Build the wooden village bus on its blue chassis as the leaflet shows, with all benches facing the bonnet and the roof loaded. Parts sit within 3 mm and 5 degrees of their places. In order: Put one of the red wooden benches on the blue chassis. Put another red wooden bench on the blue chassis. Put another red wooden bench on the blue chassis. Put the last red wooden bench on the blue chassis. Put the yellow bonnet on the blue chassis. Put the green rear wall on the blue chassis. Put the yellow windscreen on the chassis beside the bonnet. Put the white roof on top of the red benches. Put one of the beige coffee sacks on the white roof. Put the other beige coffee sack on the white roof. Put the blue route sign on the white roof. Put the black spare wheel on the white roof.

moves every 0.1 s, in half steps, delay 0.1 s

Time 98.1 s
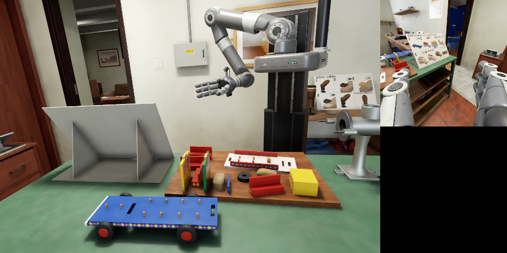C515 R526536542415516450449500586152t500408676i530590678m500590678r470590678e545436590

hold
Ri500503499r500503499
Ri500513494r500513494
Ri500520490r500520490
Ri500528482r500528482
Ri500522485r500522485
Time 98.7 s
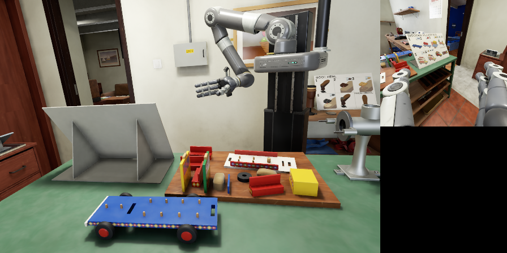C515 R526536542415516450449500586152t500408676i530601674m500590678r470601674e545436590

Ri500515489r500515489
Ri500508494r500508494
hold
Rt500501500m500499500
R500494500t500509500m500491500
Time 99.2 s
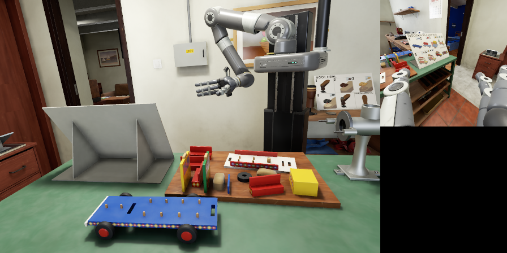C515 R526536542415516450449500586152t500407676i530624657m500590678r470624657e545436590

R500484500t500512500m500488500
R500480500t500511500m500489500
R499480501t500509499m500490499
R499484501t500508499m500489499
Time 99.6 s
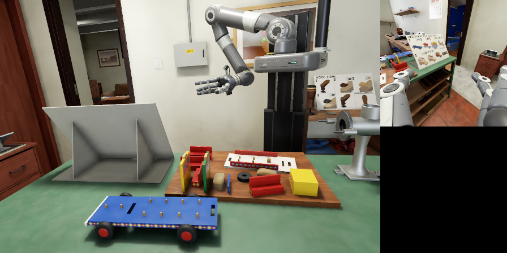C515 R526534542415516450449500586137t500418676i530625657m500578679r470625657e546433589

Rt500507500m500489500
Rt500507500m500488500
Rt500507500m500488500
Rt500508500m500488500
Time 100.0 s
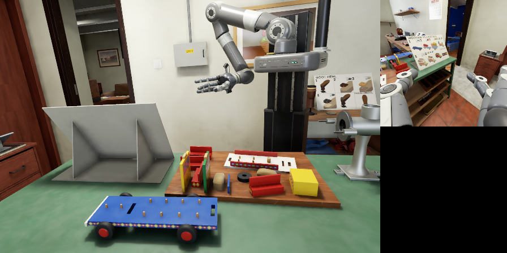C515 R525532542415516450449500586116t500426676i530625657m500566678r470625657e546430589

Rt500508500m500488500
Rt500508500m500488500
Rt500509500m500488500 B500500499
Rt500509500m500488500 B500500494
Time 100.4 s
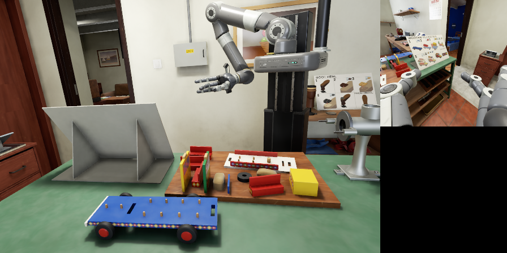C515 R525532542415516450449500586096t500434676i530625657m500553678r470625657e546430589

Rt500510500m500488500 B500500484
Rt500510500m500488500 B500500473
Rt500510500m500488500 B500500464
R501500501t500511500m500488500 B500500454
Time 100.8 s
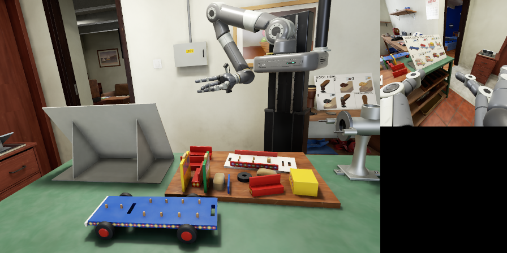C515 R525532546413516453453500588069t500445676i530625657m500537678r470625657e548430592

Rt500511500m500488500 B500500446
Rt500512500m500489500 B500500439
Rt500512500m500495500 B500500433
Rt500513500m500496500 B500500427
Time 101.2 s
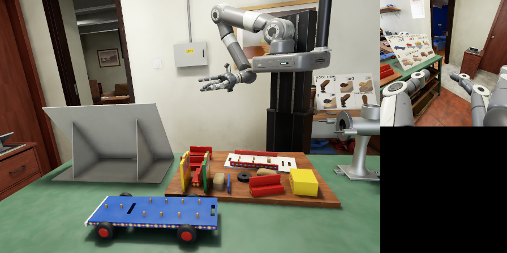C515 R527532562407516468467500595044t500457676i530625657m500523678r470625657e557431604

R500500503t500513500 B500500424
Rt500513499 B500500422
Rt500502499m500497499 B500500422
Rt500506498i500497502m500489496r500497502 B500500422
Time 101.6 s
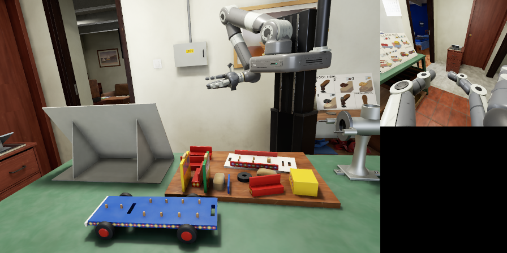C515 R533532582402516487487500599028t500469676i530625657m500520678r470625657e573430618

Rt500505500i500499500m500499500r500499500 B500500425
Rt500504500i500501499m500502501r500501499 B500500429
Rt500503501 B500500434
Rt500503499i500501500m500497499r500501500 B500500440
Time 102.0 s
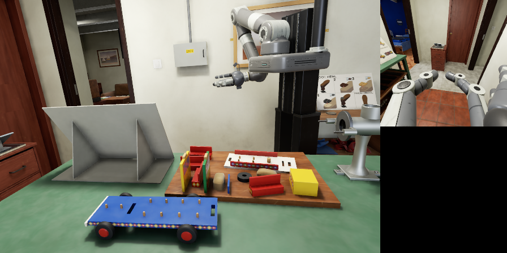C515 R544532603402516510510500599016t500475675i530623658m500514677r470623658e591430628

R499500499t500509497i500494505m500486494r500494505 B500500447
Rt500502500i500499501m500502500r500499501 B500500455
B500500465
Ri500503497r500503497 B500500475
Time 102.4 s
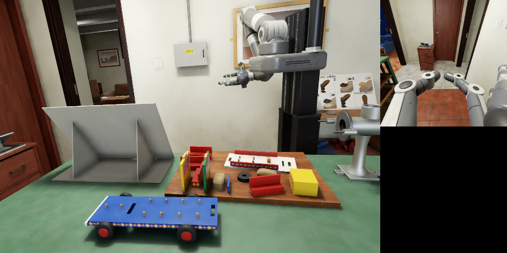C515 R557532617406516529529500596005t500481674i530622660m500510675r470622660e605430633

R499498499 B500500485
R497498497 B501500495
R499500499 B507500500
B518500501
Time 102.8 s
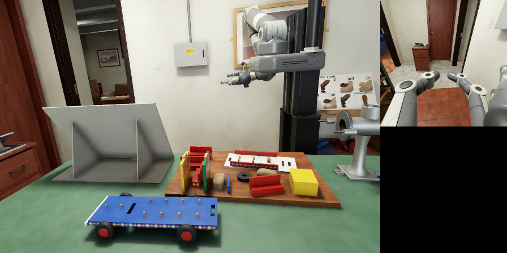C515 R560531620407516534534500594017t500479676i530624657m500519678r470624657e610430634

B529500500
B539500500
B548500500
B555500500
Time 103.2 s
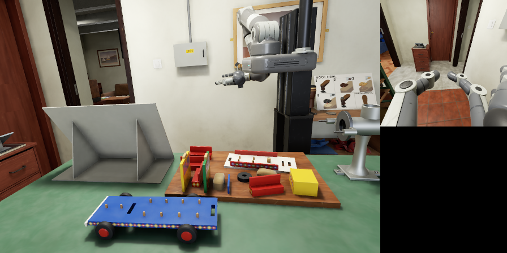C515 R549532621407515534534500594017t500479676i530624657m500519678r470624657e598430634

B560500500
B564500500
B566500500
R499500499 B565500500
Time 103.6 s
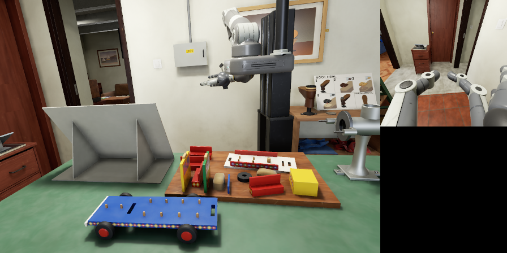C515 R523532621407516534534500594017t500479676i530624657m500519678r470624657e572430635

B563500500
B558500500
B551500499
B543500499
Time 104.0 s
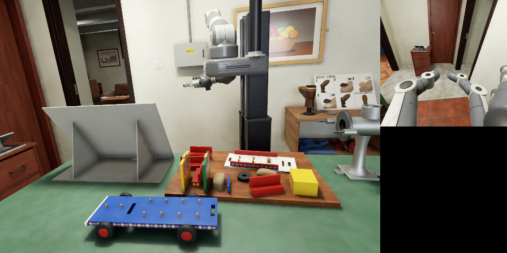C515 R494532622407516534534500594017t500479676i530624657m500519678r470624657e544430635

B534500500
B524500500
B513500500
B504500503
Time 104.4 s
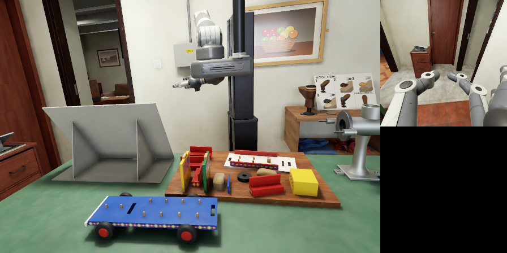C515 R479532622407516534535500594017t500479676i530624657m500519678r470624657e529430636

B500500510
B500500520
B502500531
R497500500500498500500 B503500541
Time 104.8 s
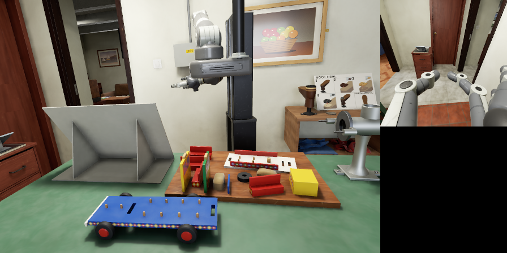C515 R476532620406516531532500595017t500479676i530624657m500519678r470624657e525430635

R499500499 B503500550
B504500557
B504500564
B505500570
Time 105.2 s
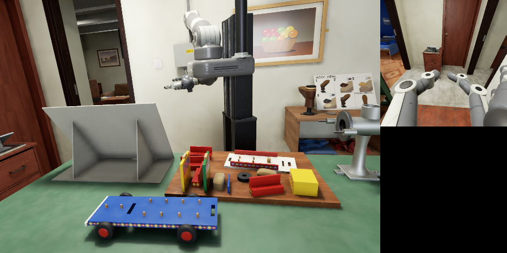C515 R464532609403515516516500599017t500479676i530624657m500519678r470624657e510430631

R499500499 B505500575
B505500577
B505500578
B506500578
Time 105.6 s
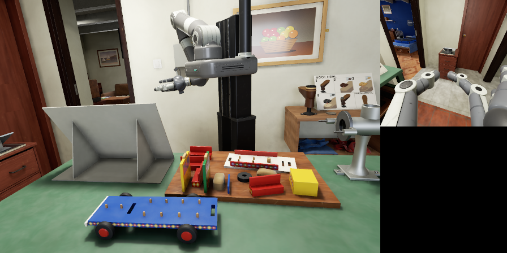C515 R451532593401516497497500600017t500479676i530624657m500519678r470624657e490430622

B506500577
B505500574
B505500570
B505500564
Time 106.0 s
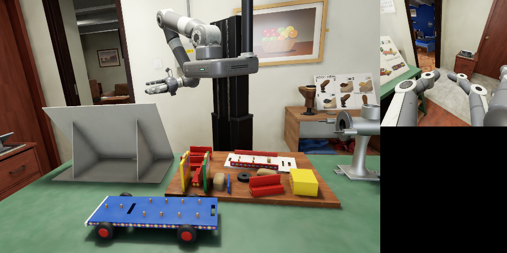C515 R440532566405516471471500596017t500479676i530624657m500519678r470624657e472430607

B504500557
B503500548
B503500539
R501500501 B502500529
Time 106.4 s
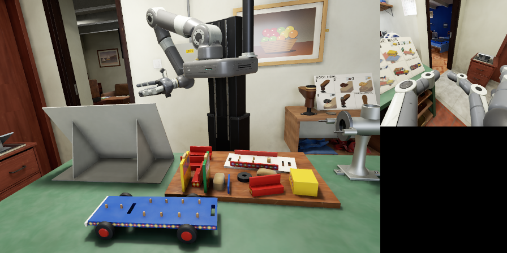C515 R436532548412516455454500589017t500479676i530624657m500519678r470624657e460430593

B501500519
R500500503 B501500509
hold
hold
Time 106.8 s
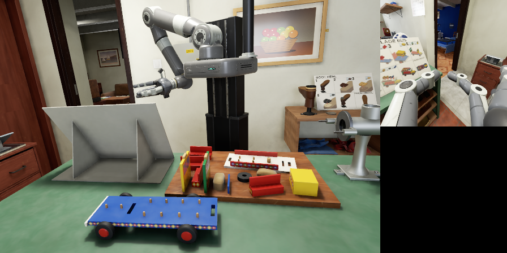C515 R436532541415516450449500586017t500479676i530624657m500519678r470624657e457430588

B500500500
hold
R499500499503500500500
R497502497506498500500
R497504494506496500500
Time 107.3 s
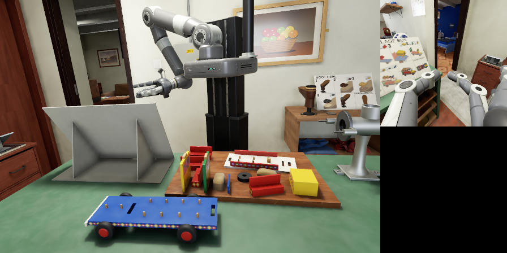C515 R435532541415516450449499586017t500479676i530624657m500519678r470624657e457430587

R496506493508494500500e497494489
R494508492513492501500e496490484
R493508490516492501500e491488477
R491508489516490501500e490484473
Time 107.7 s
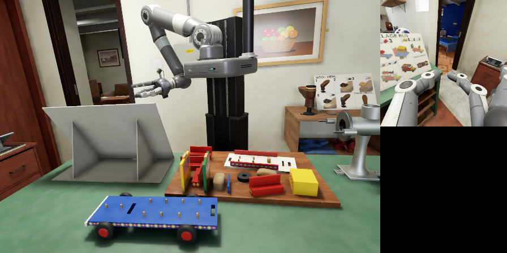C515 R435533539417519447445493583017t500479676i530624657m500519678r470624657e455429584

R491508486518488501500e491482469
R490510485523488503500e490480465
R490512485524486504500e487478462
R490512482527484504500e488476458
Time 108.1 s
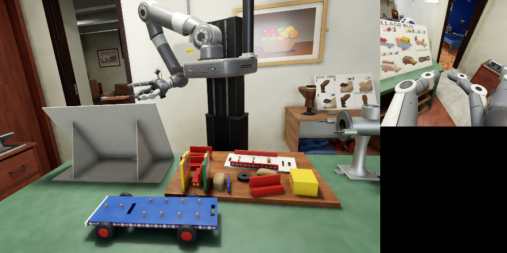C515 R433535536422525443439480576017t500479676i530624657m500519678r470624657e453425578

R488512480530482504500e492474453
R487512479531480505500e492472448
R487512479533478507500e494472446
R486512478534476508500e496470443
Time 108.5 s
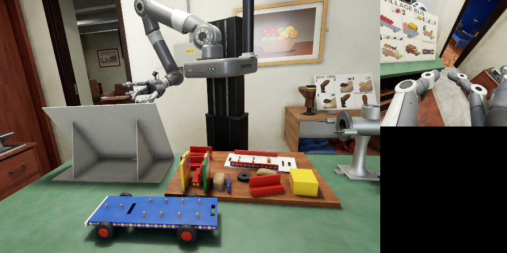C515 R430539532428535440430463561017t500479676i530624657m500519678r470624657e451420568

R486512478534474508500e499470441
R484510476535474509500e502468438
R486510475537472511500e505466438
R487508473538470512500e509466436
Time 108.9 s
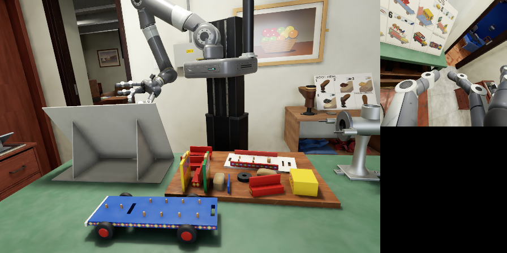C515 R427541527438547437424444534017t500479676i530625657m500519678r470624657e450414556

R484506473540468514500e513464435
R484504473541466515500e518464433
R484502473541464515500e522464435
R483500472541464518500e526464436
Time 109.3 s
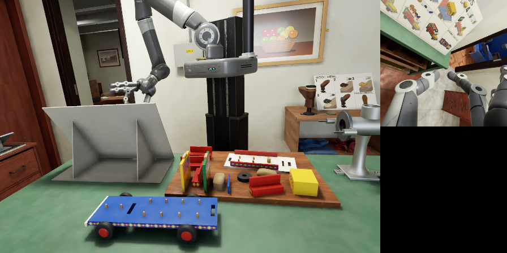C515 R424543522446557438426432502017t500479676i530625657m500519678r470625657e452407542

R483498472541464518500e530466437
R484496476541466515500e537464442
R481496490538476509500e539464451
R480498509534490500500e539468466
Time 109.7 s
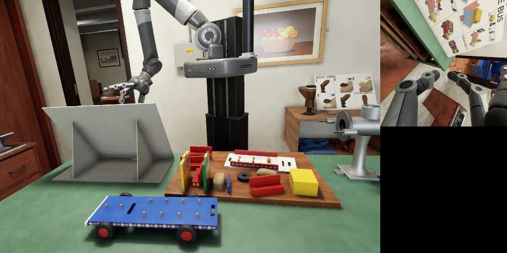C515 R420543516455571445443430456017t500479676i530625657m500519678r470625657e459399529

R480498520530500495500e538470475
R481494526530504495500e539472480
R482490530528508494500e539472483
R483490537524518493500e537476491
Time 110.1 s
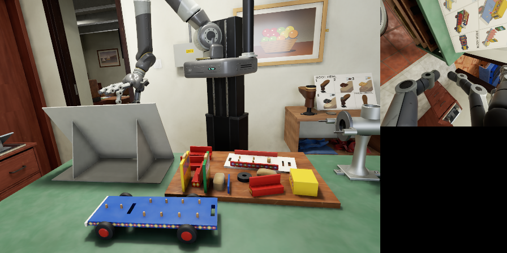C515 R416543520458582462445443439017t500479676i530625657m500519678r470625657e467393523

R486490551520530488500
R489488562515540487500
R491484561514544491500
R491480533513538493500e528482502
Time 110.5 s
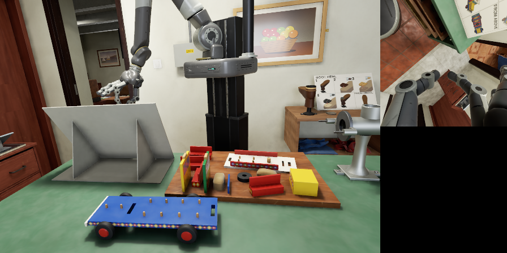C515 R413541531459590483429457444017t500479676i530625657m500519678r470625657e474388522

R484476468508522497500e532482495
R485474398506504500500e535484478
R498474356504492499500e536484471
R516472346501488496500
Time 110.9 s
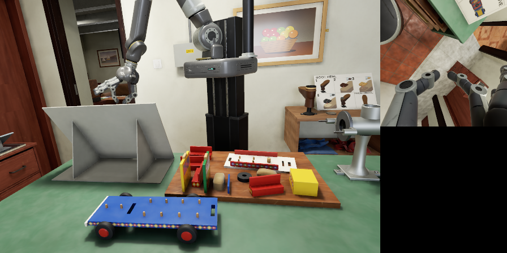C515 R410536526460592496419463455017t500479676i530625657m500519678r470625657e481384521

R536472351498486493500
R553474356497486492500e538486478
R568476362497484489500e538488475
R583478366497482486500
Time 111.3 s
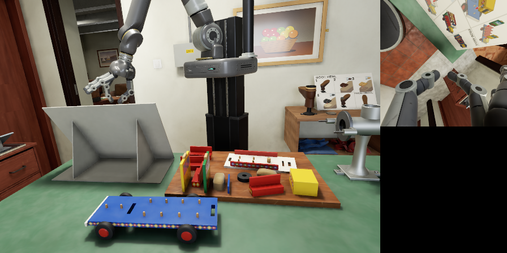C515 R417530493465593493422466448017t500479676i530625657m500519678r470625657e489381516

R589476380497484486500
R596476393496484484500
R602476401496482482500e528492497
R606478411497482483500
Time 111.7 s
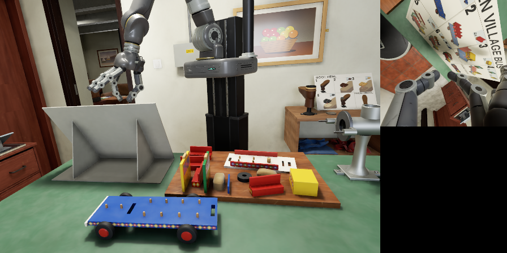C515 R437525465475596488426473439017t500479676i530625657m500519678r470625657e497378513

R604478422497482483500
R600478435497484483500
R595480445497486483500
R590482454498486484500
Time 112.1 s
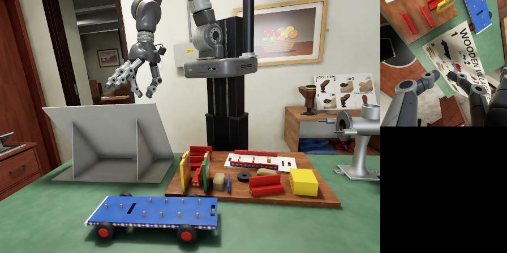C515 R461519448489598484432481429017t500479676i530625657m500519678r470625657e504377513

R582482462497486486500
R570484471498488487500
R561486478500490489500
R548490482498492490500
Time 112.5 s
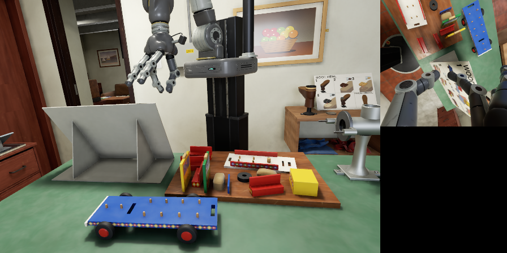C515 R480515439500599483438487423017t500479676i530625657m500519678r470625657e508376513

R535492487498494493500
R524494493
R513498496500498497500
R504500499
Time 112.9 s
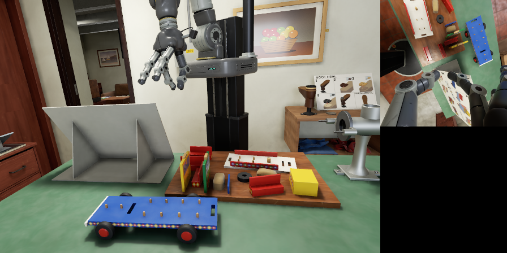C515 R489513436506598483441489420017t500479676i530625657m500519678r470625657e509375513

hold
hold
hold
R503518494499494499500
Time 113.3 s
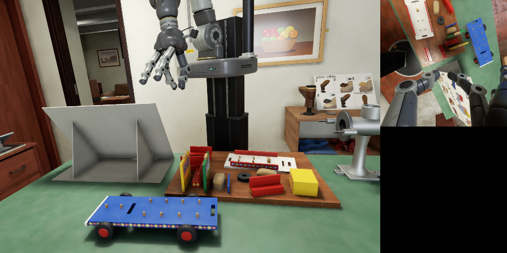C515 R489513436507598483441490420017t500479676i530625657m500519678r470625657e509375513

R506538489499486499500
R508562483500476500500
R511578477499470501500
R514590474499466501500
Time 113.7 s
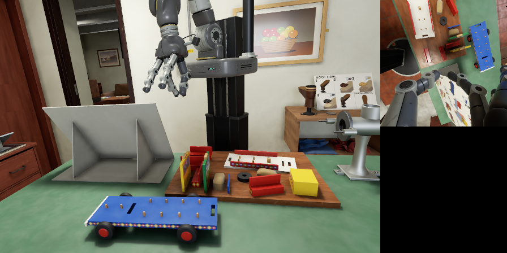C515 R491521433509598484450490414017t500479676i530625657m500519678r470625657e502378507

R514592474500466500500
R511590477500470500500
R508588483499478501500
R507582490497486500500
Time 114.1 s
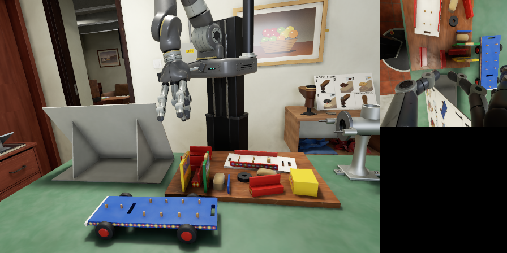C515 R494541428513598487473491404017t500479676i530625657m500519678r470625657e488390490

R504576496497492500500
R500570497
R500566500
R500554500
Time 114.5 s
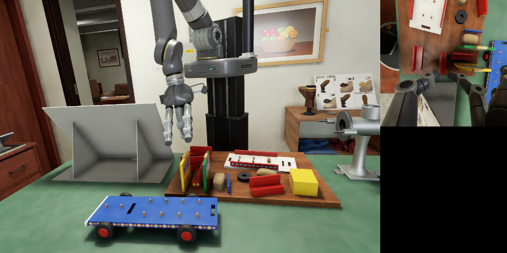C515 R495557426514598487481490402017t500479676i530625657m500519678r470625657e482402477

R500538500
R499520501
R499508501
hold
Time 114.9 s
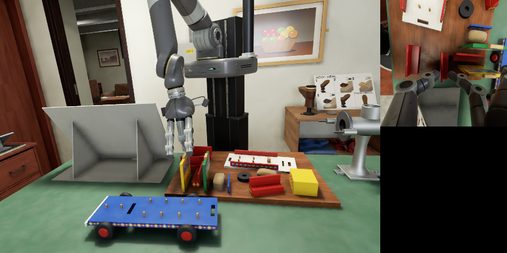C515 R495568426514598487480489403017t500479676i530625657m500519678r470625657e480408471

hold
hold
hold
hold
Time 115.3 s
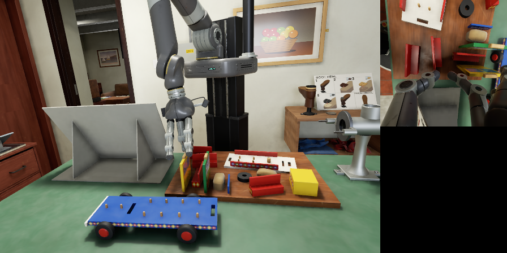C515 R495568426514598486480489403017t500479676i530625657m500519678r470625657e480408471

hold
R504480501500498503500
R513462504501498504500
R528466508502496510500
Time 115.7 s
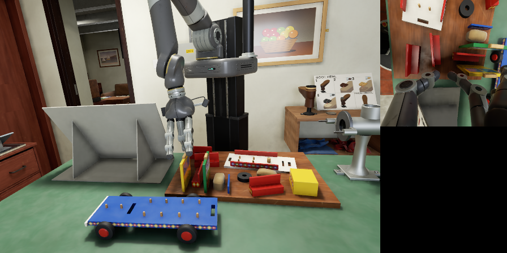C515 R495568426514598486480489403017t500479676i530625657m500519678r470625657e481407472

R543480511503494517500
R548492511503494517500e604476473
R545502511503494517500e597490472
R538510512503494517500
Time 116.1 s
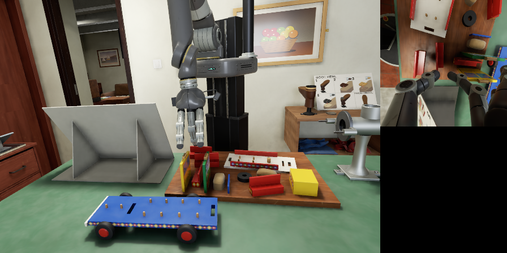C515 R503562428504599488485489402017t500479676i530625657m500519678r470625657e499400469

R530518507502496513500
R520528503
R507528501500498503500
R499514501
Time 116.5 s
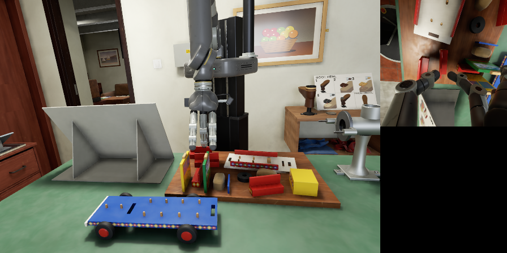C515 R509566430496599490489489401017t500479676i530625657m500519678r470625657e515402463

R499504501
hold
hold
hold
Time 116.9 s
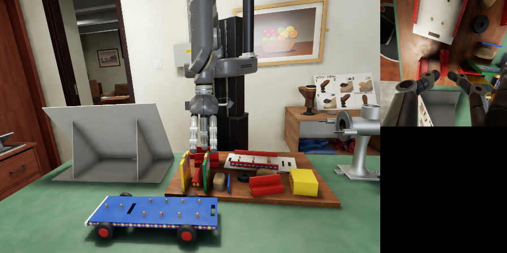C515 R509568430496599489490489401017t500479676i530625657m500519678r470625657e517403461

R501502501
R501516501
R501532501501498501500
R501538501
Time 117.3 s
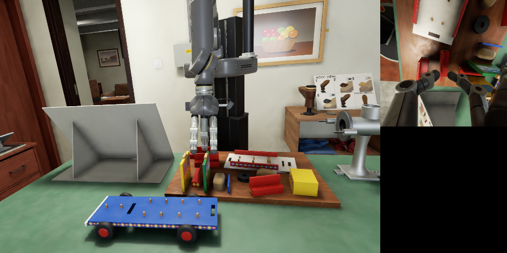C515 R509569430496599489490489401017t500479676i530625657m500519678r470625657e517404460

R501534501
R501520501
hold
hold
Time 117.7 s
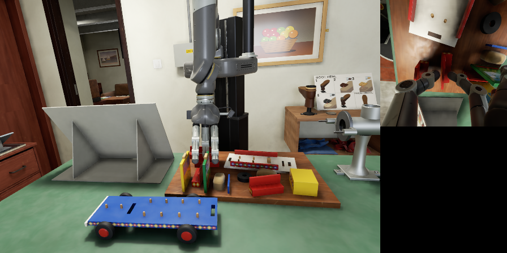C515 R510576430495599490491490401017t500479676i530625657m500519678r470625657e520410455

hold
Rt500504500m500496500
hold
Rt500505500m500496500
Rt500504500m500496500
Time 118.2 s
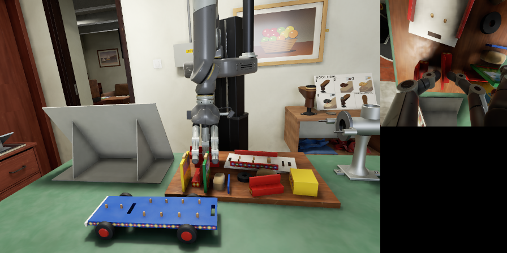C515 R510576430495599490491489401011t500482676i530625657m500516678r470625657e520410455

Rt500504500m500496500
Rt500504500m500496500
Rt500504500m500496500
Rt500501500m500499500
Rt500508496i500497503m500487494r500497503
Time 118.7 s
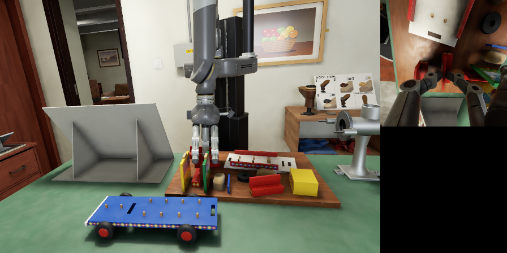C515 R510576430495599490491489401004t500486676i530625657m500513678r470625657e520410455

Rt500516492i500495505m500475487r500495505
Rt500521489i500493506m500468481r500493506
Ri500492506r500492506
R500488500t500520490i500492506m500469483r500492506
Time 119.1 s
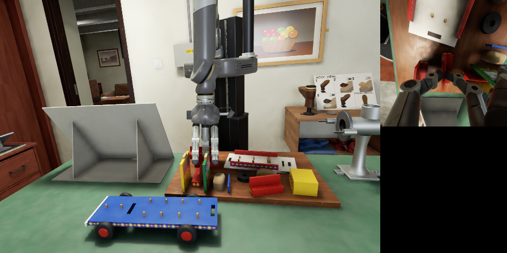C515 R510576430495599490491489401000t500488675i530621660m500511677r470621660e520410455

R499470499i500492506r500492506
R497444497500502500500i500492505r500492505
R499418496501506499500i500492505r500492505
R497406486501512499500i500492505r500492505
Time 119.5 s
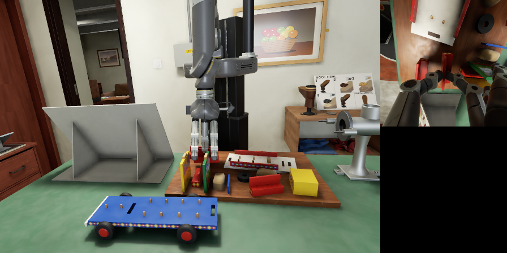C515 R509569430495599490490489401000t500488675i530611668m500511677r470611668e518404460

R493406470500520500500i500492505r500492505
R490420456500526500500i500492505r500492505
R488446449501532499500
R487472445501536499500
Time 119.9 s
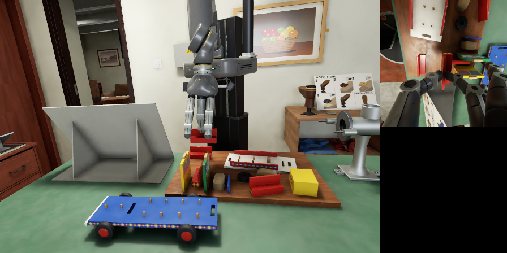C515 R508550424494599490476489404000t500488675i530601674m500511677r470601674e516392474

R485488444500538500500
R485494444500536500500e504520476
R485496444500536500500e504522473
R485496444500536500500e508522472
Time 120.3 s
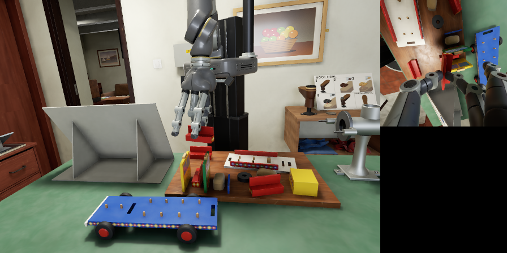C515 R505545412492599493450490414000t500488675i530598675m500511677r470598675e517394471

R487498445500536500500e510524470
R487500445499536501500e510526470
R487500445499536501500e512528470
R484498445499536501500
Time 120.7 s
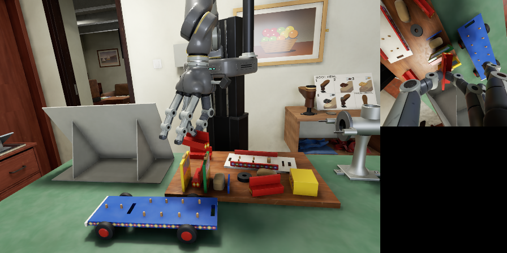C515 R502545400491599496428490431000t500488675i530598675m500511677r470598675e518400464

R485500444497536500500
R485500444497536500500
R484500445500536500500
R484502445500536500500
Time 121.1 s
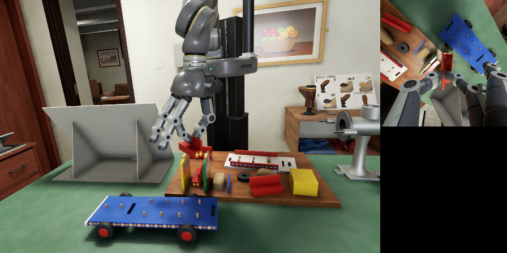C515 R499545389490599498413490452000t500488675i530598675m500511677r470598675e520407457

R487504445499536501500
R487502445499536501500
R485502444497536500500
R485510446497534500500
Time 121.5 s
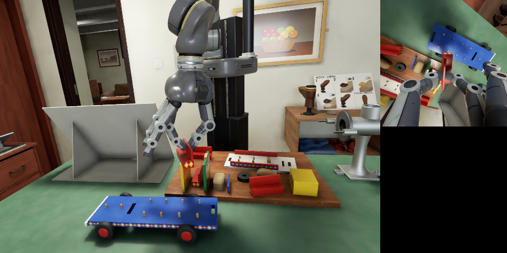C515 R495545375489599502402490481000t500488675i530598675m500511677r470598675e522417450

R484520451500532500500
R490534456500528500500
R491550466499522501500
R494558480497514500500
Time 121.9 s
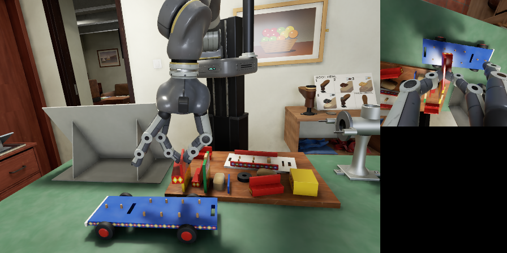C515 R492549365490599504401490504000t500488675i530598675m500511677r470598675e521430443

R496558490497508500500
R497550494
R500540497
R500524500
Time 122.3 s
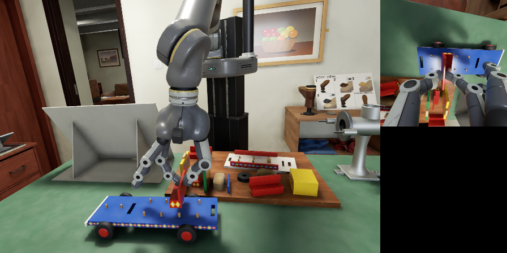C515 R491561361490599505402490514000t500488675i530598675m500511677r470598675e520441439

R499512501
hold
hold
hold
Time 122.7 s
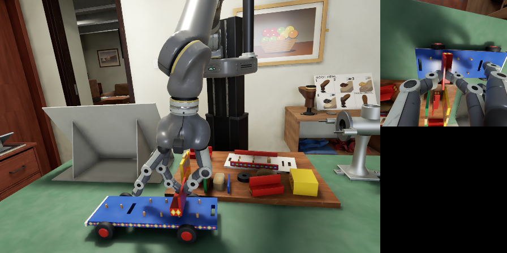C515 R491566361490599504401490514000t500488675i530598675m500511677r470598675e520444438

R501500501
R501500501501502499500
hold
R499500499500500500500
hold
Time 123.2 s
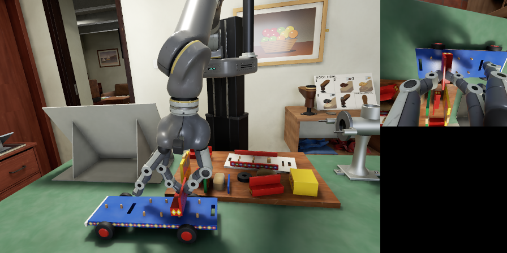C515 R491566361491599505402490514000t500488675i530598675m500511677r470598675e520444438

R501500501
R503504503501500501500
R503506503501502501500
R501506501
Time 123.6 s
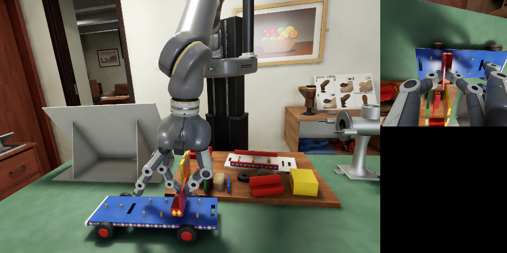C515 R491567361490599505402489514000t500488675i530598675m500511677r470598675e520444438

R500504500
R500506500
R500510500
R500512500
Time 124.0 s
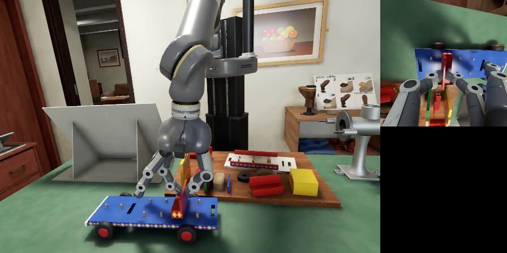C515 R492568361490599505402489515000t500488675i530598675m500511677r470598675e521445437

R500510500
R501508501
hold
R500502500
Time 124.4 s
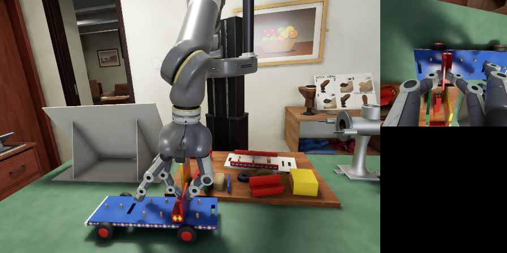C515 R492570361490599505402489515000t500488675i530598675m500511677r470598675e521447437

hold
hold
Rt500515493m500476488
Rt500505498m500491497
Rt500499500m500501500
Rt500498500m500502500
Rt500497500m500503500
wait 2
Rt500499500i500503498r500503498
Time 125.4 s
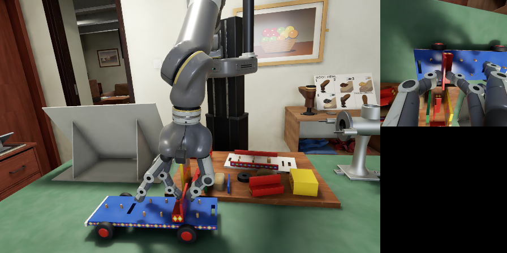C515 R492571361490599505402489515007t500484675i530598675m500514678r470598675e520447437

Rt500498500i500514491m500501500r500514491
Rt500498500i500516490m500502500r500516490
Rt500498500i500516489r500516489
Rt500498501i500514490r500514490
Ri500511492r500511492
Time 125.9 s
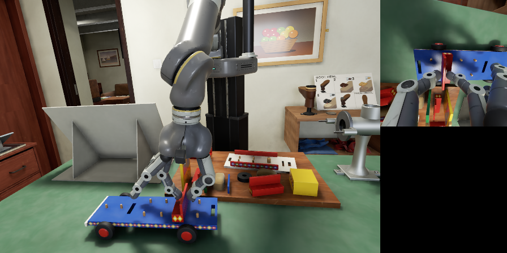C515 R492571361490599505402489515010t500483675i530611668m500515678r470611668e520447437

R500498500t500494501i500507494m500505501r500507494
R501484501t500487500i500503497m500513500r500503497
R500464503t500479500i500503497m500521500r500503497
R500442503500498500500t500474500i500503497m500526500
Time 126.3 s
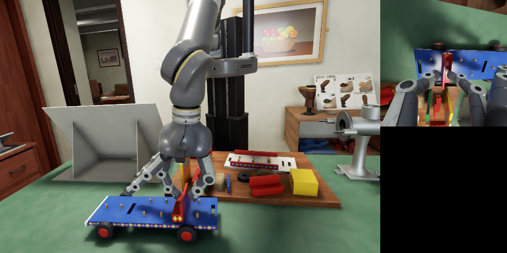C515 R492569361490599505402489515020t500478676i530621660m500520678r470621660e521446437

R500432506501494499500t500471500m500528500
R504440516503484500500t500473499i500503497m500526500
R507454524503476500500i500503497r500504496
R510472530504470499500
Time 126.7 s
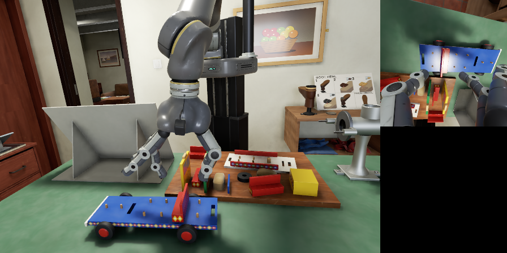C515 R492556363490599505401489509080t500448676i530620661m500551678r470622659e521436440

R509488537504464499500t500495500
R508496538503462497500i500503497
R510496538503462497500
R510496538504464499500i500503497
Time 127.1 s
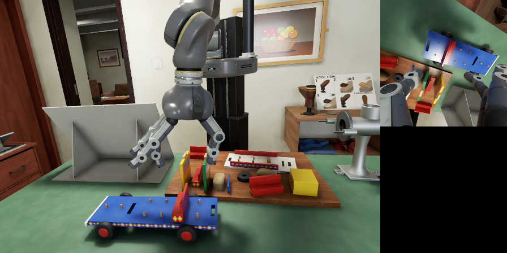C515 R494553369490599504401490486099t500438676i530619662m500560678r470622659e521426445

R512498537503464500500i500503497
R509498537503464500500i500503497
R510498538504464499500
R510500538504462499500i500505496
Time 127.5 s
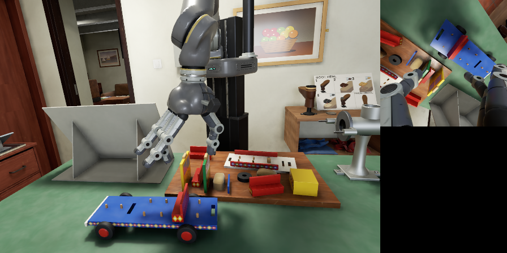C515 R497552377489599503410491458100t500437676i530617664m500560678r470622659e520418449

R512500537504462499500
R510500538504464499500
R510502538503464500500i500505496
R509502537503462500500i500505496
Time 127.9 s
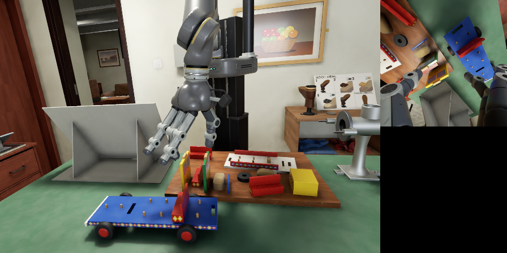C515 R499552387489599502428494431100t500437676i530620661m500560678r470622659e519413453

R512502537504462499500
R509504537504464501500
R509506537504464501500i500502498
R512510534503466500500
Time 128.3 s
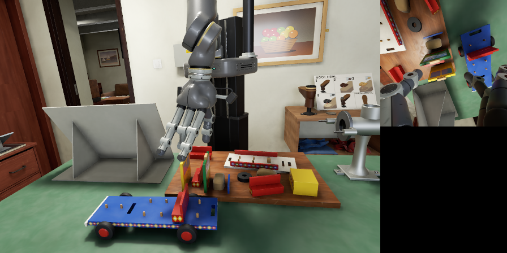C515 R501553395488599501451495413100t500437676i530623659m500560678r470622659e518408457

R509520531503468500500
R507542527503476500500
R504560518503484500500
R503556508
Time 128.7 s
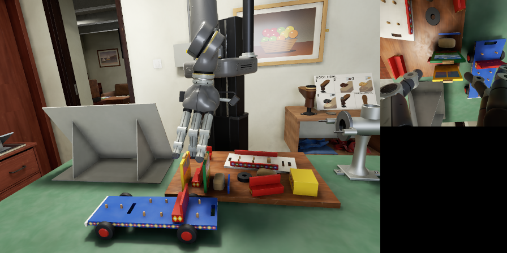C515 R503558402488599500473497404100t500437676i530623659m500561678r470622659e517408457

R501542501500498500500
R500522500
R499508501
hold
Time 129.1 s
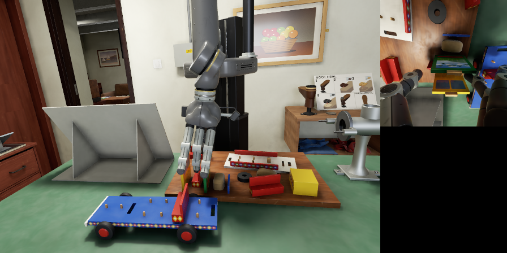C515 R504568403488599501477498403100t500437676i530623659m500561678r470622659e517414452

hold
hold
R500510500499500496500
R499522501498498490500
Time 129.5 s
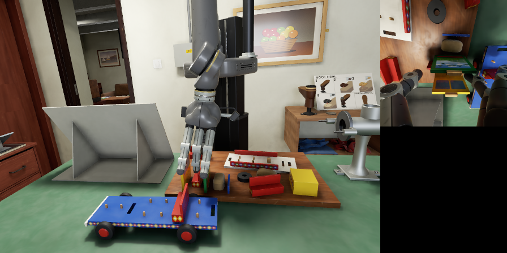C515 R504568403488599500477498403100t500437676i530623659m500561678r470622659e517414452

R497530503
R499530501498500493500
R503528500
R499524501
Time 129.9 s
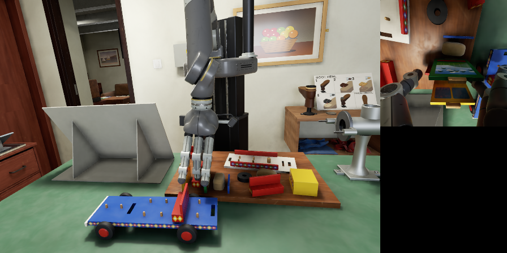C515 R504575403494600500477498403100t500437676i530623659m500561678r470622659e511418450

R499516501
hold
hold
hold
hold
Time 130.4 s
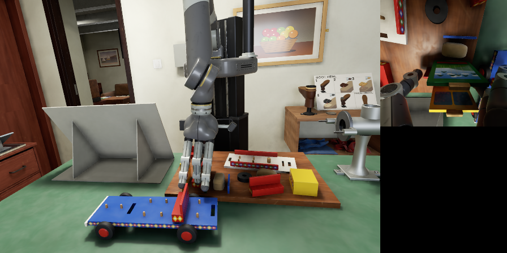C515 R504577403494600500477498403100t500437676i530623659m500561678r470622659e511421449

Rt500504500i500502498m500496500r500503497
Rt500512500m500489500
Rt500506500i500501499m500491500r500502498
Rt500501500i500502498m500498500r500503497
Rt500496500m500497500
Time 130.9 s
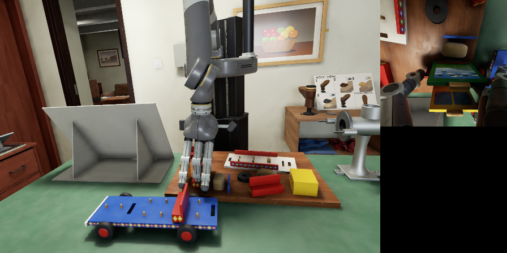C515 R504577403494600499477498403086t500444676i530622660m500553678r470621660e511420449

Rt500506500i500501499m500483499r500501499
Rt500518499i500497502m500468495r500498502
Rt500525498i500493505m500463492r500494504
R500496500t500525497i500492506m500466492r500493505
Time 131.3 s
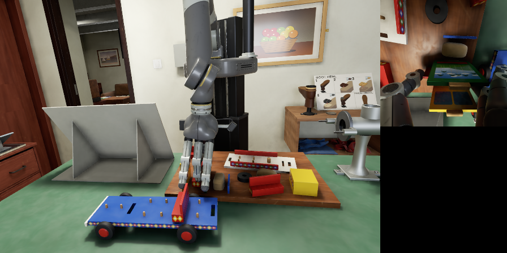C515 R504577403494600499477498403082t500442676i530618663m500548678r470619662e511420449

R500478500t500526497i500495504m500466492r500493505
R499454499t500523497i500498501m500468493r500492505
R500428494t500521498m500470494r500492505
R498408487t500520498m500472494r500492505
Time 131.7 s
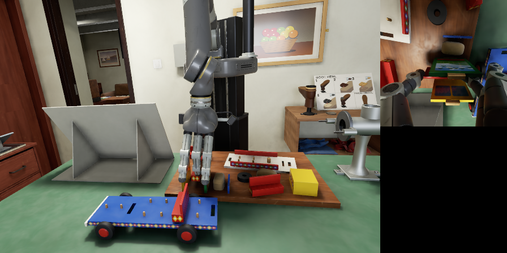C515 R504570403494600499477498403082t500443676i530607671m500548678r470609669e511417451

R500400472500498500500t500519498i500502498m500473495r500492505
R498406456t500518499m500474496r500493504
R496430429503496500500
R496458407503494500500t500517499m500474496
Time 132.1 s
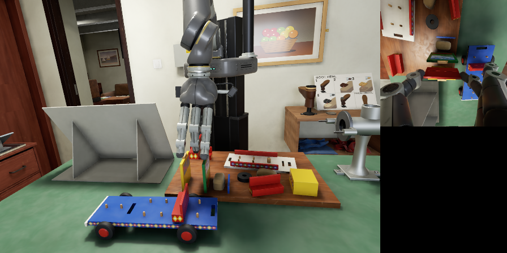C515 R503549395494600499478497402082t500443676i530602674m500548678r470600674e511406460

R494484394500494500500r500498501
R496500393
R496516401500496500500
R497532411500494500500
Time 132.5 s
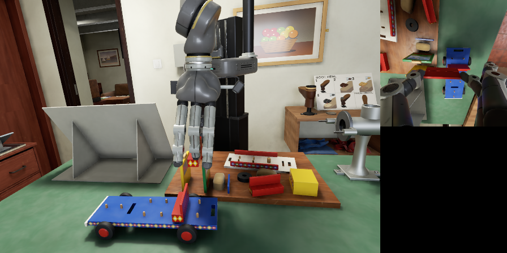C515 R502546372494600500482499402082t500443676i530602674m500549678r470598675e510415452

R499548435497496500500
R498558459
R498560479497498500500
R498556490
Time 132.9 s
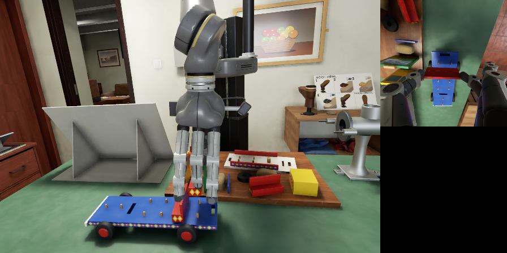C515 R502557360494600500484499401082t500443676i530602674m500549678r470598675e510432443

R499548496
R500536500
R500520500
hold
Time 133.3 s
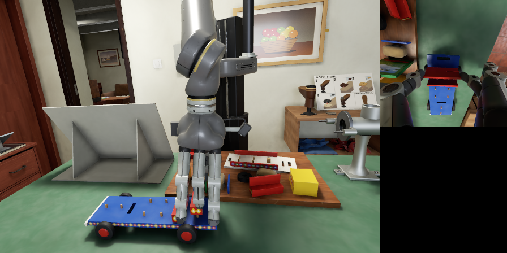C515 R502566359495600500485499401082t500443676i530602674m500549678r470598675e510441440

hold
hold
R500500500
hold
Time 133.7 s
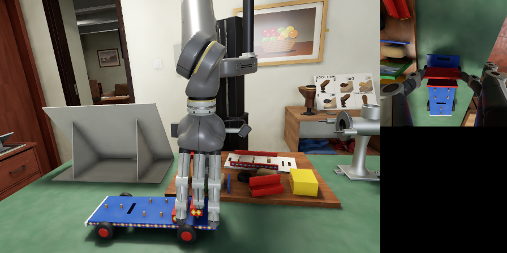C515 R502567359494600499485498401082t500443676i530602674m500549678r470598675e510441440

hold
hold
R500504500
R500506500499500501500
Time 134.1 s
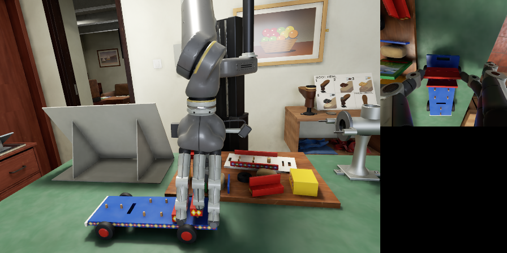C515 R502567359494600499485498401082t500443676i530602674m500549678r470598675e510441440

R500506497
hold
R500506500
R499510501
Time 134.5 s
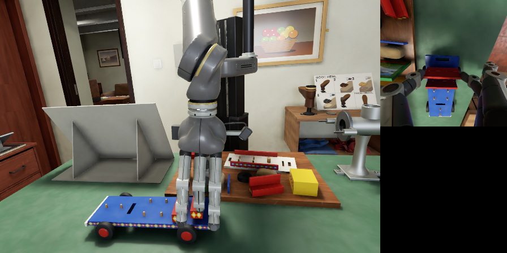C515 R502568358494600498485497401082t500443676i530602674m500549678r470598675e510442440

R499512501
R500510500
R500508500
R500506500
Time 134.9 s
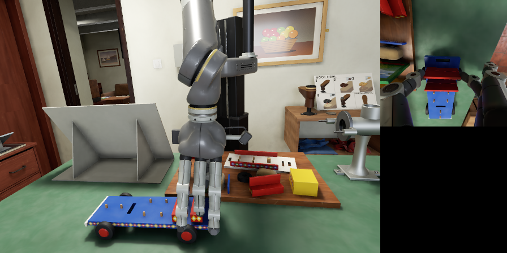C515 R502571358494600499485498401082t500443676i530602674m500548678r470598675e510444439

R500504500
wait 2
Rt500509500i500503498m500487499
Rt500501500i500501500m500499500
Rt500498500m500501500
Rt500497500m500502500
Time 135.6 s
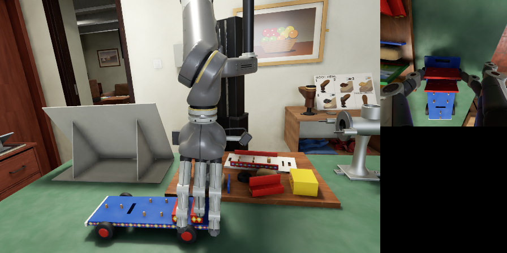C515 R502571358494600499485498401083t500443676i530601674m500549678r470598675e510444439

Rt500496500m500503500
Rt500492500i500507496m500511500r500508496
Rt500488500i500513491m500516500r500516491
Rt500492500i500511492m500513500r500516490
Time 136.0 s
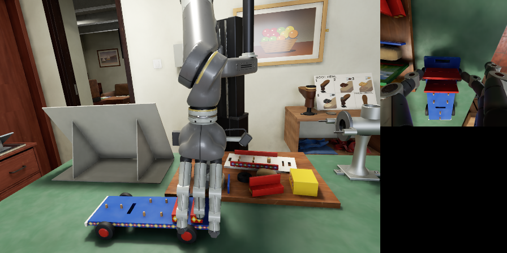C515 R502572358494600498485498401092t500439676i530603673m500553678r470599675e510444439

Rt500497500i500510493r500512492
Ri500511491r500509493
Ri500510492r500509492
Rr500507494
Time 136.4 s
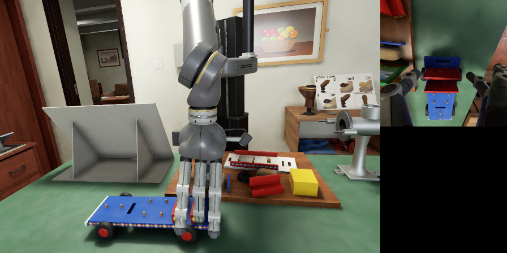C515 R502572358494600498485497401111t500432676i530618663m500566678r470616664e510444439

Rr500506495
Ri500503497
hold
hold
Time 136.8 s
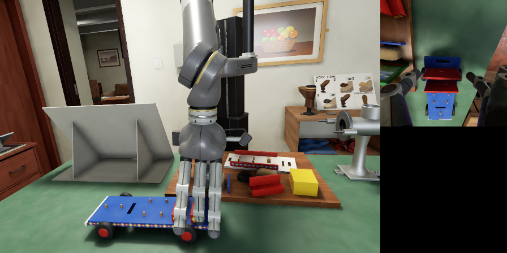C515 R502572358494600498485497401111t500432676i530623659m500566678r470625657e510444439

R500492500t500508500m500492500
R500484500t500512500m500489500
R499478501m500489500
R500476503m500489500
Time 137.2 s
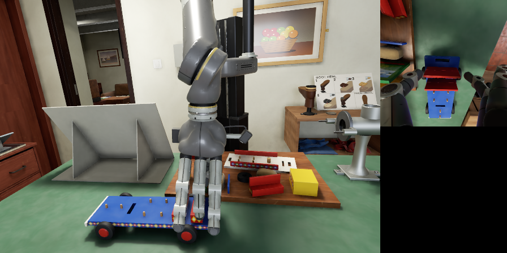C515 R502570358494600498485497401096t500440676i530621660m500558678r470625657e510443439

R501472501t500501500m500488500
R504470501t500491500m500488500
R509470506500498497500m500488500
R516472510500498494500m500488500
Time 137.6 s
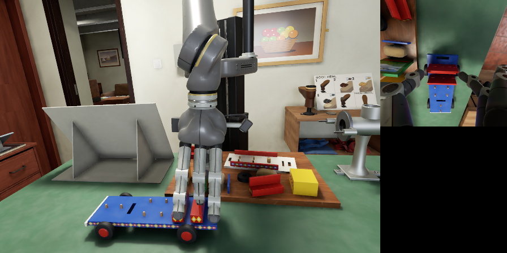C515 R502563359494600498485497401083t500439676i530621660m500545678r470625657e511438441

R524480515498496493500m500488500
R534488519497494489500m500487500e482474513
R543492525497494486500m500487500e476474516
R546494528497494483500m500487500
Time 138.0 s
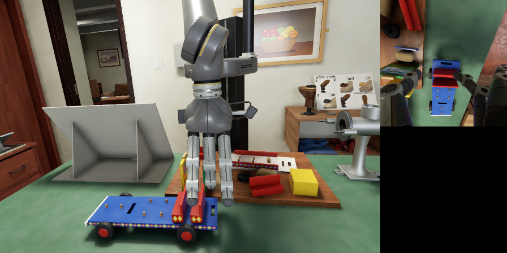C515 R508560361500600497488497401076t500434676i530621660m500533678r470625657e509432443

R547496529497494483500t500508500m500496499
R550498529497494483500t500518499i500501499m500487495r500497502
R550500529497494483500t500511500i500504497m500496500r500500499
R548502531497494483500t500513500r500501499
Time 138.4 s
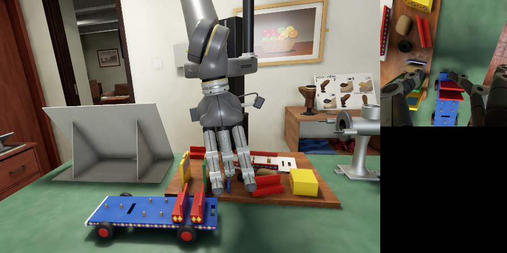C515 R520559368513599494493495400052t500443676i530621661m500519676r470623659e504427447

R547502529497494483500t500512500
R548502528497492483500t500512500
R550504529497492483500t500512500
R550506529497494483500t500512500
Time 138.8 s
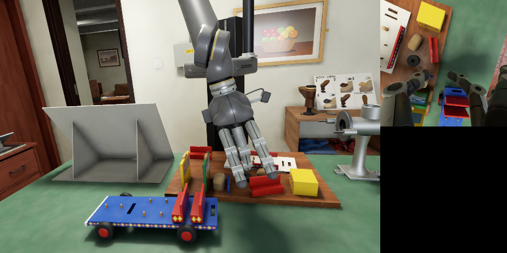C515 R530559374524597492497493400041t500454676i530624657m500519678r470625656e499425450

R547506529497494483500t500512500
R543506525498494484500t500512500
R536512521500496486500t500513500
R528518517500496489500t500506499m500497499
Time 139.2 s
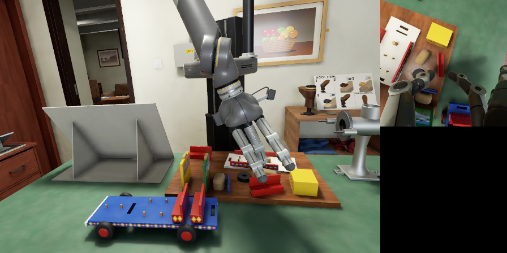C515 R542561380536593492501491400027t500469676i530625657m500519678r470625657e494426451

R519524512498498493500t500509497i500496504m500485494r500496503
R511526506499498496500t500504500i500501500m500501500r500499500
R507522504t500505499i500499501m500496498r500499501
R501516501t500510497i500497503m500490496r500495504
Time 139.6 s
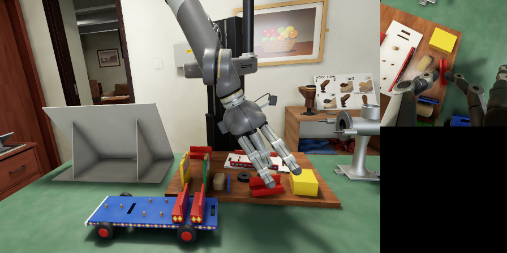C515 R546566383541591492503490401012t500477675i530624658m500513676r470622659e491430450

R499508501t500499500i500501499m500503501r500502499
R499504501t500499501m500508503
hold
hold
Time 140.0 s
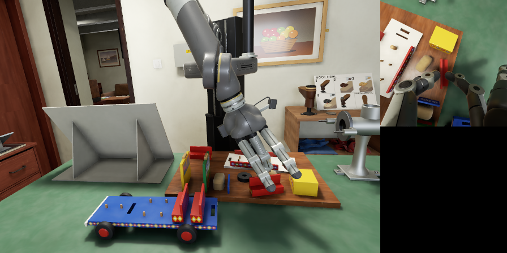C515 R546568383541591492503490401010t500480674i530623658m500513676r470624658e490432449

Rt500500501
hold
R500502500
R501518501
R501534501
R501540501
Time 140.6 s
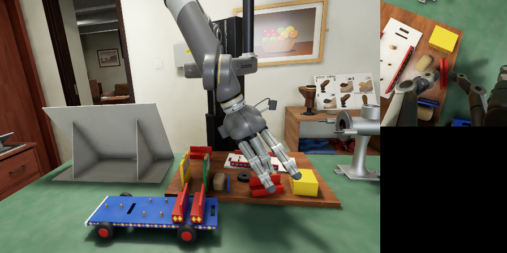C515 R546568383541591492503490401017t500479676i530625657m500519678r470625657e490433449

R500534500
R499520501
hold
R499500501500500500500
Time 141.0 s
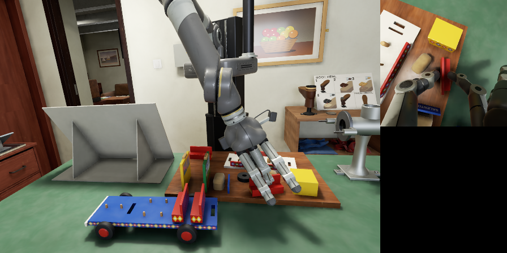C515 R546576383541591492503490401017t500479676i530625657m500519678r470625657e490439447

hold
Rt500504500m500496500
Rt500505500m500495500
Rt500505500m500495500
Rt500505500m500495500
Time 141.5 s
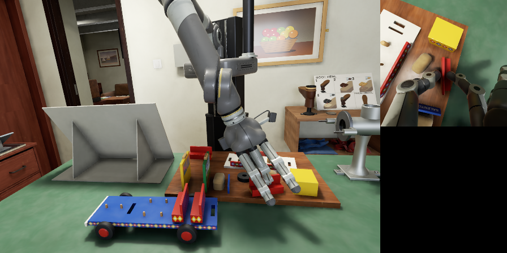C515 R546577383541591492503490401010t500482676i530625657m500515678r470625657e490439447

Rt500505500m500495500
Rt500505500m500495500
Rt500501500m500499500
Rt500508496i500498502m500487494r500498502
Rt500516492i500494505m500475487r500495505
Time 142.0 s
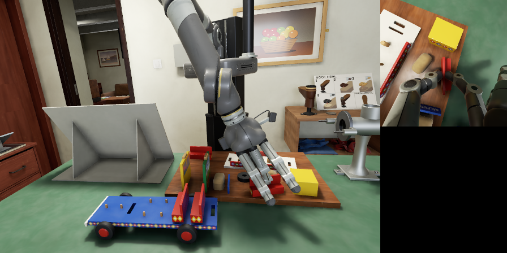C515 R546577383541591492503490401003t500486676i530625657m500512679r470625657e490439447

Rt500522488i500493506m500467480r500491508
R500496500i500492506m500468481r500491507
R500480500t500521490i500492506m500468482r500492506
R499458499t500520490i500492506r500492506
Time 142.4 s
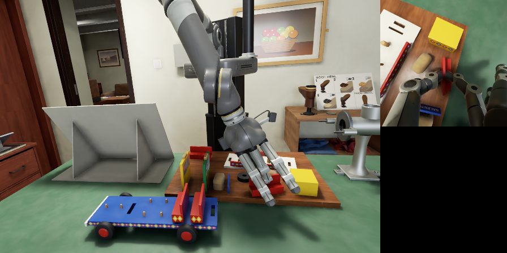C515 R546577383541591492503490401000t500488675i530619662m500510677r470619662e490438447

R493432499500504500500i500492505r500492505
R486414497500508500500i500492505r500492505
R476412496501518499500i500492505
R462422493501526499500i500492505r500494503
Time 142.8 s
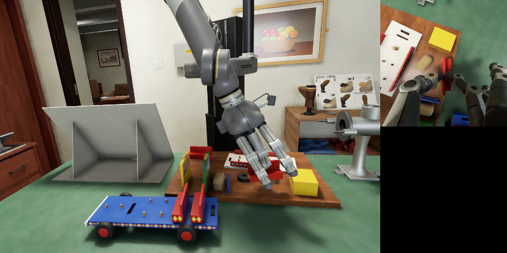C515 R544563383541591491500490401000t500488675i530608669m500510677r470607670e490428451

R452448489500532500500i500492505r500494503
R448472488500534500500
R448488488501536499500i500497501r500494503
R448494488501536499500
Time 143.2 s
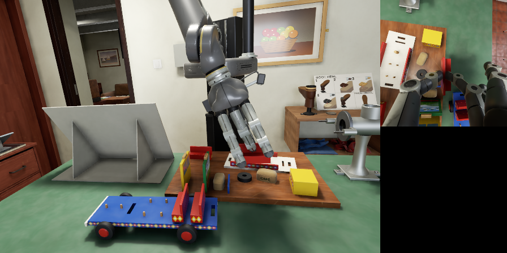C515 R534550380537591481476490403000t500488675i530599675m500510677r470601674e489417459

R448498488500536500500
R449498489499536501500i500497501r500497501
R449498489499536501500
R450496488500534500500
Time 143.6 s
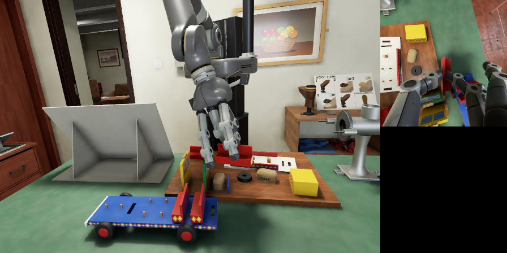C515 R524550378533591473453491412000t500488675i530598675m500510677r470597676e488413462

R448498488500536500500
R448498488499536501500
R449500489499536501500
R450500488500536500500
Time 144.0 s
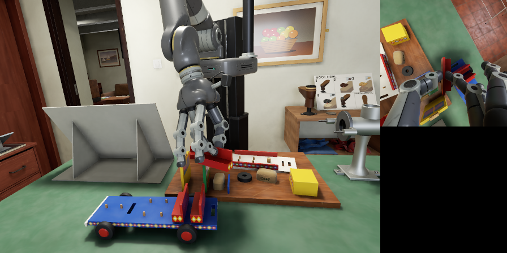C515 R511549375523591464429491431000t500488675i530595676m500510677r470595676e490411463

R449500486500536500500
R449500486499536501500
R450500488500536503500
R449502486501536501500
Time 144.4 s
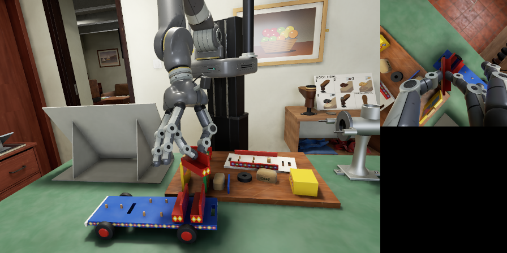C515 R499549372512591459412491453000t500488675i530595676m500510677r470595676e493410462

R449502486500536500500
R449502486500536500500
R450502488500534503500
R450502488500536503500
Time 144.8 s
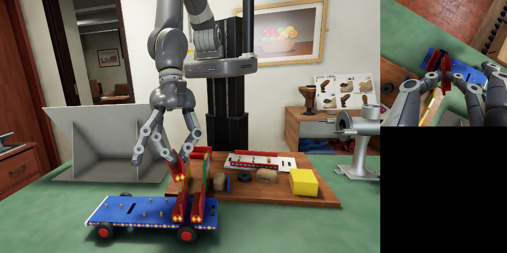C515 R487550369501591458403492479000t500488675i530595676m500510677r470595676e499411459

R452506486499536501500
R452510486499534501500
R456526491501530501500
R466540489501524501500
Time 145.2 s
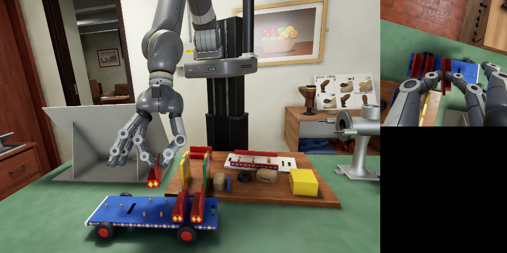C515 R476551366490591459401491506000t500488675i530595676m500510677r470595676e507414454

R479552493500516503500
R489552497499508501500
R494544500499504501500
R497534503
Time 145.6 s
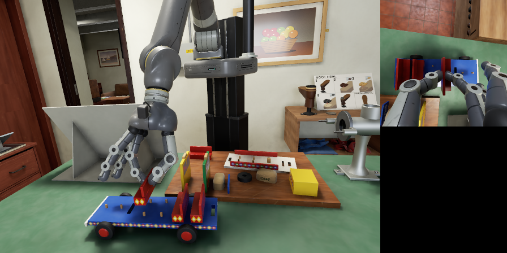C515 R471562364484591462402491519000t500488675i530595676m500510677r470595676e510423448

R500520500
hold
R500500500
hold
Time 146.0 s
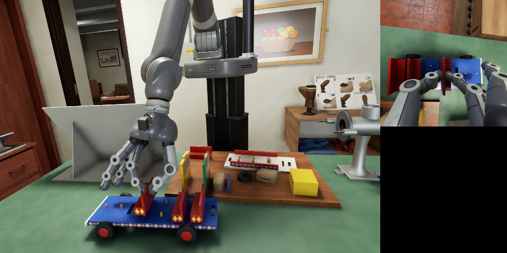C515 R470567364483591461402490520000t500488675i530595676m500510677r470595676e509426446

hold
hold
R501502501
R501506501501500501500
R501506501
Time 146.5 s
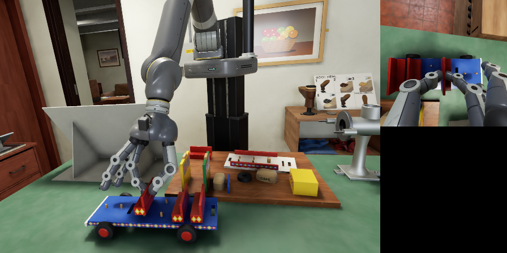C515 R470567364483591461402490520000t500488675i530595676m500510677r470595676e509426446

R501504501
R500506503
R499510501
R500512500
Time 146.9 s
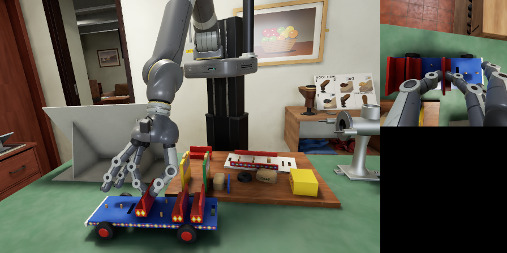C515 R471568365483591462402490519000t500488675i530595676m500510677r470595676e510427445

R500512500
R500508500
R500506500
hold
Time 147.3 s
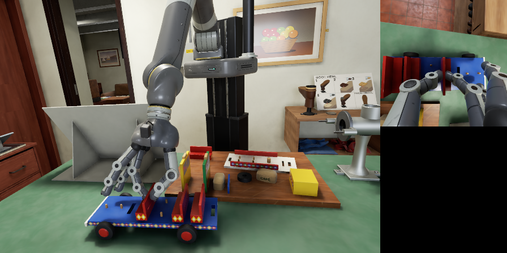C515 R471571365483591462402490519000t500488675i530595676m500510677r470595676e509429445

hold
Rt500515493m500475487
Rt500505498m500491496
Rt500499500m500501500
R499502501t500498500m500502500
Rt500497500m500503500
Rt500497500
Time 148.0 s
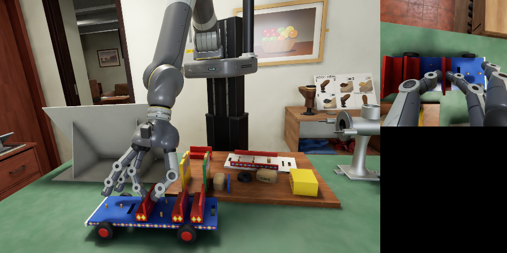C515 R471571365483591462402490519004t500486675i530595676m500513678r470595676e509429445

R500500500m500502500
Ri500502499r500502499
Rt500499500i500515492m500502500r500515492
Rt500498500i500517491r500517491
Ri500516490r500517490
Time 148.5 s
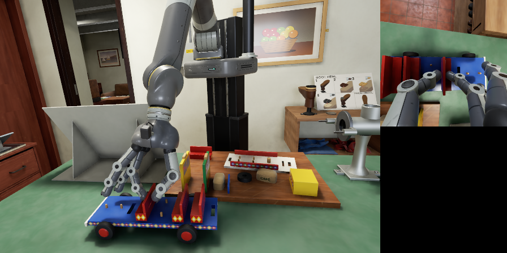C515 R471571365483591462402490519009t500483675i530598675m500515678r470598675e509430445

Ri500516489m500501500r500516489
Ri500513490r500513490
R500496500t500497500m500503500r500510492
R500484500i500504497
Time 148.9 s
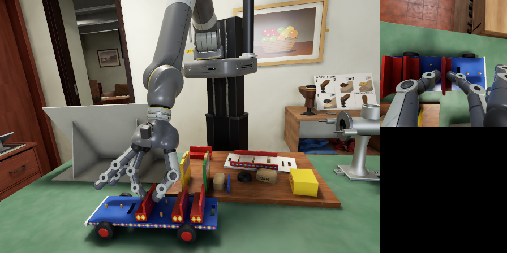C515 R471571365483591462402490520012t500482675i530621661m500516678r470620661e509430445

R500466500i500503497
R500450503
R500438503
R501418504501498501500
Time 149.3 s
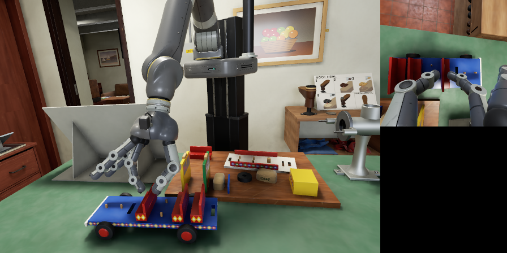C515 R471566365483591462402490520016t500479675i530623658m500519678r470625657e510425447

R506402511501494501500
R509396520503490500500
R512400531503486500500
R516410546506478500500
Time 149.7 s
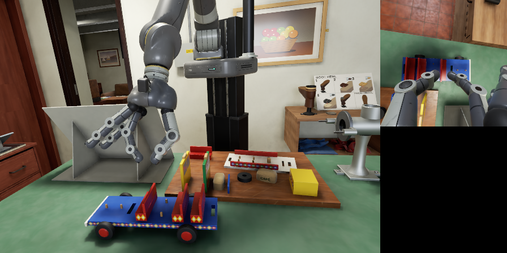C515 R472544367484591461402489515017t500479675i530625657m500519678r470625657e515411455

R522422561506470500500
R528446569506466500500
R529470573507464501500
R529486573508462500500
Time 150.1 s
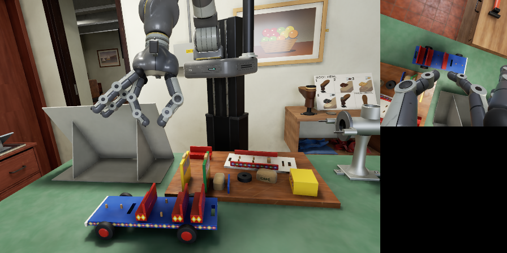C515 R476529377490592461401488498017t500479675i530625657m500519678r470625657e512395471

R531494575507462498500
R531498575506462500500
R531498575506462500500
R531500575507462501500
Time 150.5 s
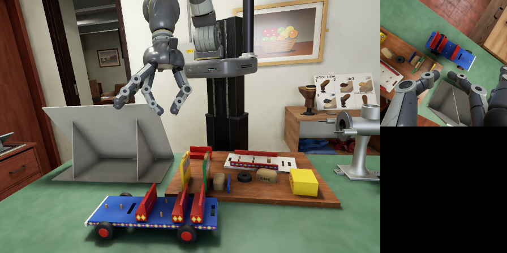C515 R484526396500593464407487467017t500479675i530625657m500519678r470625657e506388483

R531502575507462501500
R531502575506462500500
R531502575506464500500
R531502575506464503500
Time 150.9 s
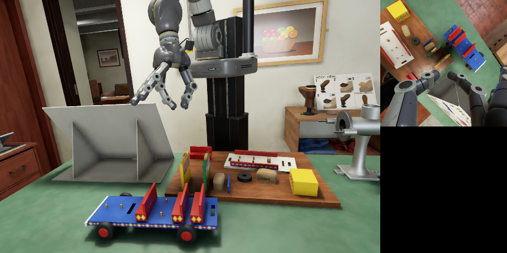C515 R490525410507595468418487444017t500479675i530625657m500519678r470625657e503383493

R531504572506462503500
R531510572506464503500
R529518570506466503500
R526532565504468501500
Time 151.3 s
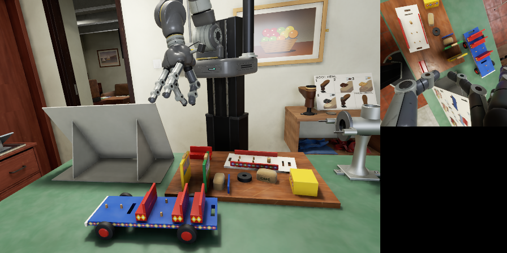C515 R498527429513596475440488421017t500479675i530625657m500519678r470625657e504380501

R525546558504470501500
R520560548504476501500
R516570538503482503500
R512572528501486501500
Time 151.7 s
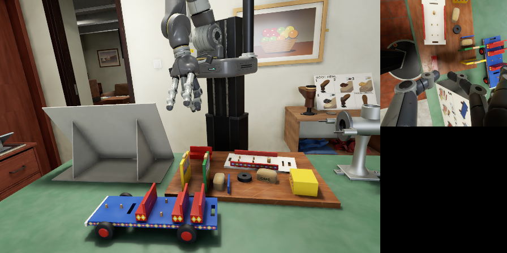C515 R503536442516597481460489409017t500479675i530625657m500519678r470625657e499382500

R507570518501490501500
R506568514501494501500
R504566510500496500500
R503562506
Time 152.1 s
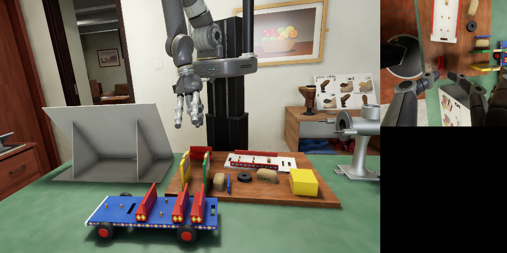C515 R505552446517597483468490406017t500479675i530625657m500519678r470625657e487391489

R500558503
R500548503500498503500
R501536501
R500520500
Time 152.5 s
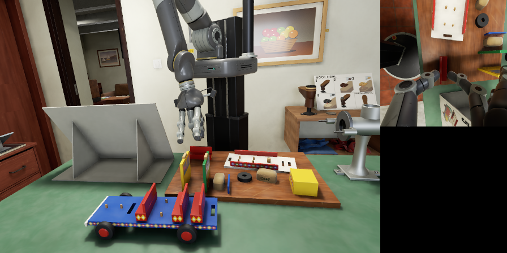C515 R506565447517597484469490405017t500479675i530625657m500519678r470625657e478403479

hold
R500500500
hold
R500500500
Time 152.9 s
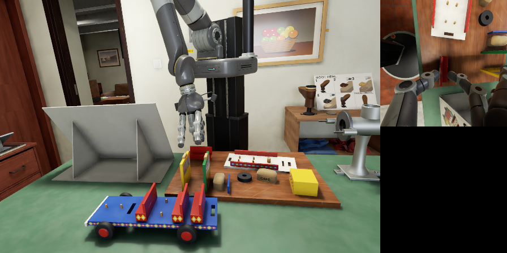C515 R506568447517597484469489405017t500479675i530625657m500519678r470625657e477405477

hold
hold
hold
R501518501
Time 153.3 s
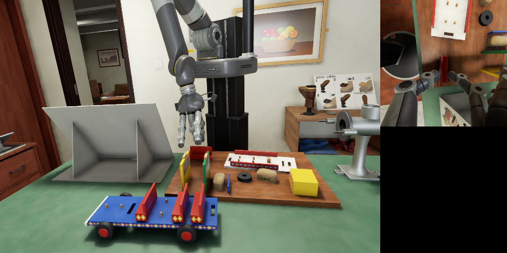C515 R506568447517597484469489405017t500479675i530625657m500519678r470625657e477405477

R500534503
R499540501
R499534501
R501520501
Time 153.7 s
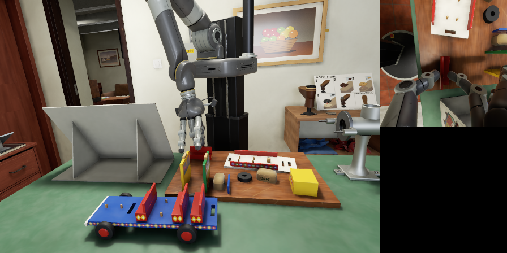C515 R506574448517597484469490405017t500479675i530625657m500519678r470625657e474411474

hold
R500500500
hold
Rt500503500m500496500
Rt500504500
Rm500496500
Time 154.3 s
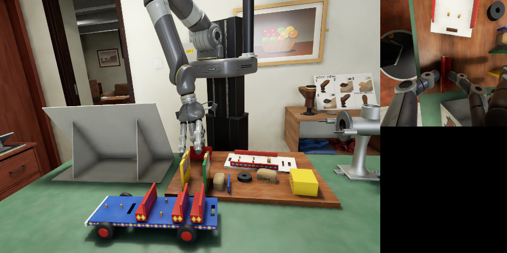C515 R506577448517597484469489405016t500479675i530625657m500519678r470625657e472414473

Rt500504500m500496500
Rt500504500m500496500
Rm500496500
Rt500504500m500495500
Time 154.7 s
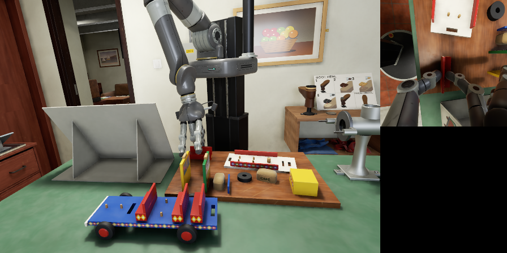C515 R506576448517597484469489405007t500484675i530625657m500513678r470625657e472414473

Rt500501500m500495500
Rt500503499i500499501m500494497
Rt500511495i500494506m500481491r500496503
Rt500520490i500493506m500471483r500493506
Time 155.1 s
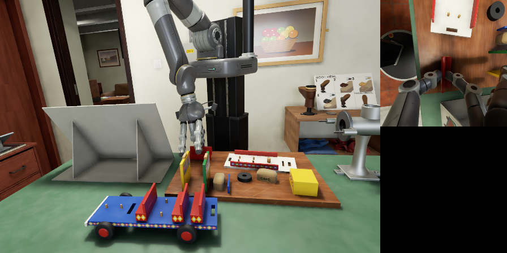C515 R506576448517597484469489405002t500485676i530624657m500510678r470625657e472414473

Rt500521489i500493506m500469482r500493506
R500496500t500521490i500492506m500469482r500492506
R499478499i500492506r500492506
R499456496i500492506r500492506
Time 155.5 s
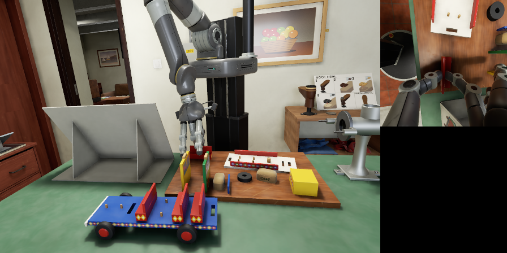C515 R506576448517597484469489405000t500487675i530617664m500509677r470617663e472414473

R497432486501502499500i500492505r500492505
R493416470501504499500i500492505r500492505
R487412451500508500500
R484418437500516500500i500494504r500493504
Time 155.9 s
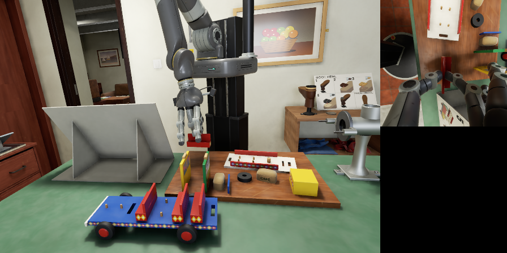C515 R505562444517597484468490406000t500487675i530607671m500509677r470607671e481400480

R479434421501524499500
R475452411500530500500
R473472410500536500500i500500499r500497502
R475486414500538500500
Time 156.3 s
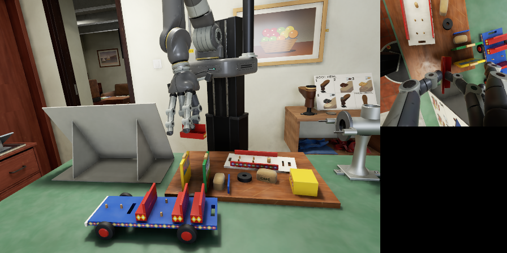C515 R499547425513597481449490415000t500487675i530601674m500509677r470600674e496391483

R476494418500536500500i500501499
R478496420499536501500i500496502r500500499
R479496424499538501500
R479498427499538501500
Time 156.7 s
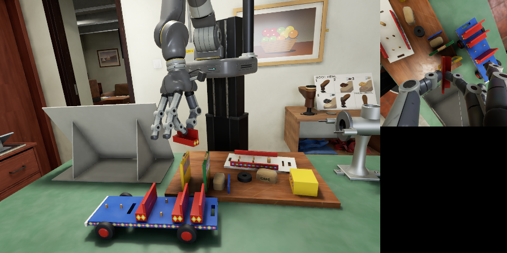C515 R494546409508597479429491430000t500487675i530601674m500509677r470599675e504394474

R481498428499536501500i500497501r500497501
R479500430499536501500
R479500432499538501500
R482500435499538501500i500499500r500498501
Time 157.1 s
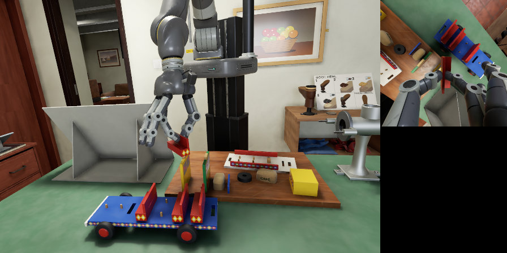C515 R489545391501597477410491456000t500487675i530596676m500509677r470596675e512400465

R484502437499536501500
R482502438499536501500
R482502441499538501500
R484506442499536501500
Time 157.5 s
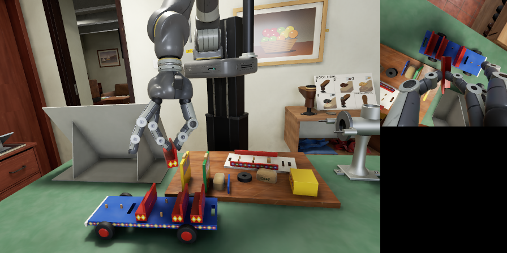C515 R485546377494597478402491484000t500487675i530595676m500509677r470595676e521408456

R485514446499534501500
R485526452499532501500
R487542462499526501500
R491556472499518501500
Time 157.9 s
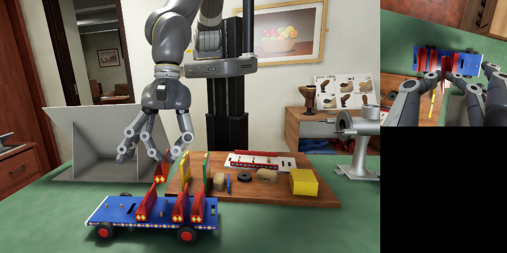C515 R482550366489597480401491510000t500487675i530595676m500509677r470595676e528420448

R494560483499510501500
R497556492499504501500
R499544499499502501500
R500532500
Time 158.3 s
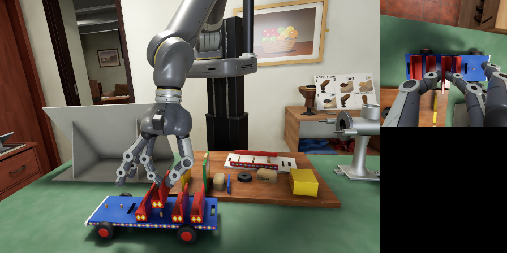C515 R481563362487597481402490517000t500487675i530595676m500509677r470595676e529432442

R500518500
R499508501
hold
hold
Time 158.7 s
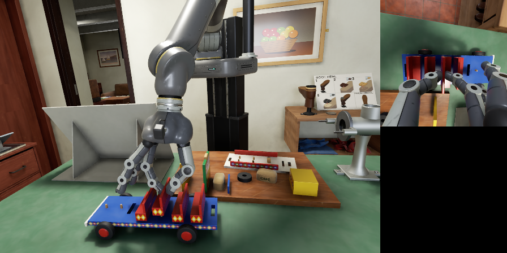C515 R481566362486597481402490517000t500487675i530595676m500509677r470595676e528435441

hold
R501504501
R500506503
R500506503
R501504501503500500500
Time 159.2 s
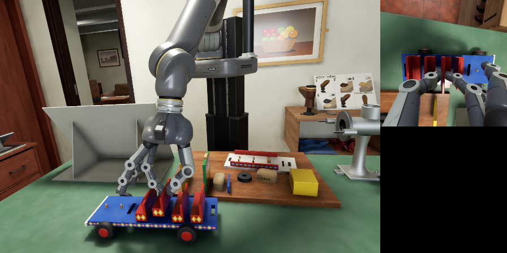C515 R481567363486597481402490517000t500487675i530595676m500509677r470595676e528436440

R501506501
R500510500
R499512499
R499512501
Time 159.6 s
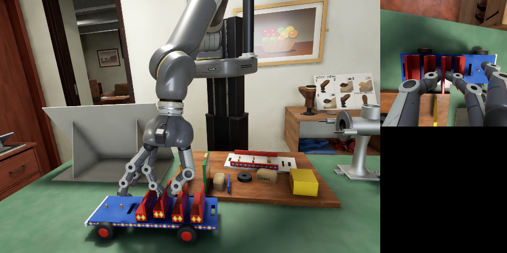C515 R481569363486597482402489517000t500487675i530595676m500509677r470595676e528437440

R500508500
R500506500
hold
hold
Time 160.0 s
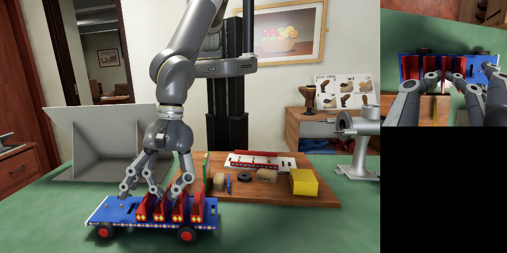C515 R481571363486597482402489517000t500487675i530595676m500509677r470595676e528439439

Rt500510496m500483493
Rt500501500m500499500
Rt500498500m500501500
Rt500497500m500502500
Rt500497499m500502499
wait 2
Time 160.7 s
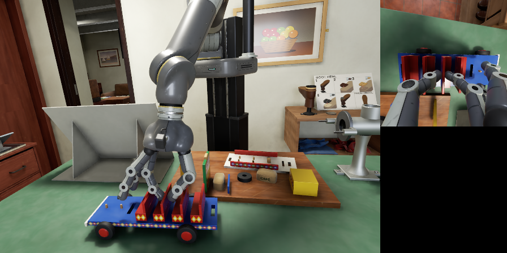C515 R481571363486597482402489517005t500484675i530595676m500512678r470595676e528439439

Rt500499500m500501500
hold
hold
Rt500496501i500513493m500505501r500513493
Ri500520489m500506501r500520489
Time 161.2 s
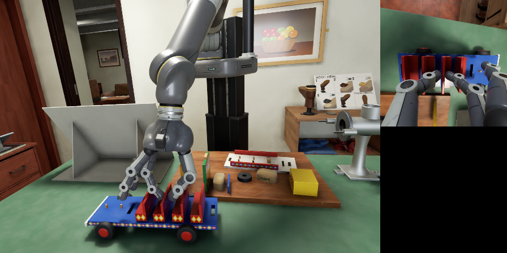C515 R481571363486597482402489517007t500483674i530595676m500513677r470595676e528439439

Rt500496501i500520488r500522486
Rt500497501i500515490m500505501r500516489
Rt500496501i500512491m500505501r500511491
Rr500507494
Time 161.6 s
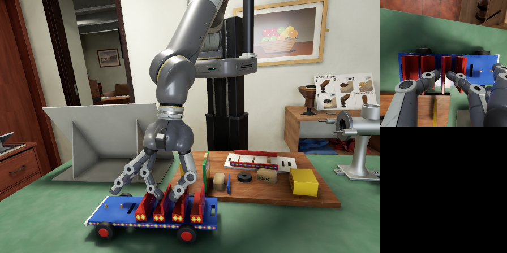C515 R481571363486597482402489517013t500480675i530615664m500517678r470617663e528439439

Ri500505496m500505501
Rt500496502i500502498r500502498
Rt500495502
hold
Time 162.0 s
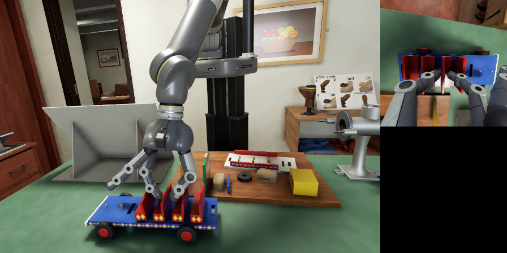C515 R481571363486597482402489517016t500479675i530624657m500519678r470624657e528439439

Ri500503498
Rr500501500
R501494501t500495502i500502498
R501478501m500502501
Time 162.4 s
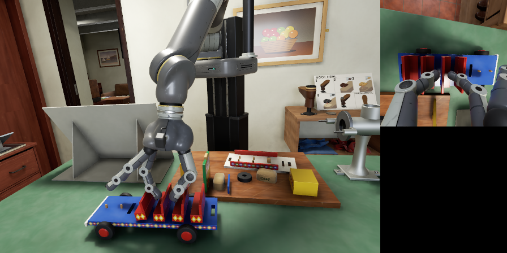C515 R481571363486597482402489517018t500479676i530624658m500520678r470624657e528438439

R501466499t500495501m500499500
R500462500t500501499
R499472501t500504499m500497500
R499488501m500498500
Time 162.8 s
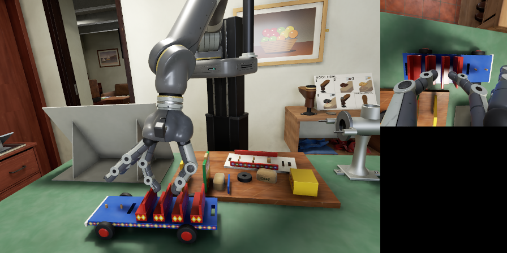C515 R481564363486597482402489517023t500474677i530625657m500521679r470625657e529434441

hold
hold
hold
R504482501t500493500m500508500
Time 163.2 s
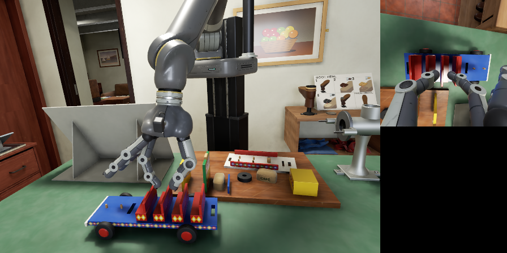C515 R481563363486597482402489517017t500478676i530625657m500519679r470625657e529433441

R514468503501502499500t500484500m500516500
R538472507506502497500t500477500m500524500
R562484513511502497500t500478499m500521499
R581494515516504496500
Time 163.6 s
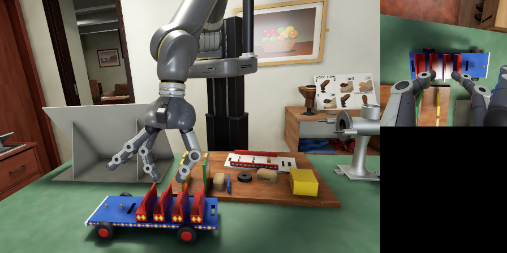C515 R483559363487598483402490518035t500470676i530625657m500528679r470625657e532430443

R594498519517506494500
R598502520518504496500t500497500
R596502519520504494500m500501500
R598504517518504493500
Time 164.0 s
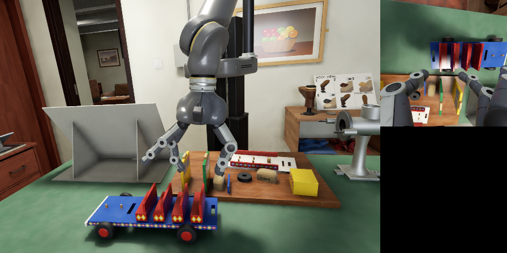C515 R504557368490599495402492520070t500452676i530625657m500546678r470625657e543431444

R596504519518506493500
R598506520518506493500
R598506520518504493500
R598508520518504493500
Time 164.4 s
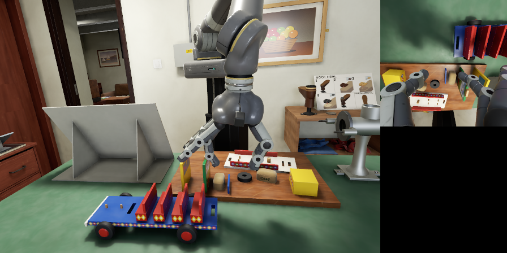C515 R526558372496599509403494523071t500452676i530625657m500546678r470625657e552434445

R596510519517504491500
R596510519517504491500
R596510519518504493500
R596510519518504493500
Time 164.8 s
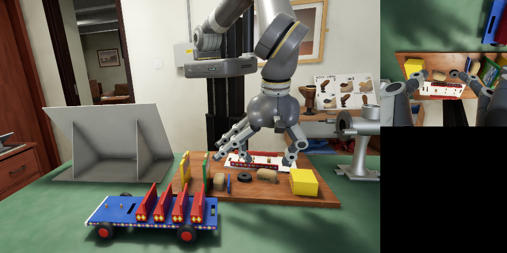C515 R548560377501598522403496525071t500452676i530625657m500546678r470625657e558440445

R594514519517504491500
R578520517513504493500
R555528512510504496500
R533532507507502496500
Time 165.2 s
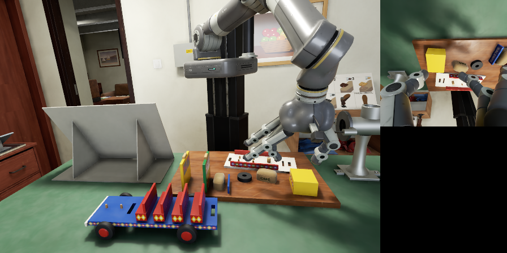C515 R566562380506594533404497528071t500452676i530625657m500546678r470625657e562449444

R513530501
R503518500
R499508501
hold
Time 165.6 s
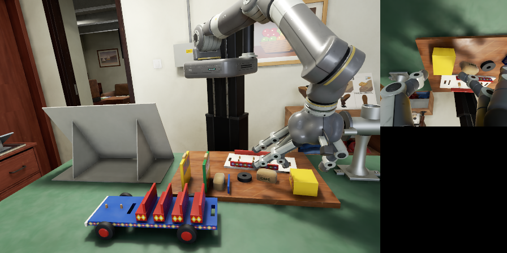C515 R573569382508593537404497529071t500452676i530625657m500546678r470625657e562456442

hold
hold
R500510503
R500520506
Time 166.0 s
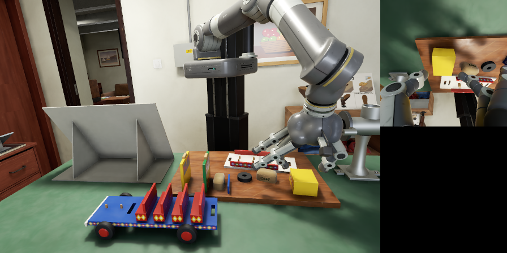C515 R573569382509593536404498529071t500452676i530625657m500546678r470625657e562456442

R500528503
R500530500
R499528501
R500522503
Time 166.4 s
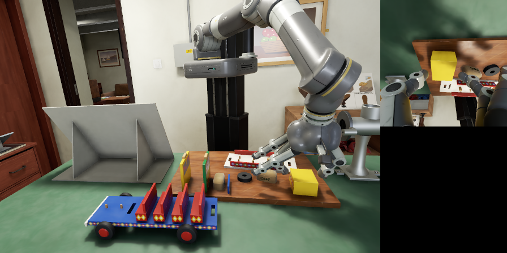C515 R573575382508593536404497529071t500452676i530625657m500546678r470625657e562460442

R501512501
R500504500
hold
hold
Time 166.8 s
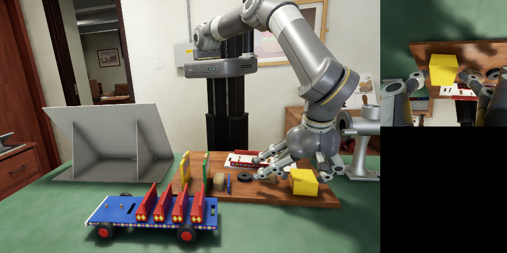C515 R573578382509593536404498529071t500452676i530625657m500546678r470625657e561462441

Rt500504500m500496500
Rt500512500m500488500
Rt500506499i500498501m500492499r500498501
Rt500502500i500500499m500498500r500499500
Rt500501500i500501500m500499500r500500499
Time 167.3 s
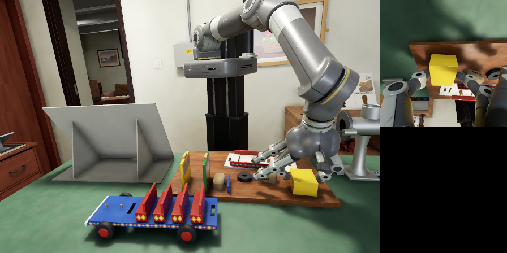C515 R573578382509593536404498529059t500457676i530625657m500540678r470625657e561462441

Rt500510498i500498502m500485497r500498502
Rt500520496i500496503m500472493r500497503
Rt500525493i500493506m500465488r500494505
R500496500i500492506r500492506
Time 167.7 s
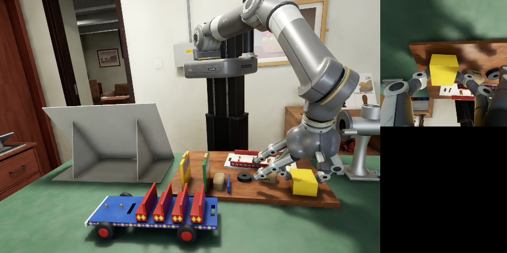C515 R573578382509593536404498529053t500460675i530622659m500536677r470622659e561462441

R500478500t500524493i500492506m500465488r500492506
R497454500t500523494i500492506m500466489r500492506
R489428500500496500500i500492505m500467489r500492505
R476412499500490500500t500522494i500492505r500492505e502440510
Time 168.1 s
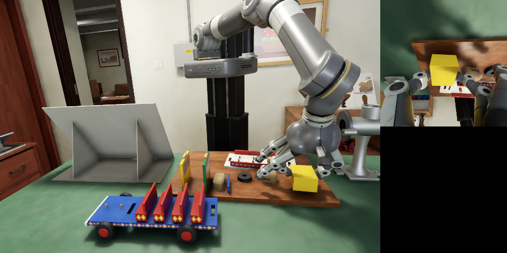C515 R573575382509593536404498529051t500461675i530614665m500536677r470615665e562458442

R453410494500480500500i500492505m500468490r500492505e492446506
R431424491501472501500i500492505r500492505
R415448490501468501500i500492504r500492504
R407472490503464500500t500521495i500492504r500492504
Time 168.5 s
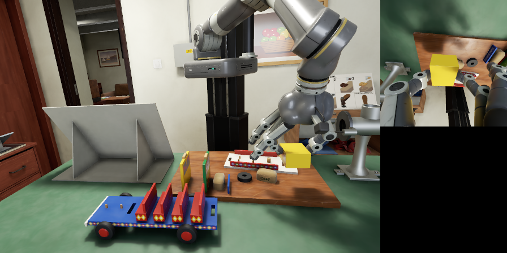C515 R563555381504593536401498515052t500461675i530604672m500536677r470604671e560445444

R405488488503462500500i500493503r500493503
R405496488501462501500
R405496488500462503500
R405496488500462500500
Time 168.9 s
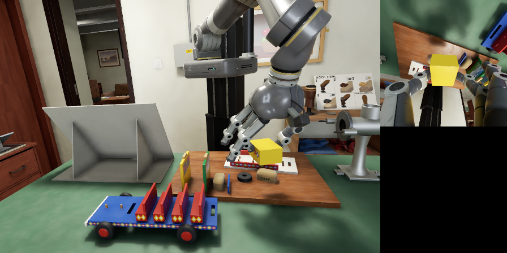C515 R542551378493593537401498487052t500461675i530595675m500536677r470596675e552443442

R405498488500462500500
R404498490499464501500
R407496490499464501500
R407496490499462501500
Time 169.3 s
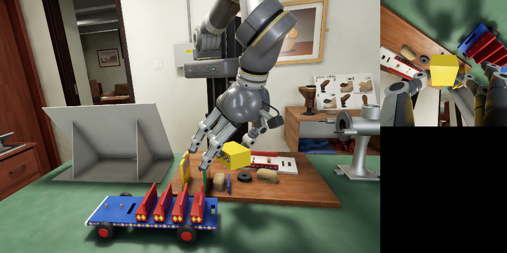C515 R521551376483593533409498459052t500461675i530595676m500536677r470595676e545442440

R405500488499462501500
R406500487499464501500
R407500490501464501500
R407500490500462500500
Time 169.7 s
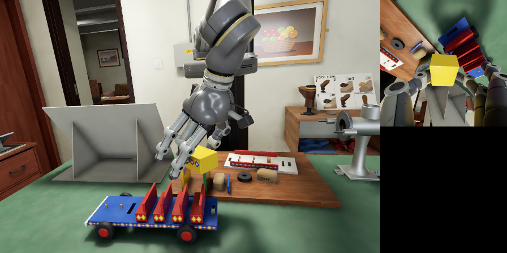C515 R500551373475593526424498435052t500461675i530595676m500536677r470595676e537440440

R407502490499462501500
R407500490499464501500
R407502490499464501500
R404502490499462501500
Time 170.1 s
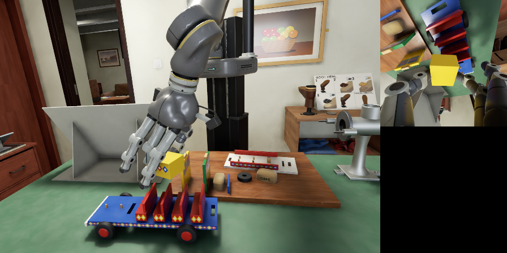C515 R479551371468593519446498416052t500461675i530595676m500536677r470595676e528438439

R405504491499462501500
R409508490497464500500
R421522493499470499500
R435538492500476500500
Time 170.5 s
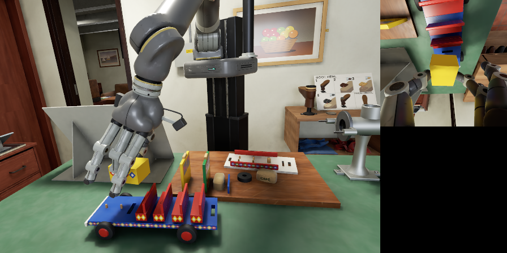C515 R460552369464593510469498405052t500461675i530595676m500536677r470595676e517438440

R458550495499484501500
R477552497499490501500
R493546499
R500536500
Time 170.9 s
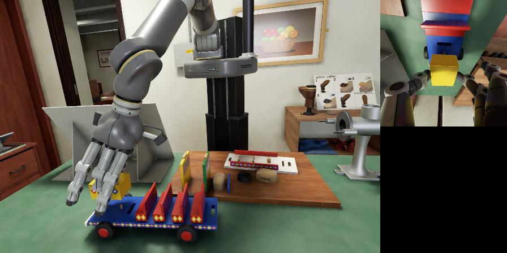C515 R447561367463593504485498401052t500461675i530595676m500536677r470595676e509445439

R501520501
R500506500
hold
R500500500
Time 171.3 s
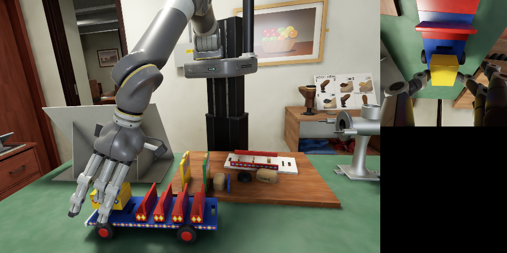C515 R447568367463593503486498401052t500461675i530595676m500536677r470595676e508448438

hold
hold
hold
R500502500499498499500
R501504501
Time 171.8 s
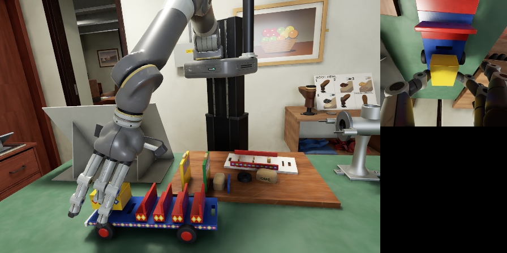C515 R447568367463593503486498401052t500461675i530595676m500536677r470595676e508448438

R501504501500498497500
R500502500
R499506501
R499510501
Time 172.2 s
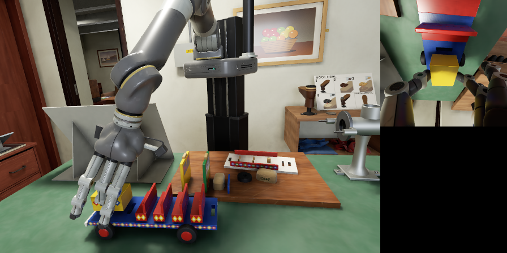C515 R447569367464593502487497401052t500461675i530595676m500536677r470595676e507448438

R500510500
R500510500
R500510500
R500506500
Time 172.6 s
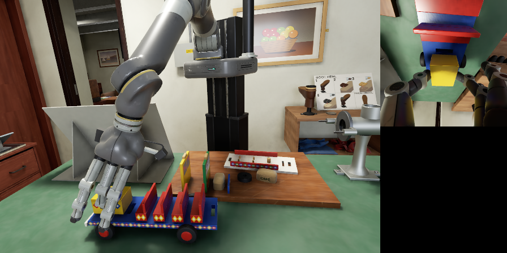C515 R447571367464593502487497401052t500461675i530595676m500536677r470595676e507450438

R500502500
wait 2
Rt500511498m500484496
Rt500501500m500499500
Rt500499500m500501500
R500502500t500497500m500502500
Rt500496500m500503500
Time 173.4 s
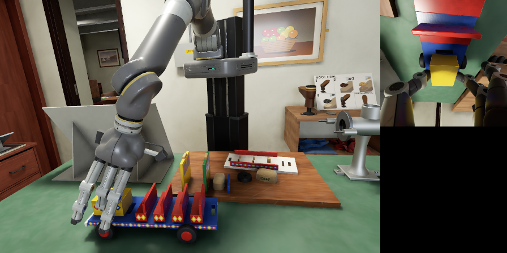C515 R447572367464593502487497401055t500460676i530595676m500537678r470595676e507451438

Ri500502499m500504500r500502499
hold
Ri500513494r500513494
Ri500516491r500516491
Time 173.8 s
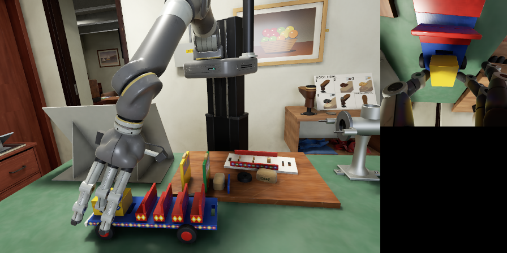C515 R447572367464593502487497401061t500456676i530596675m500541678r470596675e507451438

Ri500520488r500520488
Ri500517488r500517488
Ri500513490r500513490
Ri500508494r500508494
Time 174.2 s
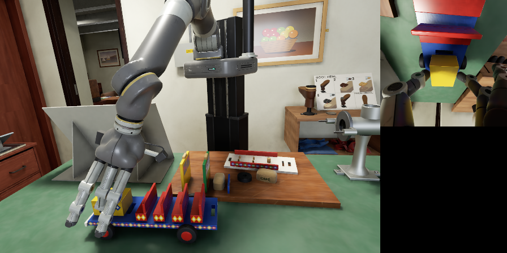C515 R447572367464593502487497401063t500456676i530616664m500542678r470616664e507451438

R500490500
R500474500i500502498
R501464501
R501464501
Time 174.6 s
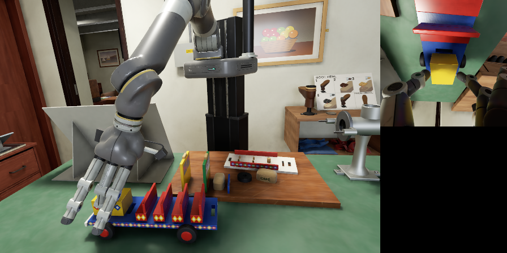C515 R447570367464593502487497401063t500456676i530624657m500542678r470625657e507449438

R499474501i500505496
Ri500505496r500500499
R500498500
Rr500501499
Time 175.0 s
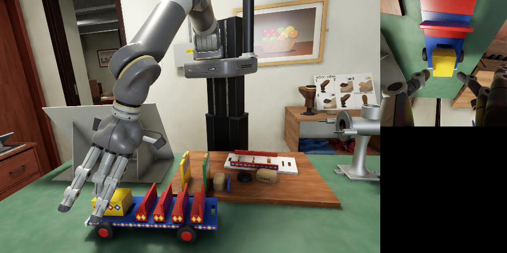C515 R447564367464593502487497401063t500456676i530622659m500542678r470624658e508445439

R500498500r500505496
Rr500505496
Rr500503497
hold
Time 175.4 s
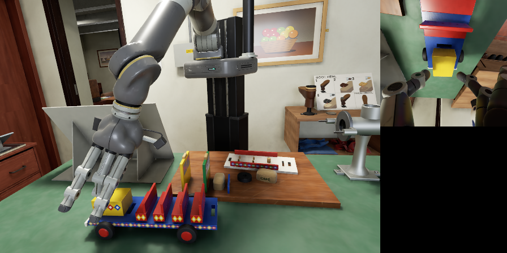C515 R447564367464593502487497401063t500456676i530625657m500542678r470624657e508445439

hold
R501480501499502499500t500508500m500492500
R504464504497506497500t500512500m500489500
R514466508496512493500t500512500m500489500
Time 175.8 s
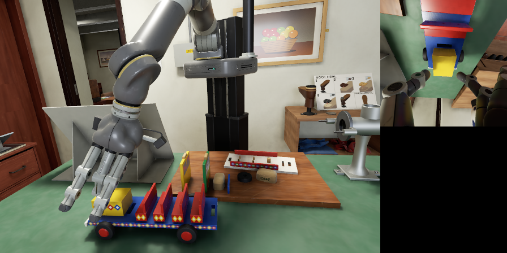C515 R447563367465593502486497401061t500457676i530625657m500541678r470622660e508443440

R526480514494520489500t500512500m500489500
R531486517491526486500t500512500m500489500e507468510
R536488521490528485500t500504500m500497500r500503497e506466511
R538486521490530485500t500506499i500498501m500492498r500502498e497464514
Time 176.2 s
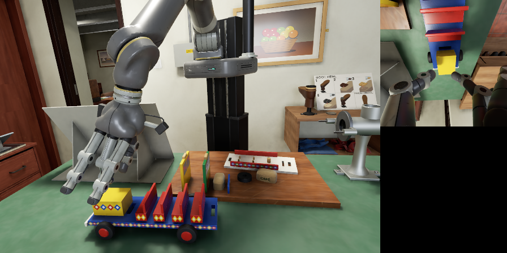C515 R452557370472596502472493404033t500471676i530625657m500527678r470622660e509436442

R538488521490532482500t500503500i500499500m500498500r500503497e495464517
R538490521488532483500t500504500i500501499m500497501e493462518
R537490522488530483500t500501500i500502499m500501501e496460521
R538490524487530485500t500509497i500498502m500487496r500502498e496460521
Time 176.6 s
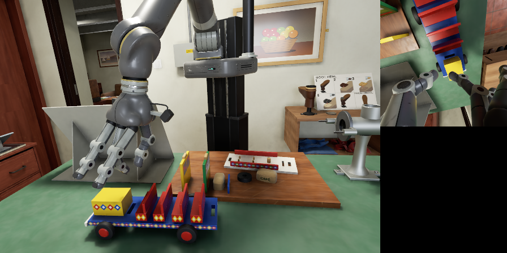C515 R461555374483599498450490414023t500476676i530624657m500522677r470621660e508427446

R540490522487530485500t500501500i500500501m500498500r500504496e496460524
R540492522486530486500t500506498i500497503m500490497r500502498
R538492524486532486500t500497501i500501499m500504502r500505496
R541492524484532487500t500498501
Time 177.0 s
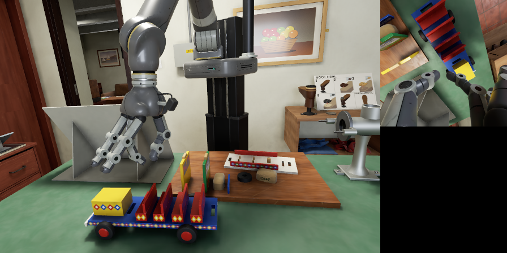C515 R470553379493599490430488430014t500480675i530624657m500516676r470620661e508418451

R540492522484530487500
R538494524483530489500i500504497m500503501r500504496
R538494524481530490500
R541494524481530490500i500503497
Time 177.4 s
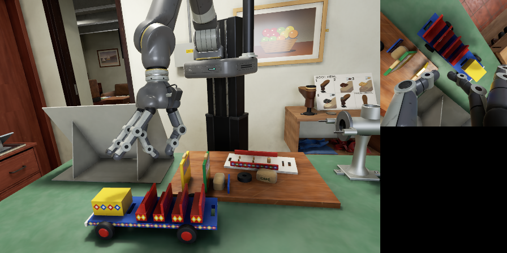C515 R479551383498598479414487450018t500478675i530622659m500519678r470623659e509410457

R543494522483530492500i500501499r500504496
R543496522482530493500r500503497
R543498522482530493500
R541496524480532495500
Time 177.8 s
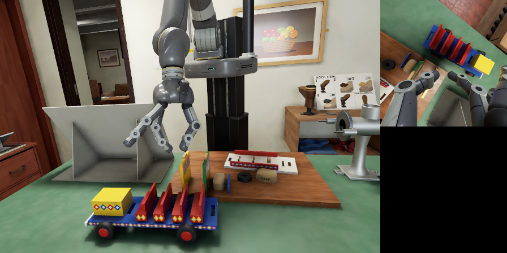C515 R488550388497594466404487474019t500478675i530625657m500520678r470621660e507403464

R541498524479530496500
R541498524480530497500r500503497
R541498521480530497500
R543498519480530497500
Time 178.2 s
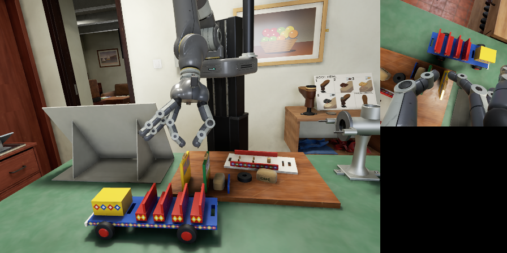C515 R497549393490588453401488499019t500478675i530625657m500520678r470620661e499400469

R540500519480528497500r500503497
R531506517484524499500
R524516512487518499500r500503497
R516528507493510499500r500503497
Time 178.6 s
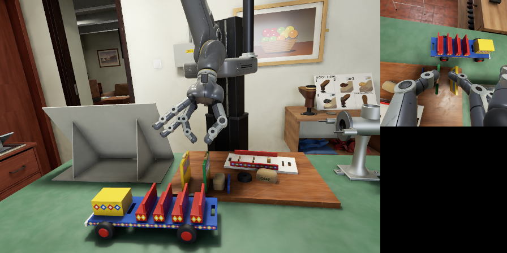C515 R505549397480581445403491522019t500478675i530625657m500520678r470619662e497402467

R507532501497504500500r500506494
R501522501
hold
hold
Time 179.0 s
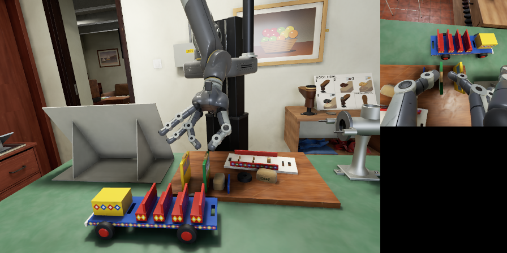C515 R507555398478579443404492527019t500478675i530625657m500520678r470618663e496408462

R500500500
hold
hold
hold
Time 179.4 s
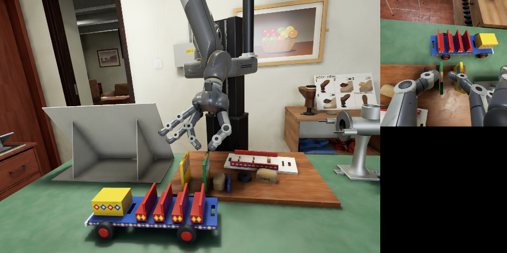C515 R508555398478579443404492527019t500478675i530625657m500520678r470619662e496409462

hold
R500514500
R501530501
R501538501
R500538500
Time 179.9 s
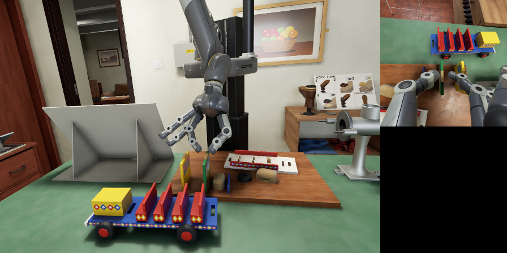C515 R508558398478579443404492527019t500478675i530625657m500520678r470619662e495411460

R500534500
R499530501
R499518501
hold
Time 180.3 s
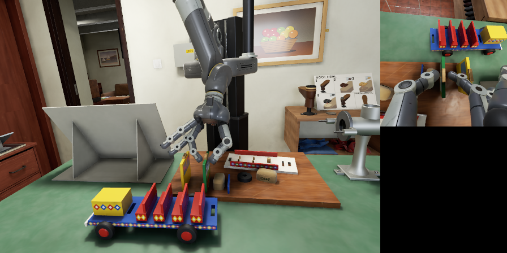C515 R508565398478579443404492527019t500478675i530625657m500520678r470619662e493419455

hold
Rt500503500m500496500
Rt500504500
Rm500495500
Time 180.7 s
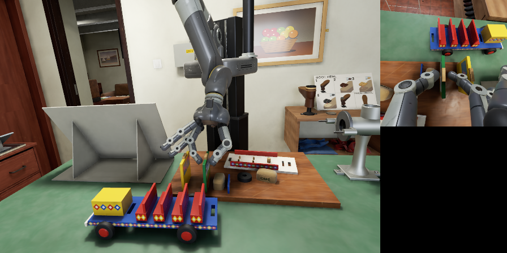C515 R508567398478579443404492527018t500478675i530625657m500519678r470619662e493420455

Rt500504500m500495500
Rt500504500m500495500
Rt500504500m500495500
Rt500504500m500495500
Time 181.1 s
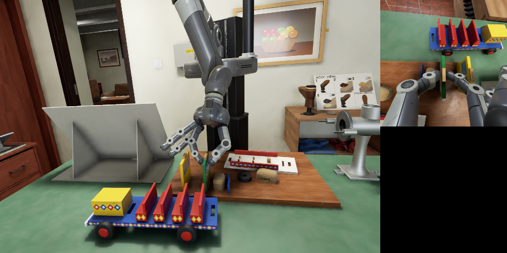C515 R508567398478579443404492527009t500482675i530625657m500514678r470619662e493420455

Rt500503499i500499501m500494498
Rt500511495i500494505m500482491r500503498
Rt500518491i500493506m500470483r500499501
R500496500t500521489i500493506m500468481r500495504
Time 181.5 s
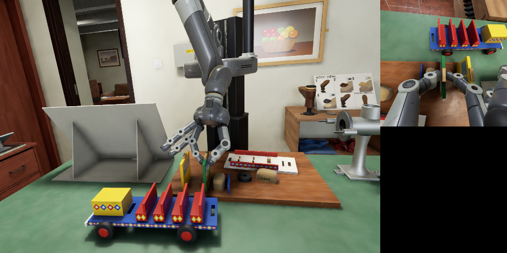C515 R508567398478579443404492527003t500485676i530624658m500511678r470619662e493420455

R500482500t500521490i500492506m500468482r500492506
R500464500i500492506r500492506
R500440497i500492506r500494504
R498420490i500492505r500493504
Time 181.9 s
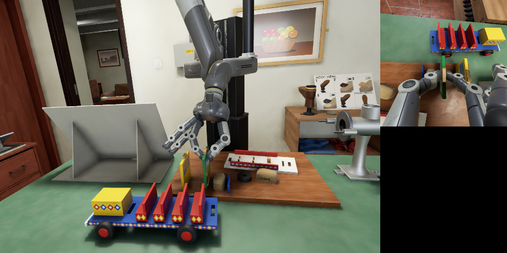C515 R508561398478579443404492527001t500486675i530613666m500510677r470612667e494416457

R500412475i500492505
R501416453500498500500i500493504r500494504
R501438428500496500500i500493504r500493504
R499468409500494500500
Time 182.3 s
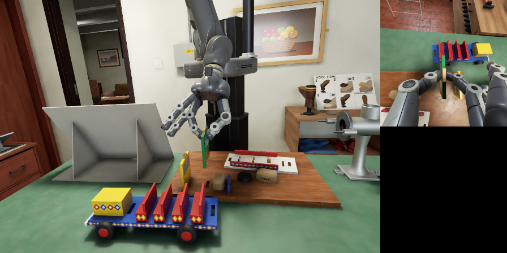C515 R508543390478579443404492526001t500486675i530604672m500510677r470605672e501401468

R497490397500494500500i500495503r500497501
R499504395500494500500i500496502r500498501
R499522409r500497501e506546453
R499538429500496500500
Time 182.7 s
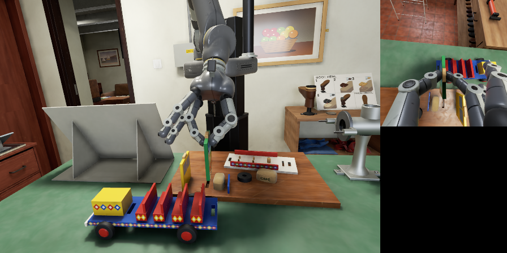C515 R507542368481579442403493522001t500486675i530598675m500510677r470600674e507404463

R498550456
R498554479i500499500r500497501
R501546493
R499534499
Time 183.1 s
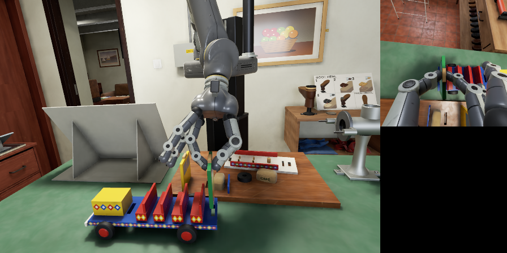C515 R507553359482580442402493520001t500486675i530596676m500510677r470596676e506415454

R499520501i500498500
R499508501
hold
hold
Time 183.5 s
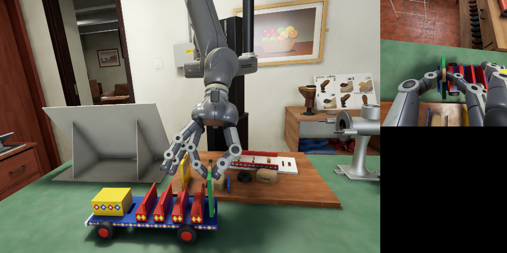C515 R507556359482579442402493520001t500486675i530594676m500510677r470595676e504419451

hold
R500500500
hold
R500502500
R503502500
hold
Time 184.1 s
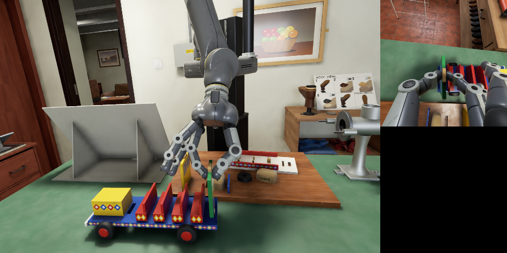C515 R507557359482579442402493520001t500486675i530594676m500510677r470595676e504419451

hold
hold
R500502500499500501500
R500504500500500503500
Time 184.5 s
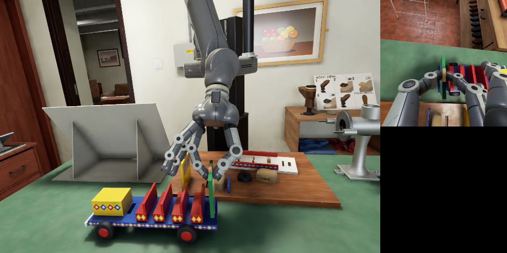C515 R508557359482579442402492520001t500486675i530594676m500510677r470595676e504419451

R501504501
R503502500
R500506500
R497508500
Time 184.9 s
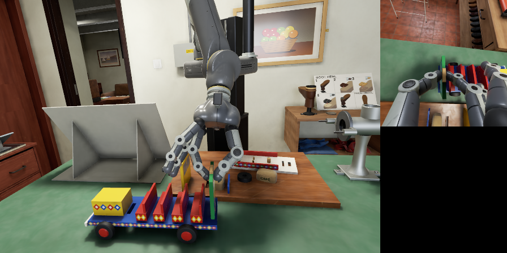C515 R508558359481579442402491520001t500486675i530594676m500510677r470595676e505420451

R499512501
R501514501
R500510500
R500506500
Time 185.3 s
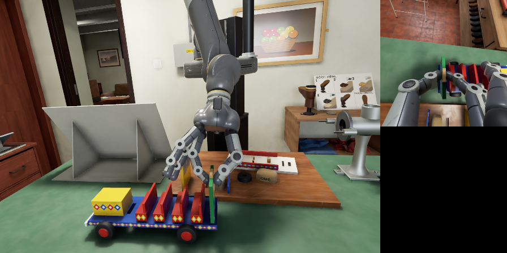C515 R508560359481579442402491520001t500486675i530594676m500510677r470595676e504422449

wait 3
Rt500510496m500483492
Rt500499500m500499500
Rt500498500m500501500
Rt500497500m500502500
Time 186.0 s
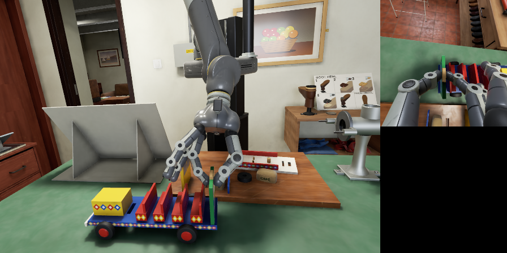C515 R508561359481579442402491520003t500485675i530594676m500511678r470595676e504423449

Rm500503500
Rt500498500i500502499r500502499
Ri500504498m500503500r500504498
Ri500513493r500514493
Ri500516491m500502500r500520489
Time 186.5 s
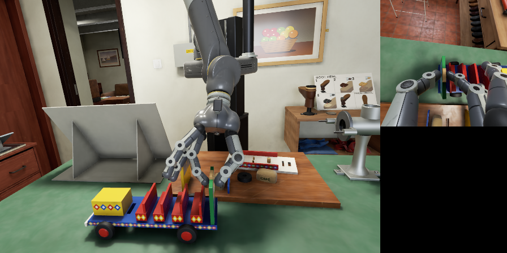C515 R508561359481579442402491520010t500482675i530595675m500515678r470596675e504423449

Ri500520488m500502500r500519488
Rt500499501r500514490
Ri500509494r500510492
Ri500507494r500507494
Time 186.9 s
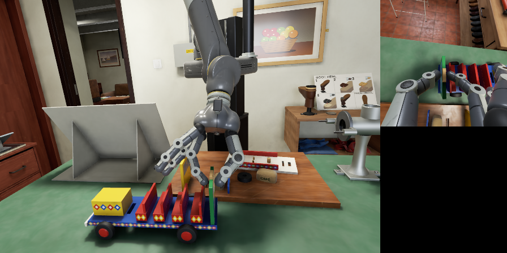C515 R508561359481579442402491520013t500481676i530617663m500517678r470619662e504423449

R500492500t500497500i500507495m500503500r500504496
R500478500
R499464501r500504496
R499458501r500503497
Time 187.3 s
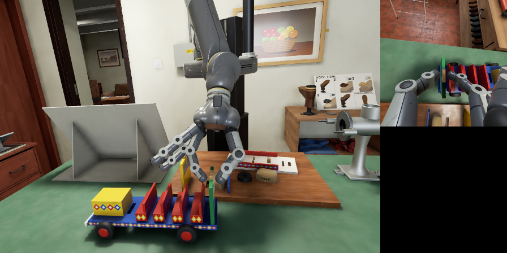C515 R508558359481579442402491520018t500479676i530625657m500520678r470620661e504421450

R496456507r500503497
R490456521i500501499r500503497
R481464543503502500500r500503497
R471480567503504500500r500503497
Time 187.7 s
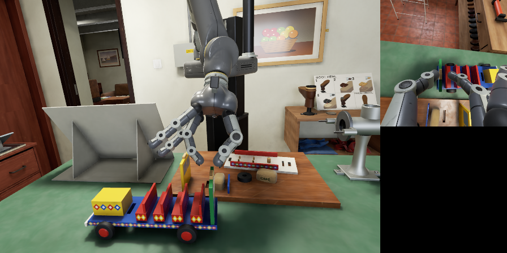C515 R506548362481579442402491520019t500478676i530624658m500520678r470619662e506413455

R464494582504506499500
R462500588503506497500r500503497
R460502590503504497500r500504497
R460508590504504499500
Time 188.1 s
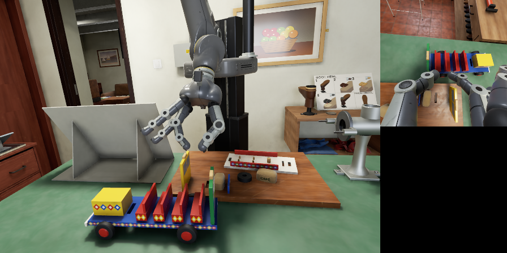C515 R500547378480580444403492524019t500478676i530623658m500520678r470617664e500405464

R466516581504504499500
R474526564504504499500r500505496e456508516
R481532543r500505496e460518503
R489534520r500504496
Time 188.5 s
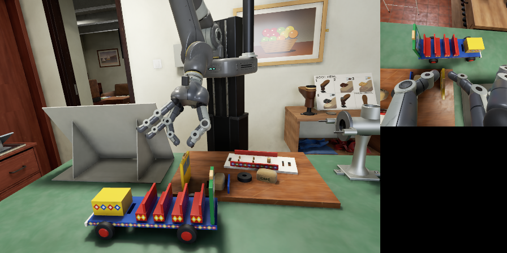C515 R492550396479582447404492526019t500478676i530623658m500520678r470621661e490403470

R497526506
R500512500r500503497
R501504501r500503497
hold
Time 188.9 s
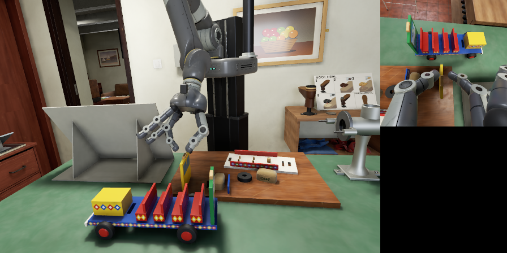C515 R491555398479582447404492527019t500478676i530623658m500520678r470621660e486407468

hold
hold
R501514501r500503497
R500528503500502500500
R501536501
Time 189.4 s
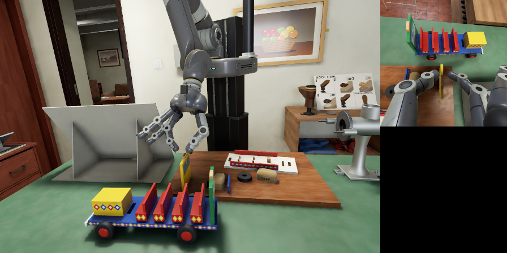C515 R491557399479582448404492527019t500478676i530623658m500520678r470620661e485409467

R500538500r500503497
R500536500
R499530501r500503497
R500516500r500503497
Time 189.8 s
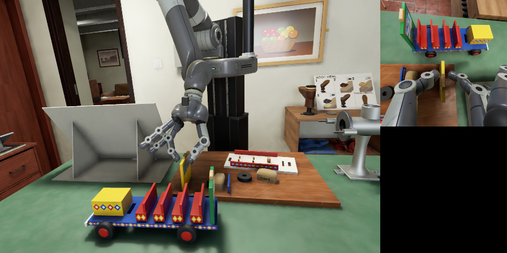C515 R491564399478583448404492528019t500478676i530623658m500520678r470619662e482416463

Rr500503497
Rr500503497
hold
Rt500504500m500496500r500508493
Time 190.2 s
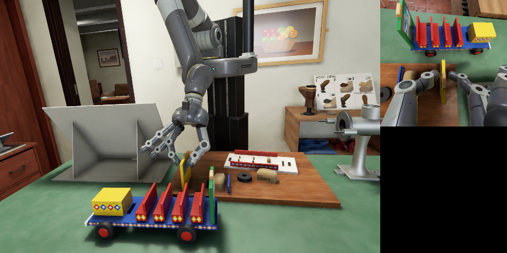C515 R491567399478582448404492527019t500478676i530623658m500520678r470616664e481418462

Rt500505500m500495500r500509492
hold
Rt500505500m500495500
Rt500505500m500495500
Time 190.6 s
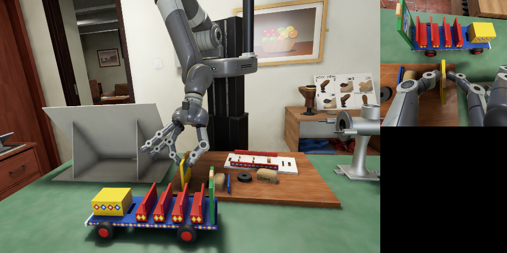C515 R491567399478582448404492528011t500482676i530623658m500516678r470620661e481418462

Rt500505500m500495500
Rt500502500m500498500
Rt500507497i500499500m500488495r500503497
Rt500515492i500496503m500475487r500499500
Rt500521489i500493506m500467481r500496503
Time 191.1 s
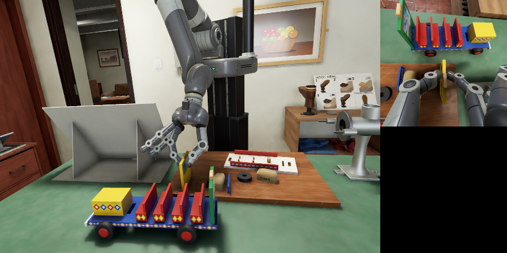C515 R491567399478582448404492528005t500485676i530623659m500513678r470620661e481418462

R499496501i500493505r500494504
R499482501t500521490i500495504m500468482r500496503
R500464500i500495504r500497502
R498442490i500493504
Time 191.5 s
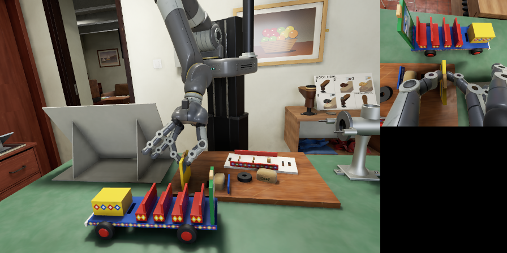C515 R491565399478582448404492528001t500487675i530613667m500511677r470609670e482416463

R491424477t500520490i500496502
R478420456i500497502r500502499
R465426438500498500500i500494503
R454442424
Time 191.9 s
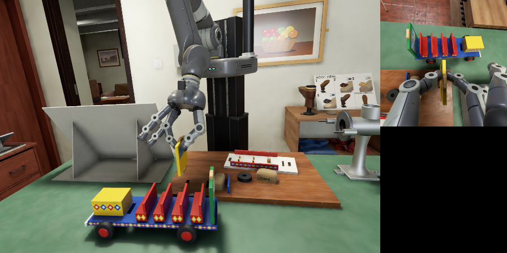C515 R489550394478582448404492528001t500487675i530607670m500511677r470606672e489404469

R442460419500498500500i500496502
R434476419500496500500i500496502
R427490423500494500500i500495502
R424500434500494500500
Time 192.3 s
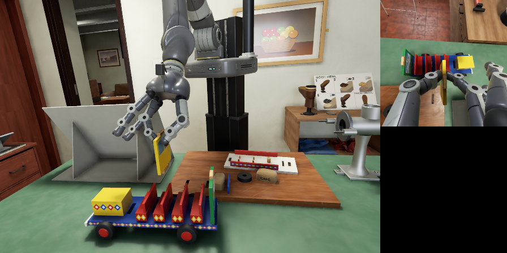C515 R477541376480582447404493525001t500487675i530601674m500511677r470608670e496402468

R426508447500496500500
R442526465500496500500i500498501
R463542481
R482548493
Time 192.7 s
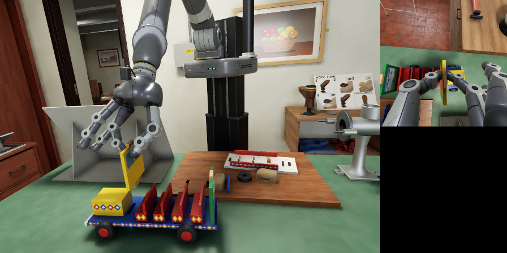C515 R462543364482583447403493521001t500487675i530596676m500511677r470608670e495410461

R493548499499500501500
R500542500
R500534500
R501520501
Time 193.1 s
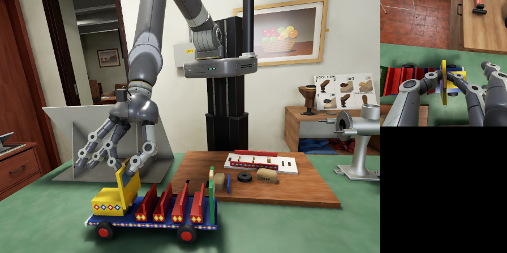C515 R459554363482583447402492521001t500487675i530595676m500511677r470608670e487418459

R500508503
hold
R500500500
hold
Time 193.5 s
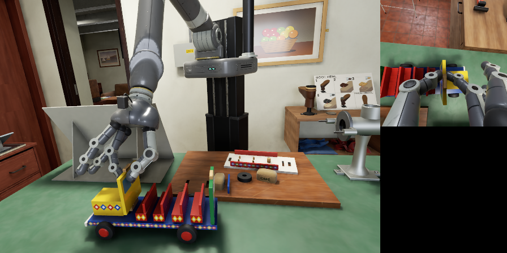C515 R459556363482583447403492521001t500487675i530595676m500511677r470608670e484420458

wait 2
R497502503
R494506503500500503500
R492506503
R493504502
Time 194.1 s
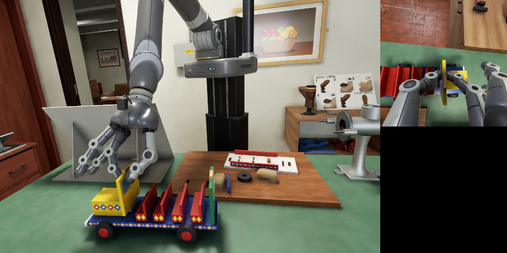C515 R458557364481582447403491521001t500487675i530595676m500511677r470608670e484421458

R496502501
R499502501
R500506500
R500510500
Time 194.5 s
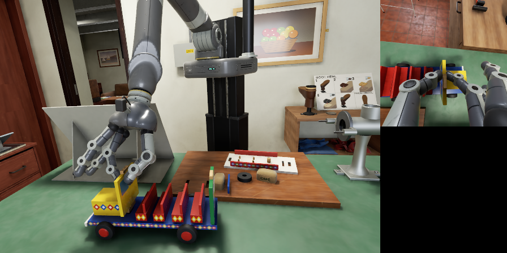C515 R457558364481582447403491521001t500487675i530595676m500511677r470608670e483422459

R500512500
R499512501
R499510501
R500506500
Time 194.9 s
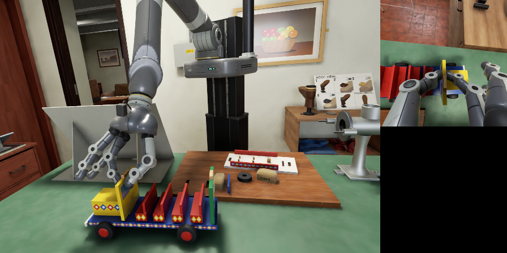C515 R457561364481583447403491521001t500487675i530595676m500511677r470608670e481424458

R500504500
hold
R500502500
hold
Rt500515493m500475487
Rt500505498m500491497
Rt500499500m500501500
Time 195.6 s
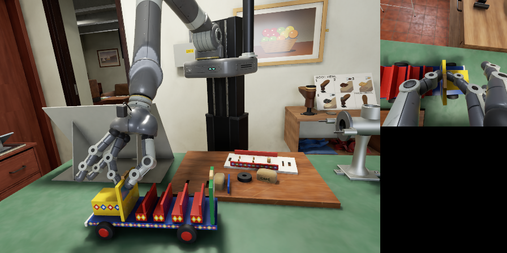C515 R457561364481582447403491521001t500487675i530595676m500512677r470608670e481424458

Rt500498500m500502500
Rt500497500m500503500
Rt500497500
hold
Ri500507497m500501500r500504497
Rt500498500i500517491m500502500r500509494
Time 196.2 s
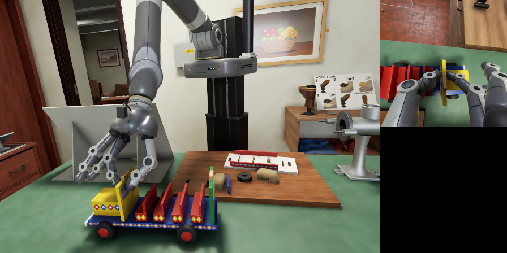C515 R457561364481582447403491521009t500483675i530595676m500515678r470608670e481424458

Ri500517490r500513490
Ri500516490r500512491
Ri500513490r500505495
Ri500511491r500505495
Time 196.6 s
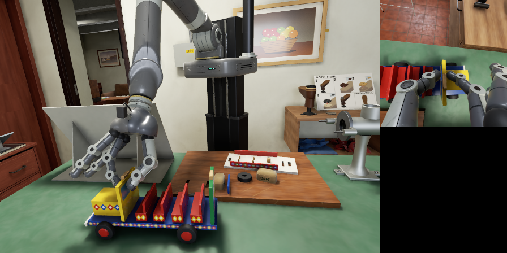C515 R457561364481582447403491521012t500481675i530610668m500517678r470618663e481424458

R500498500t500495500m500505500
R500484500t500486500i500508493m500513500
R500466500t500479500m500521500
R501454501t500473500i500505496m500526500
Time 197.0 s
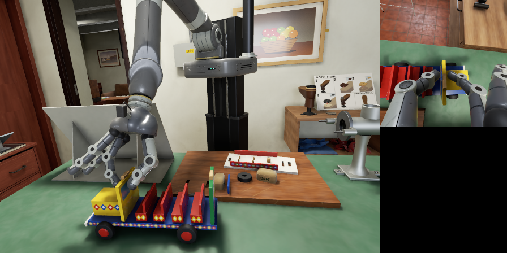C515 R457561364481583447403491521017t500479675i530618663m500519678r470623658e481423458

R503452503501498501500t500471500i500502498m500528500
R504458504501492501500t500470500m500528500
R509466506503486503500t500473500m500527500
R513482513503476503500t500481500
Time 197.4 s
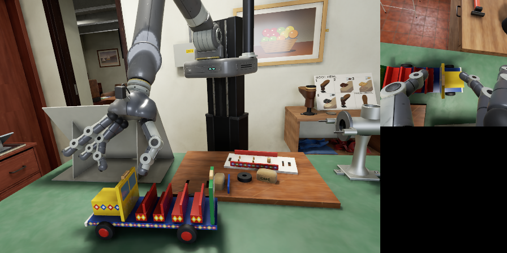C515 R458551364481582446402491519074t500451676i530624658m500549678r470624657e487416460

R521496515503468503500t500488500
R524502518504466504500
R527502518504464504500r500501500
R528502517506462503500
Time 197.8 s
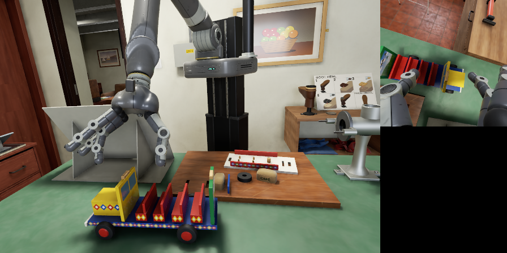C515 R462548367491583446401487497119t500428676i530624657m500571678r470624657e482413465

R524504518506462503500
R526502517504462504500
R527502518503462503500
R527502518504462501500
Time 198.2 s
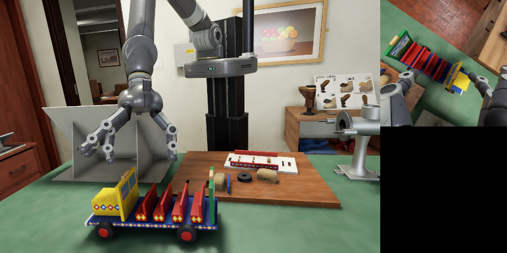C515 R468549371502585448406484471120t500427676i530624657m500571678r470625657e477413469

R524504518506464503500
R526504517504464504500
R528502517504462504500e497502500
R527502518504462504500e499502499
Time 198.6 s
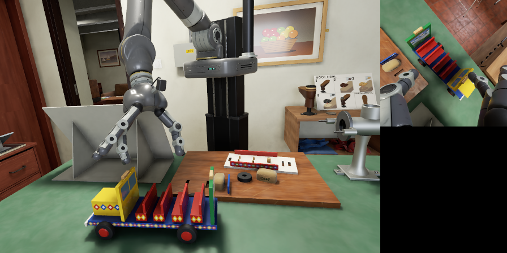C515 R474549375514587453418483445121t500427676i530624657m500571678r470625657e474414471

R527502515503464503500e499504499
R527504515503464503500e499506499
R527502515503462506500e499504499
R527502518503462506500e497504497
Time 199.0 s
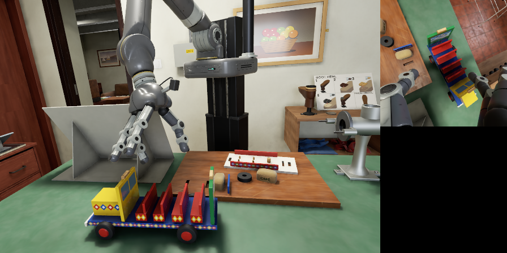C515 R481550379524589461441482421121t500427676i530624657m500571678r470625657e474415471

R527502518503464506500
R528504517501464504500
R528504517501462504500
R527502515501462504500
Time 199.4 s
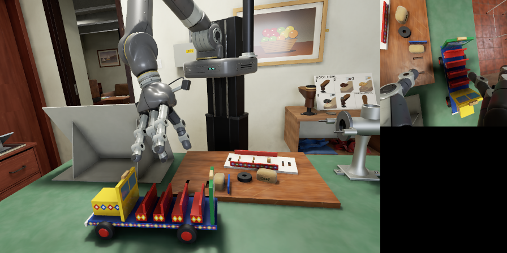C515 R487550382529591469463481409121t500427676i530624657m500571678r470625657e473415470

R527502515501464504500
R528504517503464506500
R530504518503462506500
R530504515500462506500
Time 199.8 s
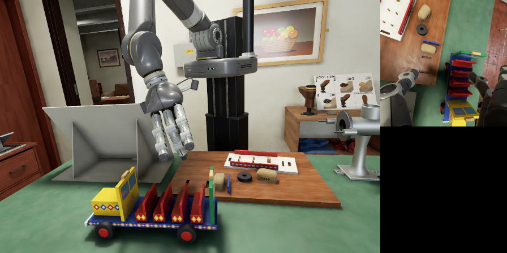C515 R494551387533592480495481402121t500427676i530624657m500571678r470625657e474416469

R528504517499464504500
R528502517501464504500
R528502517500462506500
R530504515499462504500
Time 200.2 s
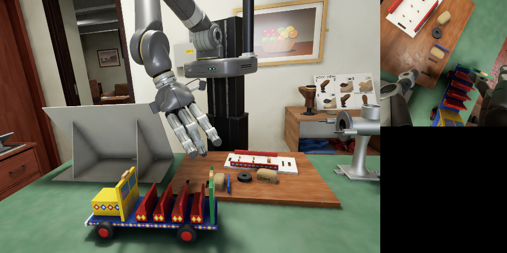C515 R499552390534593489521481404121t500427676i530624657m500571678r470625657e476417466

R530504518499464504500
R527504518500464506500
R530504518500462506500
R531504517499462504500
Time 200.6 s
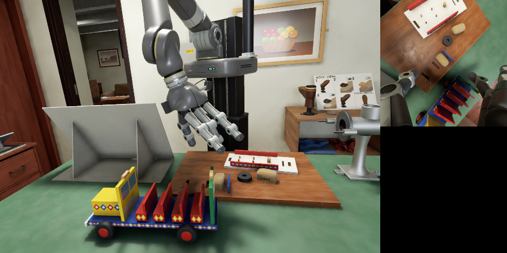C515 R506553394533595497548481414121t500427676i530624657m500571678r470625657e479417464

R530504518496464504500
R528504517496464504500
R528504517499462504500
R531504517499462504500
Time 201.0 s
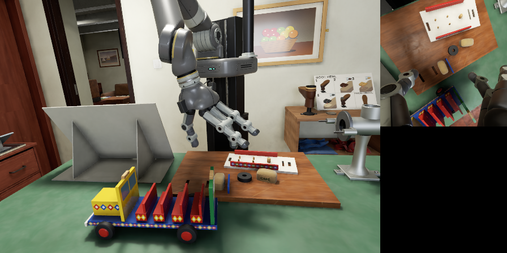C515 R513554398528596505574482435121t500427676i530624657m500571678r470625657e482417463

R531504517496464504500
R528504517496464504500
R530504518496462504500
R530504518497462503500
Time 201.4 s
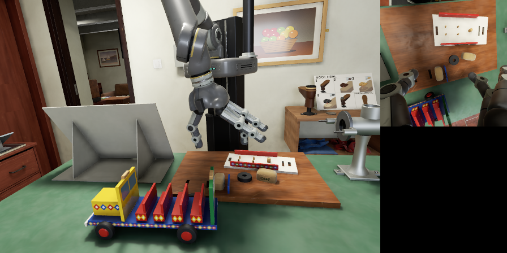C515 R520555402523597510590483459121t500427676i530624657m500571678r470625657e486416461

R530504518497464503500
R530504518496464504500
R529504519494464503500
R530504518494462503500
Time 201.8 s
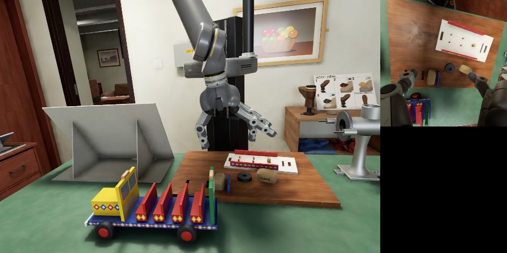C515 R526556406517598513598485487121t500427676i530624657m500571678r470625657e490415459

R530506518494462503500
R530506518496464501500
R530504518496464501500
R527504518494464503500
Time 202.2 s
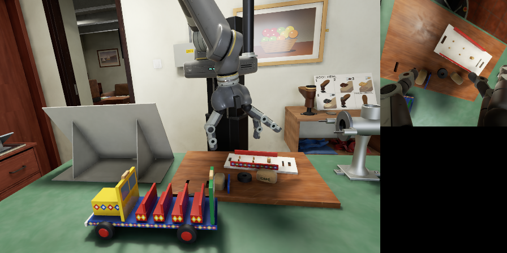C515 R533558410511599513598486517121t500427676i530624657m500571678r470625657e494414458

R529504519494464503500
R530506518494464500500
R530506518494462500500
R529506519494462500500
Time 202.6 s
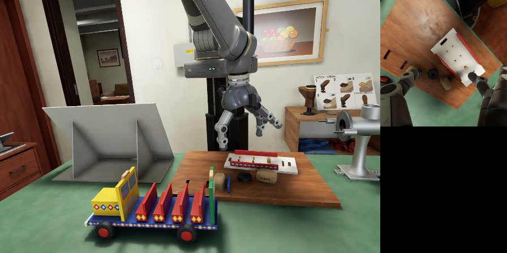C515 R539559414507599511589489544121t500427676i530624657m500571678r470625657e498413457

R529504519493464502500
R530504518493464502500
R530504518494464500500
R530506518494464500500
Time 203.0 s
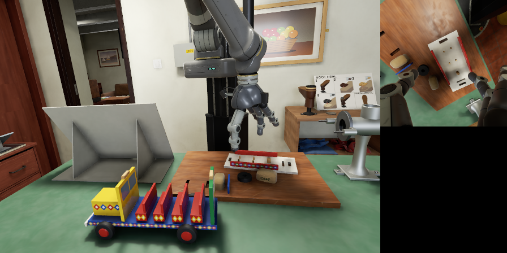C515 R546560418503600508573493568121t500427676i530624657m500571678r470625657e503412456

R529506519494462500500
R529506519494464500500
R527510518494466500500
R520526514494472500500
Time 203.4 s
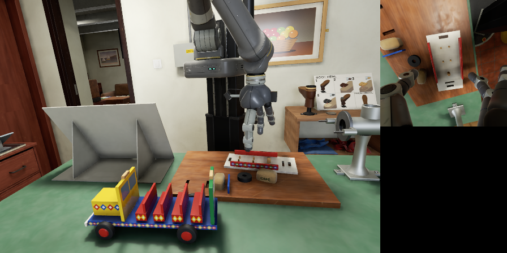C515 R552561422501600504550496586121t500427676i530624657m500571678r470625657e508411456

R514540511497480500500
R509544506497490500500
R503538503
R499524501500500500500
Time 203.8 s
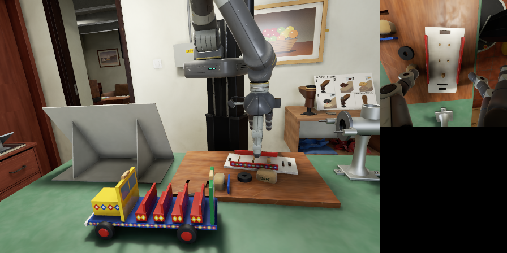C515 R556569424501600501536499593121t500427676i530624657m500571678r470625657e513415452

hold
R499500499
R500500500
hold
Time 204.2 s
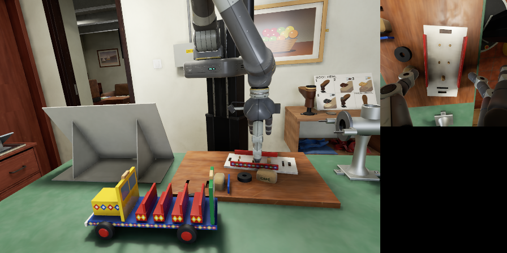C515 R556572424501600501536499593121t500427676i530624657m500571678r470625657e514417450

hold
R500516503
R501534504500498500500
R503540503
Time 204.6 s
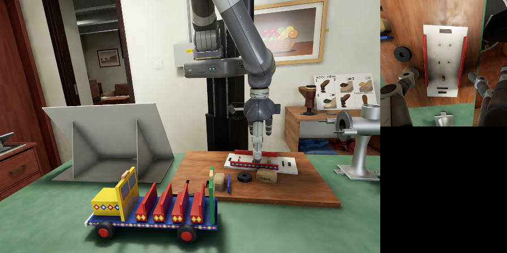C515 R556574425501600501536499593121t500427676i530624657m500571678r470625657e515418450

R501534499
R499520501
R499506501
hold
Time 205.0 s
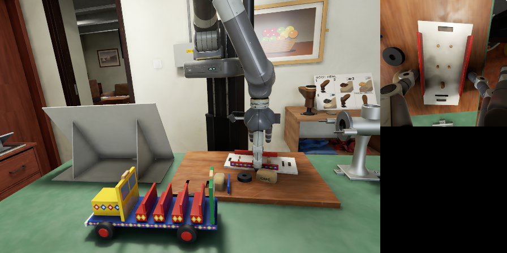C515 R556581425501600501535498594121t500427676i530624657m500571678r470625657e518423446

hold
Rt500505500m500496500
Rt500512500m500489500
Rt500509500m500495500
Ri500498502m500492501r500498501
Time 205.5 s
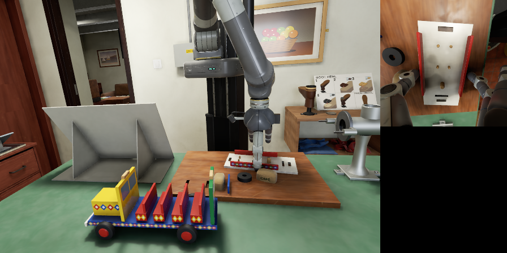C515 R556581425501600501535499594117t500429676i530624657m500569678r470625657e518423446

Rt500511501i500494505m500481501r500495504
Rt500520500i500493506m500465498r500493506
R500496500t500523500i500493506m500465497r500492506
R500480500t500526498i500492506m500463495r500492506
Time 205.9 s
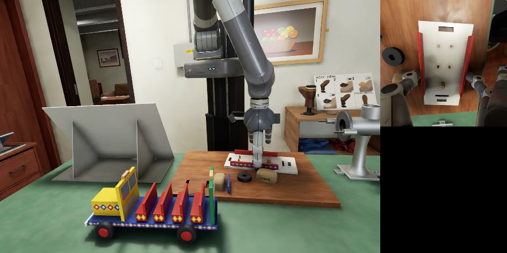C515 R556581425501600501535499594103t500435676i530621660m500562679r470622659e518423446

R499456499t500527498i500492506m500463495r500492506
R496428499500504500500t500527498i500492506r500492505
R493410496500510500500i500492505r500492505
R484404487500518500500t500525498r500492505
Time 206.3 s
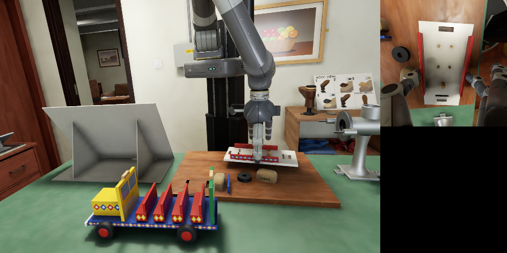C515 R556572425501600501536499593101t500437676i530611668m500561679r470611667e515416451

R477410480503526500500t500524499i500497502m500464496r500492505
R471432475503532500500t500523499i500496502m500465496r500492505
R469456472501536499500t500522499i500496502m500466497r500492504
R469476472500536500500i500497501m500467497
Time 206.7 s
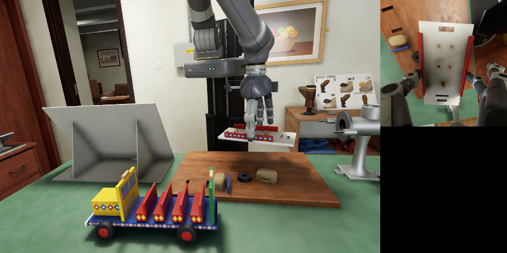C515 R551553421501600501553499585101t500437676i530606671m500561679r470601673e507405461

R466486472500536500500t500521499i500497501m500468497
R467492474500538500500i500496502r500497501
R467494471500538500500i500495503
R467494471500536500500t500524499i500495502m500462496
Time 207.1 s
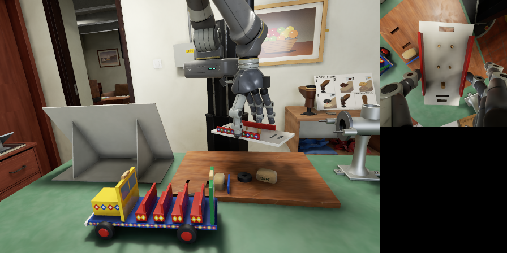C515 R545549415501600501572499570102t500437676i530601673m500562679r470596676e504403463

R467492471500536500500t500525499i500497501m500461495
R467492474500536500500
R467494474500536500500i500499500
R467494474500536500500
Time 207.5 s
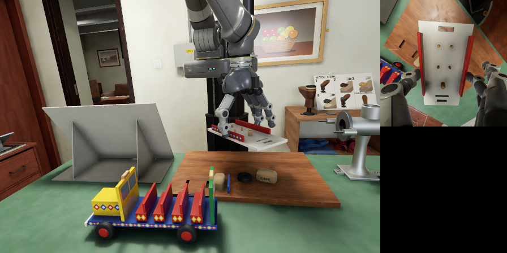C515 R537548408502600501590498543101t500437676i530596676m500561678r470594676e502404464

R469494472499536501500
R469494472499536501500
R467494474500536500500
R469492472500536500500
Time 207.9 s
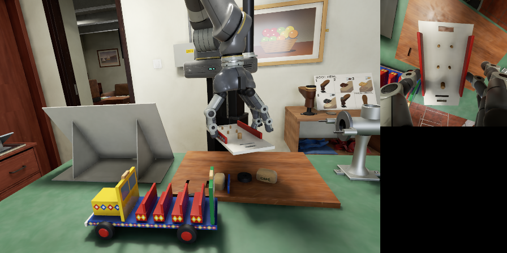C515 R530547402501600500599499516101t500437676i530595676m500561678r470594676e501405463

R466494472500536500500
R469494472500536500500
R469494472500536500500
R467496474499536501500
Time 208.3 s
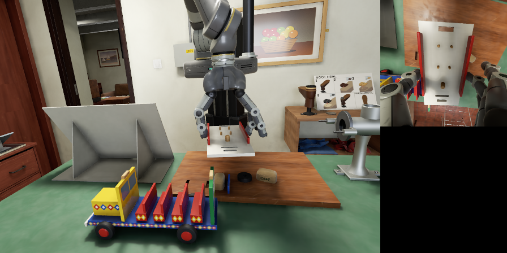C515 R522545396502600500599498488101t500436676i530595676m500561678r470594676e500406462

R467496474499536501500
R469494472500536500500
R469494472499536499500
R466496472499536499500
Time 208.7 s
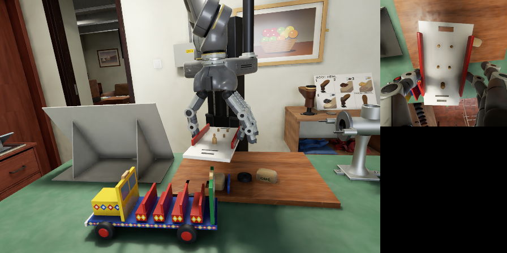C515 R515544390501600499592499460101t500436676i530595676m500561678r470594676e500408461

R467496474500536500500
R469496472500536500500
R469496472499536501500
R469496472499538501500
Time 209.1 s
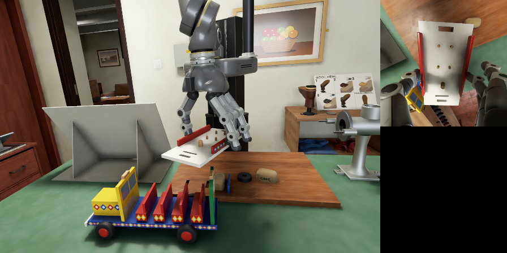C515 R509544384502600499579498439101t500436676i530595676m500561678r470594676e499410459

R469496472500536500500
R467496474500536500500
R467496474500536500500
R469496472499536501500
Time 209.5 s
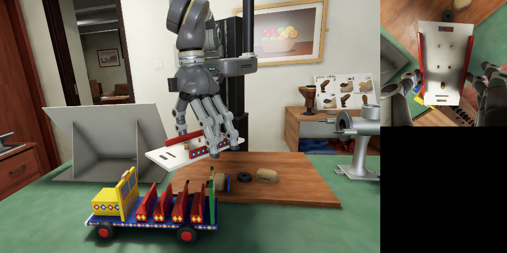C515 R501543377501600499556498417101t500436676i530595676m500561678r470594676e499413457

R469496472499536501500
R469496472499536499500
R466498472499536499500
R464498474500536500500
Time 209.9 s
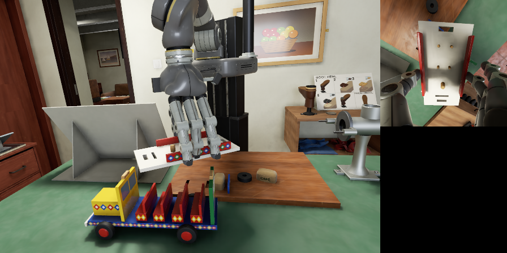C515 R494542371501600498530498405101t500436676i530595676m500561678r470594676e499417454

R469496472500536500500
R470496474499536501500
R471498475499534501500
R476508479500528500500
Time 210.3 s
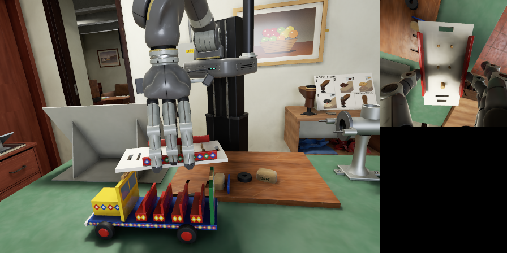C515 R486542365500600498502498400101t500436676i530595676m500561678r470594676e499422451

R483520483500518500500
R489530492499510501500
R496530499
R500518500
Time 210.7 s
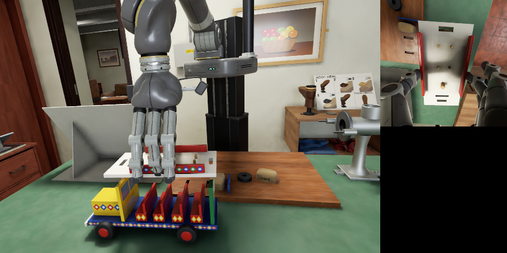C515 R482546361500600498486498401101t500436676i530595676m500561678r470594676e499429447

R500506500
hold
hold
R500500500500502500500
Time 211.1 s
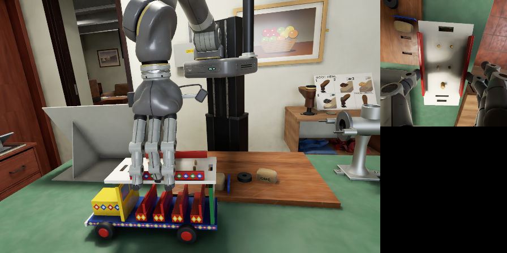C515 R482549361499600498486498401101t500436676i530595676m500561678r470594676e499430447

hold
hold
hold
R500500503
R500504503
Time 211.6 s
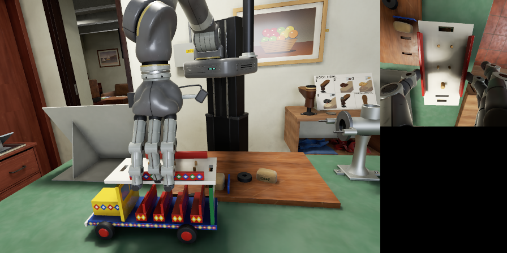C515 R482549361499600498485498401101t500436676i530595676m500561678r470594676e499430447

R499504501501500499500
R500504500
R500506500
R501508501
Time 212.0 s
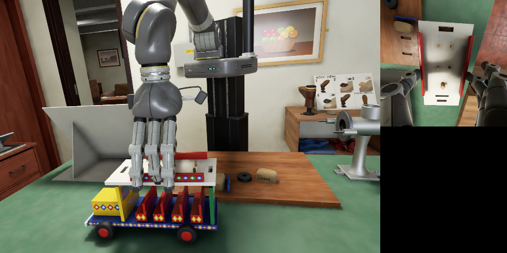C515 R482550361500600499485499401101t500436676i530595676m500561678r470594676e499431446

R501506501
R500506500
R500506500
R499506501
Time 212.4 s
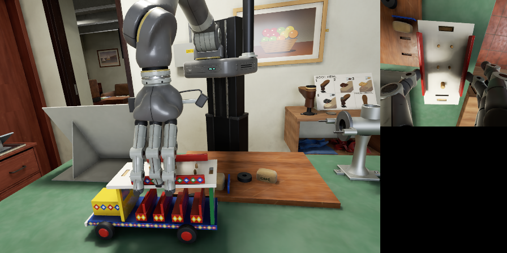C515 R482552362500600499485499401101t500436676i530595676m500561678r470594676e498432446

hold
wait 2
Rt500520500m500471498
Rt500507500m500490500
Rt500499500m500501500
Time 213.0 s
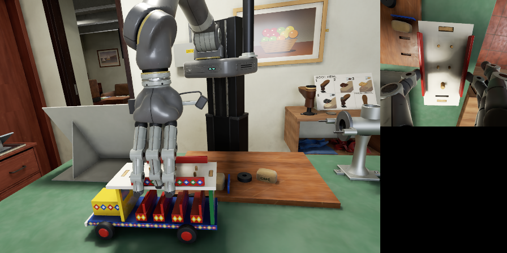C515 R482552362500600498485498401102t500436676i530595676m500561678r470594676e498432446

Rt500498500m500502500
Rt500497500m500503500
Rt500496501m500503501
R500500500t500489501i500514493m500513500r500515492
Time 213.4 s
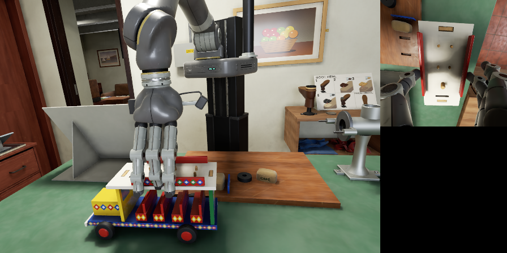C515 R482553362500600498485498401108t500434676i530595676m500564678r470594676e498432446

Rt500487500i500517491m500511500r500520489
Rt500491499i500521488r500522487
Rt500497499i500517488r500517488
Ri500513490r500511491
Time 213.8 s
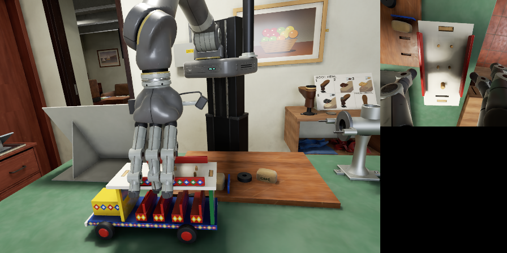C515 R482553362500600499485499401129t500423677i530611668m500575679r470612667e498432446

Rr500507494
Rt500499500
Ri500505496r500502498
Ri500504496r500501499
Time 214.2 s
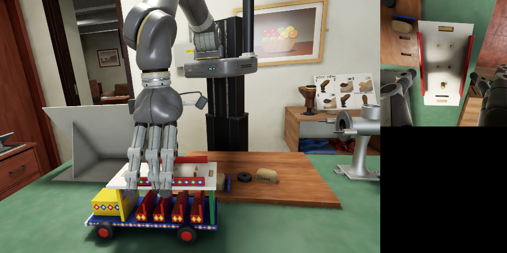C515 R482553362500600499485499401130t500422676i530621660m500576678r470623658e498432446

R500498500t500504500i500503497m500497500r500501499
R500484500t500512500m500489500
R501470501
R507458504499500499500t500509500m500489500
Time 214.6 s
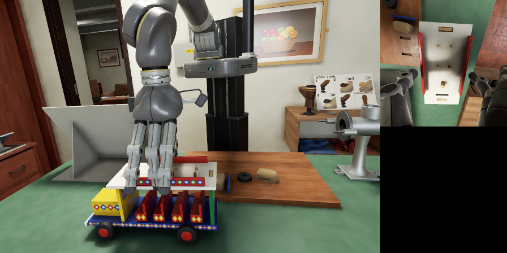C515 R482550362500600499485499401119t500428676i530625657m500570678r470624657e498432446

R514456508499502499500t500505500m500489500
R537470519499506496500t500504500m500489500
R560486530498510493500t500506500m500489500
R575496540498514490500t500508500m500489500
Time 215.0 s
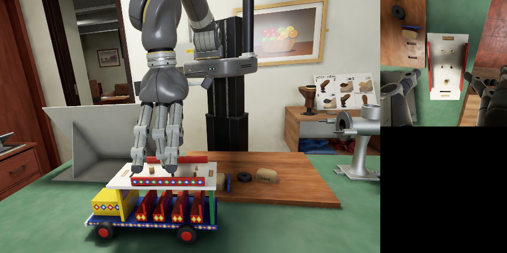C515 R487543364502600497483497401101t500434676i530625657m500558678r470624657e500424450

R585500544497516489500t500509500m500488500
R590504546497516489500t500509500m500488500
R590506546497516489500t500509500m500488500
R588508547496516487500t500508500m500488500
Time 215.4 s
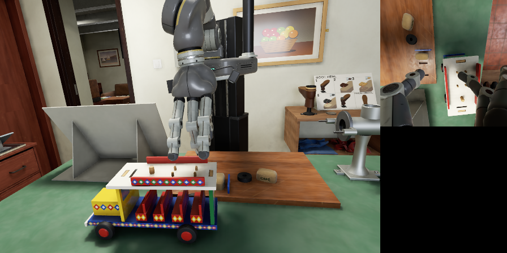C515 R505543373508599494471497404080t500442676i530625657m500545678r470624657e504414455

R588508547496516487500t500509500m500495500
R588510547494514489500t500511500m500494500
R590512546496514490500t500512500
R590514546496516490500t500512500
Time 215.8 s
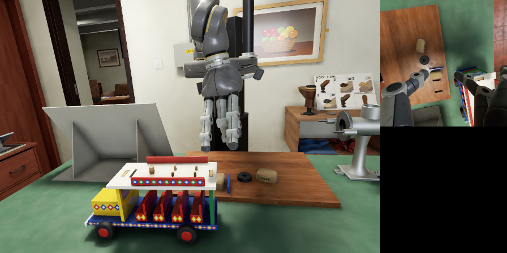C515 R527546384516598488458495409058t500454676i530625657m500535679r470624657e509406459

R585518544494516489500t500502499m500495499
R574530542496512490500t500509498i500496504m500485496r500496504
R563542533497510492500t500502499i500500501m500499499r500501500
R548554525497508494500t500509499i500496503m500492498r500497503
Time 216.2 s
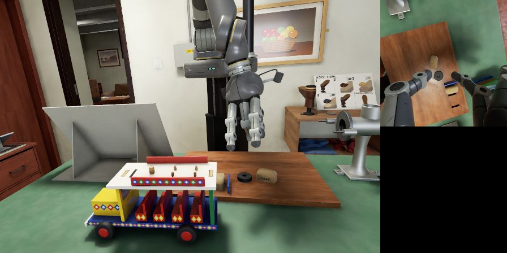C515 R545551393522596482449496414040t500462675i530624658m500525677r470623658e515404461

R534562517497506494500t500502501i500501499m500508502r500501499
R520564511t500502501i500503498r500501499
R510560507499502499500i500503497r500504497
R506548503i500503497
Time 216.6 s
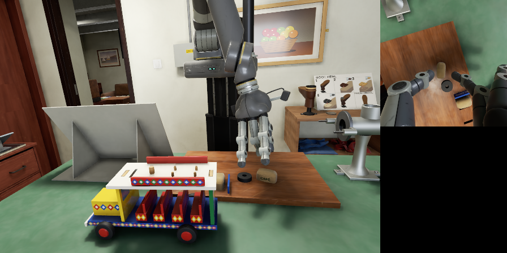C515 R552565397524595480445496417041t500466676i530623659m500530678r470622660e516411454

R501534501r500502498
R499520501
Ri500501499
R500500500
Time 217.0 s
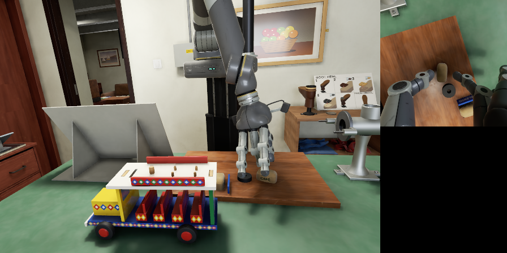C515 R553571397524595480445496417043t500466676i530624657m500531678r470625657e516417450

hold
R500500500
hold
R500502500
R500512503
R499522504499502499500
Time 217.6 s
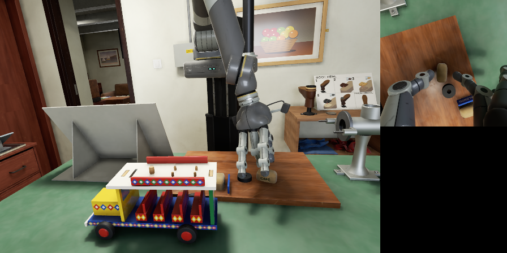C515 R553572397524595480445496417043t500466676i530625657m500531678r470625657e516418450

R500530503
R500534503
R500530500
R500524500
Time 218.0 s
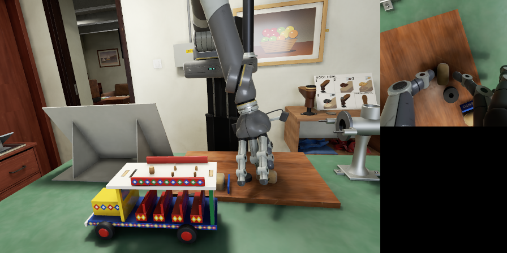C515 R553579397524595479444496417043t500466676i530625657m500532678r470625657e514422447

R499512501
hold
hold
hold
Rt500505500m500496500
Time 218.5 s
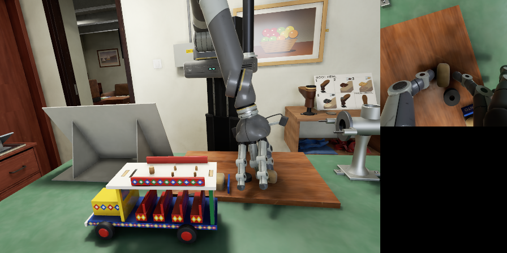C515 R553581397524595479444496417043t500466676i530625657m500532678r470625657e514425446

R500500500m500495500
Rt500506500m500495500
Rt500506500m500495500
Rt500505500m500495500
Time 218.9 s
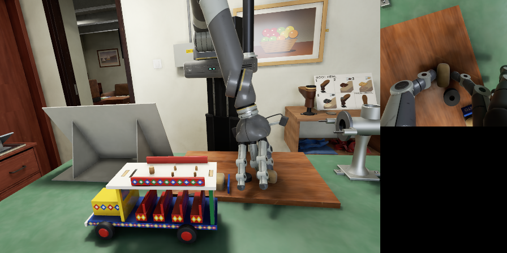C515 R553581397524595479444496417034t500470676i530625657m500527678r470625657e514425446

Rt500506500m500495500
Rt500502499m500497499
Rt500505498i500496504m500492497r500496504
Rt500508497i500493506m500487495r500493506
Ri500493506m500487495r500493506
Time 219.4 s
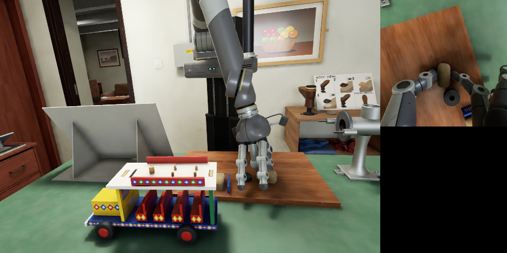C515 R553581397524595479444496417029t500473676i530624657m500525678r470624657e514425446

Rt500509497i500492506m500486496r500492506
Ri500492506m500487496r500492506
Ri500492506r500492506
Ri500492505r500492505
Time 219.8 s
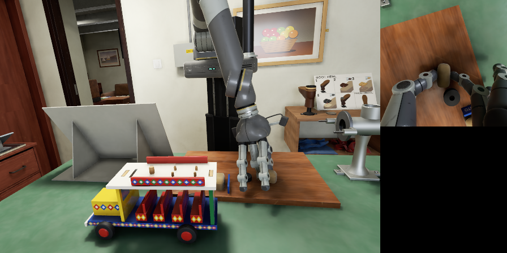C515 R553581397524595479444496417027t500474676i530614666m500524678r470614666e514425446

R500496500i500492505r500492505
R500480500i500492505r500492505
R500458500i500492505r500492505
R496430499501502501500
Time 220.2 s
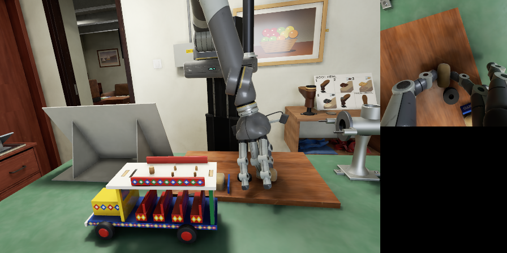C515 R553578397524595479444496417027t500474676i530604672m500524678r470604672e514424446

R491410494501506501500
R484400490500510500500
R476402485500514500500
R460412475501522499500
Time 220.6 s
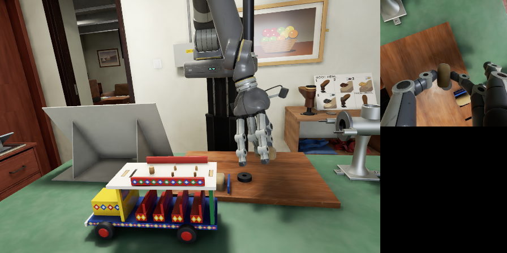C515 R550558396522595477439495421027t500474676i530600675m500524678r470600675e516409456

R450428465501530499500
R443452458500534500500
R441472457500536500500
R441482457500538500500
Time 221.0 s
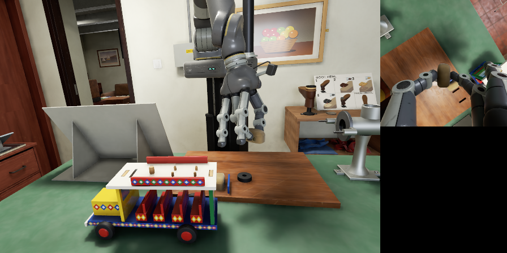C515 R540545389518595473425496434027t500474676i530600675m500524678r470600675e518399464

R440486458500536500500
R440488458500536500500
R439490457499538501500
R443492458499536501500
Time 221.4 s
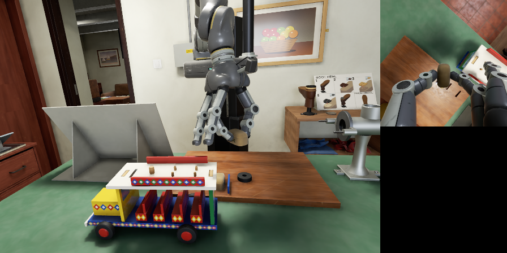C515 R525542378509595469408497462027t500474676i530600675m500524678r470600675e521400463

R443494458500536503500
R440494458500536503500
R440494458499536501500
R440494458499536501500
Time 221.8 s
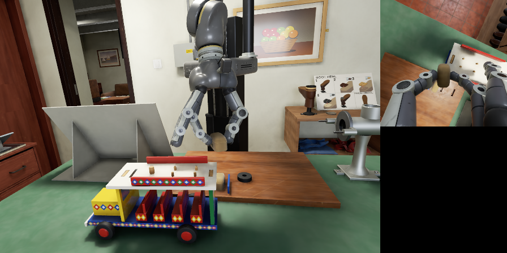C515 R512540369500595468401496489027t500474676i530600675m500524678r470600675e526404460

R446498461500534500500
R456508468500528500500
R467520476499522501500
R480528486499512501500
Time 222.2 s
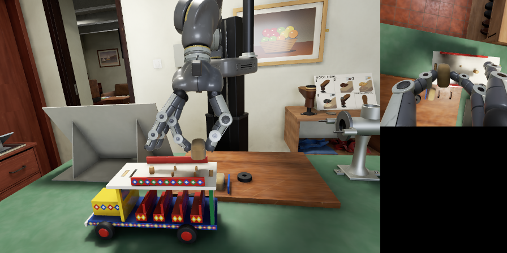C515 R501541361493595469401497513027t500474676i530600675m500524678r470600675e529410454

R491530494499504501500
R497520500
hold
hold
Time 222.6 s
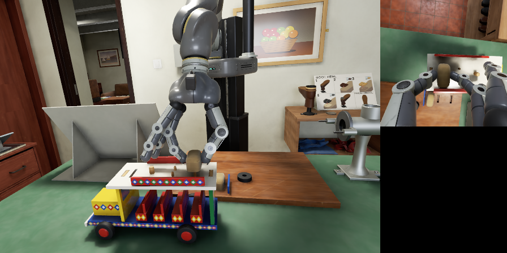C515 R499546360491595469401496516027t500474676i530600675m500524678r470600675e530415451

R500500500
hold
hold
hold
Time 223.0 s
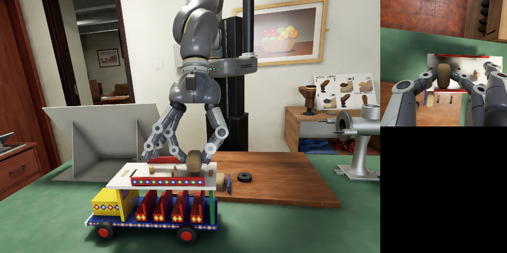C515 R499546360491595469401496516027t500474676i530600675m500524678r470600675e530415451

R501502501
R501504501
R500506500
R500504500
R500506500
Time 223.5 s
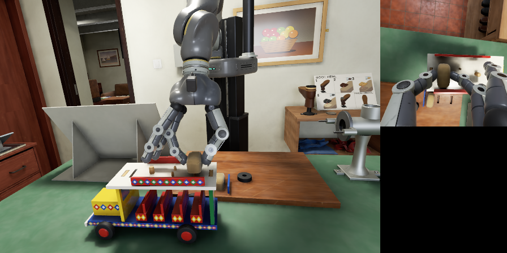C515 R499547360491595469401496516027t500474676i530600675m500524678r470600675e530416451

R500510500
R500512500
R500512500
R500508500
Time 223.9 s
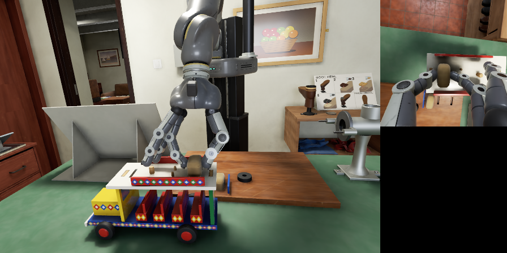C515 R499550360491595469401496516027t500474676i530600675m500524678r470600675e530417450

R500504500
hold
hold
hold
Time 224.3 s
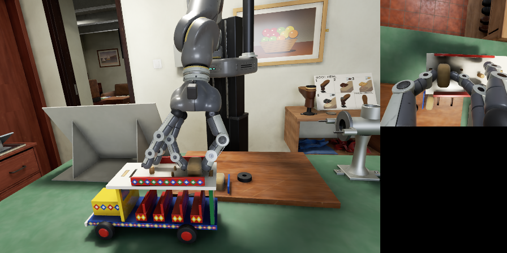C515 R499551360491595469401496516027t500474676i530600675m500524678r470600675e529418449

Rt500504499m500493498
Rt500500499m500499500
Rt500498500m500501500
Rt500497500m500503500
Rt500497500m500504500
Rt500497500
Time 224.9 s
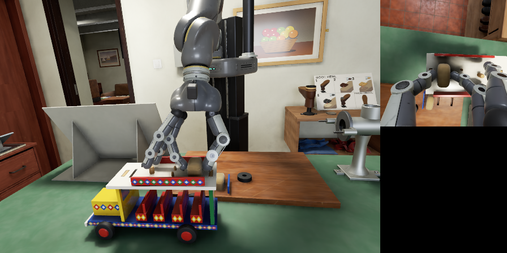C515 R499551360491595469401496516032t500472676i530600675m500527678r470600675e529418449

Ri500507496m500502500r500507496
Rt500498500i500514491r500514491
Ri500519487r500514491
Ri500517488r500513491
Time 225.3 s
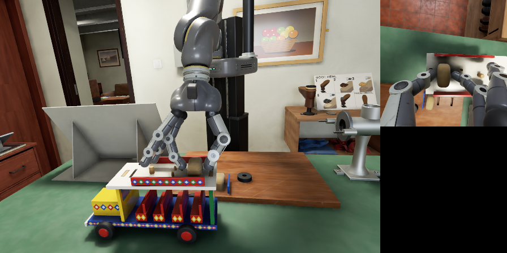C515 R499551360491595469401496516037t500469676i530608670m500529678r470608670e529418449

Ri500512491r500513490
Ri500507494r500510492
Rr500507494
R500492500t500492500m500509500
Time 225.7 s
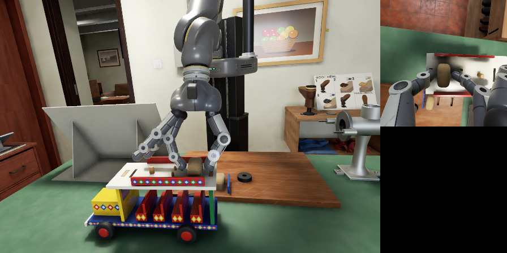C515 R499551360491595469401496516037t500468676i530623659m500529678r470622659e529418449

R500476500t500483500i500504497m500517500
R500460503r500501499
R500452506503502500500t500489500i500503497
R502460510504508499500
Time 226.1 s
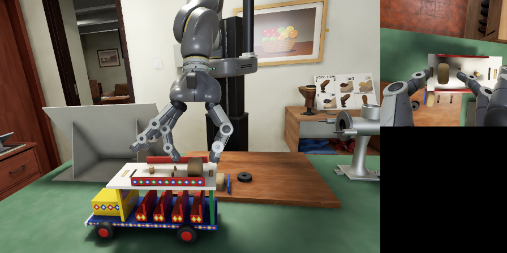C515 R499546360491595469401496516062t500457676i530624658m500542678r470624657e530415451

R506478517506514497500
R509496525508522494500
R513506532510528493500
R512510537513532493500
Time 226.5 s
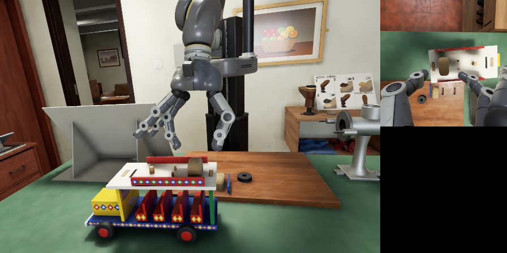C515 R501540364491596475404498530070t500452676i530625657m500546678r470625657e534412454

R513510538514532491500
R513510538514532491500
R512512537513532490500
R513514535513532490500
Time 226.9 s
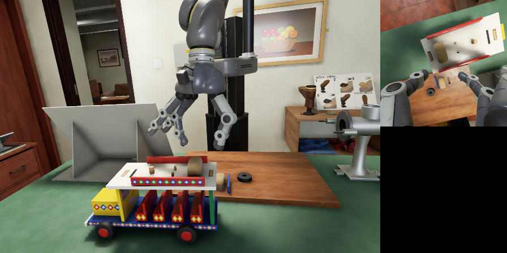C515 R503542372492599485413500550070t500452676i530625657m500546678r470625657e539413454

R512514534513532490500
R512514531510532490500e499506496
R510512530510532490500
R509512528510532487500
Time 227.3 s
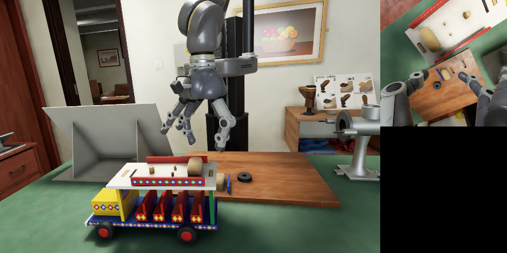C515 R507546380498600496431502572070t500452676i530625657m500546678r470625657e541414453

R512514525510532487500
R510516524510532487500
R509516523507532487500
R509516520505532486500
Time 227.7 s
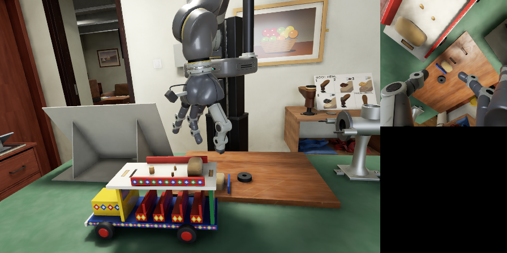C515 R509549386507600502451502587070t500452676i530625657m500546678r470625657e540416452

R510516518505532486500
R509516517505532486500
R507516515505532486500
R507518513504532484500
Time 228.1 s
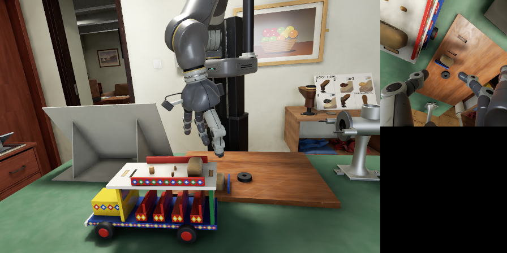C515 R512553390518598503475502597070t500452676i530625657m500546678r470625657e537417450

R507518513504532484500
R509518511503532486500
R507518510501532484500
R506520508501532484500
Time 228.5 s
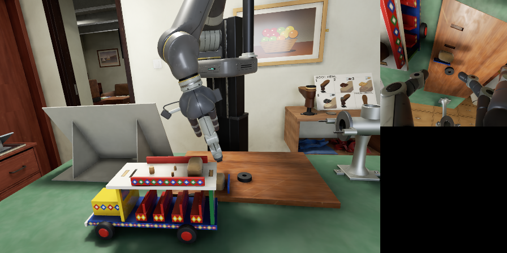C515 R514557392529596499500501600070t500452676i530625657m500546678r470625657e533419449

R506520508501532484500
R507530507501528487500
R506546506501520490500
R503552503500512494500
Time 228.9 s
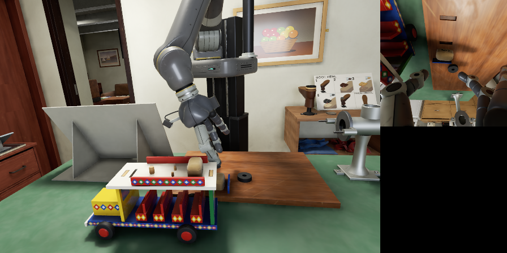C515 R515562394538592493521499598070t500452676i530625657m500546678r470625657e528421447

R501544501500506497500
R500528503
R501512501
R500504500
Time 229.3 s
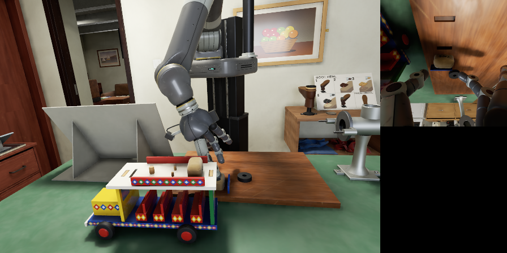C515 R516571394540591492527497596070t500452676i530625657m500546678r470625657e525427444

hold
hold
hold
R499510501
R497522503500498500500
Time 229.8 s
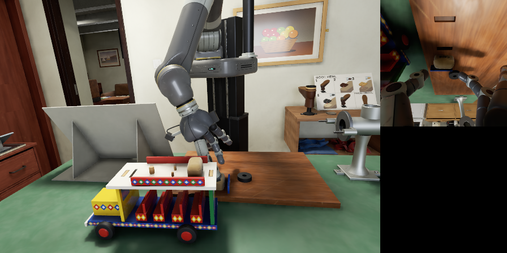C515 R516572394540591491526498596070t500452676i530625657m500546678r470625657e525428444

R497530503
R499532501
R499528501
R499522501
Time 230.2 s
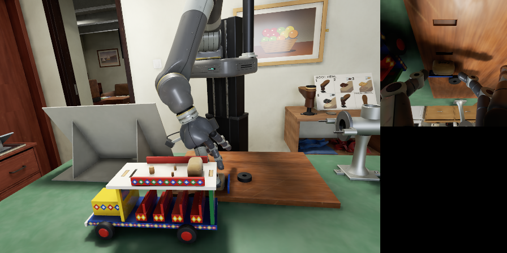C515 R515578395540591492525497597070t500452676i530625657m500546678r470625657e524432442

R500512500
hold
hold
hold
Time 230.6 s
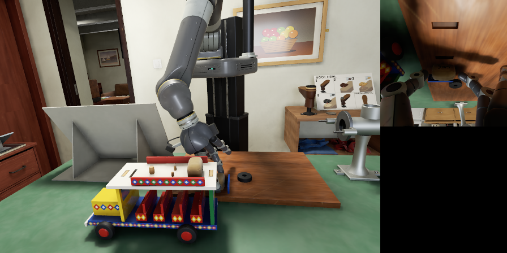C515 R515581395540591492526498597070t500452676i530625657m500546678r470625657e523435441

Rt500505500m500495500
hold
Rt500505500m500495500
Rt500505500m500495500
Rt500505500m500495500
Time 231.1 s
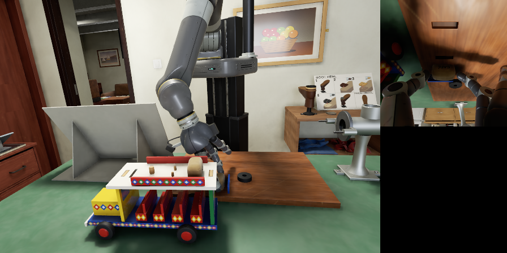C515 R515581395540591492526498597062t500456676i530625657m500541678r470625657e523434441

Rt500505500m500495500
Rt500505500m500495500
Rt500502499m500497499r500499500
Rt500505499i500495504m500491498r500496503
Rt500508498i500493506m500486497r500493506
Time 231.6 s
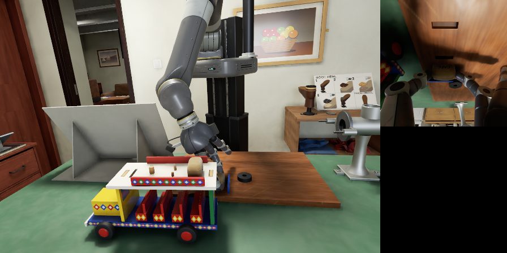C515 R515581395540591492526498597055t500460676i530625657m500538678r470624658e523434441

Rt500509498i500493506r500492506
Rt500510498i500492506m500486497r500492506
Ri500492506r500492506
Ri500492506r500492505
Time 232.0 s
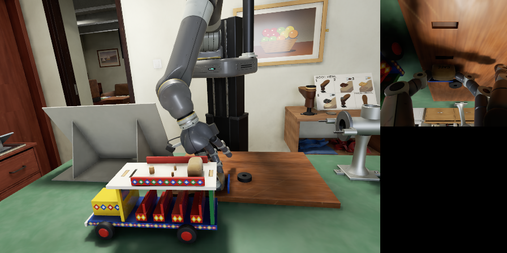C515 R515581395540591492526498597053t500460676i530617663m500537678r470616664e523434441

R500490500i500492505r500492505
R500472500i500492505r500492505
R500448500i500492505r500492505
R499424501i500492505r500492504
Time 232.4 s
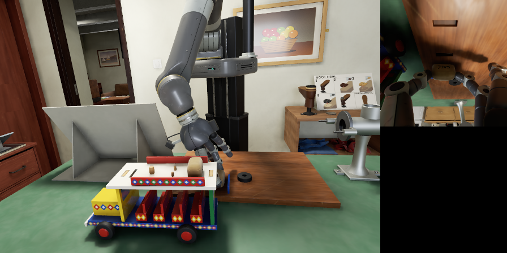C515 R515576394540591492526498597053t500460676i530606671m500537678r470606670e523432442

R499408501500500500500i500492504r500491504
R501402501i500495502r500493504
R499400499
R494398494i500497501
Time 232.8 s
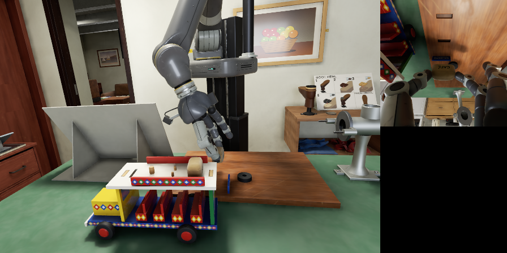C515 R515559395540591491526498597053t500461676i530598675m500537678r470597675e526418449

R484406482501498499500
R470422465501496499500
R451444447501494499500
R440470433501492499500
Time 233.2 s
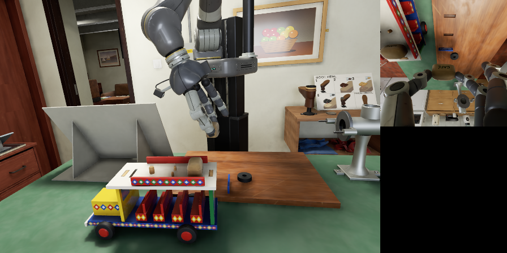C515 R511537389540591492524498597053t500461676i530595676m500537678r470595677e527409456

R434490424500492500500
R433500423500492500500
R434506424499492499500
R437512427499492499500
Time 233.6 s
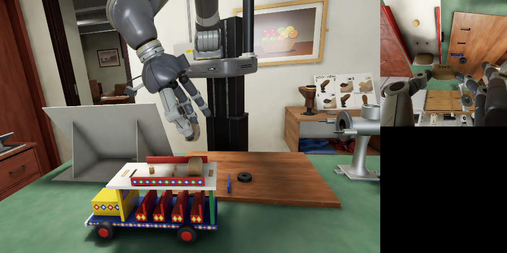C515 R498534375540591495519497598053t500461676i530595676m500537678r470595677e518420448

R447524440
R464540459497498500500
R481546476497498500500
R493540490
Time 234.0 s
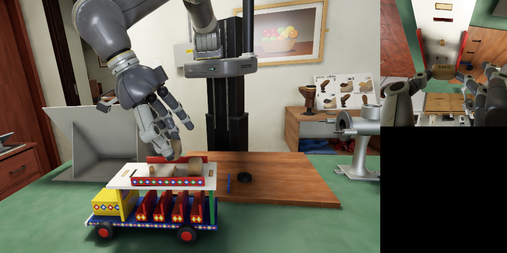C515 R486540362541591497514496599053t500461676i530595676m500537678r470595677e507438441

R497526497
R500512500
hold
hold
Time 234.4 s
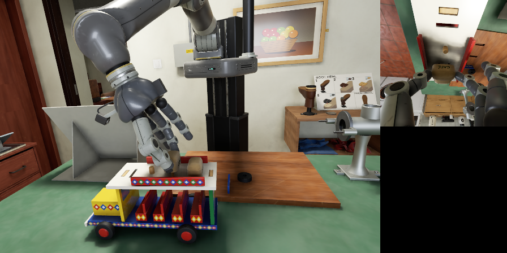C515 R485546361541591497514497599053t500461676i530595676m500537678r470595677e505444440

hold
hold
R500502503500500503500
R500504503
R500504503501498501500
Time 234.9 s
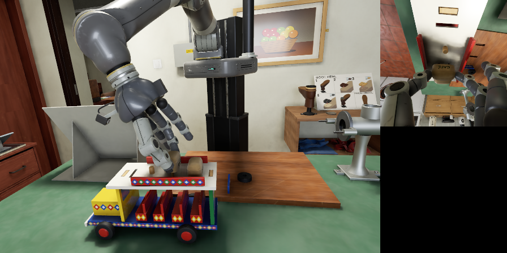C515 R485546361541591496514498599053t500461676i530595676m500537678r470595677e505443440

R499504501501498501500
R499506501
R500508500
R500510500
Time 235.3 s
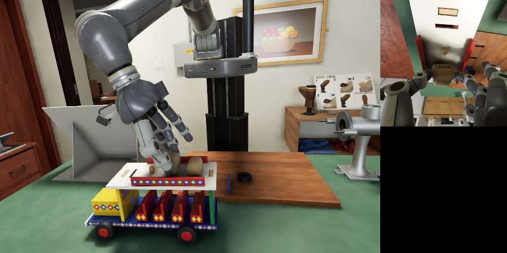C515 R485547361539592497513497599053t500461676i530595676m500537678r470595677e506444440

R499510501
R499506501
R500504500
hold
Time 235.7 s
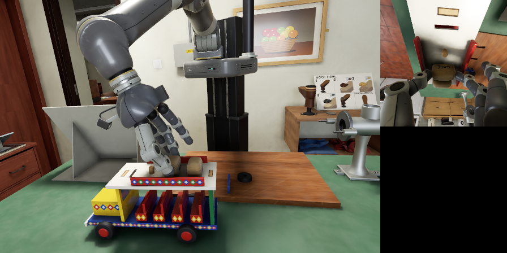C515 R485549361540592497513497599053t500461676i530595676m500537678r470595677e505445440

hold
hold
R500500500t500504500m500493499
Rt500499500m500499500
R500498500t500498500m500501500
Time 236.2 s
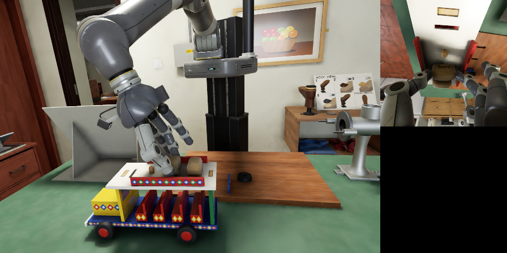C515 R485549361539592497513498599053t500461676i530595676m500537678r470595677e505445440

Rt500497500m500502500
R500496500t500495500m500504500
hold
R500498500t500495500
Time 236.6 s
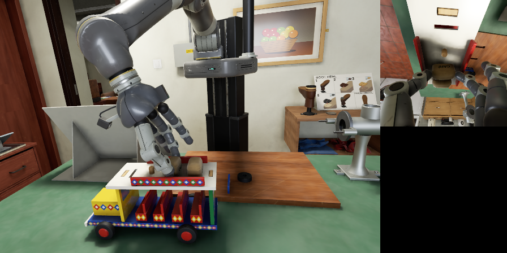C515 R485549361539592497513497599057t500459675i530595676m500539678r470595677e505444440

Rt500496500
Rt500496500
Rt500496500
R500498500t500496500
R500484500m500502500
R500470500t500496501
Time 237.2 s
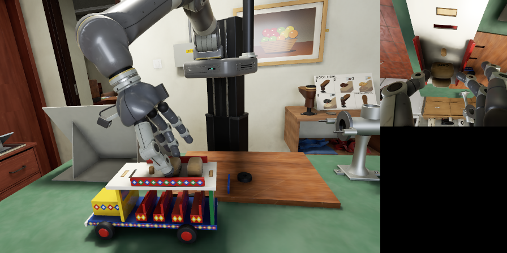C515 R485548362539592497513497599062t500456675i530595676m500541678r470595677e506444440

R500464500t500498501i500504498r500504498
R499468501t500501501i500515492r500516491
R499480501t500502500i500520488r500517491
Ri500519488r500516490
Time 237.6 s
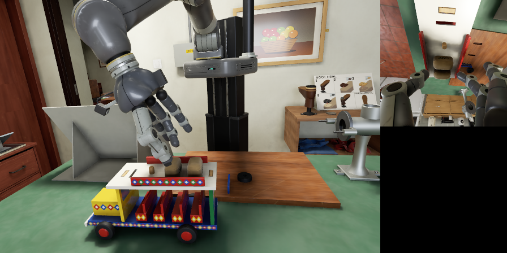C515 R485541361539592497513497599065t500454676i530603672m500542678r470603672e506440441

Ri500516489r500514490
Rr500511491
R500496500t500504500i500507494m500496500r500511490
R501482501499498501500t500512500m500488500
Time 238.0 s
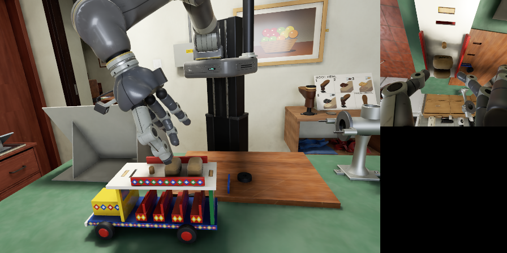C515 R485541362539592497513497599064t500455676i530623659m500542678r470620661e506440441

R504470504499496504500t500512500m500488500
R511474508500488508500t500512500m500488500
R520490514499482513500t500512500m500488500
R526500517497476517500t500512500m500488500
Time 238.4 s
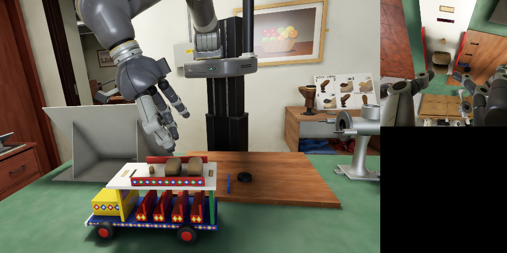C515 R487536363535594499507499600040t500467676i530621660m500530678r470619662e509435442

R529504519496472521500t500502500m500498500
R529506522496470524500t500505499i500502498m500493498r500504497
R529506522497470523500t500505500i500504497m500497500r500505495
R530506521497470523500t500504499i500503497m500494499r500504496
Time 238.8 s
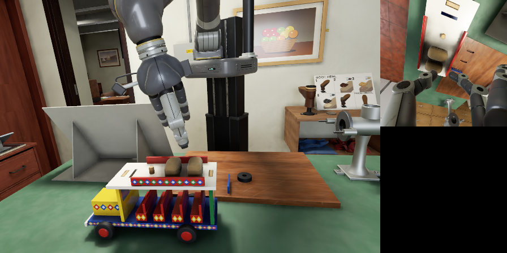C515 R492537367522598501488501599026t500473676i530621660m500523678r470620662e520427444

R529508522496470524500t500502500i500504496m500499501r500503497
R530508524495470523500t500502499i500501499m500497499
R530508524493472521500t500505499i500497503m500493498r500497503
R530508524493472521500t500501500i500501500m500499500r500501500
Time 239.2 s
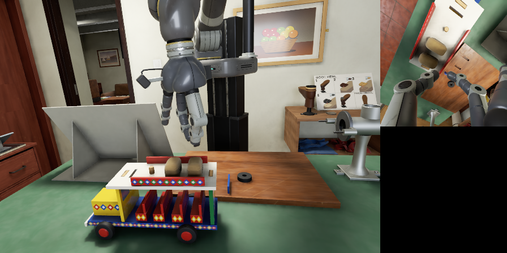C515 R499539372503600500463501593017t500478675i530624657m500518677r470624657e532421448

R530510524490470521500t500503500i500498502m500495499r500498502
R530512524490470521500t500499501i500502498m500504502r500502498
R529512525489472520500m500504501
R529512525488472519500
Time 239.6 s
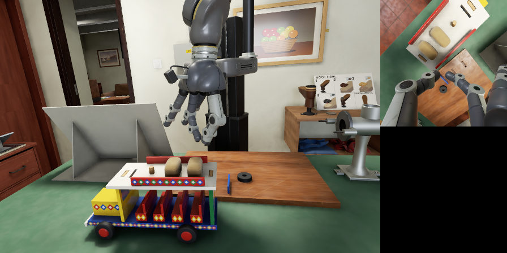C515 R504541376490599493445500583011t500480675i530623659m500514677r470622660e544414454

R529512525488470519500i500503497r500504496
R529512525488470519500
R529516525486472517500
R529516525485472516500r500504496
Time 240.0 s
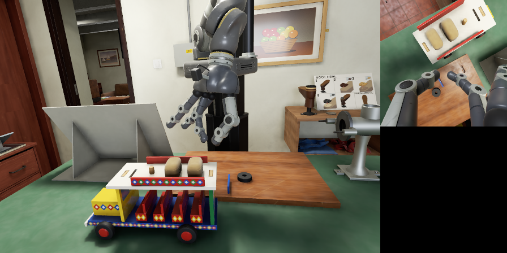C515 R511544382478595478425498567016t500479676i530622659m500519678r470622660e552409460

R527516527483470514500
R526516525483470514500
R526518525483472514500
R526526522483472514500
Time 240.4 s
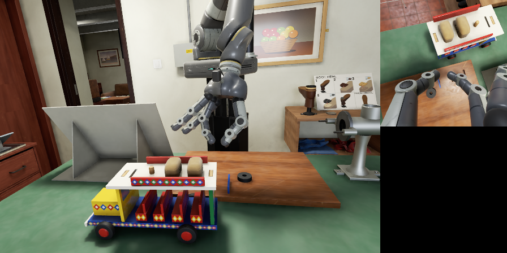C515 R517548387475589461413496548016t500479676i530622659m500519678r470622660e557405465

R523536522485474513500
R519554518485478510500
R514568514487482507500
R509572508493488504500
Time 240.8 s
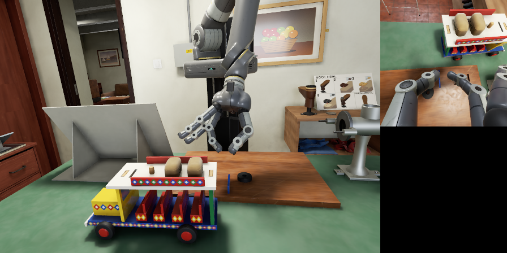C515 R522557391476581447405493532016t500479676i530622659m500519678r470622660e560409463

R506568506497494503500
R501554504
R501540501
R499522501
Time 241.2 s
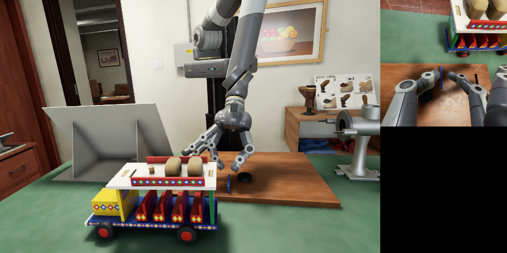C515 R523571392476580444404491528016t500479676i530622659m500519678r470622660e562422455

R500508500
R500502500
hold
hold
R500518500499500501500
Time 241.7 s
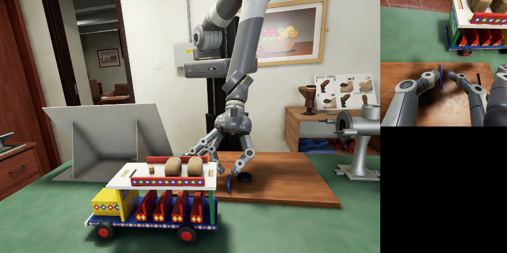C515 R523573392477580444404492528016t500479676i530622659m500519678r470622660e562424453

R501534501
R501540501e510540484
R500536500e510534487
R501522501
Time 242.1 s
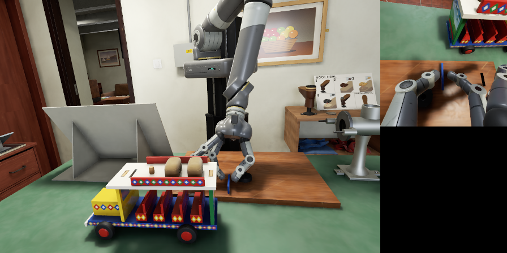C515 R523578392476579444404491528016t500479676i530622659m500519678r470622660e563430451

R501506501
hold
hold
Rt500505500i500502498m500495500r500503497
hold
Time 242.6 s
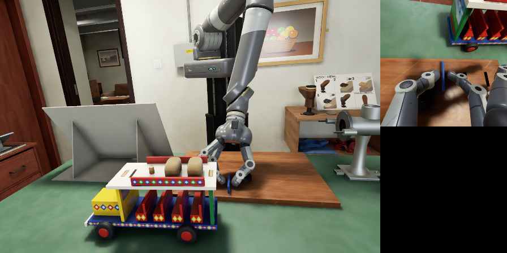C515 R523582392476579444404491528016t500479676i530622659m500519678r470622660e564433450

Rm500495500
Rt500505500i500503497m500495500
Rt500505500m500495500
Rt500505500m500495500
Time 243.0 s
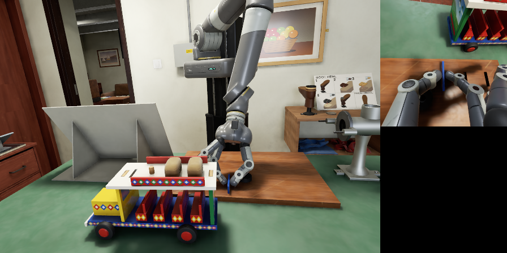C515 R523582392476579444404491528006t500484676i530621660m500513678r470621660e564433450

Rt500501500m500499500
Rt500507497i500502498m500487494r500502498
Rt500515492i500498501m500475486r500498501
Rt500521488i500495504m500467480r500495504
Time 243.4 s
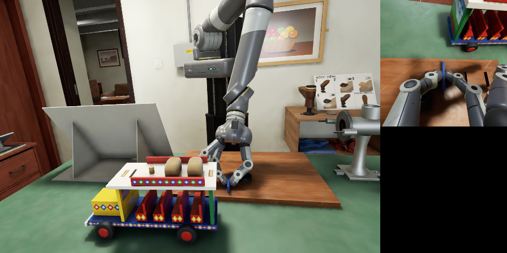C515 R523582392476579444404491528000t500487676i530620661m500510678r470620661e564433450

R499488501i500493505m500468482r500493505
R499468501t500521490i500495504r500495504
R497444500t500520490i500497502r500497502
R497420497i500499500m500468482r500499500
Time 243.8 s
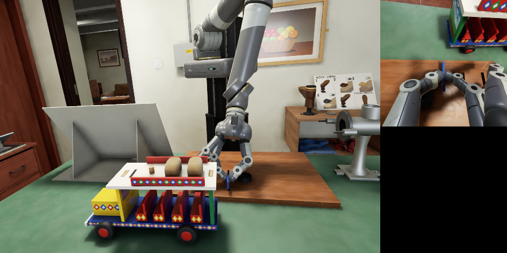C515 R523579392476579444404491528000t500488675i530609669m500510677r470609669e563430451

R493404499e485416547
R487398496e482414553
R479396490e472416554
R469398486500498500500e462422553
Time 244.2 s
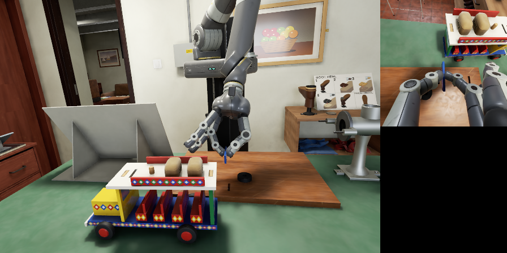C515 R521556391476579443404491528000t500488675i530603673m500510677r470603673e560412461

R452406481e450434546
R435420473500498500500e435448532
R420442464500498500500
R409468459500498500500
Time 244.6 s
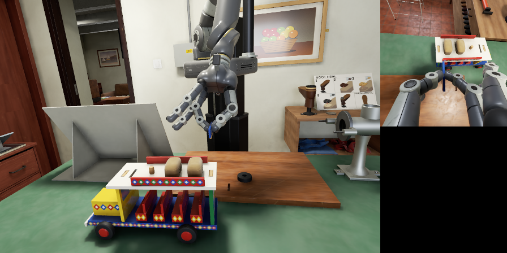C515 R510536386477579443404491526000t500488675i530603674m500510677r470602674e549397470

R402486457500496500500
R402498457
R402502457499498499500
R402504457499496499500
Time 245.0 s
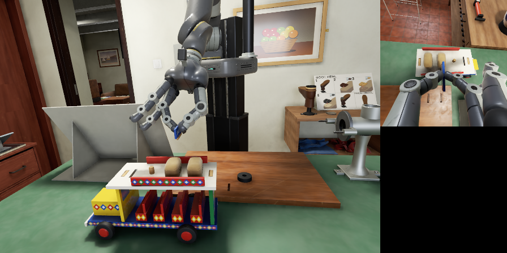C515 R488534377478579443403491524000t500488675i530603674m500510677r470602674e529397467

R403508459
R410518463500496500500
R427530468
R452544478499498499500
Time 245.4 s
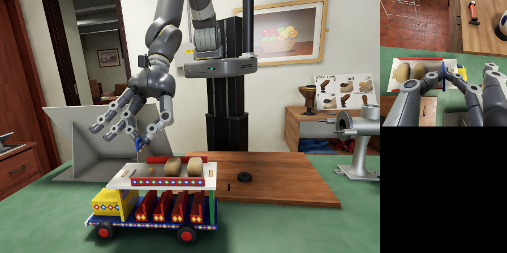C515 R468537368479579442403491522000t500488675i530603674m500510677r470602674e507402464

R476550490
R491544497
R500530500
R503516500
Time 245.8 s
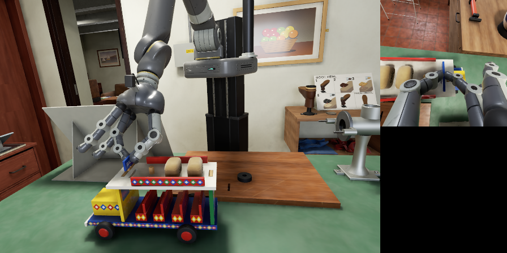C515 R462547366480579442403491521000t500488675i530603674m500510677r470602674e498411459

hold
hold
hold
hold
R500504500501500501500
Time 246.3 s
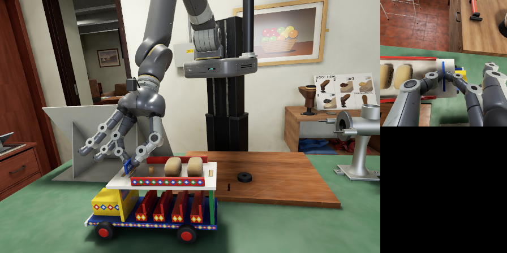C515 R463548366480579442403491521000t500488675i530603674m500510677r470602674e498412458

R499506499
R499506499501500501500
R500504500
R501506501
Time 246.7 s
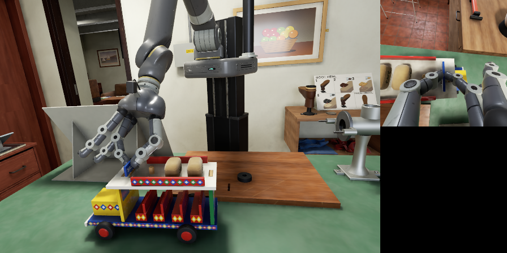C515 R463549366480579443403490521000t500488675i530603674m500510677r470602674e499413457

R500508500
R500510500
R500508500
R500506500
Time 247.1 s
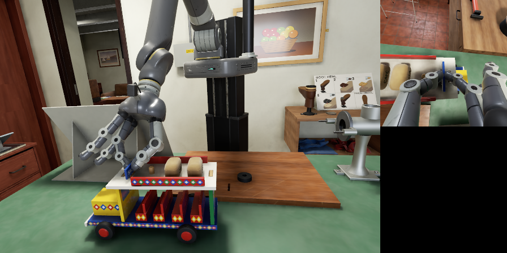C515 R463551366480579443403490521000t500488675i530603674m500510677r470602674e499414456

hold
R500502500
Re514502494
hold
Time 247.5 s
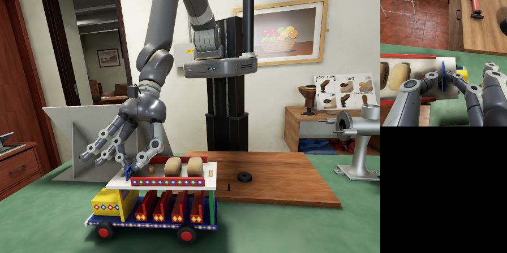C515 R463552366479579442403490521000t500488675i530603674m500510677r470602674e499415456

hold
hold
Rt500515493i500504497m500475488r500505497
Rt500505498i500502499m500491497r500502499
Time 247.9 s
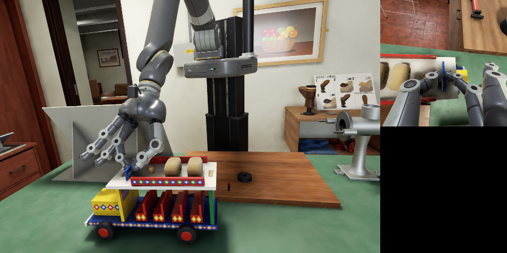C515 R463552366479579442403490521000t500488675i530602674m500510677r470602674e501415455

Rt500499500i500501500m500501500r500501500
Rt500498500m500502500r500499501
Rt500497500m500503500
Rt500497500m500502500
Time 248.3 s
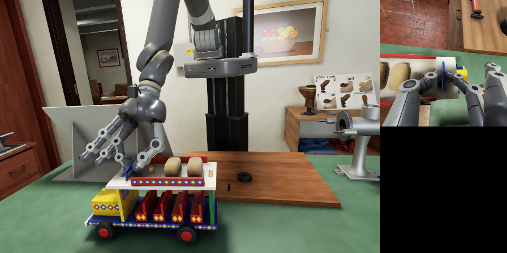C515 R463552366479579443403490521002t500486675i530602674m500512678r470603673e501415455

Rt500497500i500504498m500503500r500503498
Rr500505497
Ri500505497r500508495
Rt500499500i500508494r500512492
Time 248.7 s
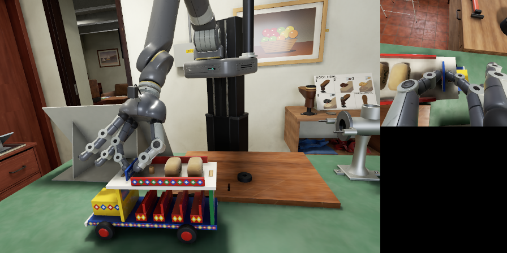C515 R463552366479579443403490521009t500483675i530605672m500515678r470604673e501415455

Rt500499500i500507495m500501500r500508494
Ri500506495r500507495
Rt500499500i500513490m500501500r500508494
Ri500512491r500510492
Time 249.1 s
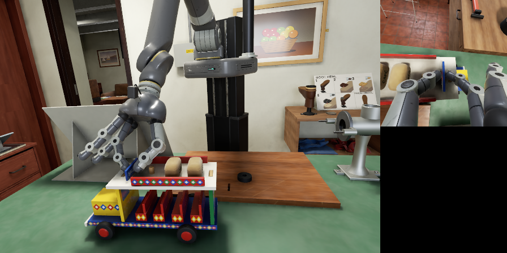C515 R463552366479579443403490521010t500482675i530608670m500516678r470613667e501415455

Ri500510492
R500496500r500505496
R500484500i500505496r500505496
R500470500i500510492
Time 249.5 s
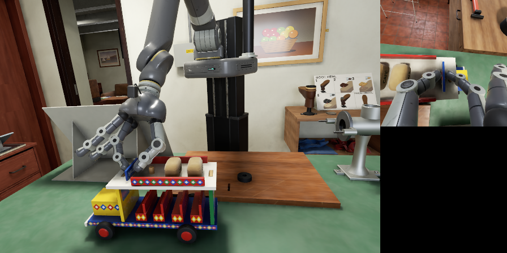C515 R463551366479579443403490521011t500482675i530616665m500516678r470622660e501415455

R500464503
R500468503i500505495r500502498
R499482501
R499494499
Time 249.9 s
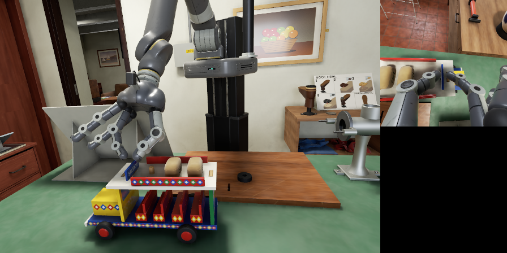C515 R463545366479579442403490521011t500482675i530625657m500516678r470623659e501410459

hold
hold
R506484506503500500500t500495500m500505500
R516470513503496500500t500486500m500513500
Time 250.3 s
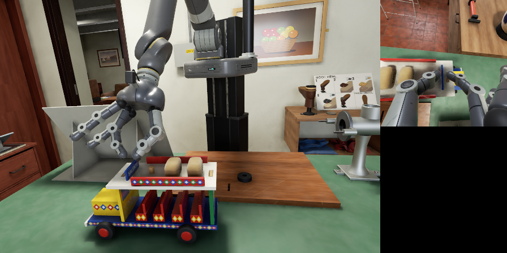C515 R463544366479579443403490521012t500482675i530625657m500516678r470623659e501410459

R536476526507490498500t500479500m500521500
R554492545513484498500
R571504553516478498500t500488500
R581512560518476498500
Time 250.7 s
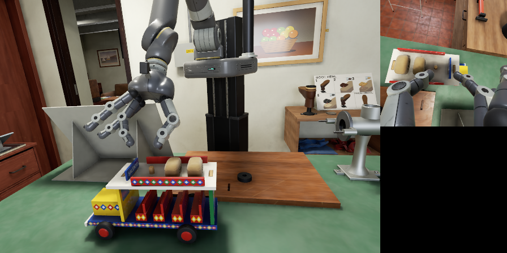C515 R472540373485583447401489512049t500463675i530625657m500536678r470623659e501403465

R587514563520476497500
R591516558521474498500
R593518554523472500500
R595520548523470500500
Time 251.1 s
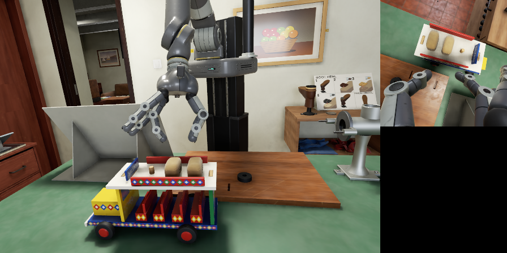C515 R489543385493589456401490494055t500460676i530625657m500538678r470623659e503398469

R597524541523470500500
R599526536524470501500
R599528530525470503500
R599528524524470504500
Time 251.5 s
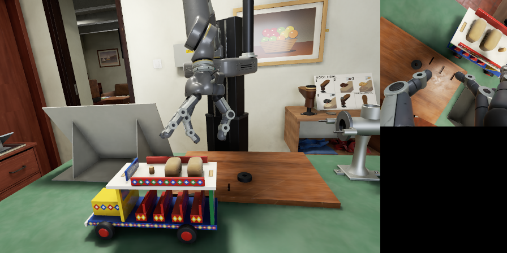C515 R513548396501596473406492467055t500460675i530625657m500538678r470623659e506398468

R595530517521470504500e526528464
R588534513520472505500e525534460
R562546508516480504500e525542457
R540558505510488501500
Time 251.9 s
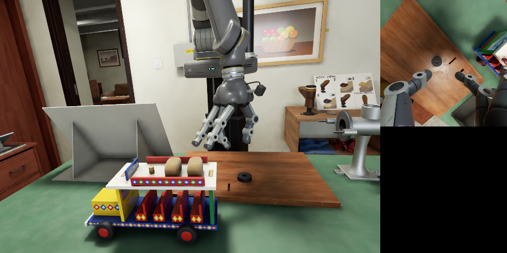C515 R533556399502599489415495447055t500460675i530625657m500538678r470623659e513404461

R517562503504494501500
R506560500
R500550500
R500538500
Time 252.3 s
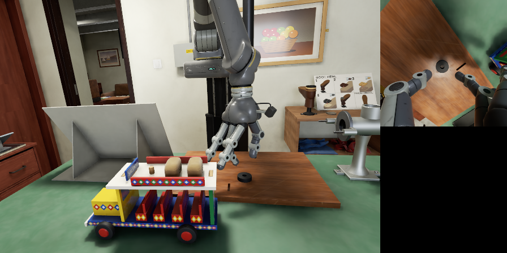C515 R537568400501600492418496443055t500460675i530625657m500538678r470623659e517414452

R499522501
R499508501
hold
hold
hold
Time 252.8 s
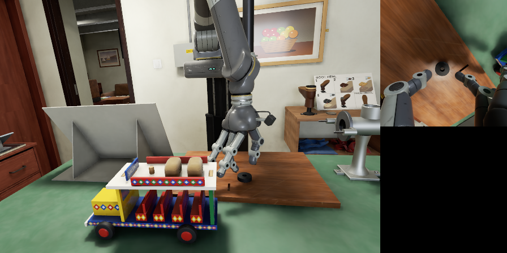C515 R537573400501600492418496444055t500460675i530625657m500538678r470623659e519418450

R501512501501500499500
R501524501
R500530500
R500532500
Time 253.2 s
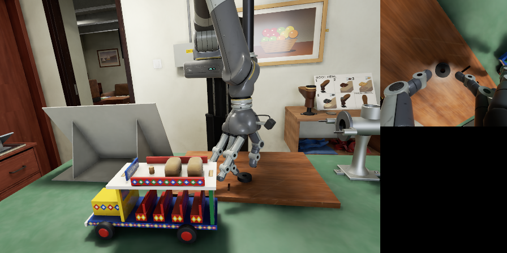C515 R537577400502600492418497444055t500460675i530625657m500538678r470623659e518420448

R499528501
R499522501
R500512500
R500504500
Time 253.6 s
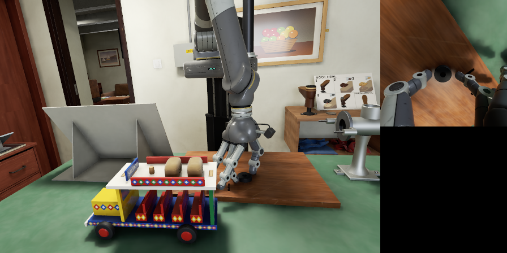C515 R537582400502600493418497443055t500460675i530625657m500538678r470623659e520424446

hold
Rt500500501
Rt500503500m500496500r500502498
Rt500504500m500495500
Rt500505500
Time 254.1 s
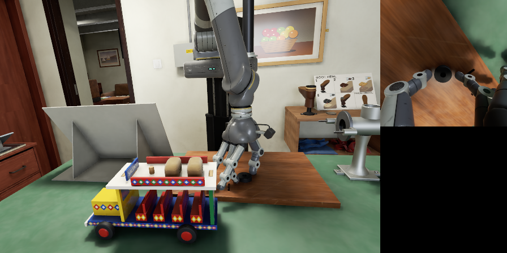C515 R537582400502600493418497443053t500460676i530625657m500536678r470622659e519425445

Rm500495500
Rt500505500m500495500
Rt500505500
Rm500495500
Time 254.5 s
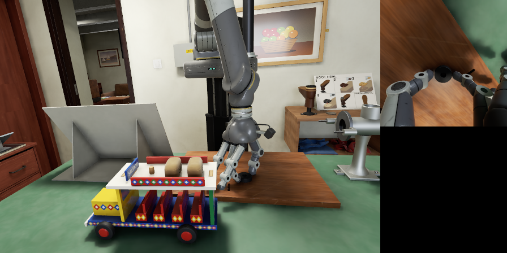C515 R537582400502600493418497443043t500464676i530625657m500530678r470622660e519425445

Rt500505500m500495500
Rt500501500m500498500
Rt500504499i500497503m500494498r500501499
Rt500507498i500494505m500489496r500497503
Rt500509498i500493506m500488496r500493506
Rt500510498i500492506m500488497r500491507
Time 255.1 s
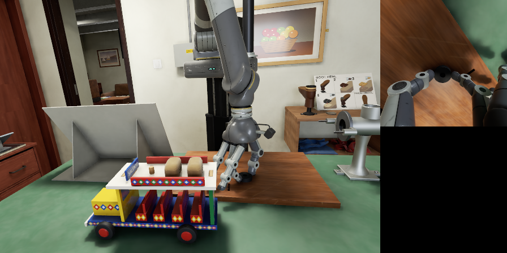C515 R537582400502600493418497444038t500466676i530621660m500527677r470620661e519425445

Ri500492506r500491506
Ri500492506r500493505
Ri500492505r500494504
R499498501i500492505r500492505
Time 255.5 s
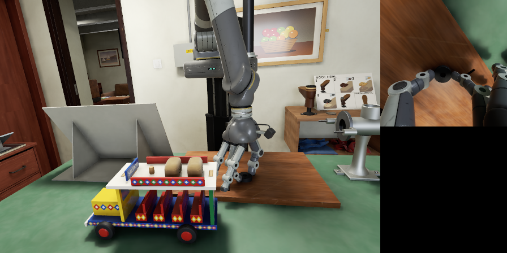C515 R537582400502600493418497444038t500467676i530613666m500527678r470610668e519425445

R499482501i500492505r500494503
R500460500i500492505m500487496r500496502
R500434500i500492505r500496502
R499414501i500492504r500495503e478440540
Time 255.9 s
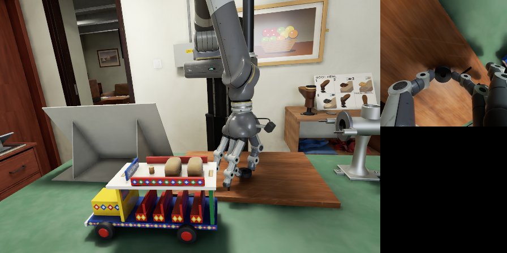C515 R537578400502600492417497444037t500467676i530604672m500528678r470603673e519421447

R500402500e475436548
R497398500e477436553
R493396496503498500500
R481400490503496500500i500498501
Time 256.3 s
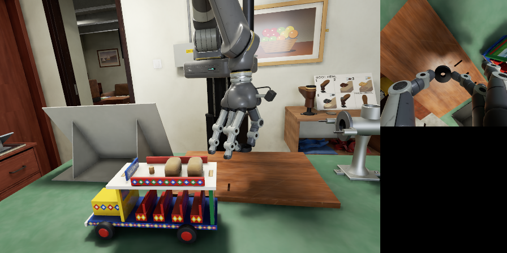C515 R536555400501600492418496443037t500467676i530596676m500528678r470598675e515407458

R462416476501494499500
R440438464501492499500
R423464453501490499500
R414482447500490500500
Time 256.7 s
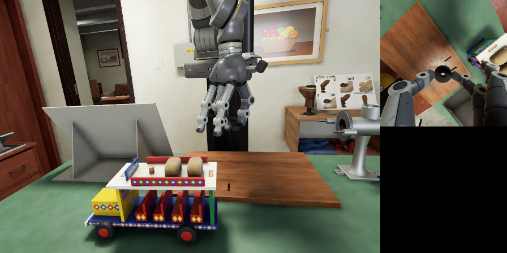C515 R526538394502600492421497439037t500467676i530594677m500528678r470598675e508399467

R409494447500490500500
R409496447500488500500
R409500447500488500500
R412502447500488500500e450544482
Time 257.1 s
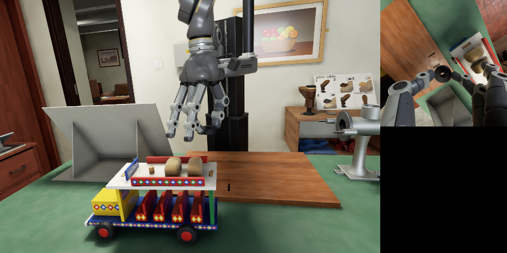C515 R509536384503600493426497433037t500467676i530594677m500528678r470598675e497405465

R412502447500488500500e453548482
R410504446499490501500e460550481
R412506447499490501500
R417510450499488501500
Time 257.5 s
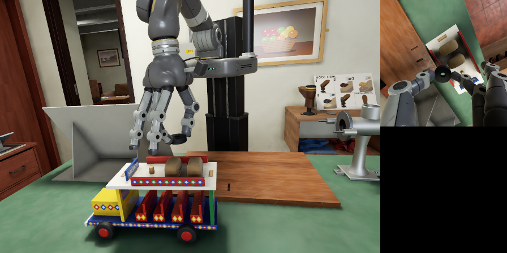C515 R487537371504600493433498426037t500467676i530594677m500528678r470598675e487416460

R434524461499490501500
R454536472
R477538486499498501500
R493532496
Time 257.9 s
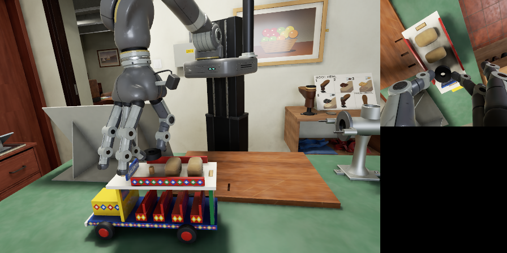C515 R474543363504600494437498422037t500467676i530594677m500528678r470598675e482428455

R499518499
R500506500
hold
hold
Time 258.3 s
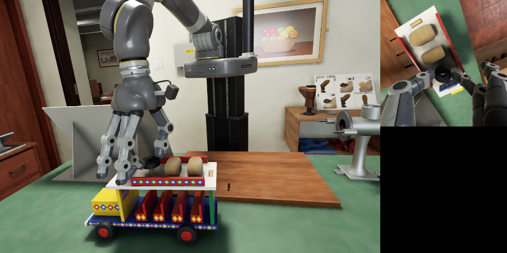C515 R473547363504600493437497422037t500467676i530594677m500528678r470598675e481431454

R500500500
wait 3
R500502500
R501504499501500499500
R501504499503500500500
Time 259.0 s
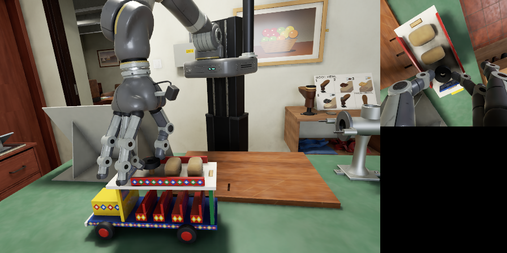C515 R474547363504600493437497422037t500467676i530594677m500528678r470598675e481431454

R500504500
R500506500
R500510500
R500516500
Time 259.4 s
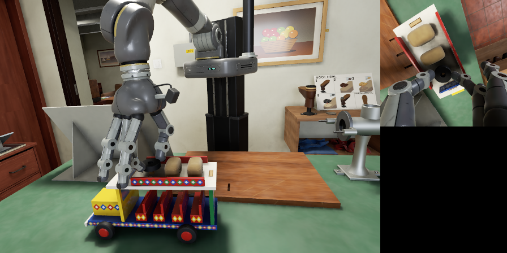C515 R474548362504600494437498422037t500467676i530594677m500528678r470598675e482433453

R500518500
R500512500
R500506500
hold
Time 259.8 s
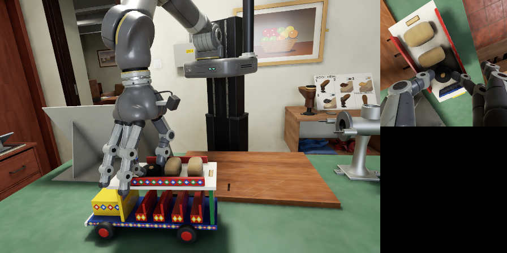C515 R474552362504600494437498422037t500467676i530594677m500528678r470598675e482435452

hold
hold
Rt500504499m500493498
Rt500500499m500499500
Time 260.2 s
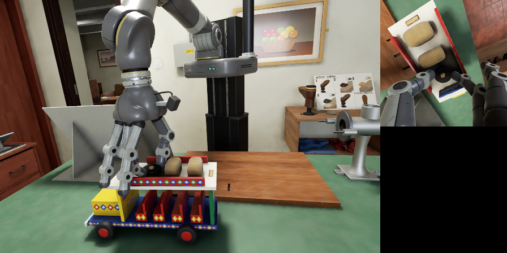C515 R474552362504600494437498422037t500467676i530594677m500528678r470598675e482435452

Rt500498500m500502500
Rt500497500m500503500
Rt500496500m500504500
Rt500496500m500504500
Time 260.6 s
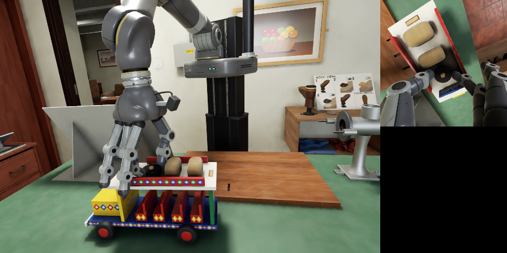C515 R474552362504600494437498422042t500465676i530594677m500530678r470598675e482435452

Rt500498500i500511494m500504500r500510494
Ri500519490m500503500r500515491
Ri500524485r500516490
Ri500516489r500514490
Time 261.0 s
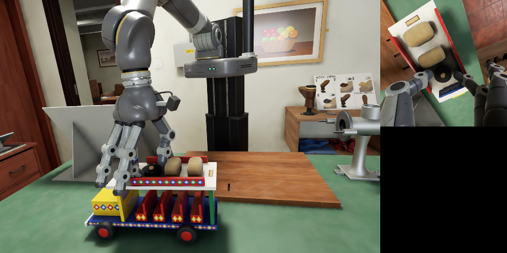C515 R474552362504600494437498422049t500462676i530608670m500534678r470609669e482435452

Rm500501500r500511491
Ri500505496r500509492
hold
R499490501t500498500m500503500
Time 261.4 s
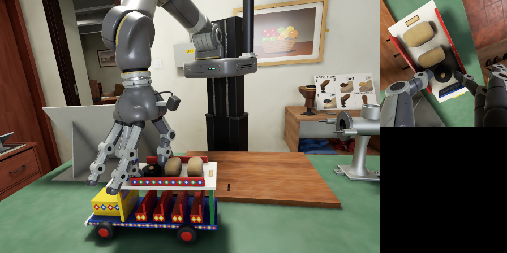C515 R474552362504600494437498422050t500462676i530616665m500535678r470621659e482435452

R500474503i500505496r500502498
R504454513i500505496m500502500
R510436530i500505496
R515426551i500505496r500501500
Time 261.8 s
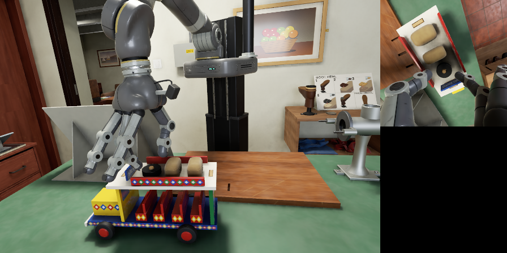C515 R474546363503600494437498422053t500461676i530620661m500537678r470624657e482430454

R519426569e498414559
R524430579
R525436583i500502498
R527440585
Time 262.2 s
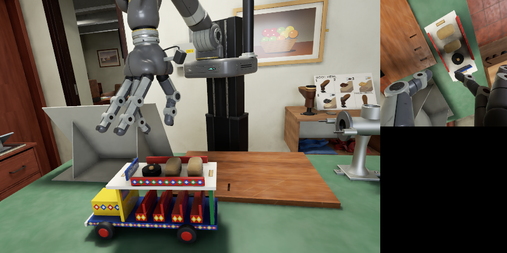C515 R479529379503600493437497422054t500461676i530623659m500537678r470625657e482411467

R525446583
R522456572
R516472552
R510486530
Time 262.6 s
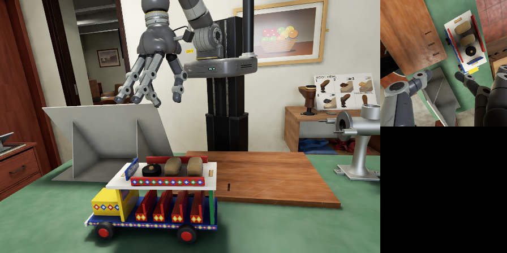C515 R484519395503600493437496422054t500460676i530623659m500537678r470625657e487396481

R503496511
hold
hold
hold
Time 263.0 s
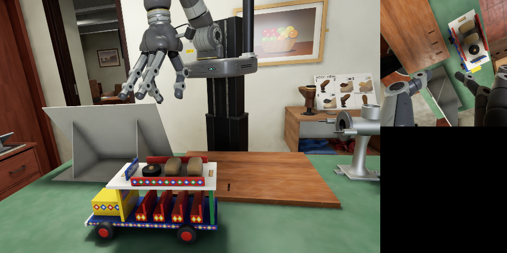C515 R485517398503600494437498422054t500460676i530623659m500537678r470625657e488393485

hold
hold
hold
hold
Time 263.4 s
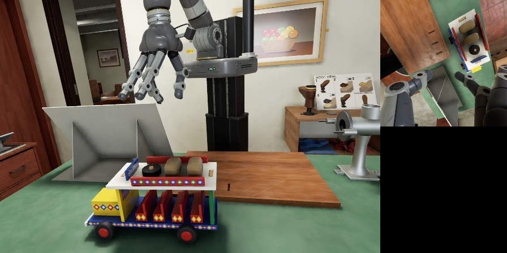C515 R485517398504600494437498422054t500460676i530623659m500537678r470625657e488393484

hold
hold
hold
hold
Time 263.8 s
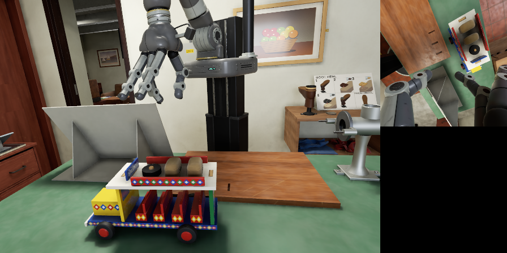C515 R485517398504600494437498422054t500460676i530623659m500537678r470625657e488393484

done
